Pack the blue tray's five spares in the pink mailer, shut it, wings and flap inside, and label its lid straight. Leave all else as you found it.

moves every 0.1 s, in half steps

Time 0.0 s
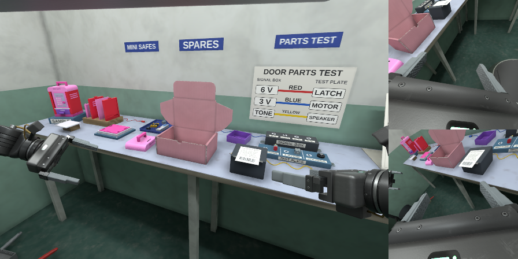C521 R554560335457536583590523536110e597512220 L420576373591541511492542409110e343492329

hold
R500506500 L500506500
R500520500e500518500 L500518500e500518500
R500534500e500534500 L500532500e498534501
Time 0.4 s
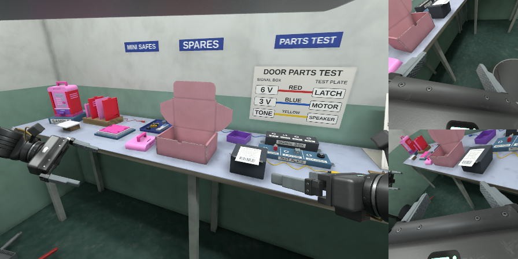C521 R554563335457536583590523536110e597513220 L420579373591541511492542409110e343494329

R500538500e502542499 L500538500e497540499
R500528500e502532499 L500530500e497532499
R500516500 L500516500
hold
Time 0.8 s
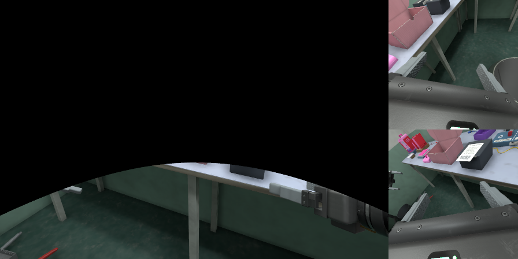C521 R554568335457536583590523536110e597520220 L420584373591541511493542409110e342500329

hold
hold
R500500500
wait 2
R496498502
R489496506499498503500
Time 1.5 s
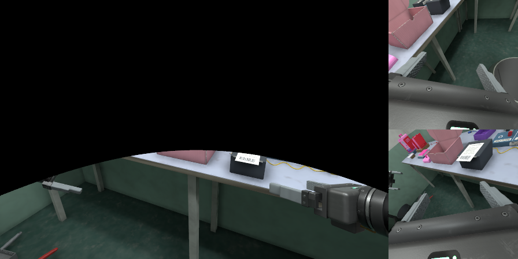C521 R553568335457536583590523536110e597520220 L420584373591541511492542409110e343500329

R482494512498496505500
R475492518499496507500
R468488521500494509500
R461486525498492510500e507512535
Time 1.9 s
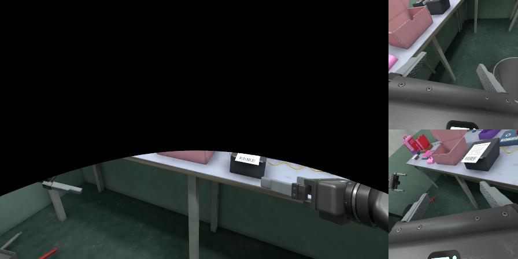C521 R549567338453534582588528539110e596522224 L420584373591541511492542409110e343500329

R456482528498490513500e512512544
R451478531496490514500e509512547
R445476532496488514500e505514552
R440472532496486514500e507514560
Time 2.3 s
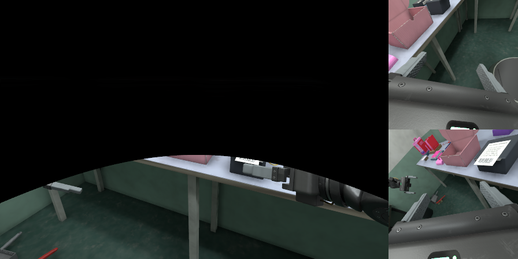C521 R538562345445532577582536544110e598525233 L420584373591541511492542409110e343500329

R436468532495484512500e508512566
R434466533493482513500e509508572
R435466530492482511500e509504577
R435464528491482509500e511502580
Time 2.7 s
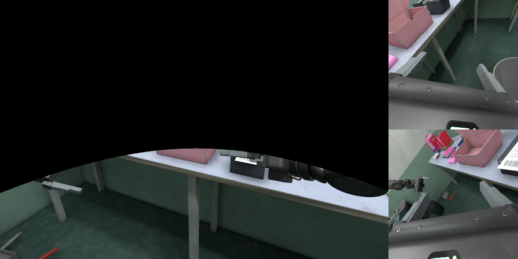C521 R525556351433529568573546551110e599527248 L420584373591541511492542409110e343500329

R435462523490480507500e511496585
R437462522488480504500e511488589
R441464518489480501500e511482589
R447464515487480498500e512476591
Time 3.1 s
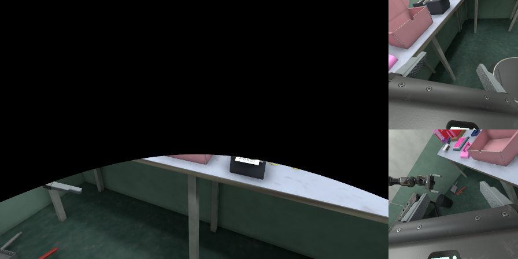C521 R513549355425531558565551557110e601525266 L420584373591541511492542409110e343500329

R455468513486482496500e512468591
R461468512486484491500e512460591
R469472510487484489500e511454589
R478474510487486484500e510448586
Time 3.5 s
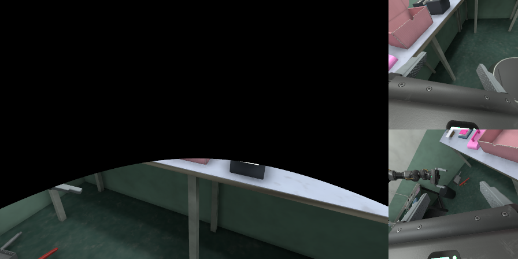C521 R503542358420541543559554560110e603518284 L420584373591541511492542409110e343500329

R490478510488490482500e511440580
R498480510489494479500e511434576
R508482511489496479500e510430570
R518482513489500476500e510424565
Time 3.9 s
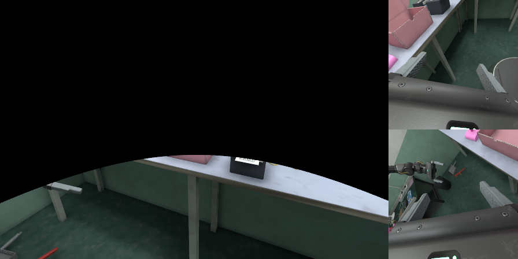C521 R502538360423553536563551559110e605505300 L420584373591541511492542409110e343500329

R527482517491504475500e509420559
R535482518493506474500e507420551
R543480520495508473500e506416545
R548478522495510473500e505418538
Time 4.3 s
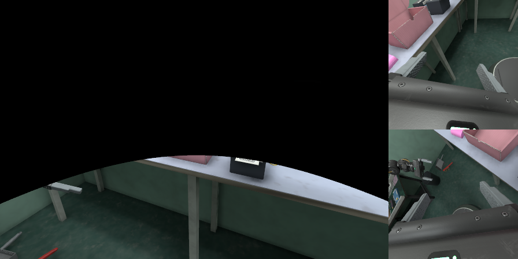C521 R509534364437569535574540553110e607489310 L420584373591541511492542409110e343500329

R553474524497514474500e505418531
R558472523500516475500e504416525
R562470523500518475500e503422519
R562468523501518477500e505426513
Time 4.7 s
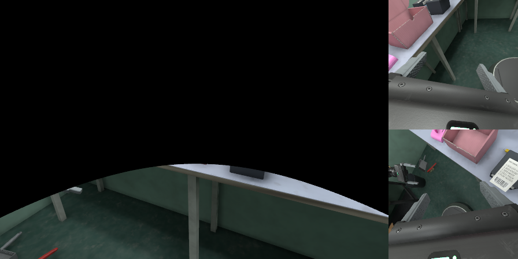C521 R521528369455579541586526544110e608472315 L420584373591541511492542409110e343500329

R561468522503518480500e499430507
R561466522504520482500e499432503
R559462521505520484500e502438504
R556466515505518484500e501444497
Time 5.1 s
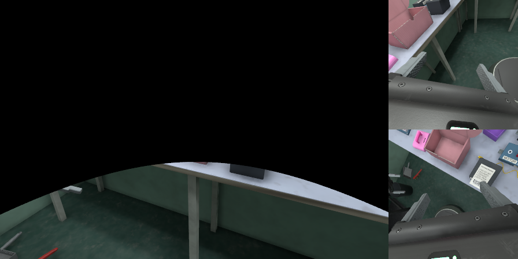C521 R533521374471583548594514532110e609458316 L420584373591541511492542409110e343500329

R550466514504516486500e499450498
R545468512505514488500e500454496
R541472510506514490500e498462496
R536474508504512491500e498468496
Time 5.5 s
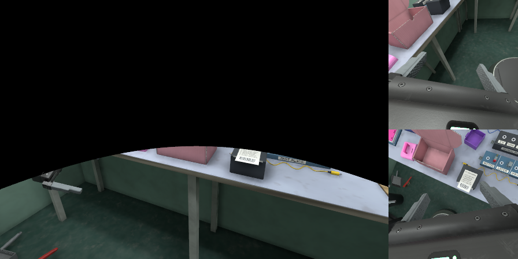C521 R543515377484583554597504522110e609449315 L420584373591541511492542409110e343500329

R531478506503510494500e501472493
R522484504502508495500
R515488503503506496500
hold
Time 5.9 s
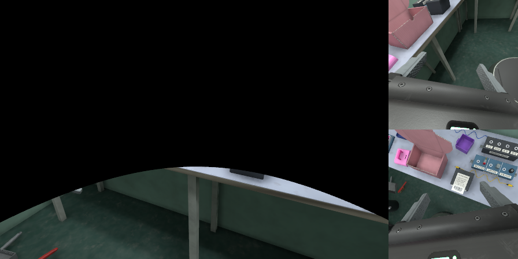C521 R548511378490582556599501516110e609445314 L420584373591541511492542409110e343500329

R503498501
hold
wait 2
L496498505496498502500
L486498512491492505500
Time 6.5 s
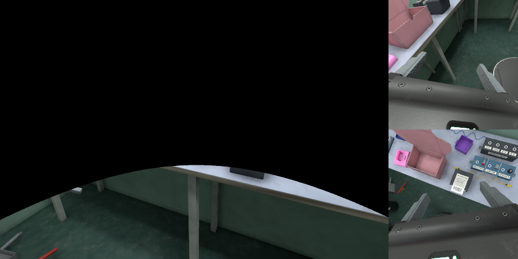C521 R548511378491582557599500516110e609445314 L420584373590541511493541409110e342500329

L471496522483484511500
L458494532474478516500
L441490543467468520500e480452506
L425486547462458523500e475442504
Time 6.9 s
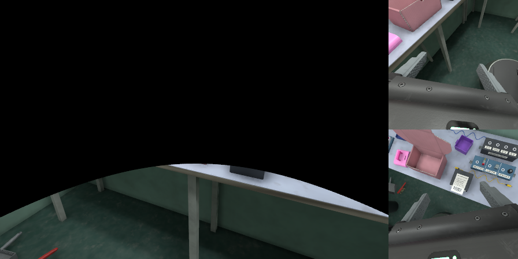C521 R548511378491582557599500516110e609445314 L413583378585550516502528404110e339493329

L408480552457448525500e470434498
L394474548455438526500e466432491
L379466545455428526500e462428484
L368460537459420524500e461426478
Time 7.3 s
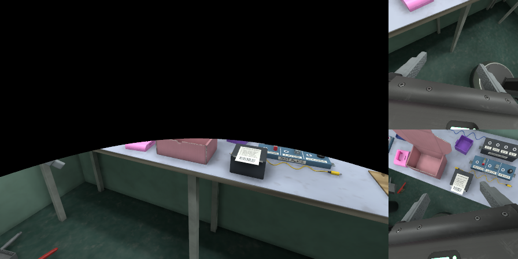C521 R548511378491582557599500516110e609445314 L390578389562573529544498410110e332479328

L361454524463416524500e462432471
L356448516468412521500e463436465
L359444503474410519500e465444460
L364442491482412517500e468450458
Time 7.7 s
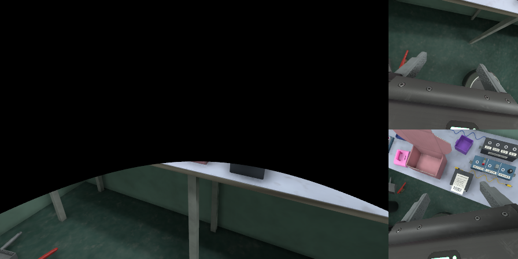C521 R548511378491582557599500516110e609445314 L365569393533586538585491447110e324466320

L372440482490414515500e468454453
L382442475495418512500e473464453
L398450471498428510500e478480455
L414454471502438508500e482484462
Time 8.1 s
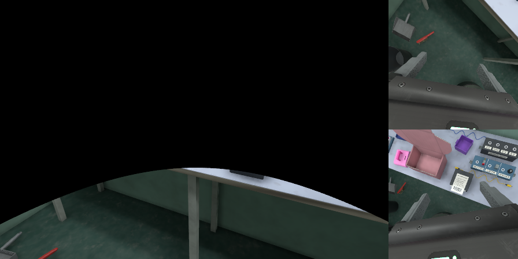C521 R548511378491582557599500516110e609445314 L337556387498591542599497511110e318459310

L429462474504448507500e486488469
L445470477505458504500e488492477
L462478484505470504500
L478486489504482503500
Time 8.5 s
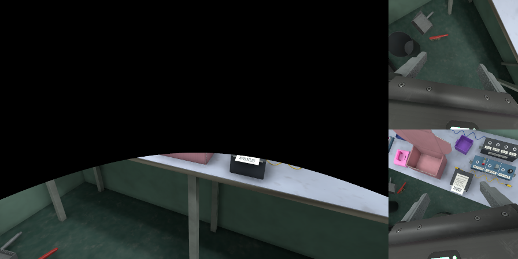C521 R548511378491582557599500516110e609445314 L325549382482589542591500541110e316457303

L491492496501492502500
hold
hold
hold
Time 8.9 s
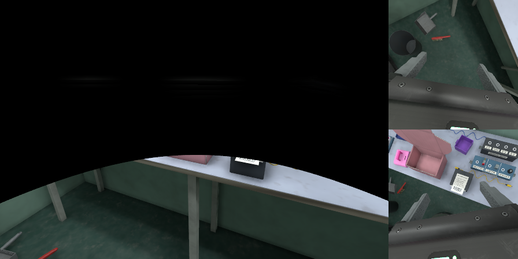C521 R548511378491582557599500516110e609445314 L324548382480589541590500544110e316457303

B505500501
B515500502
B527500505
B538500507
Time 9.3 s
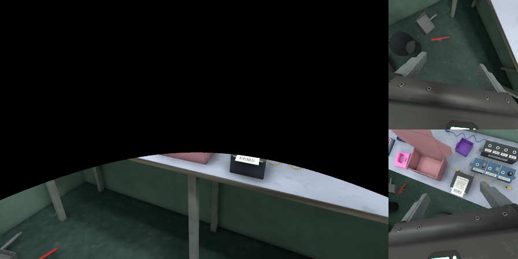C521 R548510383491581557599500516110e609445321 L323547386479589542589500545110e316457308

B547500509
B555501510
B561501511
B563501509
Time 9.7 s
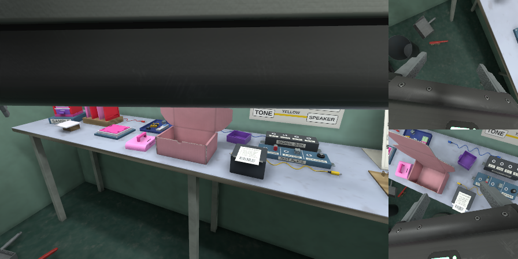C521 R546511410489582556598500519110e609445348 L321548406478589541588500548110e316457327

B564500509
B562501510
B557501511
B551500509
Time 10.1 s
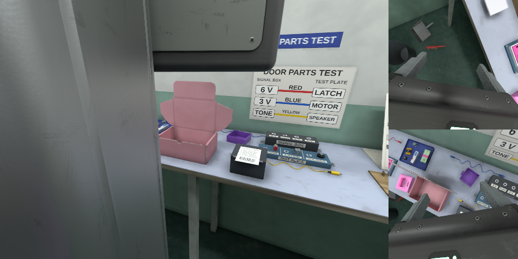C521 R543511440487582556597500523110e608445379 L319548428477589539586500550110e316457348

B542500505
B531500506
B519500504
hold
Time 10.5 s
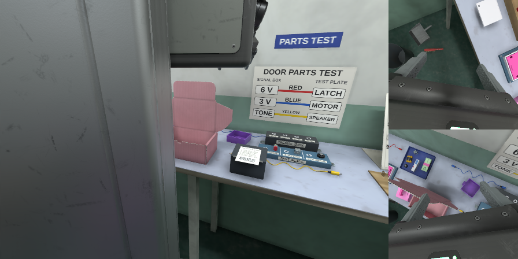C521 R541512455486582555597500524110e607445395 L317549440476589539586500551110e316457360

B501500492
B501500480
R503498496 L503498501 B503500466
B505500455
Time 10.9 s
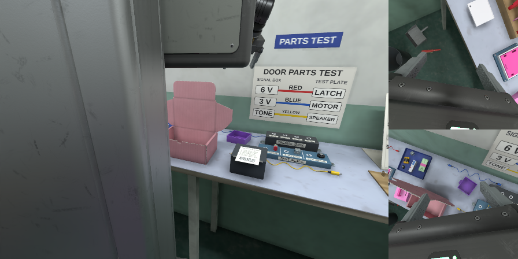C521 R546510451489582557598500520110e612445389 L322548445478589541588500548110e319457370

R507506505 B506500445
R505502502 L505500504 B507500436
B507500430
B507500426
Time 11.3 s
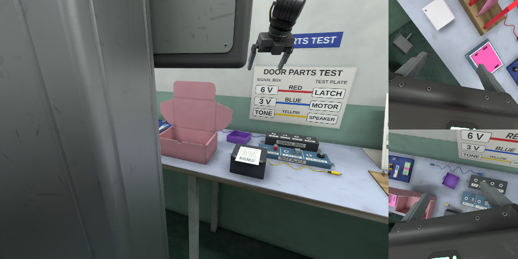C521 R573511438500582557600500500110e623445364 L352548477486589544595500530110e332457401

L501498497 B508499423
R502502499 B508499425
R503502501 B508500429
B507500433
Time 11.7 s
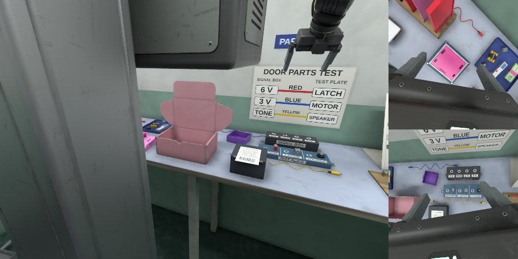C521 R599511415513582556597500477110e631445332 L392548504497589546600500507110e355457434

B506500441
R496498497 L496498497 B506500448
R497498499 B505500460
R497500504 L497500499 B503500473
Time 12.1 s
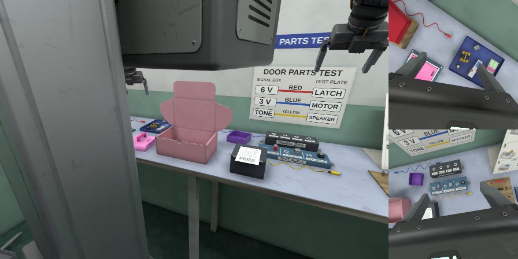C521 R613511396521582553593500463110e631445309 L423548516504589546600500492110e375457453

L496502500 B501500487
R495498503 L493500499
hold
hold
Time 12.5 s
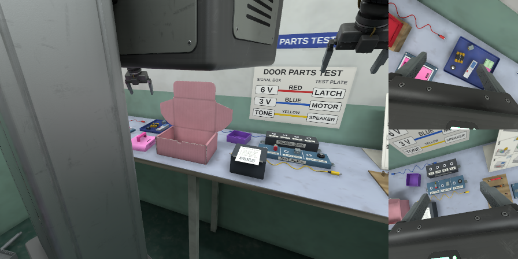C521 R614511393523582553592500460110e631445307 L427548518505589546599500489110e378457455

hold
hold
L520512499497492499500
Re500500500 L536526495496482497500e544506531
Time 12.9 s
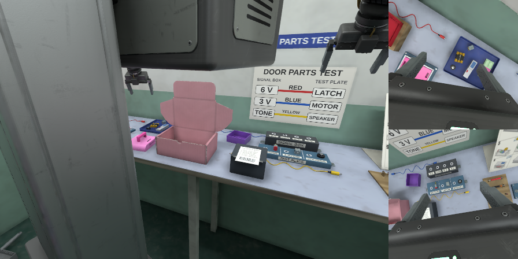C521 R614511394523582553592500460110e631445307 L428549517504589545600500491110e379457456

L549534494494472497500e560516540
L554538494494468497500e570518542
L555536493493466495500
L550534491493464495500
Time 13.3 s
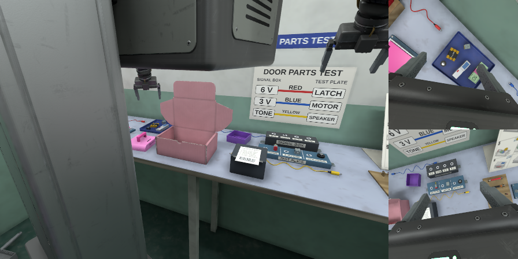C521 R614511394523582553592500460110e631445307 L438557516497591541599497513110e393460465

L544530493493464495500
L541528492492464498500
L539528493492464498500
L539528493493464495500
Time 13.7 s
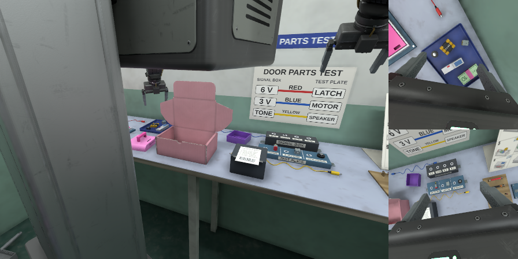C521 R614511394523582553592500460110e631445307 L447563515490593535592495538110e407463470

L539528493493464495500
L539526493493466495500
L539526493491466496500
L539526493491464496500
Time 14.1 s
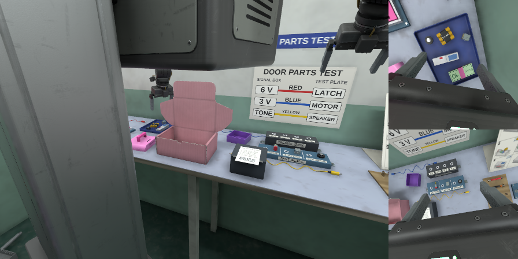C521 R614511394523582553592500460110e631445307 L455568514486595526579495561110e420468473

L542528493493464495500
L544528493493466495500
L544530493494466497500
L548532492494464497500
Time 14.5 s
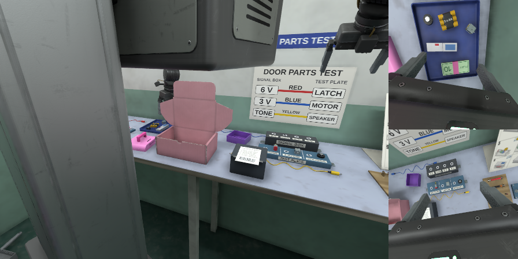C521 R614511394523582553592500460110e631445307 L464575512484597517561496579110e432474473

L553536490493464495500
L558538489493466495500
L553534492494472497500
L542528493496480497500e565522486
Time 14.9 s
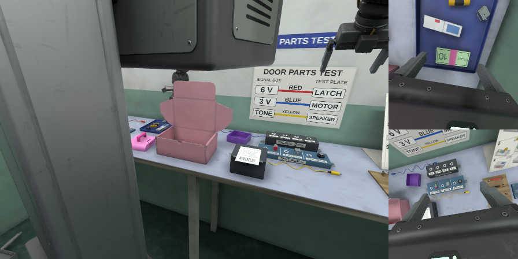C521 R614511394523582553592500460110e631445307 L475582511483598508540499592110e448482471

L523514497497490499500e540506490
L509502500
hold
L497500499502500499500
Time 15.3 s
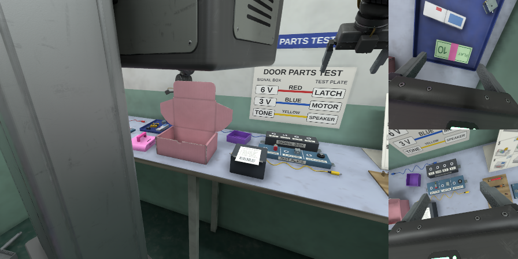C521 R614511394523582553592500460110e631445307 L478584510483598506536501593110e454483470

hold
L500500500
hold
hold
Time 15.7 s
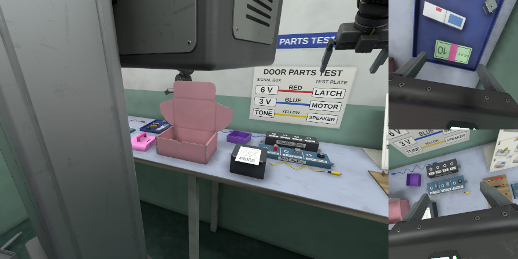C521 R614511394523582553592500460110e631445307 L478584510484598507536500593110e453483470

L498514501
L496530502
L495544503
L493548504
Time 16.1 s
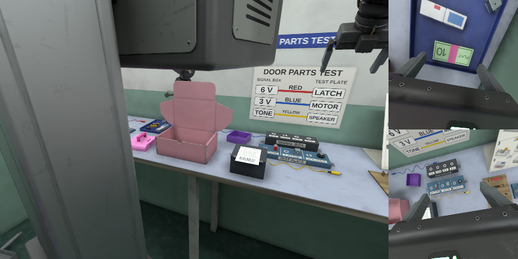C521 R614511394523582553592500460110e631445307 L478589511484598506536500593110e455487468

L492546502
L492538502
L496530502
L496520502
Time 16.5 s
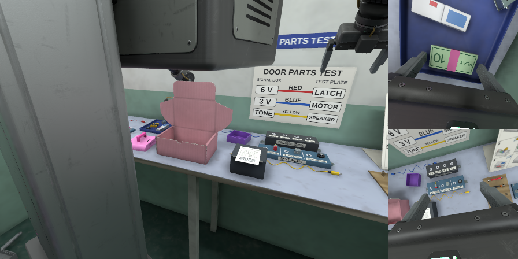C521 R614511394523582553592500460110e631445307 L476597511484598506536500593110e459494465

L498512501
hold
hold
L500498500500500500478
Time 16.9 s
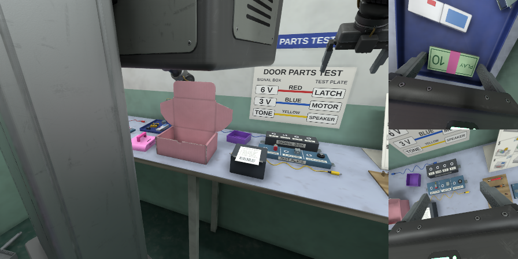C521 R614511394523582553592500460110e631445307 L476599511484598506536500593110e461495464

hold
hold
hold
hold
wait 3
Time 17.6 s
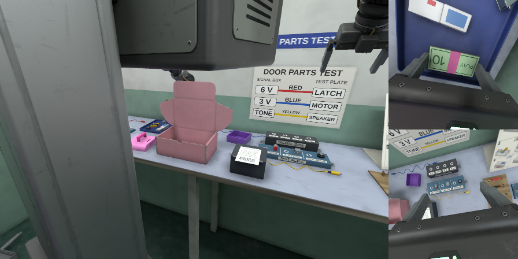C521 R614511394523582553592500460110e631445307 L476599511484598506536500593099e461495464

L500482500
L496462497
L482432492500506500500
L465414480500514500500
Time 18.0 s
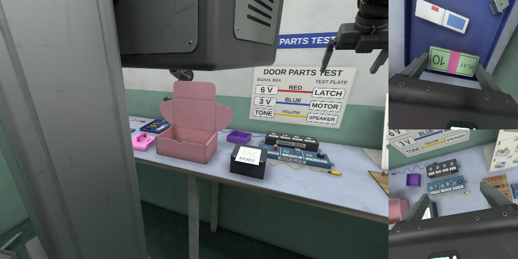C521 R614511394523582553592500460110e631445307 L475592510484598507537500593099e453488468

L445406468501522502500
L430414458501526502500
L422424451501530502500
L421436445501532502500
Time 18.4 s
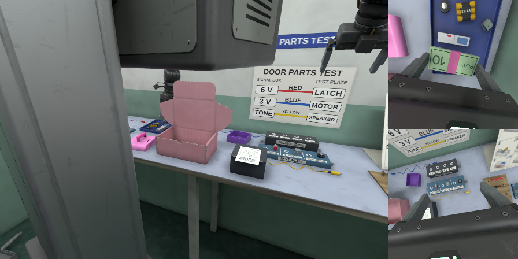C521 R614511394523582553592500460110e631445307 L462574503485598512553498585099e426473473

L421448438503534501500
L421456429504536503500
L426468422504538503500
L433480413502540504500
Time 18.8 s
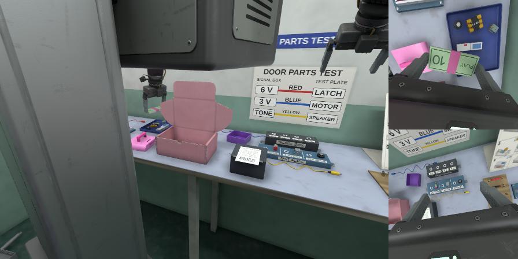C521 R614511394523582553592500460110e631445307 L447564489488597519573496568099e403467469

L447490413502540504500e431492473
L464496415504538503500e450496479
L488500418504540503500e476504490
L509506423504540503500e505512502
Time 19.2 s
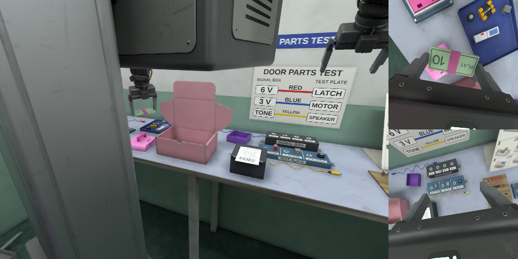C521 R614511394523582553592500460110e631445307 L439563471492597525589496545099e393467464

L535510429504538503500e544518519
L557512433504538503500
L577514441504540503500e616524538
L591516445504540503500e648516539
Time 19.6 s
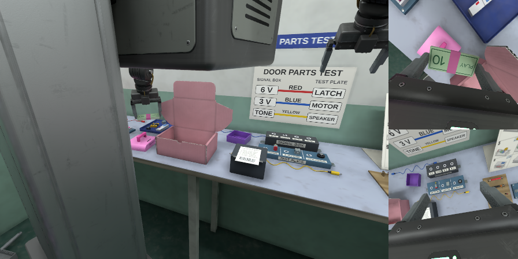C521 R614511394523582553592500460110e631445307 L450565457498596529598496518099e408471470

L598516450504538503500e669510527
L603518451504538503500e673510514
L607522454503536501500e665510495
L600526458503534501500e644516482
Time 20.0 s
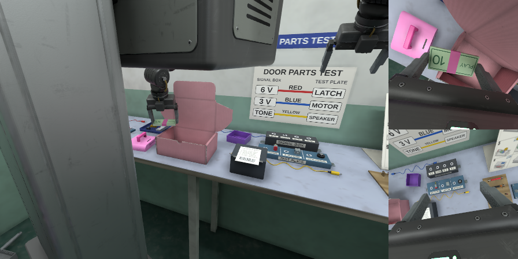C521 R614511394523582553592500460110e631445307 L471570447505595531600498491099e443473473

L581524466503528501500e602522479
L559522475503520501500
L532512487
hold
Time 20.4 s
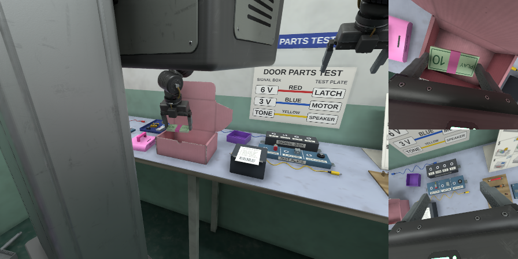C521 R614511394523582553592500460110e631445307 L484574442509594532597499476099e459477470

hold
hold
hold
L522514495500508500500
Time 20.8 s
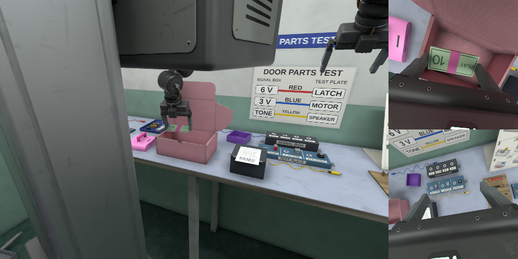C521 R614511394523582553592500460110e631445307 L484574442509594532597499476099e459477470

L544530488500514500500
L560552484503518501500
L564566484503520501500
L550580487502516499500e516556475
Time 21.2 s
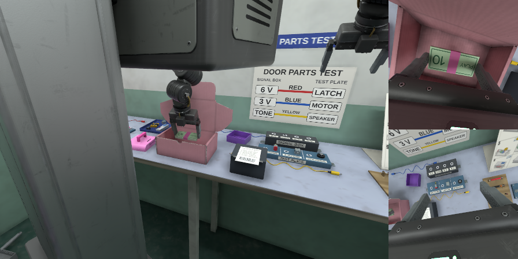C521 R614511394523582553592500460110e631445307 L495584440512594532594500465099e465486466

L530582493502510499500e500556479
L512564498e491544487
L504538498499502498511e490524494
L498516501e493508499
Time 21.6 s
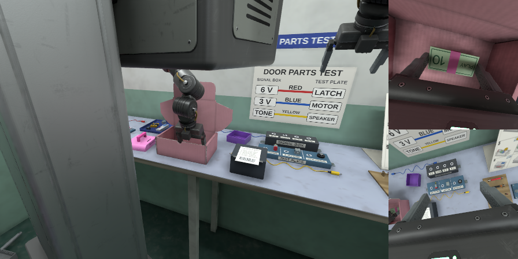C521 R614511394523582553592500460110e631445307 L499596439513594532592501461099e465494463

Le496502500
hold
hold
L499500498
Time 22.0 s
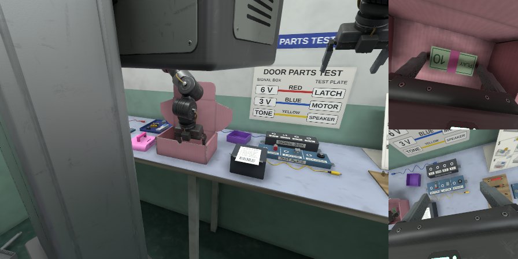C521 R614511394523582553592500460110e631445307 L499597439514594531592500460110e464495463

hold
hold
hold
hold
L500484500
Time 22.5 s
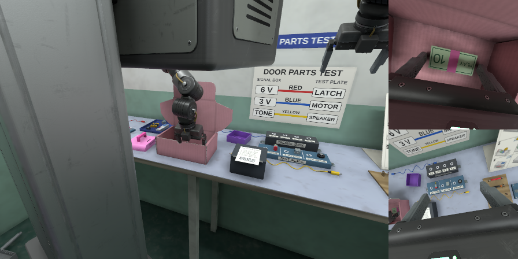C521 R614511394523582553592500460110e631445307 L499597439514594531592500460110e464495463

L498466501
L496446502
L489434501
L469426505
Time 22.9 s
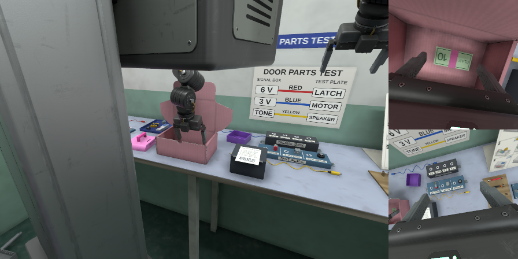C521 R614511394523582553592500460110e631445307 L498585439514594531592499460110e465489465

L443422512503502501500
L421432522
L409446529502502499491e419452530
L403468536502500499500e380468530
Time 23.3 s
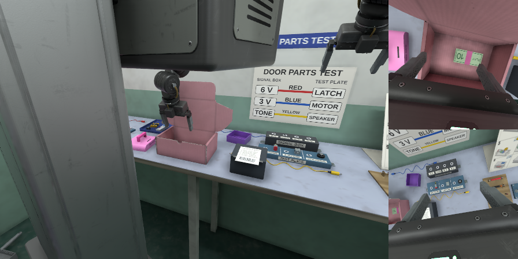C521 R614511394523582553592500460110e631445307 L484573442515594532591500459110e454478471

L402484546502502499478
L405496555502502499500
L408502565504502498487
L415506570504502498500
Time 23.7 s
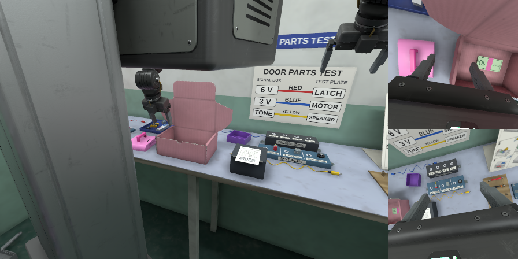C521 R614511394523582553592500460110e631445307 L462572455516593534591500458076e414476471

L420508575504502498487
L424510579504502498500
L429512583504504498490
L435514590504504498500e425478458
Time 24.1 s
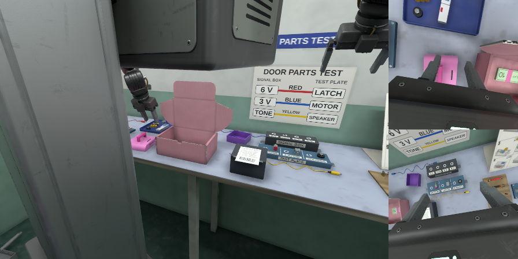C521 R614511393523582553592500460110e631445307 L447574471517592535590501456053e385472459

L445518593504502498500e457482475
L471522599503502496500
L501524599504502498500
L531530597
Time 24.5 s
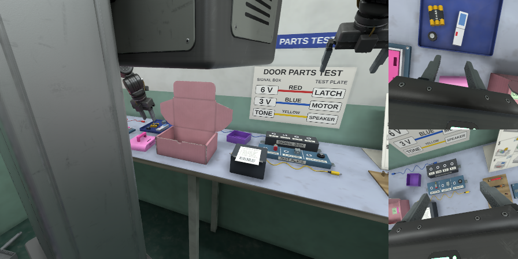C521 R613511394523582553592500460110e631445307 L442579491518591537589500455053e382471457

L549532587502502499500
L549530567
L537522544502500499500
L521512523e533508514
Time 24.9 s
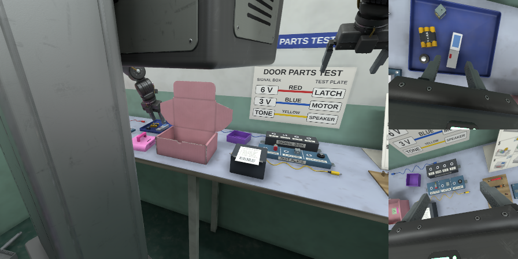C521 R614511394523582553592500460110e631445307 L451585504519591537589500454053e394476463

hold
hold
hold
hold
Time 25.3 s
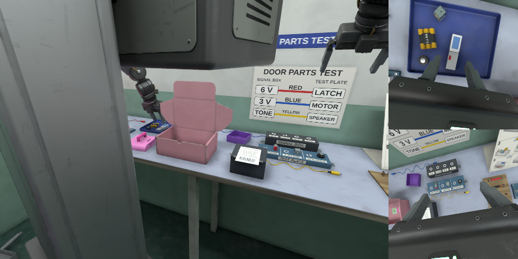C521 R614511394523582553592500460110e631445307 L451585504519591538589500454053e396476464

L505512504
L506526511
L508538516
L511544517
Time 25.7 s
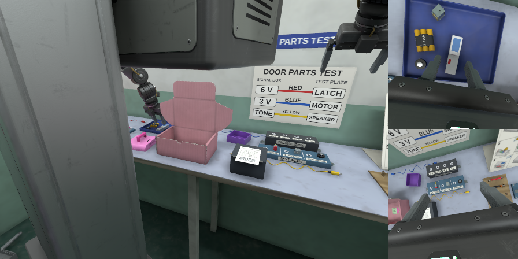C521 R614511394523582553592500460110e631445307 L453591507519591537589500454053e399479465

L511542517
L508536514
L506526511
L504518507
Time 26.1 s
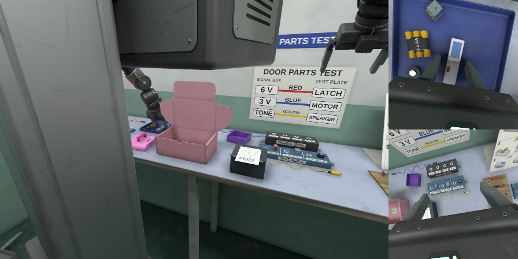C521 R614511394523582553592500460110e631445307 L454597509519591537589500454053e405485466

L502508504
hold
hold
L500500500500500500462
hold
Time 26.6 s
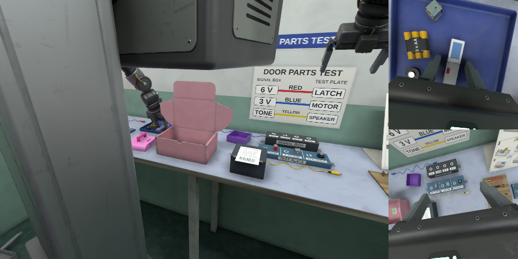C521 R614511394523582553592500460110e631445307 L454598510519591538589500454053e406485466

hold
hold
hold
hold
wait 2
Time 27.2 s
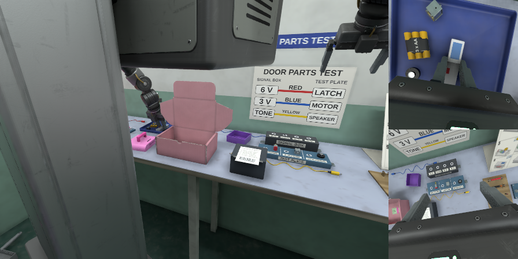C521 R614511394523582553592500460110e631445307 L454598510519591538589500454026e406485466

L499482498
L498462496
L488434486500498500500
L475416470
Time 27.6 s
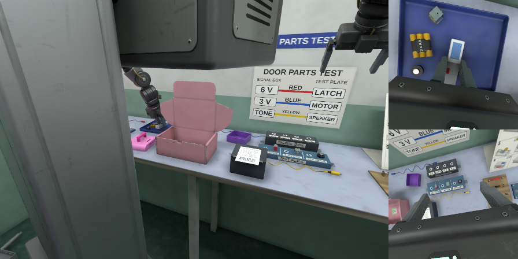C521 R614511394523582553592500460110e631445307 L454591509519591538589500455026e401481466

L460418451
L451434433e420452470
L449458414500498500500
L457476403
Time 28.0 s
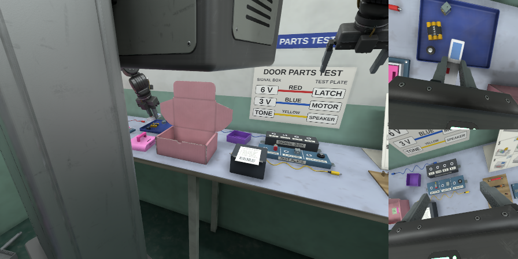C521 R614511394523582553592500460110e631445307 L446578498519590538589500455026e385471459

L476490395500498500500
L496496391
L520498394498498501500
L540498397
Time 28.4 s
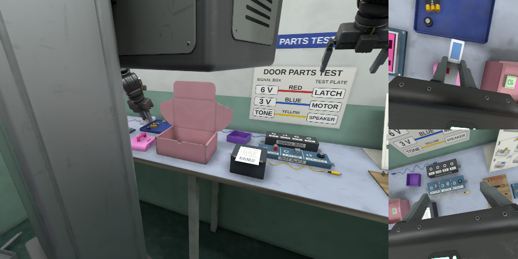C521 R614511394523582553592500460110e631445307 L443576474518591538590500457026e380472456

L557492404500498500500e562524535
L566488412500498500500
L573484429
L574486442498498501500
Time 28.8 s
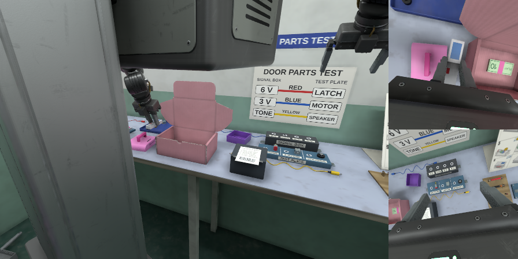C521 R614511394523582553592500460110e631445307 L454574457518590538591500458026e396477464

L577488454
L583494460e747508533
L584500466502496504500e744508507
L572506473e703500484
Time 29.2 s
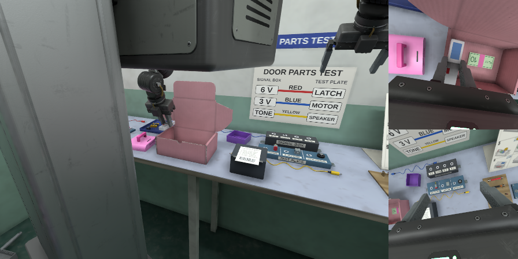C521 R614511394523582553592500460110e631445307 L471572447519591537591499458026e440479472

L550508482e632496479
L523504492e561498488
Le518500495
hold
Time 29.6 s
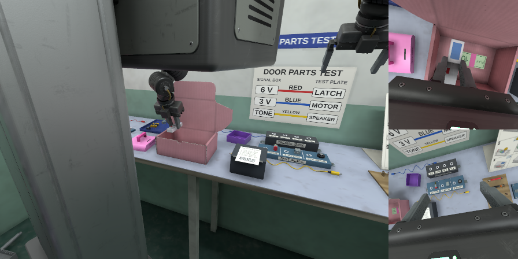C521 R614511393523582553592500460110e631445307 L480573444516591539592501460026e458479470

hold
L520516494
L540532490
L555550489
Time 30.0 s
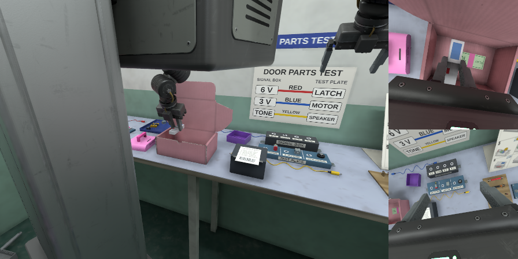C521 R614511394523582553592500460110e631445307 L483576443516591539592501460026e460482469

L558564494e517544482
L545578499499500498500e483560484
L529580503e458566486
L511560503e459550490
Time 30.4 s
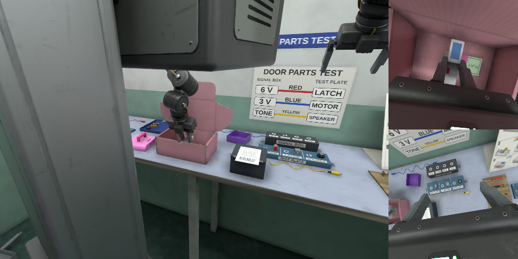C521 R614511394523582553592500460110e631445307 L493591443516591539592501460026e459493465

L501534502501500497511e479524495
L500514500e492508498
Le496502500
hold
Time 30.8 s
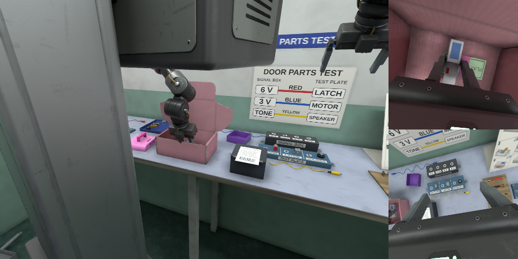C521 R614511394523582553592500460110e631445307 L494596443517590539592500460037e457496464

hold
hold
L497484499
L499466498
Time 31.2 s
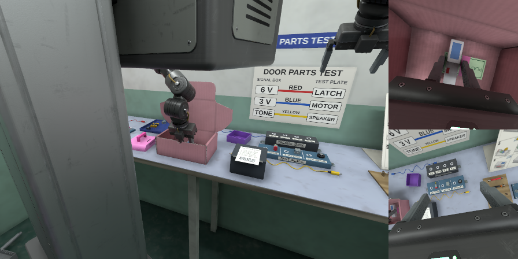C521 R614511394523582553592500460110e631445307 L493595443517590539592500460037e457496464

L497446499
L490436503
L464430510500496500500e505448518
L439428517e496428522
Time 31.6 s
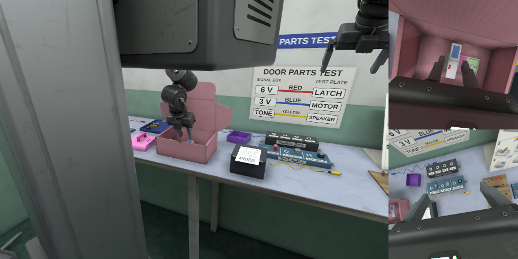C521 R614511394523582553592500460110e631445307 L490582443517590539592499461037e458488467

L419438530501494502500e460430531
L410454539499492503504e405446530
L406474548498492501500e340468522
L407490555500492500509e290494506
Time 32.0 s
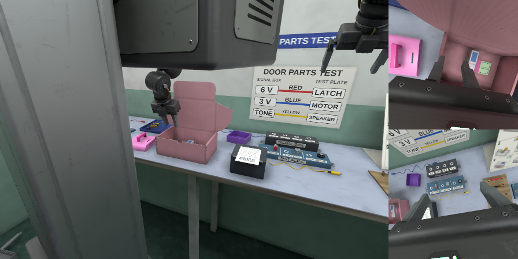C521 R614511394523582553592500460110e631445307 L473572450515591539594500465041e439477473

L406500562500492500500e269502476
L406506566500492500506e288490455
L412508568502494499500
L415508570502494499505
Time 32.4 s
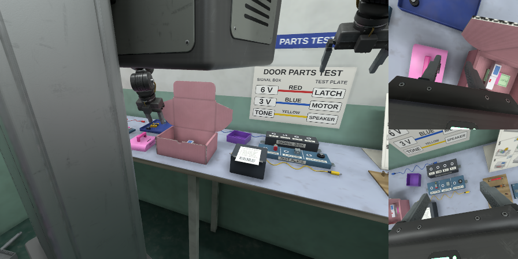C521 R613511394523582553592500460110e631445307 L454573463512591540596500471052e398476465

L422510576500492500500
L431514582499492498504
L447516592501492497500
L465516600502492499500
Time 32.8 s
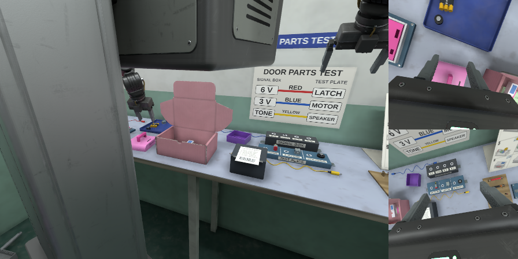C521 R614511394523582553592500460110e631445307 L439576480510591541597500476061e381472457

L484518606500492500500
L500522606500492500500
L508526604500494500500e552512529
L513528600500494500500
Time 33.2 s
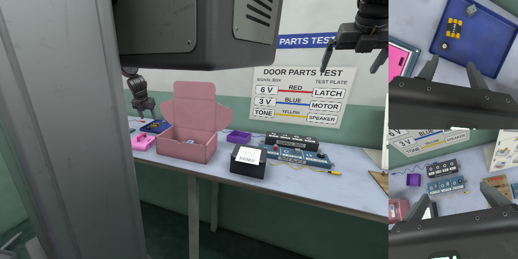C521 R614511394523582553592500460110e631445307 L438581502508591541598500481061e387473460

L510524583
L508520557
L504510529503498501500
hold
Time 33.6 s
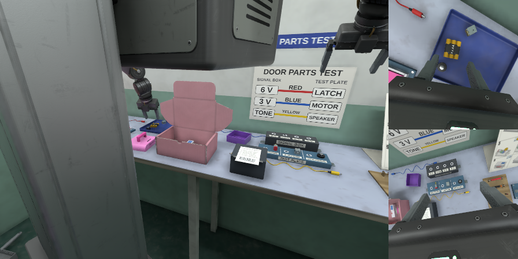C521 R614511394523582553592500460110e631445307 L439585515507591541599500483061e395476464

hold
L499500498500500500500
hold
hold
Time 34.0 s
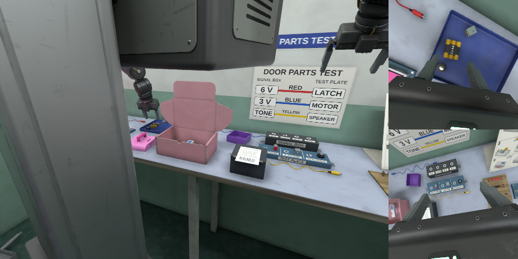C521 R614511394523582553592500460110e631445307 L439585515507591542599500483061e396477464

L501512506
L500526513
L503540519
L505544522
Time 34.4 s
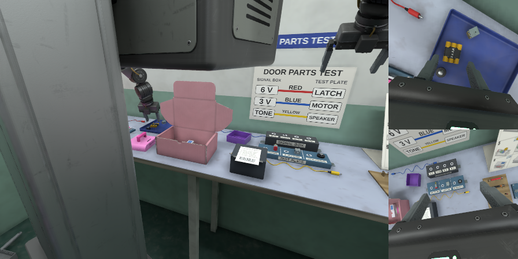C521 R614511394523582553592500460110e631445307 L440591518507591542599500483061e399480465

L504542520
L502536517
L502526512
L499518507
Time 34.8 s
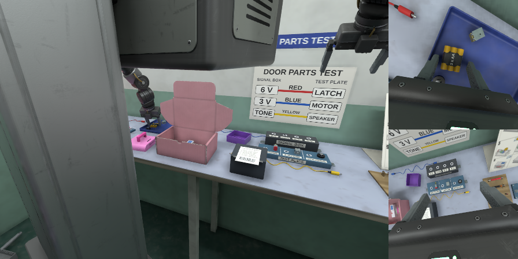C521 R614511394523582553592500460110e631445307 L440598521507591542599500483061e405485466

L500508504
hold
hold
L500500500500500500470
hold
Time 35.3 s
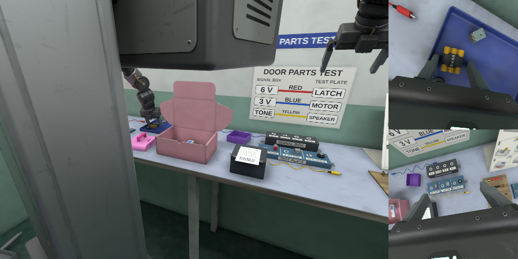C521 R614511394523582553592500460110e631445307 L440598522507591542599500483061e406486466

hold
hold
hold
hold
L499482498
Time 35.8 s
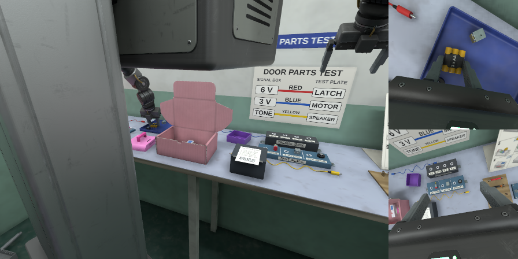C521 R614511394523582553592500460110e631445307 L440598522507591542599500483042e406486466

L499462494
L497436474
L494422446498502501500e441440491
L489426420498504501500e431444482
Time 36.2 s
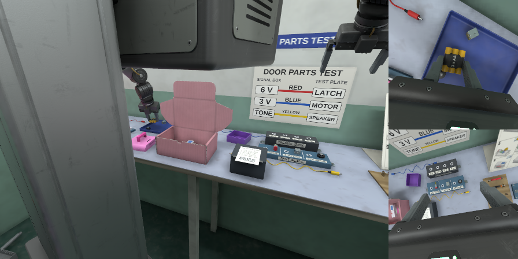C521 R614511394523582553592500460110e631445307 L440587516507591542599500483042e397478465

L486444401497506499500e432456475
L487462391497506499500e439474471
L491470389496506502500
L499478385496506502500
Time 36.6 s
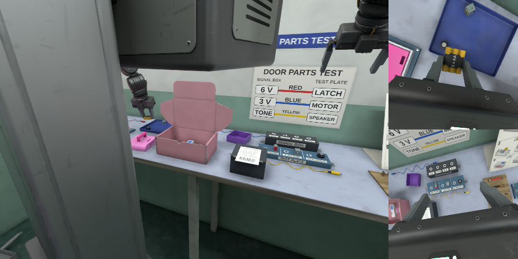C521 R614511394523582553592500460110e631445307 L438578495508591540598500479042e384471459

L510482388496506502500
L530486391496508500500
L548486395496508500500
L564488404498508501500
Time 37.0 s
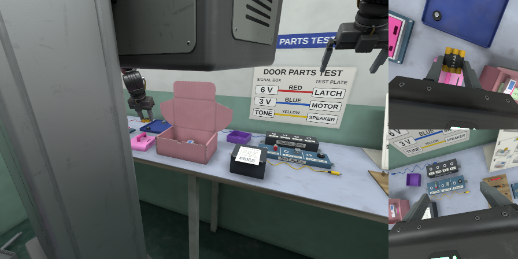C521 R614511394523582553592500460110e631445307 L443574472510592538597500474042e384472459

L575488412498506501500e605520553
L586488420496506502500
L593488428496508502500
L597494435497508504500
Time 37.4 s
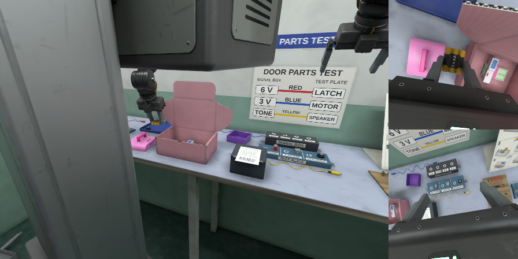C521 R614511394523582553592500460110e631445307 L460571456512593535595499469042e410476470

L598500438499506503500
L600508444499506503500e711504500
L599514447498506501500e689496480
L582516458498504501500e638500474
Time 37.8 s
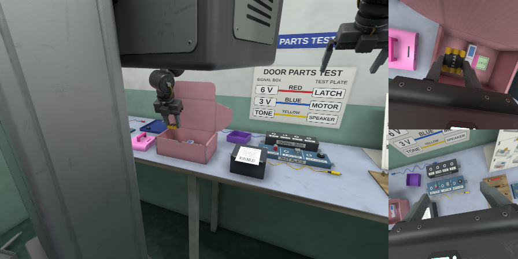C521 R614511394523582553592500460110e631445307 L478572445513593534594500465042e452478471

L559516471498504501500e582506479
L531510486e536506487
hold
L500500500
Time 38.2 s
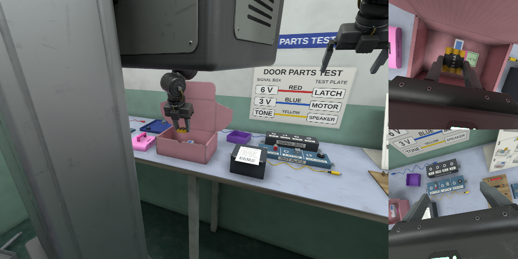C521 R614511394523582553592500460110e631445307 L489575440513594533593500463042e463479468

hold
hold
hold
L521508493
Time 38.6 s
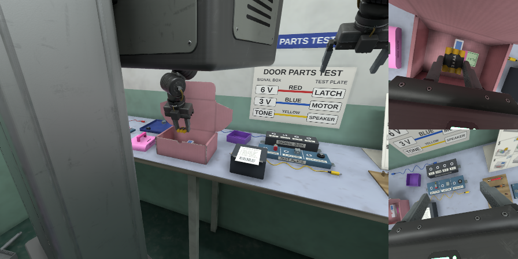C521 R614511394523582553592500460110e631445307 L489575440513594533593500463042e463479468

L544520485500502500500
L567538480498504501500
L571552480
L558570485
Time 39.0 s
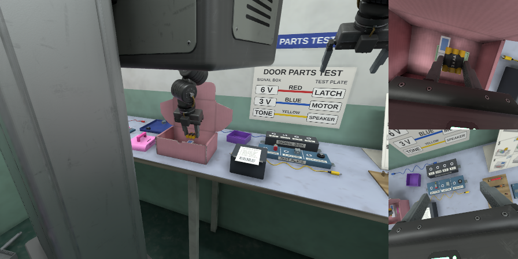C521 R614511394523582553592500460110e631445307 L499581438513594532592501461042e471485464

L536578490499502498500
L514562497
L503536501499502498511
L498514501e499504498
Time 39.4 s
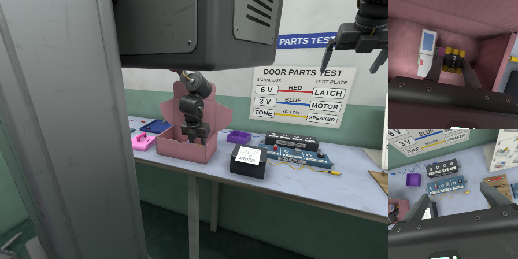C521 R614511394523582553592500460110e631445307 L505595436513594531592500460042e471494460

hold
hold
hold
hold
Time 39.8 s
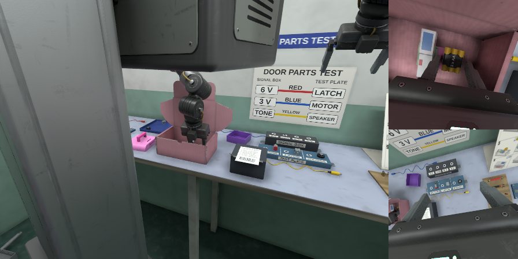C521 R614511394523582553592500460110e631445307 L506595436513594531592500460053e471494460

hold
L500484500
L500464500
L494442501502500499500
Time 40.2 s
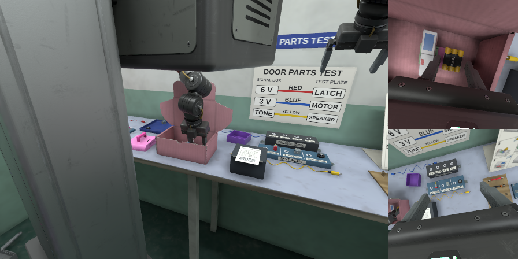C521 R614511394523582553592500460110e631445307 L505592436514594531592500460053e471492461

L482432505503502501500
L453432514504508500500
L423440525508512498500
L403452539510516497500
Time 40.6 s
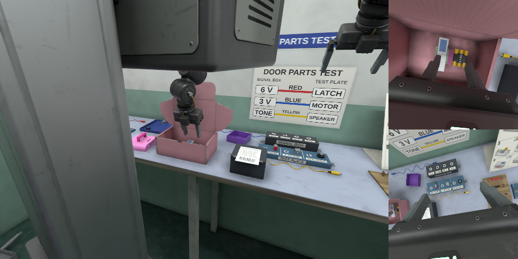C521 R614511393523582553592500460110e631445307 L497578438516593533590500456053e467483466

L397464546511516499497e387472543
L404476549509516500500e348480534
L413482549508516498500e302488520
L423488548508516498500e269500497
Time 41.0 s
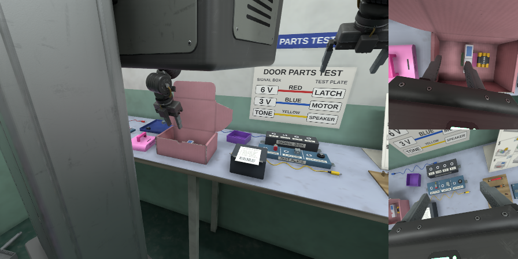C521 R614511394523582553592500460110e631445307 L477573448521591537584503446050e436479473

L432494548508514498500e271506471
L436496550510514497496e287500446
L439500555510516497500
L439506564512518496500
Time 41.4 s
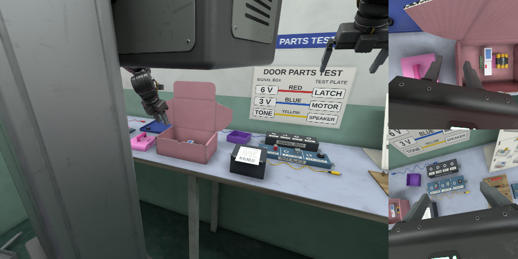C521 R613511394523582553592500460110e631445307 L463572458525588540578506438046e396479464

L439514573511520494500
L439520585513522495500
L445522597515522494495
L460516608515522494500
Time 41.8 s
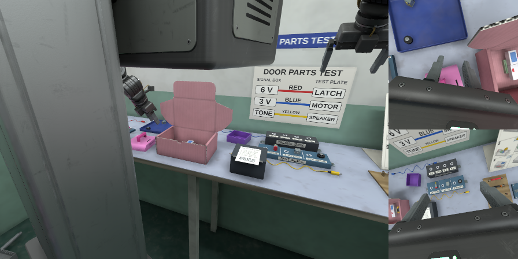C521 R614511394523582553592500460110e631445307 L451576474533584543568510428041e378475453

L475510613513522495500
L485506617512520496500
L490510617510518497500
L492516616510518497500
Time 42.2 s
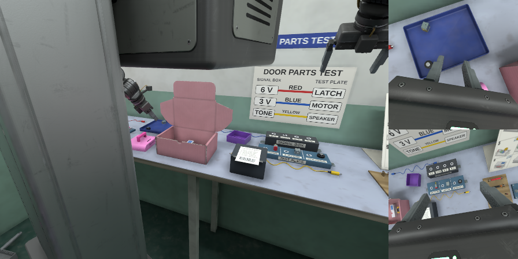C521 R614511394523582553592500460110e631445307 L447578498542579545558515420041e378475454

L495524614511516499500e546524527
L494528612511514499500e554528528
L498526606508512498500e561532529
L496522586506510499500e552534520
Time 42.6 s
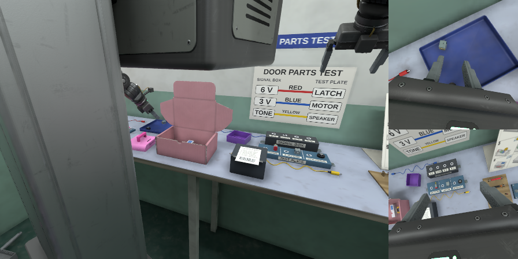C521 R614511394523582553592500460110e631445307 L445584521548576545549519415041e388481459

L500514559
L499508528
L500502509
hold
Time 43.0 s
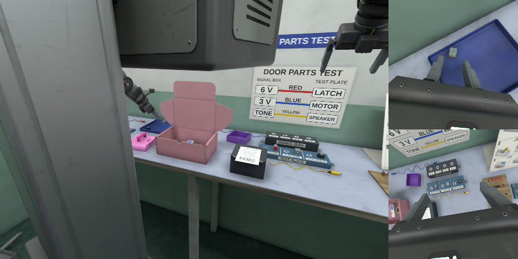C521 R614511394523582553592500460110e631445307 L445585529549575545547521414041e394484461

hold
hold
hold
L506512506500502500500
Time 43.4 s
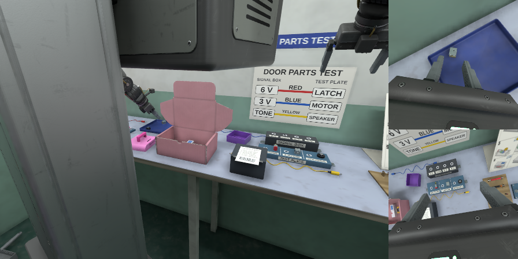C521 R614511394523582553592500460110e631445307 L445586529549575545547521414041e394484461

L513522511
L523532517
L525536521
L524536519
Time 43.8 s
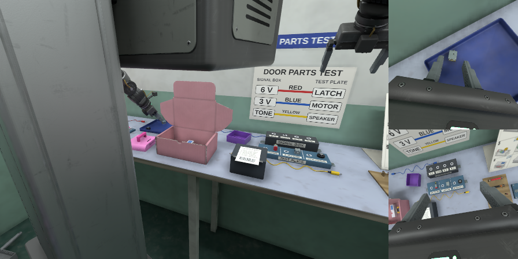C521 R614511394523582553592500460110e631445307 L449592532549575544546520414041e401491462

L520530516
L514522513
L509514509
L505508504
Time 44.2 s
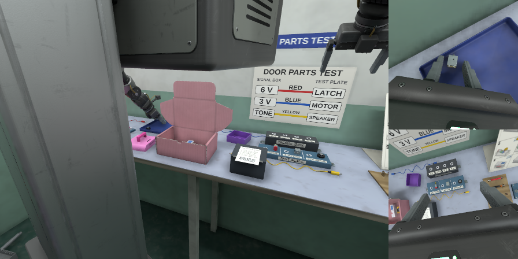C521 R614511394523582553592500460110e631445307 L452596535549575544546520414041e408497462

hold
hold
L500498500500500500468
hold
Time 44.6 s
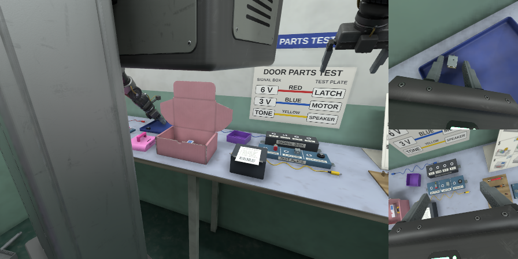C521 R614511394523582553592500460110e631445307 L452597535549575544546521414036e408498462

hold
hold
hold
hold
L500484500
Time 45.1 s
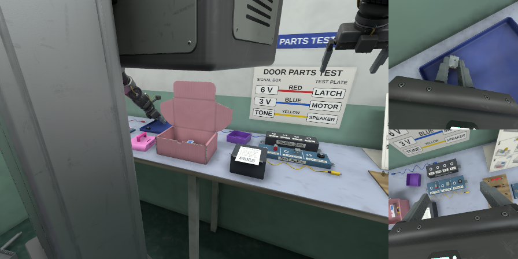C521 R614511394523582553592500460110e631445307 L452597535549575544546521414019e408498462

L500464496
L492440472499492498500
L485428442498486496500
L478436412496480497500
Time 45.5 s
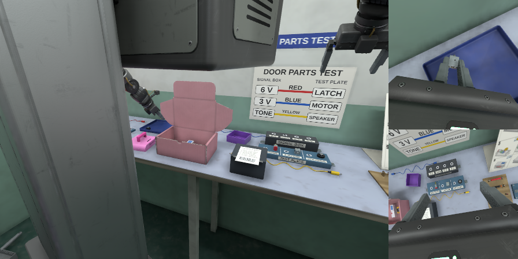C521 R614511394523582553592500460110e631445307 L451587530547575547551520416019e397486462

L477454397494476497500
L475470389494474497500
L477478390495474496500
L483482389495472496500
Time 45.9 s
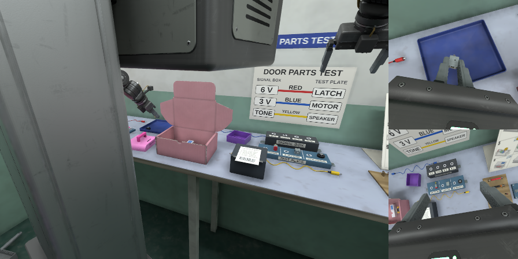C521 R614511394523582553592500460110e631445307 L446579508540575552565516426019e381477455

L491484385493470495500
L502486385493470495500e485496490
L515488388494468497500
L530490391495468496500
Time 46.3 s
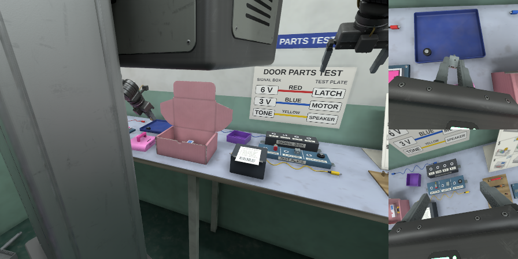C521 R614511394523582553592500460110e631445307 L446575485531577556580511442019e377477452

L541492399494468497500
L543490420494474497500
L544490442496478497500
L542488455498482496500
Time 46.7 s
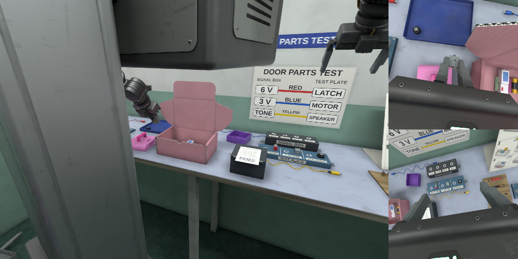C521 R614511394523582553592500460110e631445307 L455573468521578559590507458019e384486455

L541490458496482497500e568540525
L538494466497484499500e585508545
L538492477500486500500e578504535
L536492483500486500500
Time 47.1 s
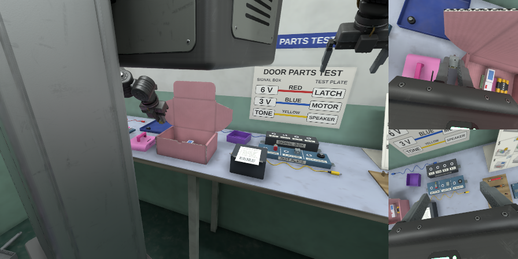C521 R614511394523582553592500460110e631445307 L463571461516579559595505468019e398490461

L535494477497486499500
L535494477496486497500
L542496477498486496500
L543498479499486498500
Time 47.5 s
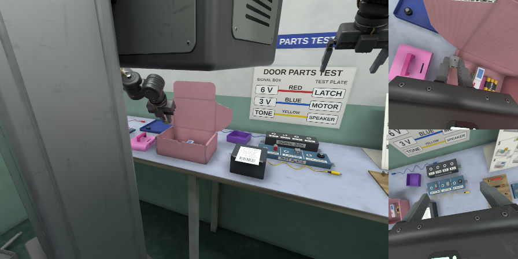C521 R613511394523582553592500460110e631445307 L471570456511580559598503478019e407498462

L530498488
L512500493
hold
L497500499499500498500
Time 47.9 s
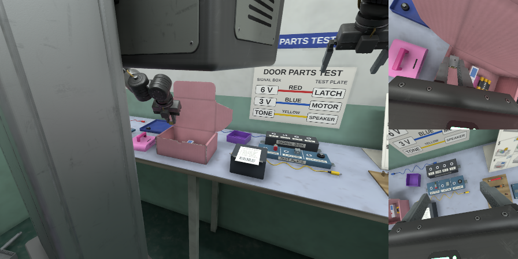C521 R614511394523582553592500460110e631445307 L475570454508580559598503482019e412501462

hold
hold
hold
hold
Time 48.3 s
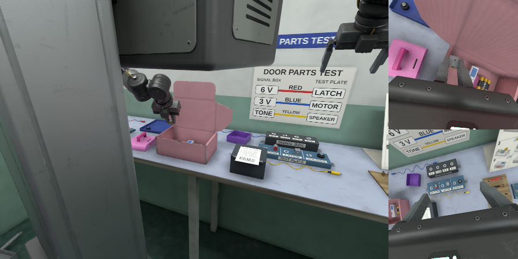C521 R614511394523582553592500460110e631445307 L475570454509580559598502482019e412501462

L514520497500492500500
L527542495497486499500
L538566498496482497500
L540582506496480497500
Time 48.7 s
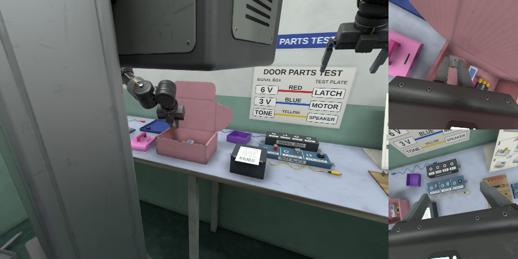C521 R614511394523582553592500460110e631445307 L479578454505581558600501490019e417510458

L530592509498484496500
L516592509499490498500
L504566507
L499540503502500499511
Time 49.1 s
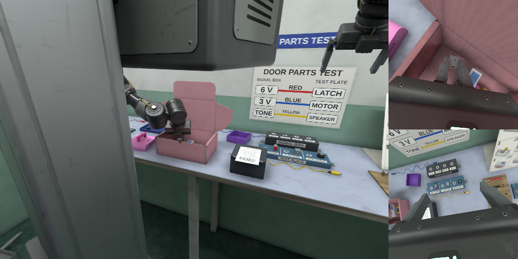C521 R614511394523582553592500460110e631445307 L483595455500582557600501499019e418528442

hold
L503504501
hold
hold
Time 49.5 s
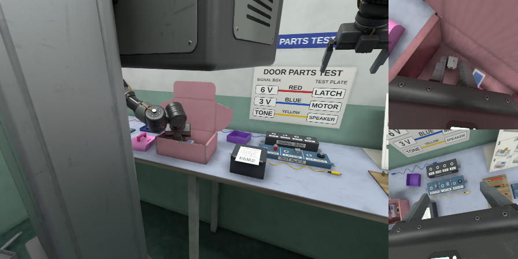C521 R614511394523582553592500460110e631445307 L484597456501582558600500498030e417529441

hold
L500484500
L500466500
L501448497e521452552
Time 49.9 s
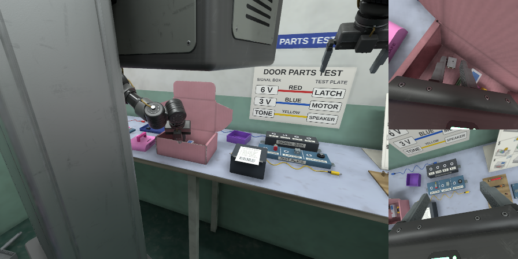C521 R614511394523582553592500460110e631445307 L484593456501582558600500498030e418526445

L496436493e522442558
L488420482497498499500e518430563
L473414476496496500500e502430555
L446426493494494501500e464438535
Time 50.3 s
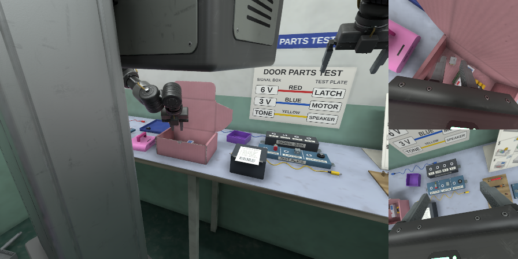C521 R614511394523582553592500460110e631445307 L480577452501583556600499499030e421512457

L422448515494494501505
L406472532494494501500
L400488542493494499508
L403500547493494499500
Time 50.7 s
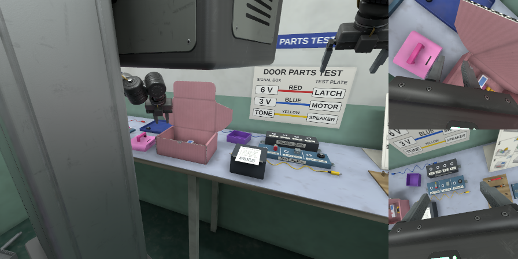C521 R614511394523582553592500460110e631445307 L464571458499585552600499503038e403505456

L409504546494494501504e418530440
L434506538496496500500e430550424
L456506528500496500500e441558416
L466506525e455562411
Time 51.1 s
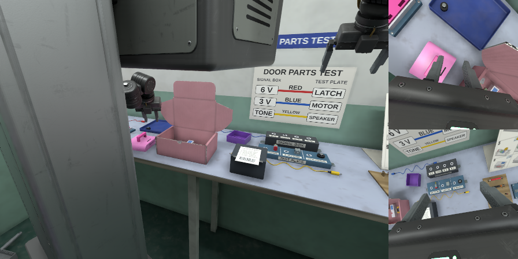C521 R614511394523582553592500460110e631445307 L449572466498587549600499507042e388513442

L468504524501498502500e467562409
L468506521498498501500e480564408
L467506520498496501500e492558413
L478504514e498550420
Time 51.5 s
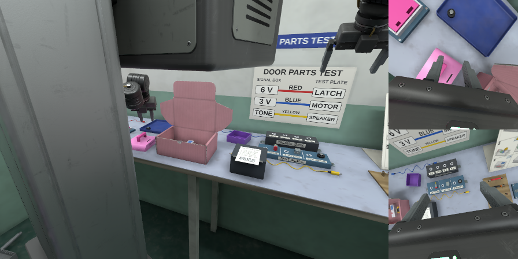C521 R614511394523582553592500460110e631445307 L442573470497588547600499508042e384526423

Le502542427
L498502501e505538429
Le510536429
Le514536429
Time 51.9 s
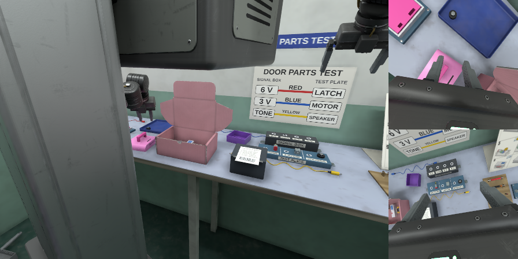C521 R614511394523582553592500460110e631445307 L442573470496588547600500509042e385534409

Le520536431
Le524534430
Le532534433
Le538532436
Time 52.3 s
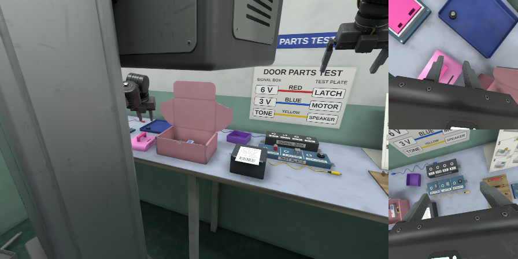C521 R614511394523582553592500460110e631445307 L442573470496588548600500509042e391541395

Le542530439
Le546526446
Le552526449
Le555524455
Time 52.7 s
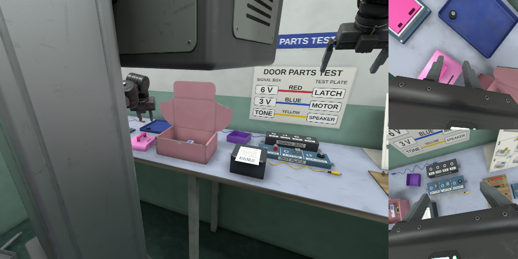C521 R614511394523582553592500460110e631445307 L442573470496588548600500509042e401547384

L500500500e561522461
Le562520467
Le565518472
Le570516478
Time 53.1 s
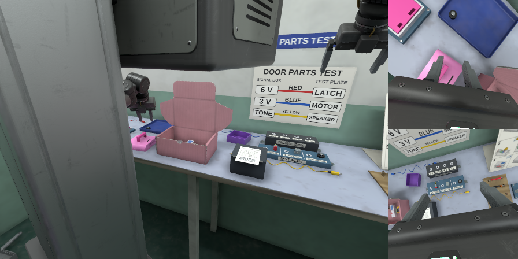C521 R614511394523582553592500460110e631445307 L442573470496588548600500509042e414551377

Le573512484
Le572510491
Le573506497
Le577504504
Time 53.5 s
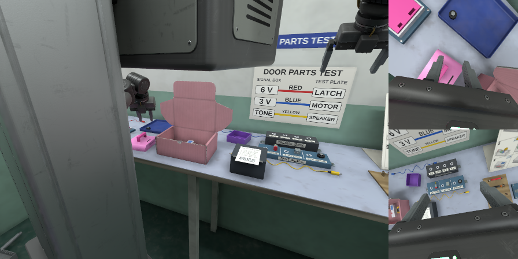C521 R614511394523582553592500460110e631445307 L442573470496588548600500509042e429553375

L488502516498498501503e570502521
L466508547496496500500e551500552
L457514577494494501500e514498581
L468518597493494499500e471494599
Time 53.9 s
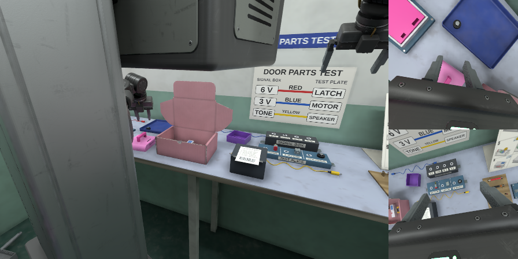C521 R614511393523582553592500460110e631445307 L436575481495589545599500511045e439553385

L482524603496496500500e439488598
L494532603496496500500e422480596
L499538587497496499500e428478582
L502538563e444480560
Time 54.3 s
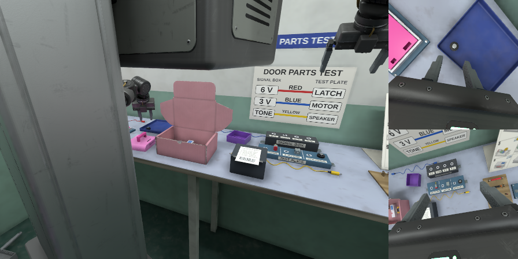C521 R614511394523582553592500460110e631445307 L434582500494591542599500514045e425550404

L502530538500498500500e463486533
L502514517e482492514
L502504504
hold
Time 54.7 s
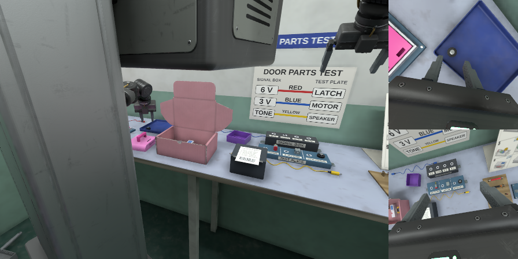C521 R614511394523582553592500460110e631445307 L434585504493591542599500515045e420548409

hold
L498512505
L498526513
L496538518
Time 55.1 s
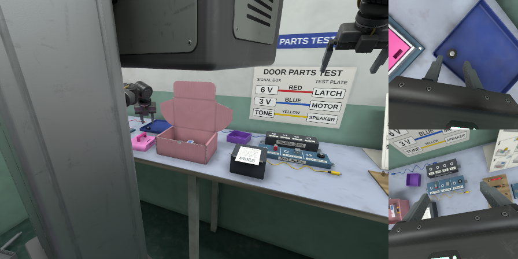C521 R614511394523582553592500460110e631445307 L434588505493591542599500515045e418547409

L497542520
L497542520
L498536517
L498526513
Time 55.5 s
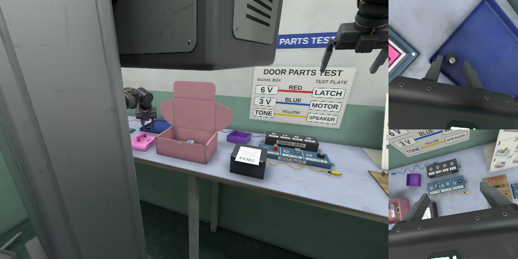C521 R614511394523582553592500460110e631445307 L433597509493591542599500515045e413545413

L499518507
L500508504
hold
hold
L500500500500500500471
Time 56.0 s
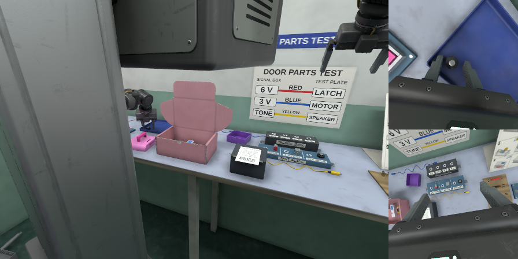C521 R614511394523582553592500460110e631445307 L433598510494591542599500515045e413544415

hold
hold
hold
hold
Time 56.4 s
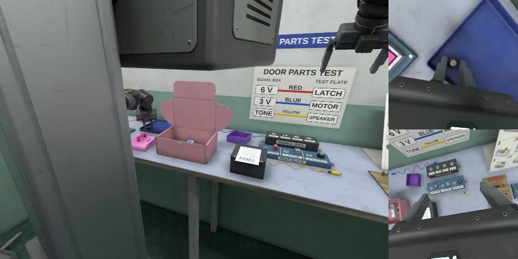C521 R614511394523582553592500460110e631445307 L433598510494591542599500515027e413544415

hold
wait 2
Le507504496
Le516508492
Le521510489
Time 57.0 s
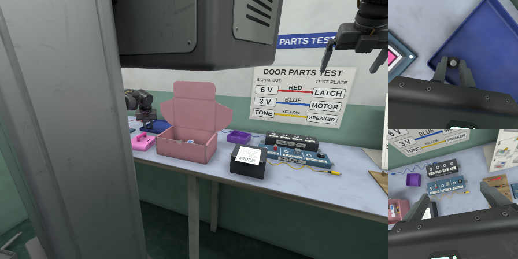C521 R614511394523582553592500460110e631445307 L433598510494591542599500515026e414545414

L502490499
L500474500
L502448487500502500500
L503422467
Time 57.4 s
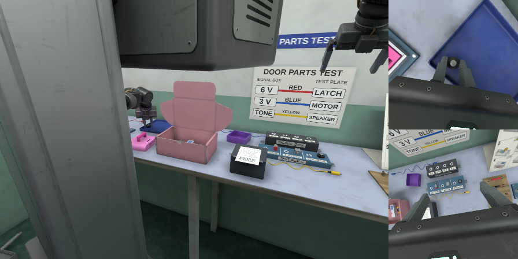C521 R614511394523582553592500460110e631445307 L433593509494591542599500515026e417546412

L502410444497502499500
L501416425496504500500
L505428411496504502500
L510438404496504502500e605512437
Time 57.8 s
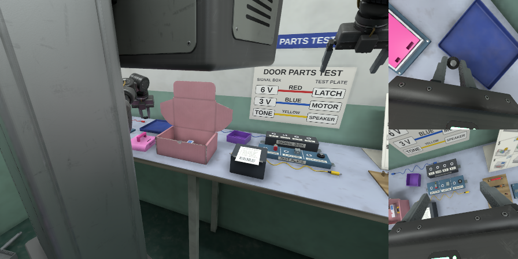C521 R614511394523582553592500460110e631445307 L434576495496591541599499512026e435551402

L518444402496504502500
L532452399496506500500e579502435
L549464406496506500500e554502432
L568480411496506500500e530500429
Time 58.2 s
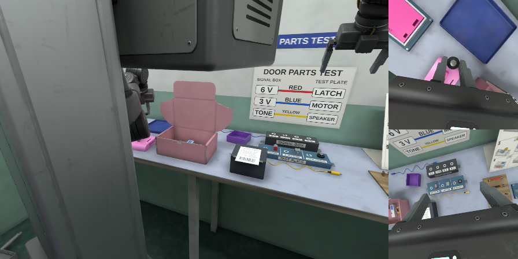C521 R614511394523582553592500460110e631445307 L439566478497592540600500509026e452552389

L580494416496506500500e495502428
L588506423496506500500e466506437
L593518428495506498500e456506448
L595526431495506498500
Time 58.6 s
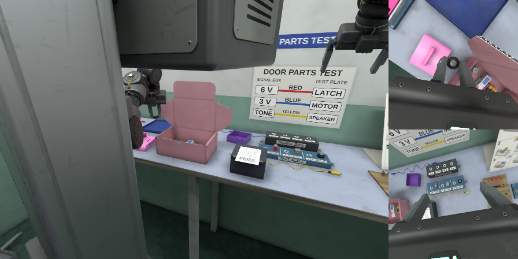C521 R614511394523582553592500460110e631445307 L456565461497592538600501505026e447553376

L586526440496506497500
L569524452496506497500
L545516469
L522510486
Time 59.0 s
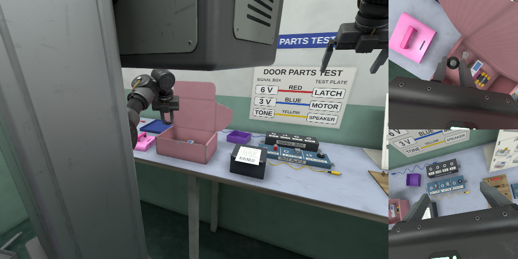C521 R614511394523582553592500460110e631445307 L472570450499593536600501501026e444553372

hold
L500502500
hold
L504502498
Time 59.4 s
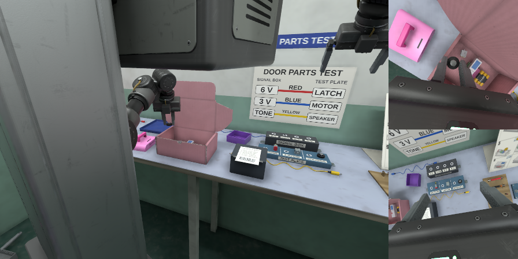C521 R614511394523582553592500460110e631445307 L473571450500593535600500501026e444553372

L514518492500502500500
L526540486
L532566487497504499500
L530584493
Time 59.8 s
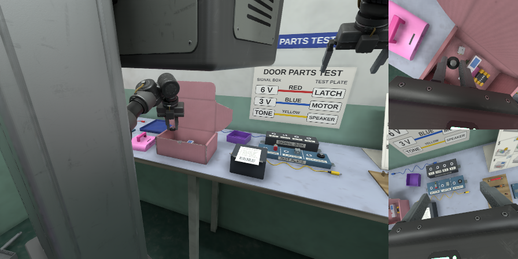C521 R614511393523582553592500460110e631445307 L477578448500594535600501500026e437553374

L521596498
L509594500499502498500
L501570502
L498542501497502499512
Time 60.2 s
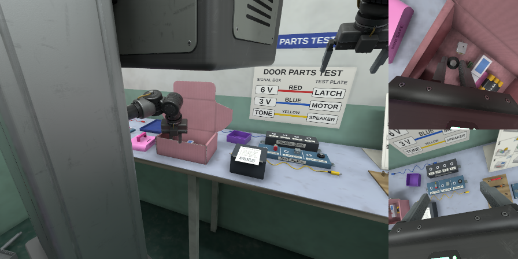C521 R614511394523582553592500460110e631445307 L480596448500594535600500498026e418551393

L501518497
hold
hold
hold
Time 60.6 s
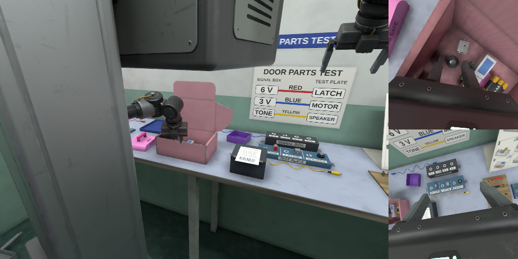C521 R614511393523582553592500460110e631445307 L480598447500594534600500498038e417550396

hold
L499484503
L500464500
L503446496500502500500
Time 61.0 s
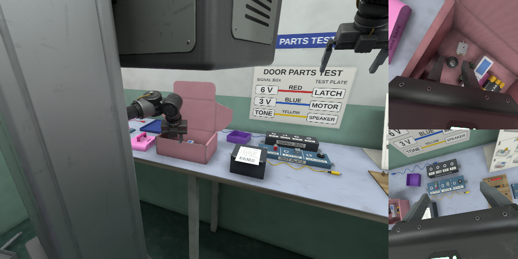C521 R614511394523582553592500460110e631445307 L480595448501594534600500498038e421552390

L504436491500508500503
L508432485500520500500
L509440479501528502500
L508462485501522502500e526498463
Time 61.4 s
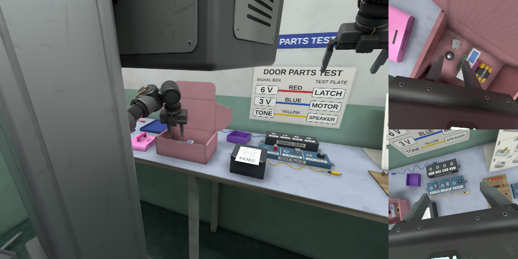C521 R614511393523582553592500460110e631445307 L481582445505594533599499486041e439553372

Le476500502
Le451502522
L498500501502500499513e450500525
L504488495500510500500e472500506
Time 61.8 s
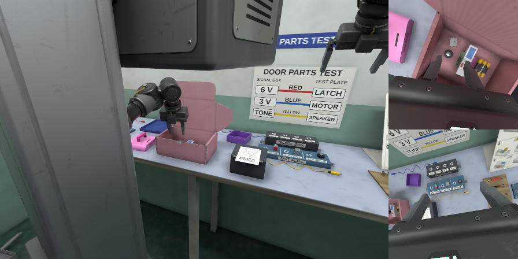C521 R614511394523582553592500460110e631445307 L482580444506594534598500482054e432553374

L515470485500526500512
L524460481500536500500
L527458483502538499500
L520470491502528499500e530498484
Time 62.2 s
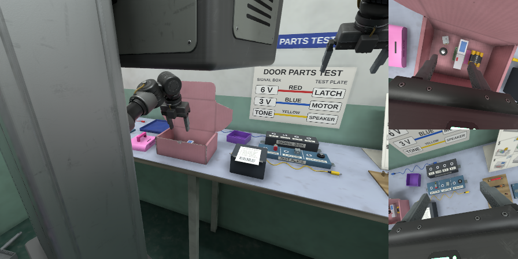C521 R614511393523582553592500460110e631445307 L486573441514594531592500461066e439553368

L508488498e482502514
Le452504533
Le446502538
L506490499500510500504e466502534
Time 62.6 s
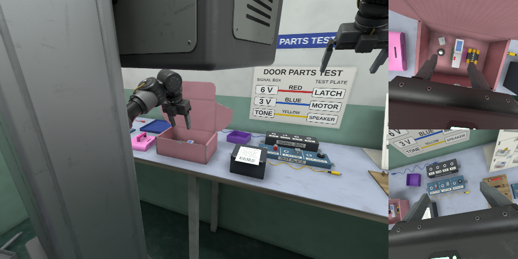C521 R614511394523582553592500460110e631445307 L487572441515594531590500456066e433553372

L521472493500524500500e507502517
L531460490500530500500e540500503
L531460490500526500500
L522470495500518500500
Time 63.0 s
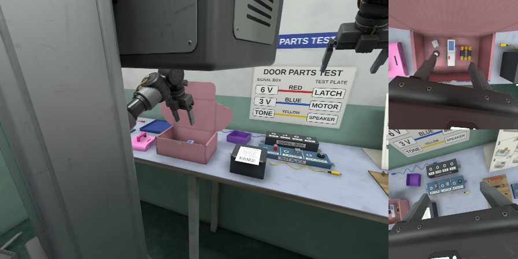C521 R614511394523582553592500460110e631445307 L492565439521594528580500441070e437553374

L510486497
hold
hold
hold
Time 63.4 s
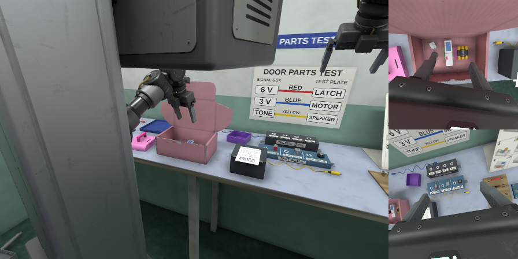C521 R614511394523582553592500460110e631445307 L493563439522594527578500438070e439553374

B499500499
B493500494
B480500485
B466501476
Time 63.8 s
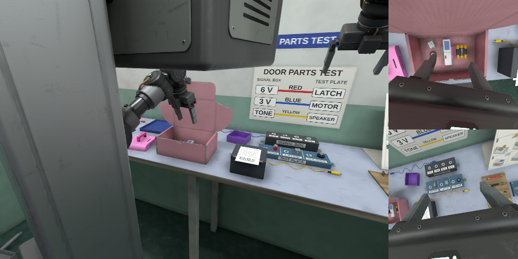C521 R614512389524582552591500458110e628445301 L494564437522594526577500436070e438553372

L495494491 B454501468
R492492484 B446502462
B442502458
B440502456
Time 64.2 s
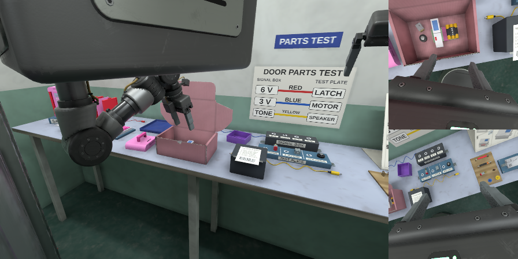C521 R604511354530582549586500448110e609445266 L491563416525594524569500428070e429553360

B444502460
B449502463
B458501470
B470501480
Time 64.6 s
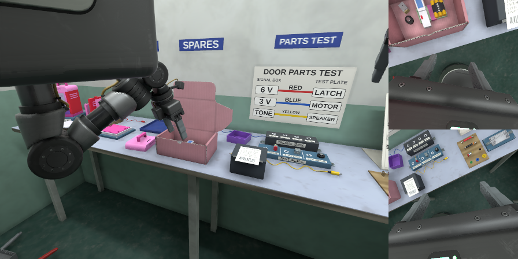C521 R593511326535582546580500440110e587445235 L487563398527594521561500421070e418553348

B484500489
R508504511 L504504507 B496500500
B503500513
B506500527
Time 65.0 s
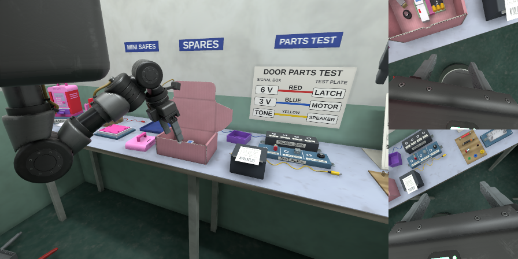C521 R589511319536582546579500438110e584445233 L484563394528594521560500420070e415553346

R499500503 B507500539
R494498501 L496500500 B508501550
B510501560
B512501568
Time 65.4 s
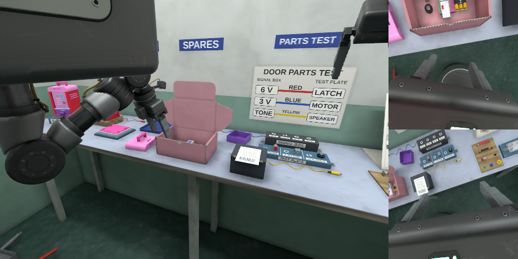C521 R585511346528582551587500451110e594445258 L470563402524594525572500430070e410553344

R501502506 L500502504 B512501571
B512501575
R498498501 B512501575
B512501571
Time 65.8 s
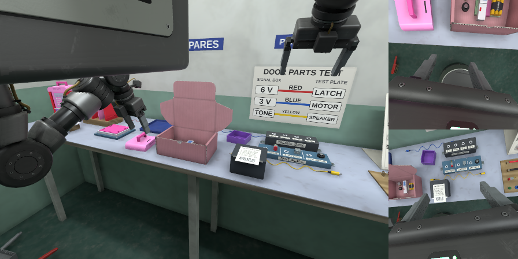C521 R573511382516582555596500472110e601445298 L448563411518594529585500448070e402553340

B511501564
B510501557
B508501547
R503500496 L502498499 B506501537
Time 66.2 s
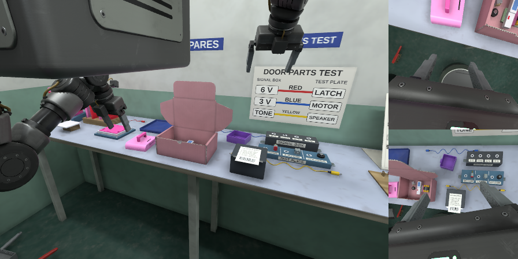C521 R558511407506582557599500490110e600445329 L429563414513594532593500464070e397553336

R502498495 B503500523
L501498497 B501500511
R502498495 L503498496
R503500496
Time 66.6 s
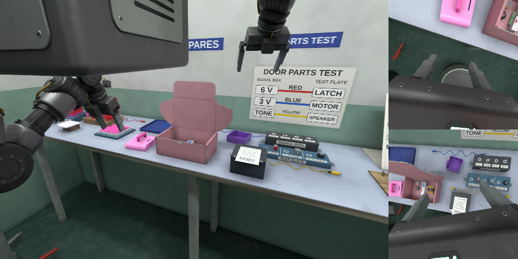C521 R553511412504582557600500494110e599445336 L425563414511594533595500468070e396553335

hold
hold
hold
hold
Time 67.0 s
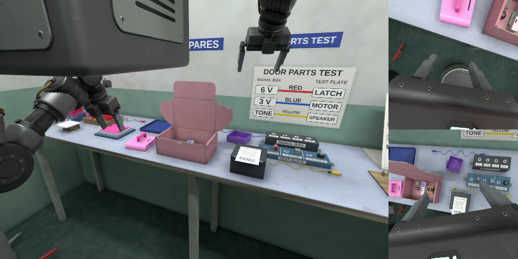C521 R554511412503582557600500494110e599445336 L425563414511594533595500468070e396553335

hold
hold
hold
hold
L501500502
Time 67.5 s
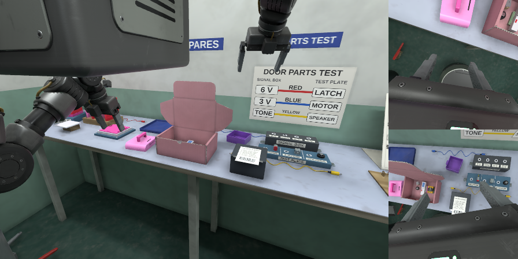C521 R554511412503582557600500494110e599445336 L425563414511594533595500468070e396553335

L506494508504500498500
L520482521510502497500
L536468537517506493500e496500534
L553454553524508489500e492500549
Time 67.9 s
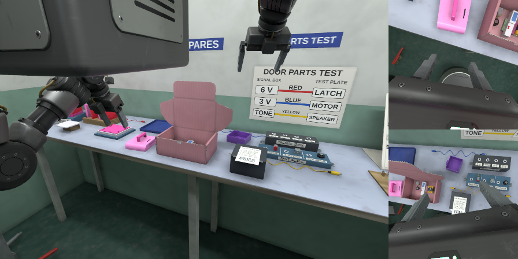C521 R554511412503582557600500494110e599445336 L429560418514591538594500466070e396553338

L569438565532510487500e491498564
L585422570537512485500e493494576
L600406569541516480500e491488589
L613394562544520476500e489482599
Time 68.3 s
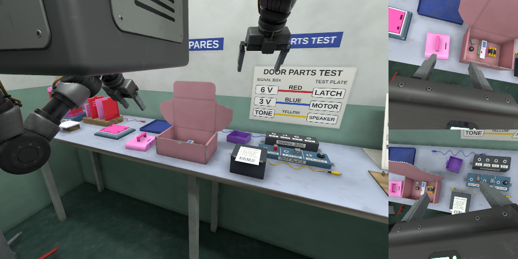C521 R554511412503582557600500494110e599445336 L443547430524580555592500460070e394552354

L623382552545524474500e488474609
L628376536546530471500e486464614
L628380515544534472500e482456614
L627386496542540473500e481444617
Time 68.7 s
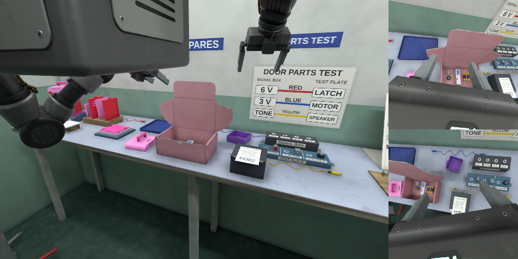C521 R554511412503582557600500494110e599445336 L471520440550550571581500442070e390545379

L621400476537544476500e478432616
L608422460530546479500e471422611
L590446452524546485500e463412608
L571470451518548491500e458400604
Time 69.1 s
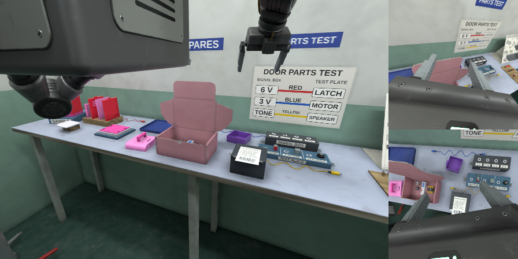C521 R554511412503582557600500494110e599445336 L491504435573528562564505423070e385529402

L547494457510546497500e455394594
L525512466504542503500e451386583
L505528475498536510500e450384572
L486536487493532513500e449386557
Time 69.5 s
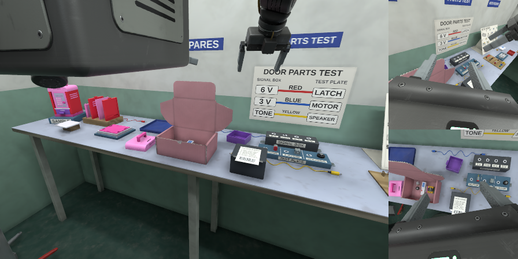C521 R554511412503582557600500494110e599445336 L500504427589525537536510407070e376507419

L470542500491526516500e449392545
L457544509487520518500e450396534
L448542517485514519500e453406523
L443534521484510517500e456416515
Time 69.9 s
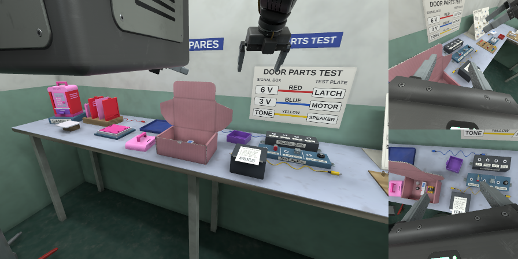C521 R554511412503582557600500494110e599445336 L492513428590538522521506402070e366487425

L443530521483506516500e462426509
L448524521485502515500e466438505
L455518517487500514500e473452501
L465512514490500510500e479462500
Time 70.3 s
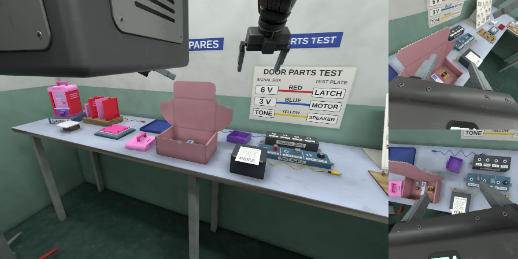C521 R554511412503582557600500494110e599445336 L481518432586548515519497402070e359474426

L473510510492500506500e486474499
L483506507e490484498
Le497494499
hold
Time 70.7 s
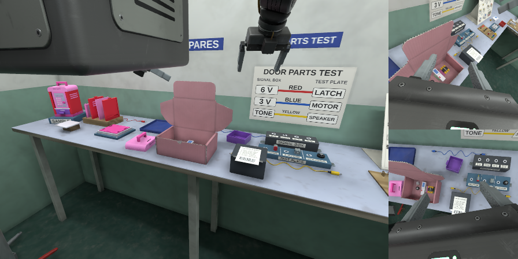C521 R554511412503582557600500494110e599445336 L477519434585551513519494402070e356471426

hold
R490512512497492499500 L494508514500502509500
R481524524492484498497 L488516529500506516500
R475534534488476495500 L485522540501510522500
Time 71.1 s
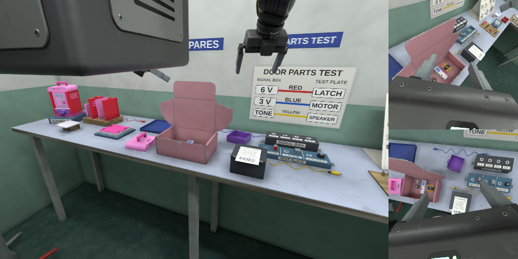C521 R552513414501583556600499499107e598446339 L476521436582556512517495402070e357468427

R474536537487470493491 L484528542501512527496
R473536535486468494500 L483526541503512530500
R476532531486468494487 L483524536503510530493
R477528526486468494500 L484522534503512530500
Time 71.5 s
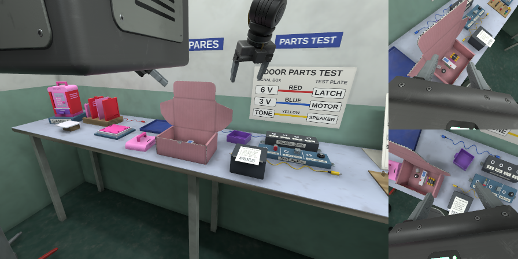C521 R546521421494588546598496521085e594449347 L473526445570571506510499400063e364462429

R479528525486466494488 L484522534501512531497
R479528525486466494500 L485520535502512533500
R480528527486468494488 L485522535502512533497
R480528527485468492500 L487522534504512532500
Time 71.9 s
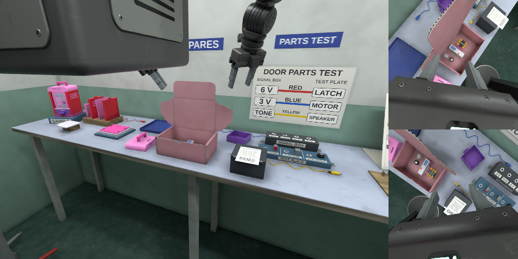C521 R542526426488593534590495544061e588450356 L469531452553585501501501400057e376455432

R479528525485468492494 L487520534503510530500
R477528526486468494500 L488520536503510530500
R477530528487468493500 L489522538501512531500
R479534532487468493500 L492522540503512530500
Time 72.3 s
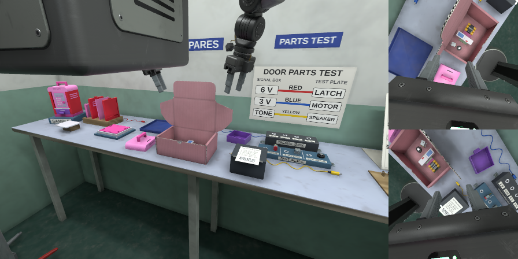C521 R538533432487597521577497564055e578451366 L467536459534594498492501400057e391450433

R478536535486468494500 L496522543503510530497
R479532532488474495500 L497520538502508524497
R482524526493482495500 L498514530502506517500
R489512513 L498508517503504510500
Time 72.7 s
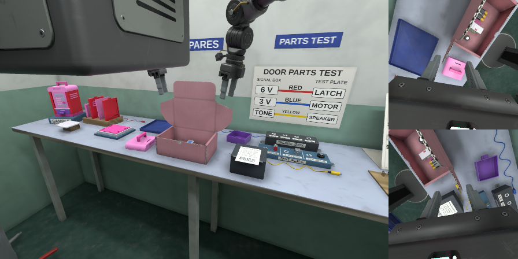C521 R533539438487599511563500578055e565453377 L466539467518598497486500401054e408449431

R495502503499498498500 L498502505
hold
L502500499500500500500
hold
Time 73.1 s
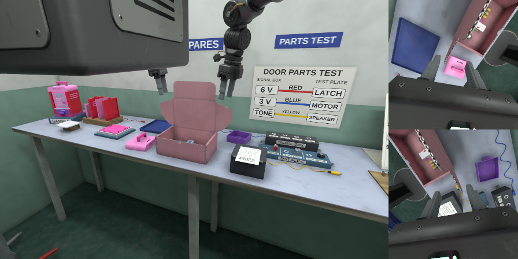C521 R533540439488599510562500578055e564453378 L466540468516599498485500401054e410450431

hold
hold
hold
L499498498
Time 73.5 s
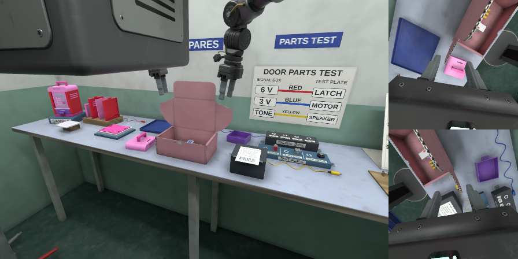C521 R533540439488599510562500578055e564453378 L466540468516599498485500401054e410450431

hold
hold
hold
R498512501 L502510499
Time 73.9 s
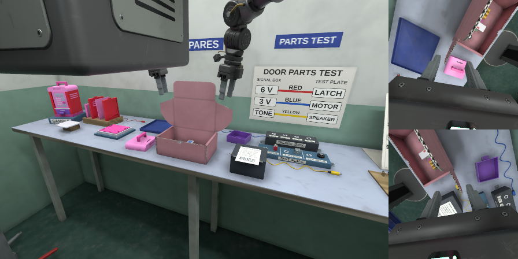C521 R533540439488599510563500578055e564453378 L466540468516599498485500401054e410450431

R498524501 L502522499
R496534502 L504534498
R497540504 L506540499
R495544503 L508544498
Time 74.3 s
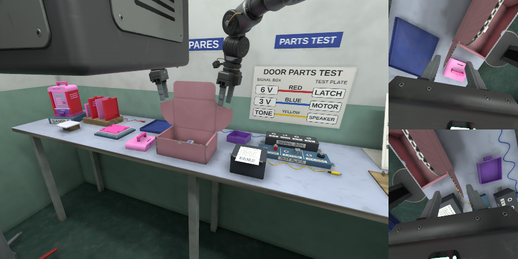C521 R532547439488599510563500578055e562457379 L467547468516599498485500401054e412454431

R496542502 L507542496
R496536502 L505534497
R496526502 L504524498
L502512499
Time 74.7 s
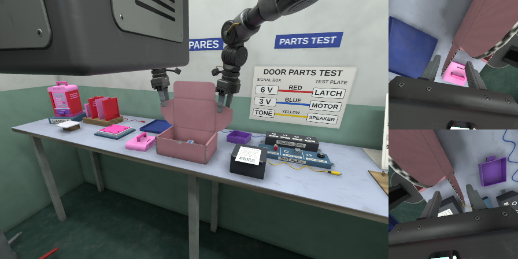C521 R532554440488599510562500578055e560462380 L468553467516599498485500401054e414459430

hold
R500500500
R500500500500500500460 L500498500500500500460
R500500500500500500460 L500498500500500500460
R500498500500500500460 L500500500500500500460
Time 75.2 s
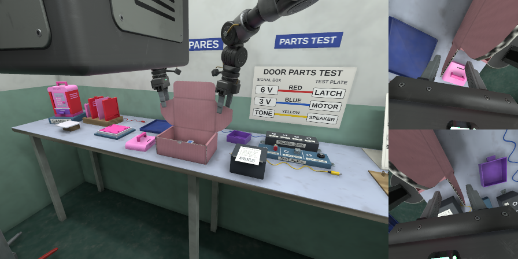C521 R531554440488599510562500578048e560462380 L468554467516599498485500401052e414459430

R500498500500500500460 L500500500500500500460
R499500498500500500466 L500500500500500500463
R499500498
hold
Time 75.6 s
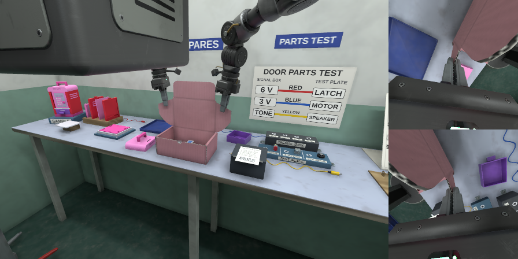C521 R531554440488599510562500578002e560462380 L468554467516599498485500401003e415459430

hold
L497500499500498500500
R499500498500510500500 L498500496500490500500
R497500495500520500500 L497500495500480500500
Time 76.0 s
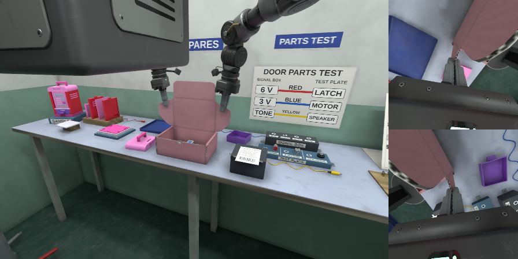C521 R531554440488599510564500577002e561462379 L468554467516599498487500401002e414459430

R494500494500530500500 L498500492500470500500
R494500492500536500500 L499500489500464500500
R491500491500538500500 L499500489500460500500
R491500491498540501500 L501500488498460501500
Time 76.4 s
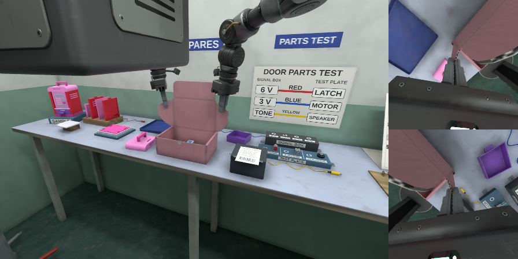C521 R530554438491599513580499560002e562464378 L468554465516599502511501401002e410460431

R490500494498540501500 L501500488498460501500
R490500494500540500500 L502500487500460500500
R490500494500540500500 L502500487500460500500
R490500494500540500500 L502500487498462501500
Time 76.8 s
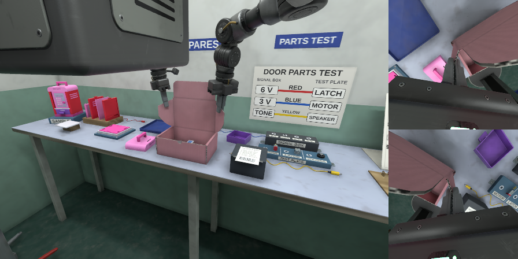C521 R527554437495599515595500532002e562466378 L469554462515599507541500409002e408462432

R489500497498538501500e489498506 L503500489498462501500
R489500497498540501500e487500509 L506500490498460501500
R489500497500540500500 L506500490500460500500
R487500498500540500500 L506500490500460500500
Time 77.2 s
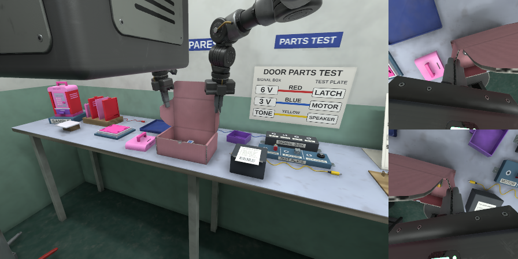C521 R525554437499599516600500505002e560466379 L470554460512599511565500424002e409464431

R488500499498540501500 L507500492498460501500
R489500501500540500500 L509500491498460501500
R488500499500538500500 L509500491500462500500
R488500499502538499500e481490510 L509500491502462499500
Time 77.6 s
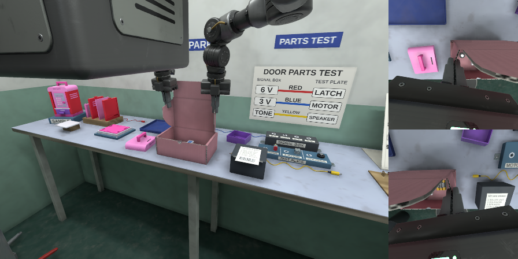C521 R522554437504599516597500477002e557468381 L472554459509599514583500445002e411465431

R486502496508536498500e485490510 L507504487507464496500
R485506490515532494500 L501506481514468492500e490508503
R483510482523524492500 L495510473521478489500
R484514474530514488500 L491516471528486485500
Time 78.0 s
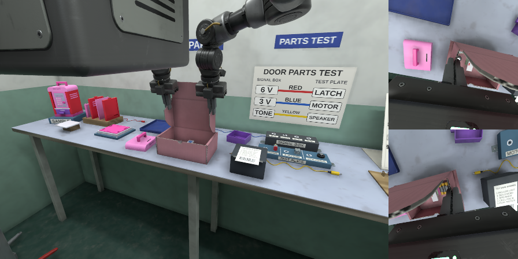C521 R520555435511596524591500459002e556468382 L472555455510596524592500461002e409467431

R486520469535506486500 L488520470534494484500
R486522469534502484500 L486522469534498484500
R487524471533500485500e477518508 L487524471533500485500
R489524474531500486500e466514513 L486526474531500486500
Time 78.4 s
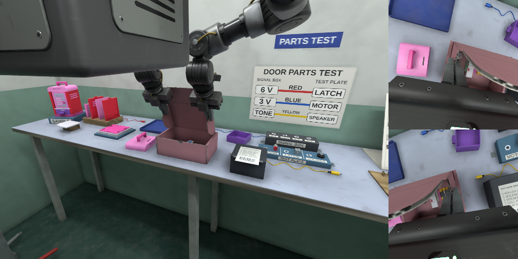C521 R517559429521585547590502457002e555473381 L470559450520585548593499464002e402474431

R489522479527500488500e463518515 L489522479527500488500
R492516486519500492500e465512512 L492518484518500491500
R498510492509502495500 L497510490509500495500
hold
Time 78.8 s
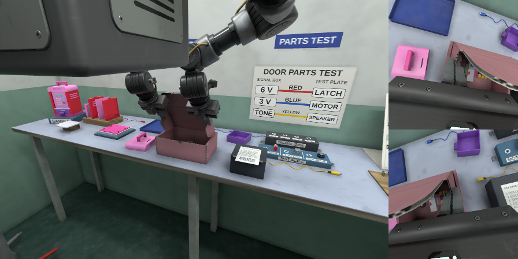C521 R516562426527575560590502457002e549475384 L468562446525575561593498464002e400480430

hold
R502500499500500500500
hold
R500500500
R500500500500502500522
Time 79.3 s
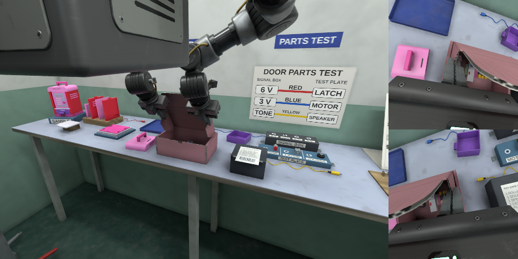C521 R516563426526575560590502457002e549475384 L468562446525575561593498463002e400480430

hold
hold
hold
R498498496
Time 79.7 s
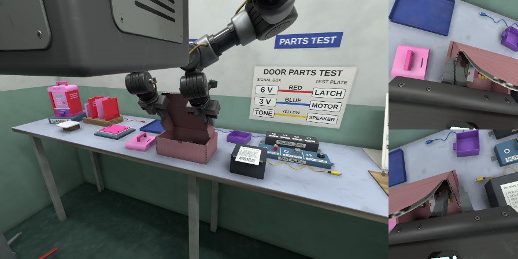C521 R516563426527575560590502457024e548475384 L468562446525575561593498463002e400480430

R493484488e485478510
R488470477499500503500e477454517
R488458465498500508500e493442513
R495458457496500518500e528446494
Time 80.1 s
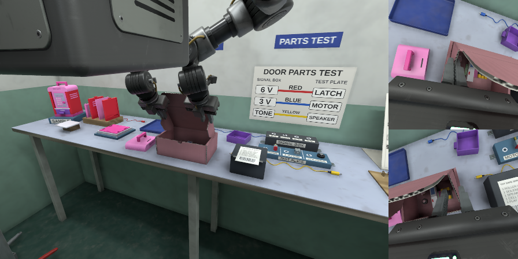C521 R514558422526576560590504457024e546468386 L468562446525575561593498463002e400480430

R507470462492502527500e577466470
R516486471489502535500e614488441
R520494478489502540500
R519498481490502541500 L500502500
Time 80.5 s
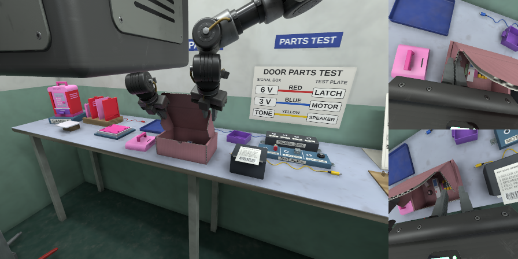C521 R516553415511583555587519455024e565464377 L468562446525575561593498463002e400480430

R517496484491502539500
R514496488491500539500
R511496492492500540500
R511494494490500541503
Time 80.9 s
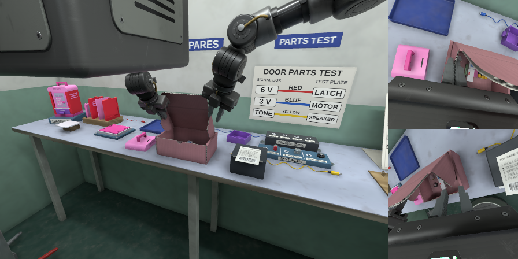C521 R519553412485586548578541452024e584468360 L468562446525575561593498463002e400480430

R508494498492500540500
R505494502492502540500
R504494503492502540500
R504492503489502540500
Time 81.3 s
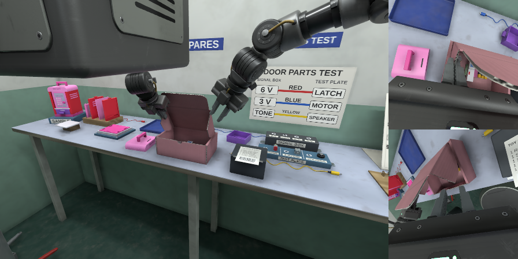C521 R520551412462582543563557448027e593472347 L468562446525575561593498463002e400480430

R502492504491502539500
R502494504491502539503e514518467
R500492504491500539500
R500492504491500539500
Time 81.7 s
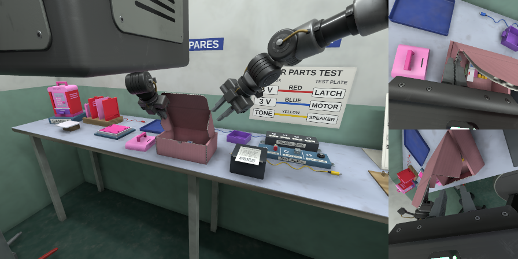C521 R520550412441571538545568443030e597475340 L468562446525575561593498463002e400480430

R499492507491502539500
R500490509491502539500
R499490507489502540500
R499490507490502541504
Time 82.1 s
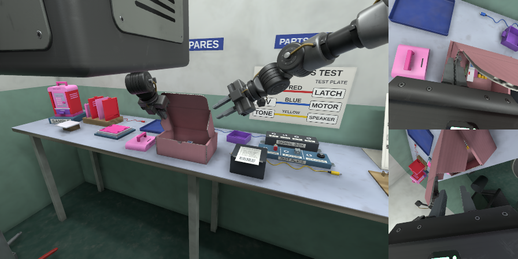C521 R520548414424555534525574437030e597481337 L468562446525575561593498463002e400480430

R499490507491502539500
R498490510491502539506
R498488510491502539500
R498488510491502539500
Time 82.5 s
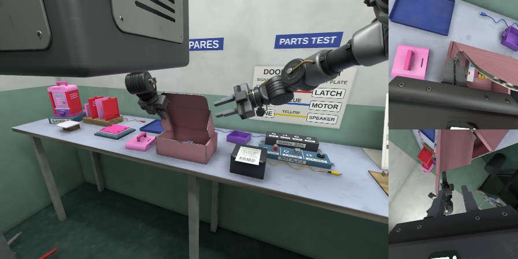C521 R520546416412534532504573431036e595489336 L468562446525575561593498463002e400480430

R498488510491502539500
R497488511491502539500
R495488512491502539500
R494486514491502539504
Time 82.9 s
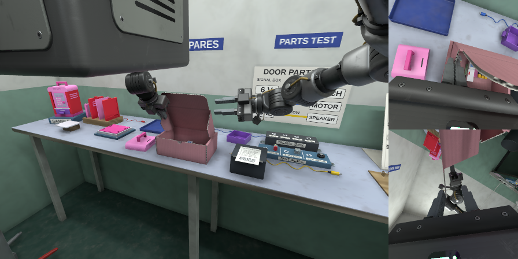C521 R520543417406514532486567427036e591499336 L468562446525575561593498463002e400480430

R490486515491502539500
R482486517492502536500
R467488520494502526500
R455490522497500515500
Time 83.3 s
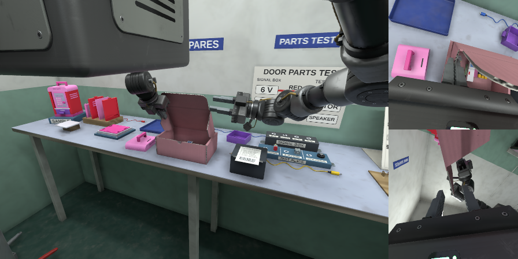C521 R516540421406491532468555423040e584509337 L468562446525575561593498463002e400480430

R455492517
R465496512
R481498508
hold
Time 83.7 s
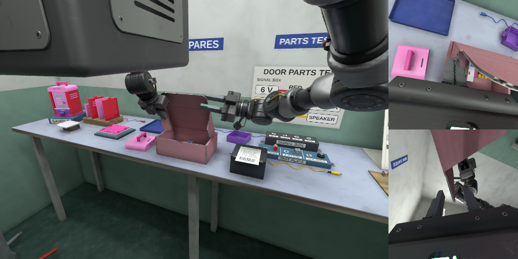C521 R509539424406488532467554423040e580511339 L468562446525575561593498463002e400480430

hold
R500500500500500500460
hold
hold
hold
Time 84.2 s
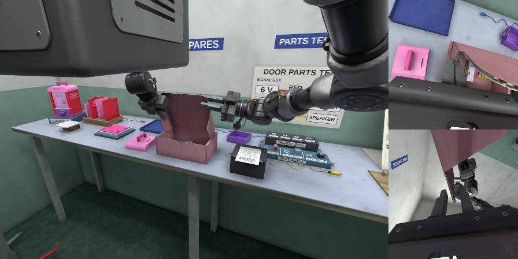C521 R509539424406488532467554423019e580511339 L468562446525575561593498463002e400480430

hold
hold
hold
hold
L500502500498500501522
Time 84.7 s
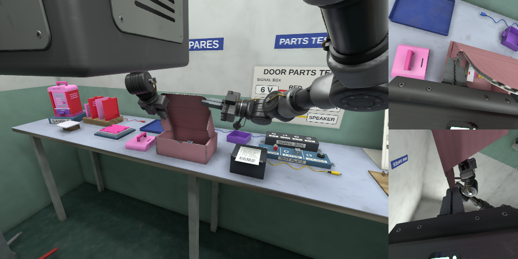C521 R509539424406488532467555423002e580511339 L468562446525575561593498463002e400480430

hold
hold
L501500502499500498500
hold
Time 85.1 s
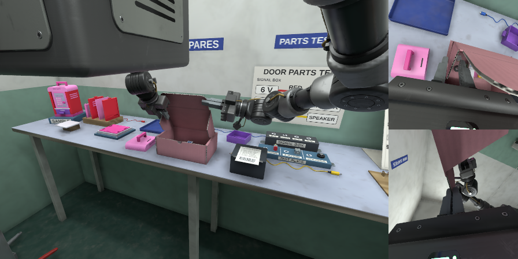C521 R509539424406488532467555423002e580511339 L468563446526575561593498463024e399480430

hold
L497492495
L493480483
L484464474
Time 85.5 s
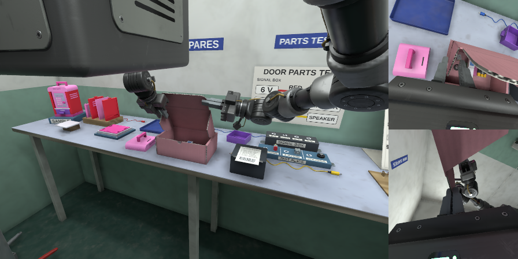C521 R509539424406488532467555423002e580511339 L467560444526575560593497463024e399479431

L474454469498500501500e505466509
L454456477497502504500e486454512
L434466495494506506500e440456512
L418478512490508507500e401466505
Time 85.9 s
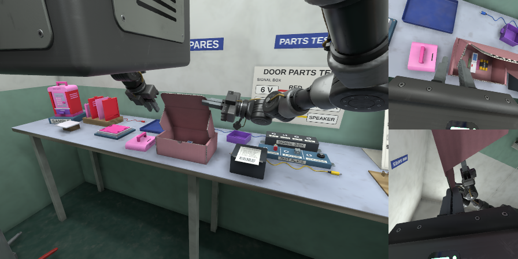C521 R509539424406488532467555423002e580511339 L457552440526578557592498461024e394472432

L410484519490510507500
R499502498504500498500 L435486510490510507497
R499506494512500493500 L477488487491508505500
R496510488522500490500 L513488473493504504500
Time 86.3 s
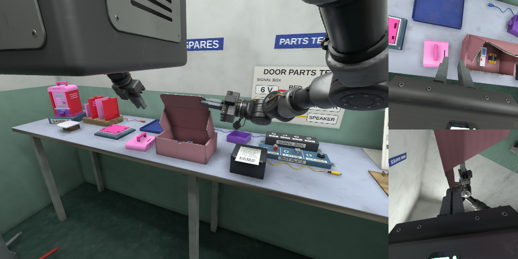C521 R508540423406489532468560426002e581511339 L447549440526582551589499455021e377467432

R496514484529500487500 L525490466496504505496
R495518482534500484500 L523490467496504505493
R493520483536500483500 L521490466494506506500e549476503
R494520485536502483500 L520490469493506504496e548460501
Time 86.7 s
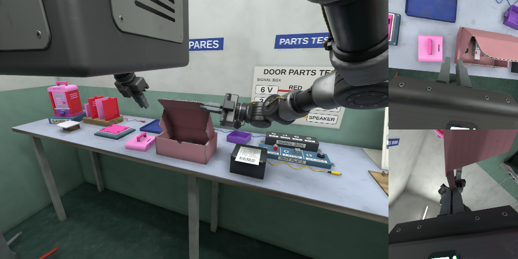C521 R506543419405491529475578443002e581510339 L452547434525585547588500452010e387464433

R495520487538502482500 L520490469493506504500e551450502
R498520488538500482500e505486509 L521490468495504503500e554456498
R498520488536500483500 L523488467496504505500
R497520490536500483500 L524488469494506506497
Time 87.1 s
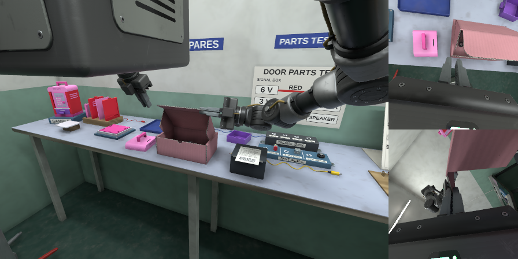C521 R506547417404494528483591462002e582508340 L456545428525587543586500449010e397455433

R494522489538500482500 L525492466493506504500e545480494
R495522491538500482500 L529492469495506503495e548478492
R495522491536500483500 L535494468495506503500e552482490
R496522493536500483500 L541498471493506504500
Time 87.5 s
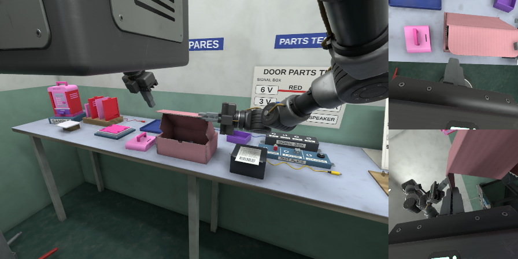C521 R505552415404498527496599491002e582508342 L463543420524589538584500445000e407451432

R497522495536500483500 L543500475493504504500
R498522496538500482500 L547502477496504505500
R498522496536500483500 L549504478495504503500
R498522496536500483500 L551506482495504503500
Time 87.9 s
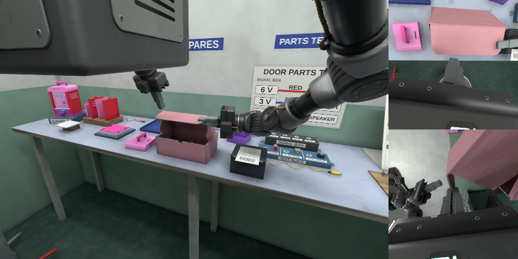C521 R504555414404502527506599514002e581507343 L471543416523591534582501443000e417451429

R499522498536500483500 L551506484496504502500
R501520502536500483500 L552506483496506502500
R502518504536500483500 L551506482496504502500
R502516508536500483500 L551508482496504502500
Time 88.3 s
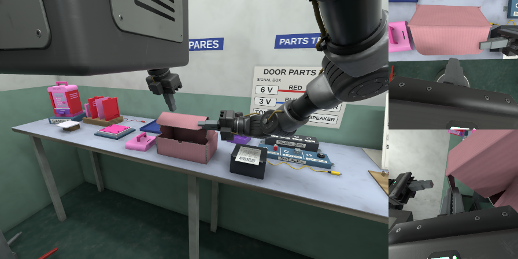C521 R505560414404506528517589542002e580507345 L483545413522593530580500440000e425453426

R502514508536500483500 L551508484496504502500
R503514510536500483500 L551510489496504502500
R503514510536500483500 L546516496496504502500
R503512510533500485500 L536524503e526516489
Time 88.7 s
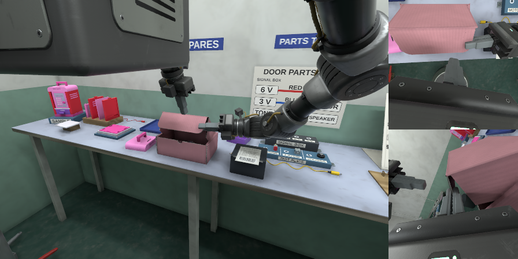C521 R505563416405509530526573562002e579507347 L493548411521594527578500438000e433456423

R504510507525500487500 L527530513498502501500
R502504504509500495500 L519532519
R498496496487500505500 L513534520
R495490491470500512500 L509530518
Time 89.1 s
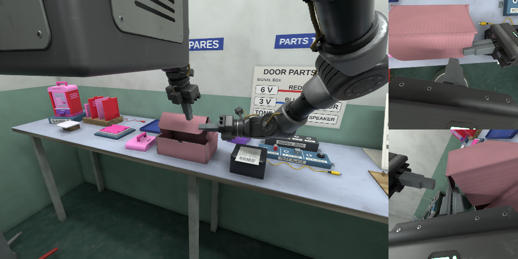C521 R505563416405509530527573563002e579507347 L497555415521594527578500438000e435460422

R494488489465500514500 L507526517
R495488491469500514500 L505522513
R496490493474500511500 L503516510
R498494496483500507500 L503510505
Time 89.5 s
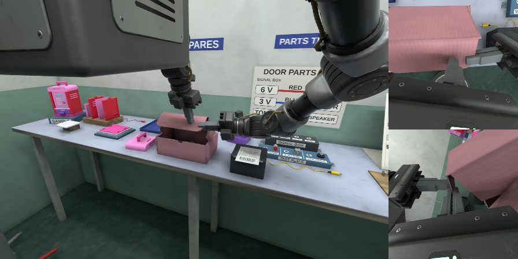C521 R505561415404507528520587546002e580507345 L498559417521594527578500438000e435464422

R499498498
hold
hold
R500500500500500500512
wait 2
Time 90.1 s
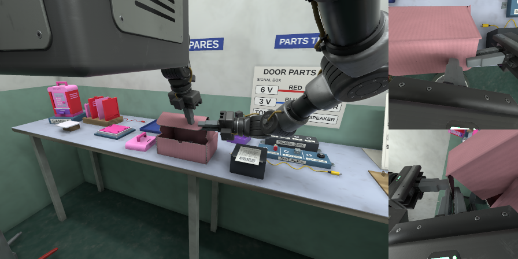C521 R505560415404506528519588544007e580507345 L498559417521594527578500438000e435464422

hold
R508498498
R525498491
R547498491500500496500
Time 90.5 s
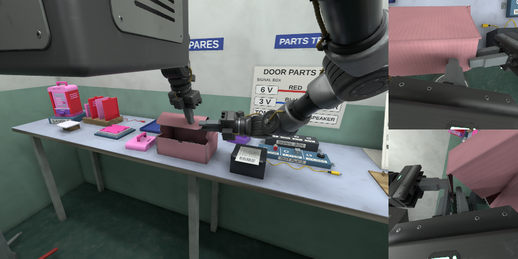C521 R507560414404506528519588545014e581506344 L498559417521594527578500438000e435464422

R568500495496502488500
R574502506493502479500
R569506520491500471500
R562508530490500464500
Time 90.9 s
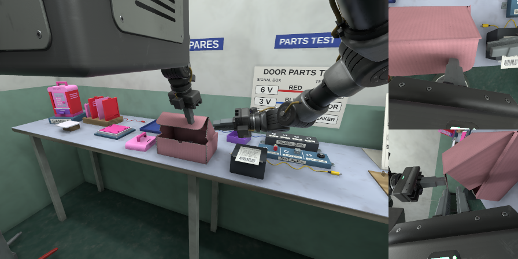C521 R521561415406520528531586541014e587498344 L498559417521594527578500438000e435464422

R557512538488502461500
R543516547488502461497
R530522561488500461500
R513528579489500463494
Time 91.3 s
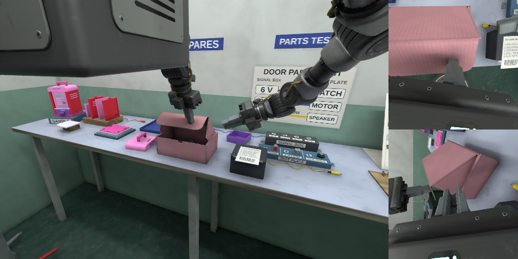C521 R530564424416546527553577535012e585486353 L498559417521594527578500438000e435464422

R497532597489502463500
R485538603487502464494
R481538608489502463500
R470542593491502466500
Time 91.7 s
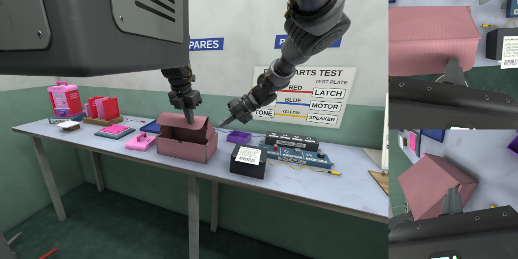C521 R529571445430568523572564529000e566485372 L498559417521594527578500438000e435464422

R458548570492502472500
R450554550492502477500
R445550525495502482500
R444544505498502488500
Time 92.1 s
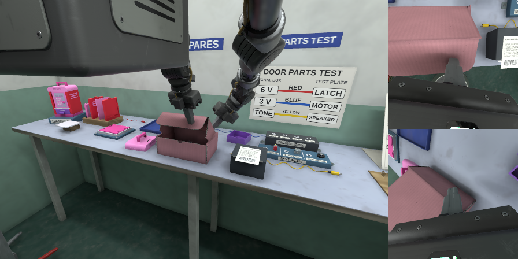C521 R521580456442579520581553525000e540495381 L498559417521594527578500438000e435464422

R466530491
R482514487
R495502491500500500500
hold
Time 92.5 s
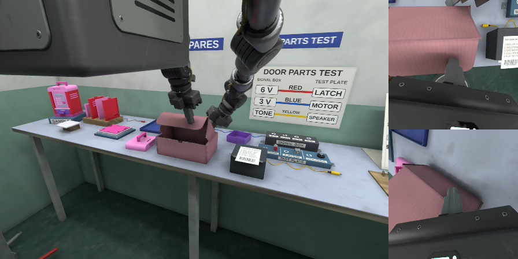C521 R514585454445581520583550525000e541494381 L498559417521594527578500438000e435464422

hold
R496500497 L501510502502500499500
R495500496 L503520505504500495500
L506530511511500492500
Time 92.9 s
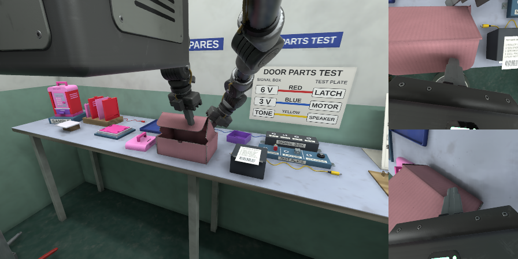C521 R514585454446582520583550525000e541493381 L498561417522593528578500438000e435466422

R495500496 L508534516514500488500
L508538511512500489500
L506538508510500493500
L502538499506500494500
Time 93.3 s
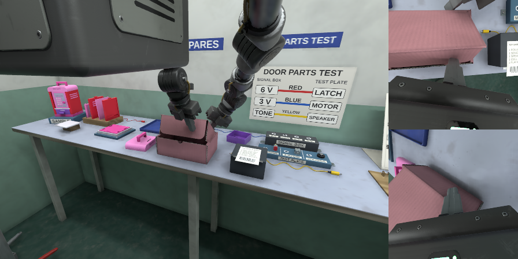C521 R514585454446582520583549524000e542493381 L500568420528589536578500438000e435472421

L499540494
L497540490
L495538491
L495532491
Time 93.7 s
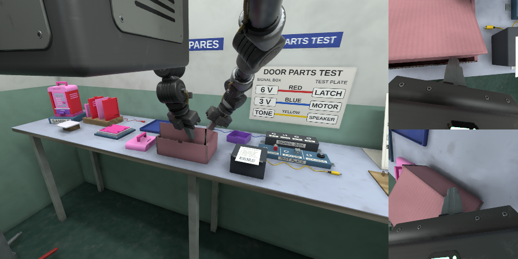C521 R514585454446582520583549525000e542493381 L499575418529588537578500438000e434479420

L497522495e505514493
L499512498e506506494
L500506500e505500497
Le502500499
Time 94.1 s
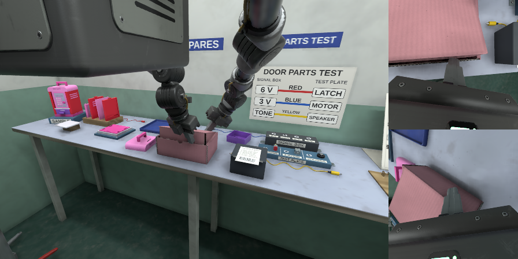C521 R514585454446582520583549525000e542493381 L499578417529588537578500438000e435480419

L501500502
hold
R500492500 L498498496
R508478507499502503500 L494494485
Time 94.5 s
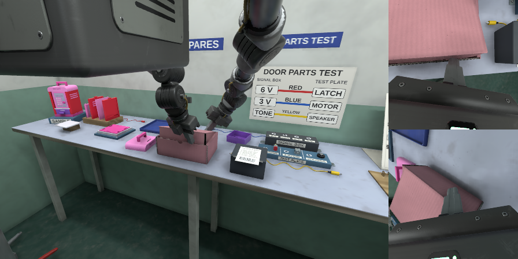C521 R514584454445581520583550524000e542493381 L498578416529588537578500438000e435480419

R529466507499510507500 L490472478
R558460498498522513500 L490438478
R577462486497532515500 L490422503
R577472475498536517500 L486434537497500504500
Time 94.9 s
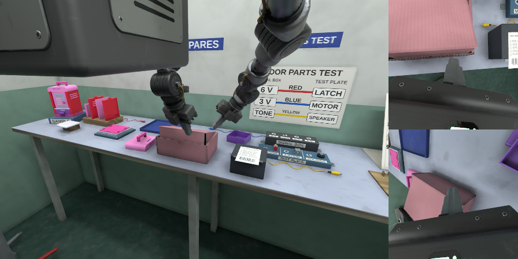C521 R524577454443578527582556512000e555487378 L496568413530588537578500438000e435474421

R565480465499536519510 L478462569496500505500
R550486457499536519507 L472490592494500506500
R537488451498536517513e593506416 L469518582
R525488446498536517500e583512413 L476540545496500502500
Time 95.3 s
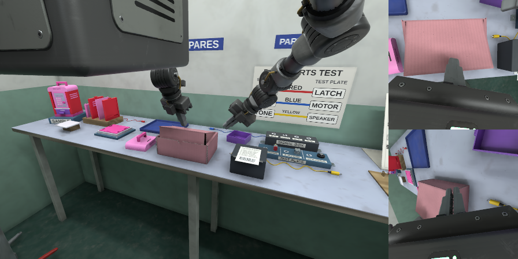C521 R535574446443571541575566490004e576486363 L491565429527590534578500438000e424469426

R521488441499536519516e572512414 L486550508
R517488439499536519500e563512414 L495552491
R513490439499534519508 L498548488
R507492442498534517500 L500542491
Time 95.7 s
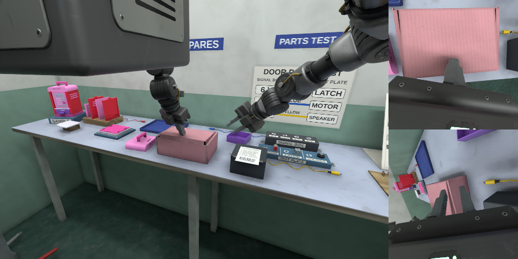C521 R539571433447565554561574472028e589488346 L489575429526591533578500438000e423476426

R506492443498536517507 L500532496
R505492441499536519500 L500522496
R507492437499536519508 L500512496
R507492437499536519500
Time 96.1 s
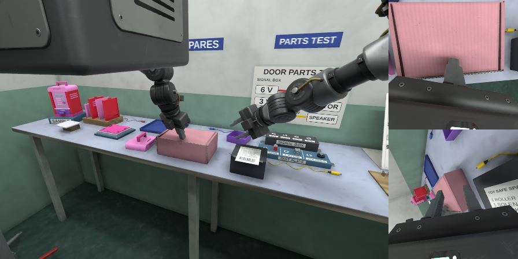C521 R541569421455560566542580457043e597492329 L489579429527590534578500438000e424480425

R507492437498536517508 L501498497
R506494435498536517500 L501482497
R505494434499536519500e513506436 L493462504498502501500e492466511
R505494429499536519500 L475446513500506500500e474452519
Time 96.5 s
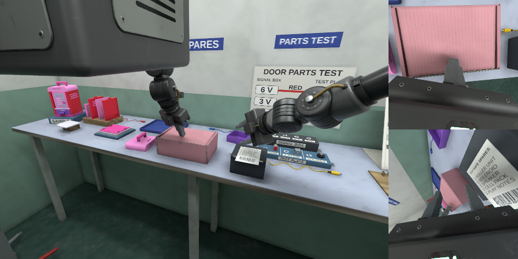C521 R543568408466556576519583447051e600494315 L489576429526591533578500437000e423477426

R506496426498536517500 L455446526500510500500e447444528
R507498424500536516500 L436456537500516500500
R506506418500536516500 L422466544500520500500
R509512411498536517500 L418468546500520500500
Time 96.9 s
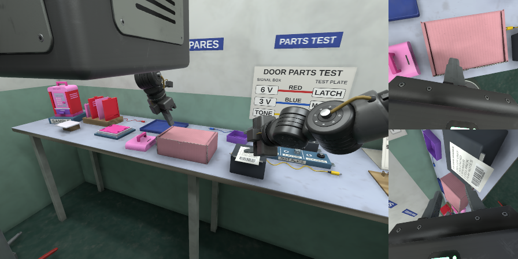C521 R545568390482554582491583444051e601496302 L475566436530591530570500428000e408467431

R509518416499530514500 L418468546500520500500
R511524431499524512500 L420468545500522500500
R507522453501516506500 L429470540499520498500
R503512480 L446478531497514499500
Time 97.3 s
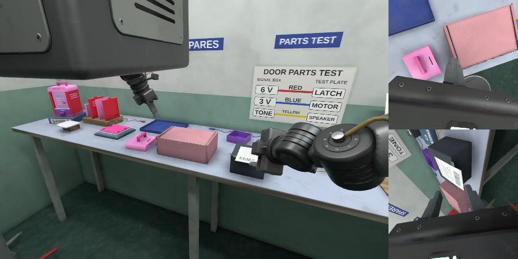C521 R547572377491553584477581446051e599500292 L459559445534590525559500419000e387460433

L464486522498508501500
Le487490500
L496500502500502500500
L502500499
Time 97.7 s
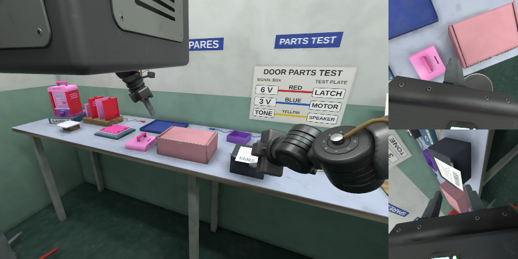C521 R547572377491553584477581446051e599501292 L456559447535591524556500417000e381458433

hold
hold
hold
hold
R498498501
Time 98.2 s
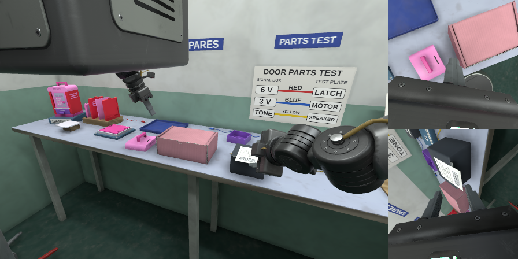C521 R547572377491553584477581446051e599501292 L456558447535591524556500417000e381458433

hold
hold
R500500500
hold
R501502502
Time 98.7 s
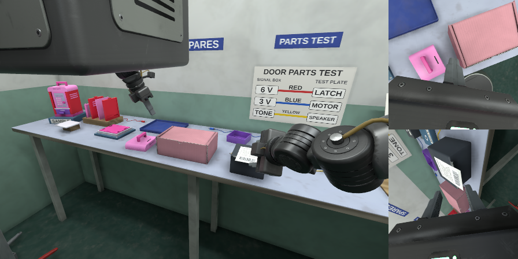C521 R546572377491553584477581446051e599501292 L456558447535591524556500417000e381458433

R499506507
R500508516
R499514523
R501518527
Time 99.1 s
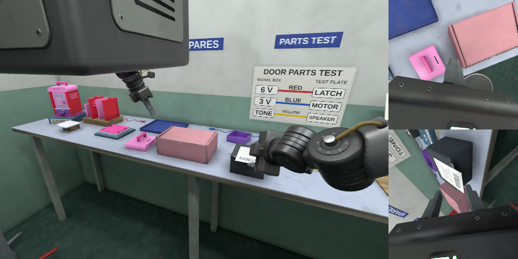C521 R546574381491553584477581446051e598502294 L456558447535591524556500417000e381458433

R499520528
R500518530
R498514526
R500510516
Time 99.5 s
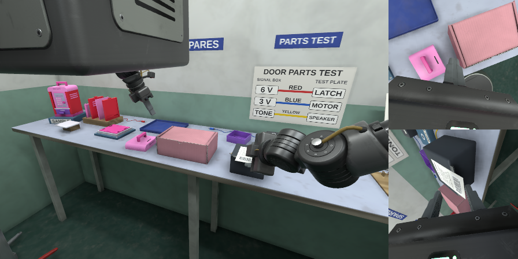C521 R546578386491553584477581446051e596505298 L456558447535591524556500417000e381458433

R499506507
R499502503
hold
R500500500499498503460
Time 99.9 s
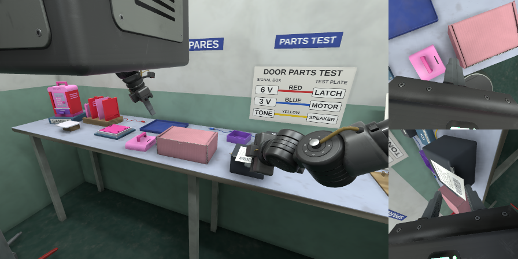C521 R546578387491553584477581446051e596506299 L456558447535591524556500417000e381458433

R499500498499498503460
R499500498500500500460
R500500500500500500463
R500498500500500500500
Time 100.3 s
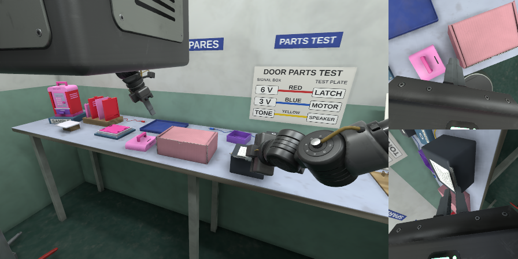C521 R546578387490553584477581446007e596505299 L456558447535591524556500417000e381458433

hold
hold
R500500500
hold
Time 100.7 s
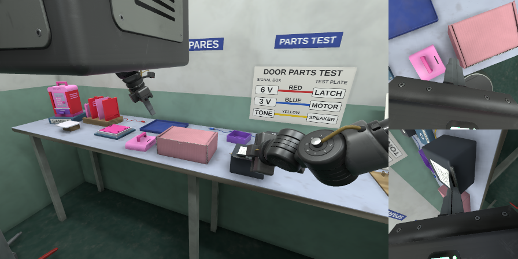C521 R546578387490553584477581446000e596505299 L456558447535591524556500417000e381458433

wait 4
R502500499
hold
hold
R501486502e506492506
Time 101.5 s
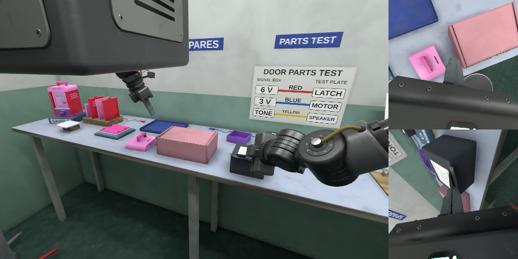C521 R546578387490553584477581446000e596505299 L456558447535591524556500417000e381458433

R503470505
R501452511
R496440514
R481432519
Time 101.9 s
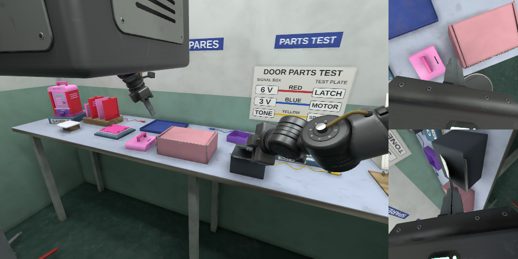C521 R546571388490553584477581446000e599500299 L456558447535591524557500417000e381458433

R467428527
R448436539
R437446552e487516561
R426468565e474532582
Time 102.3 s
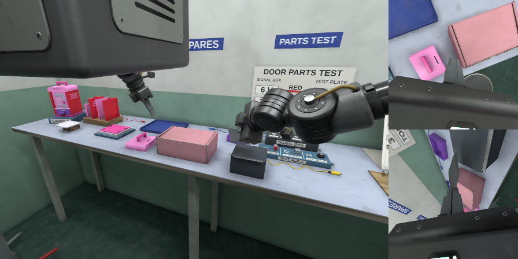C521 R538558394490553584477581446000e599501307 L456558446535591524556500417000e381458433

R422486571e461540593
R418496576
R419498577
R418500576
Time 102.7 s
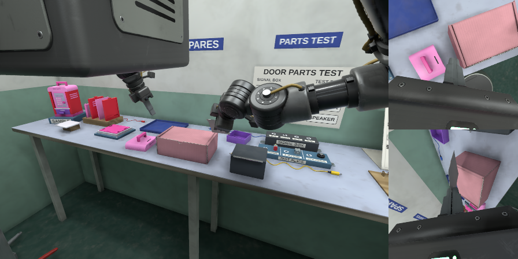C521 R520555411490553584477581446000e589509326 L456558447535591524557500417000e381458433

R418500576500498500500e440522591
R418500576e437516590
R420500575e433514583
R421506572e430516574
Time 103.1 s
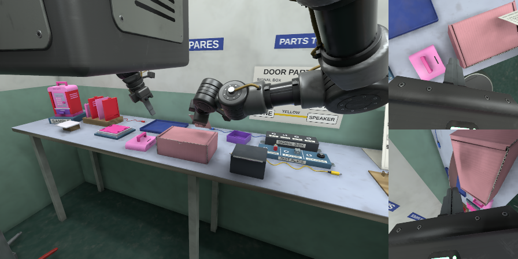C521 R505555425489553584477581446000e575513344 L456558447535591524556500417000e381458433

R428508566
R455518540
R482524514
R500520500
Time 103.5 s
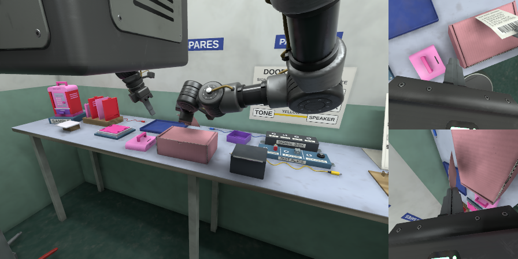C521 R493558436489553584477581446000e565516352 L456559447535591524556500417000e381458433

hold
hold
L498500501
hold
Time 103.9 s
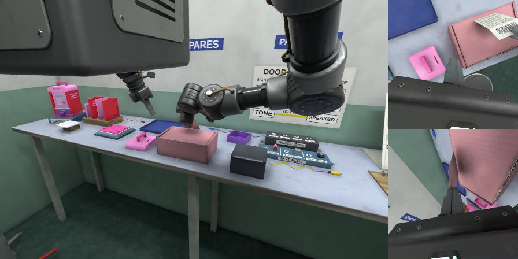C521 R493559436489553584477581446000e565517352 L456558447535591524556500417000e381458433

R500506500 L514504504497502499500
R502516499 L540510508494508497500
R499526494 L573520513490512494500
R496532484 L598528518485518492500
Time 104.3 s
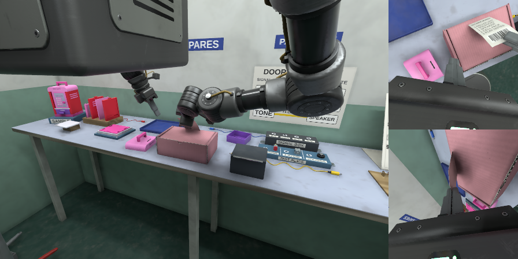C521 R493562436489553584478581446000e564518351 L461560448537591520554496416000e386461433

R490536478 L611530520481520490500e588540496
R490538478 L610530518481520490500e596542489
R492538481 L599534511486516491500e595544483
R495536487 L582540497493510495500
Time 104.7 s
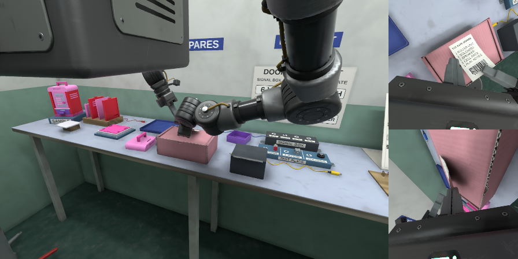C521 R491570432489553584477581446000e562521350 L486567452545589501540481410000e406470431

R496534488 L561548488496504497500
R496524493 L543550486
R498514496 L525542491
L511530494502500499500
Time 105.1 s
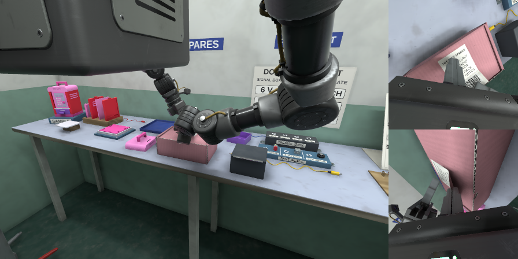C521 R491575430489553584477581446000e560524348 L495576450546589498538479410000e417479427

R499500498500498500512 L502518499
hold
R499500498500500500500
hold
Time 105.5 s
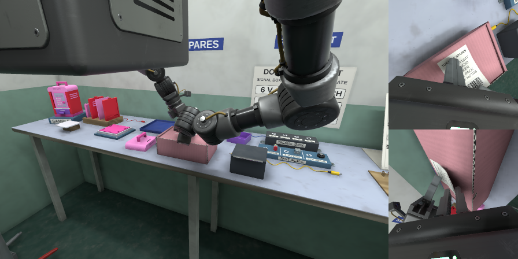C521 R491575430489553584478581446012e560524348 L496578450546589499538479410000e418480427

hold
hold
hold
R501500502
hold
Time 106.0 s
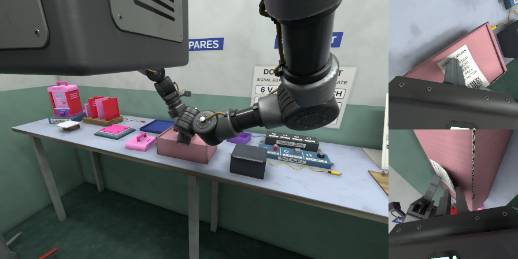C521 R491575430489553584478581446012e560524348 L496578450546589499538479410000e418480427

hold
hold
R502494490
R502486478
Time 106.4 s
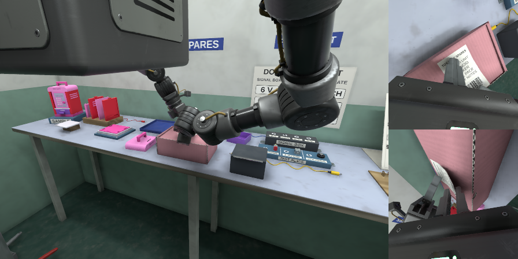C521 R491575430489553584478581446012e560524348 L496578450546589499538479410000e418480427

R507480467e520492494
R515474460500500500508 L499502498
R543472457 L499492498
R572472457500500500516 L499482494
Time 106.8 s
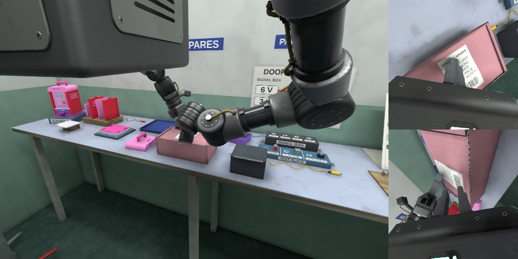C521 R495570421489553584478581446020e567522345 L496578450546589499538479410000e417480427

R590470456e581460448 L501480468
R592470455500500500508e580452446 L502490440
R590472456e575448442 L499506444
R590472456500500500509e572444436 L499518464
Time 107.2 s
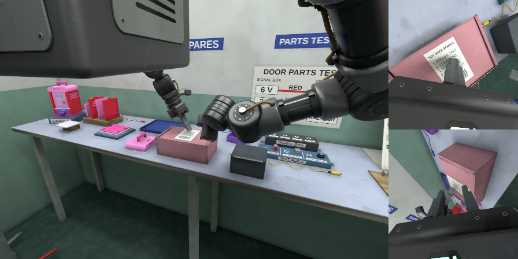C521 R514564412489553584478581445037e583512333 L496576441546589499538480410000e415478428

R591472458e568440432 L499520482
R589474459500500500504e561438431 L502514495
R575478467e547446443 L500508500
R552486474 L500504500
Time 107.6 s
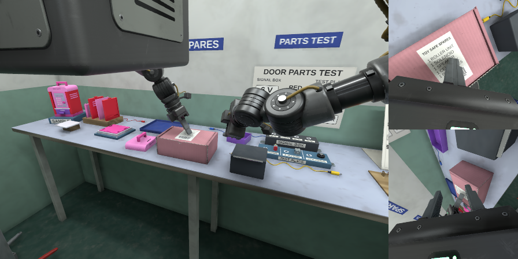C521 R531558404489553584478581446050e596500320 L496579439546589499538479410000e415480428

R527492488 L500492500
L497480495
L489480476
L481490456
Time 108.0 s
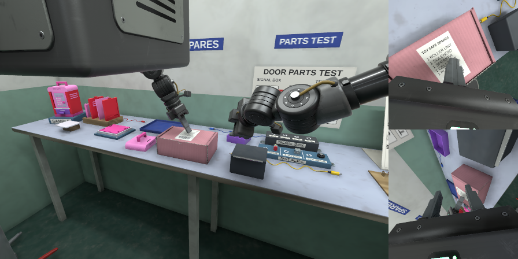C521 R535558403489553584478581446050e598497317 L496576437546589499538479410000e413478429

L482508458
L487520471
L493522488
L498514496
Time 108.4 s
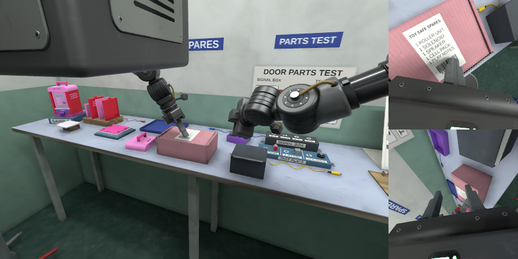C521 R535557403489553584478581446050e598497317 L493578431546589499538479410000e411480429

L500508500
hold
hold
hold
hold
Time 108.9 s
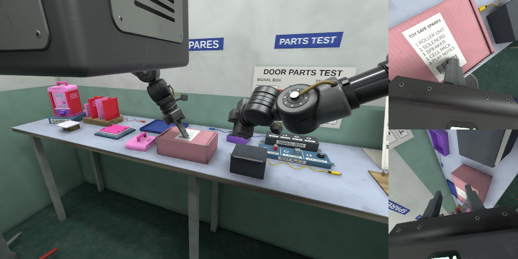C521 R535557403489553584478581446050e598497317 L493579431546589499538479410000e410480429

hold
L500486500
L497464499500500500510
L483440498500500500500
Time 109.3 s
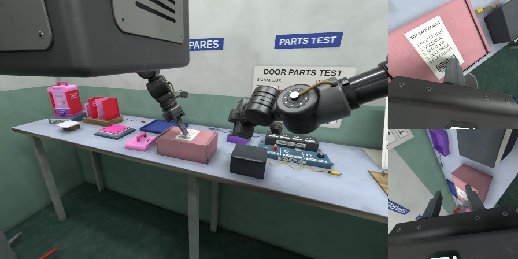C521 R535558403489553584478581446050e598497317 L493574431546589499538480410000e410478429

L461432496500500500529
L434436490e433444518
L414446487498500501532e417450515
L404454486e410454510
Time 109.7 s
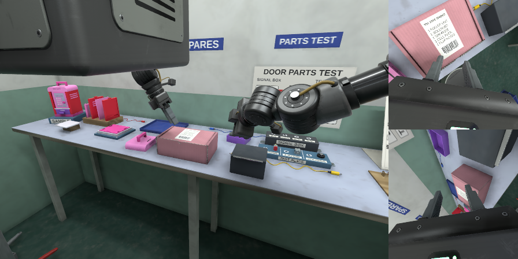C521 R535557403489553584478581446050e598497317 L481563429546589500538480410043e397467433

L402456487498500501527e403456505
L402456487e400458499
L406456485500502500516e401464489
L423464487e419470489
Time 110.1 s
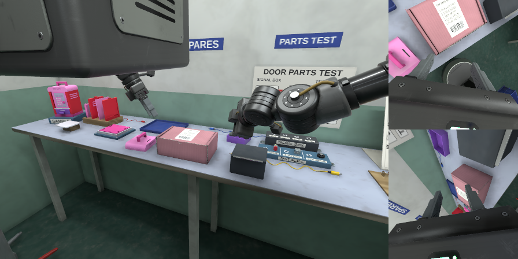C521 R535557403489553584478581446050e598497317 L459553425546589499538480410080e376458432

L443474492e440478489
L469488496498500501500e467486493
L490496498
hold
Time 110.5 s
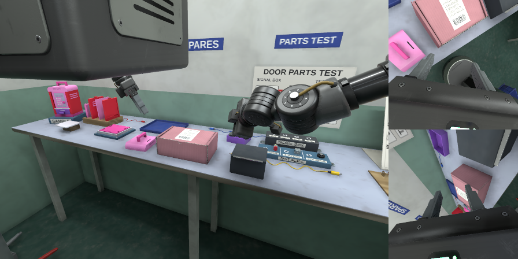C521 R535557403489553584478581446050e598498317 L453550425546589499538479410080e368455431

hold
hold
hold
hold
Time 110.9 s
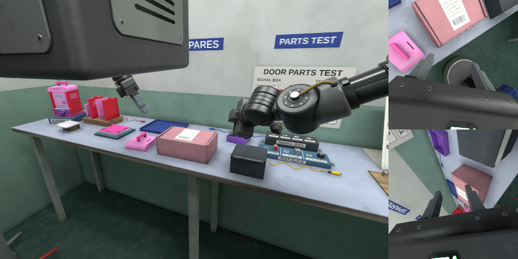C521 R535557403489553584478581446050e598498317 L453550424546589499538479410080e369455431

hold
hold
hold
hold
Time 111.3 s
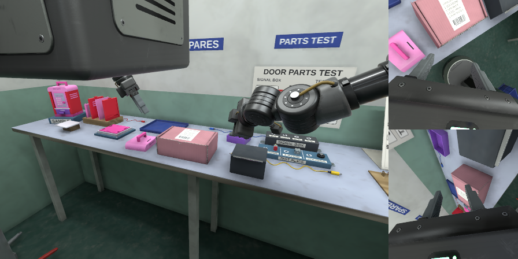C521 R535557403489553584478581446050e598498317 L453550425546589499538479410080e369455431

hold
hold
hold
hold
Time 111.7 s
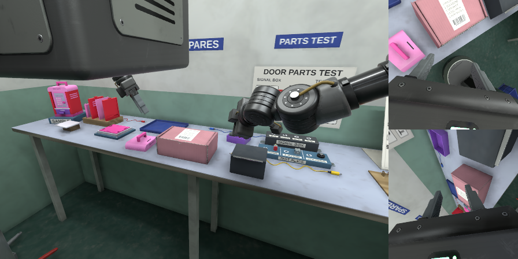C521 R535557403489553584478581446050e598498317 L453550425546589499538479410080e369455431

hold
hold
hold
hold
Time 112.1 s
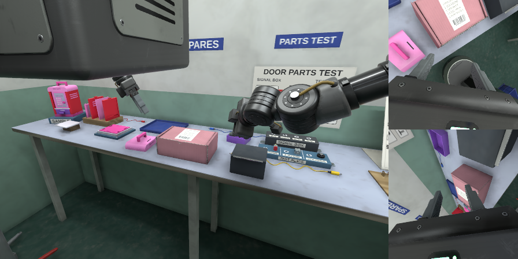C521 R535557403489553584478581446050e598498317 L453550425546589499538479410080e369455431

done
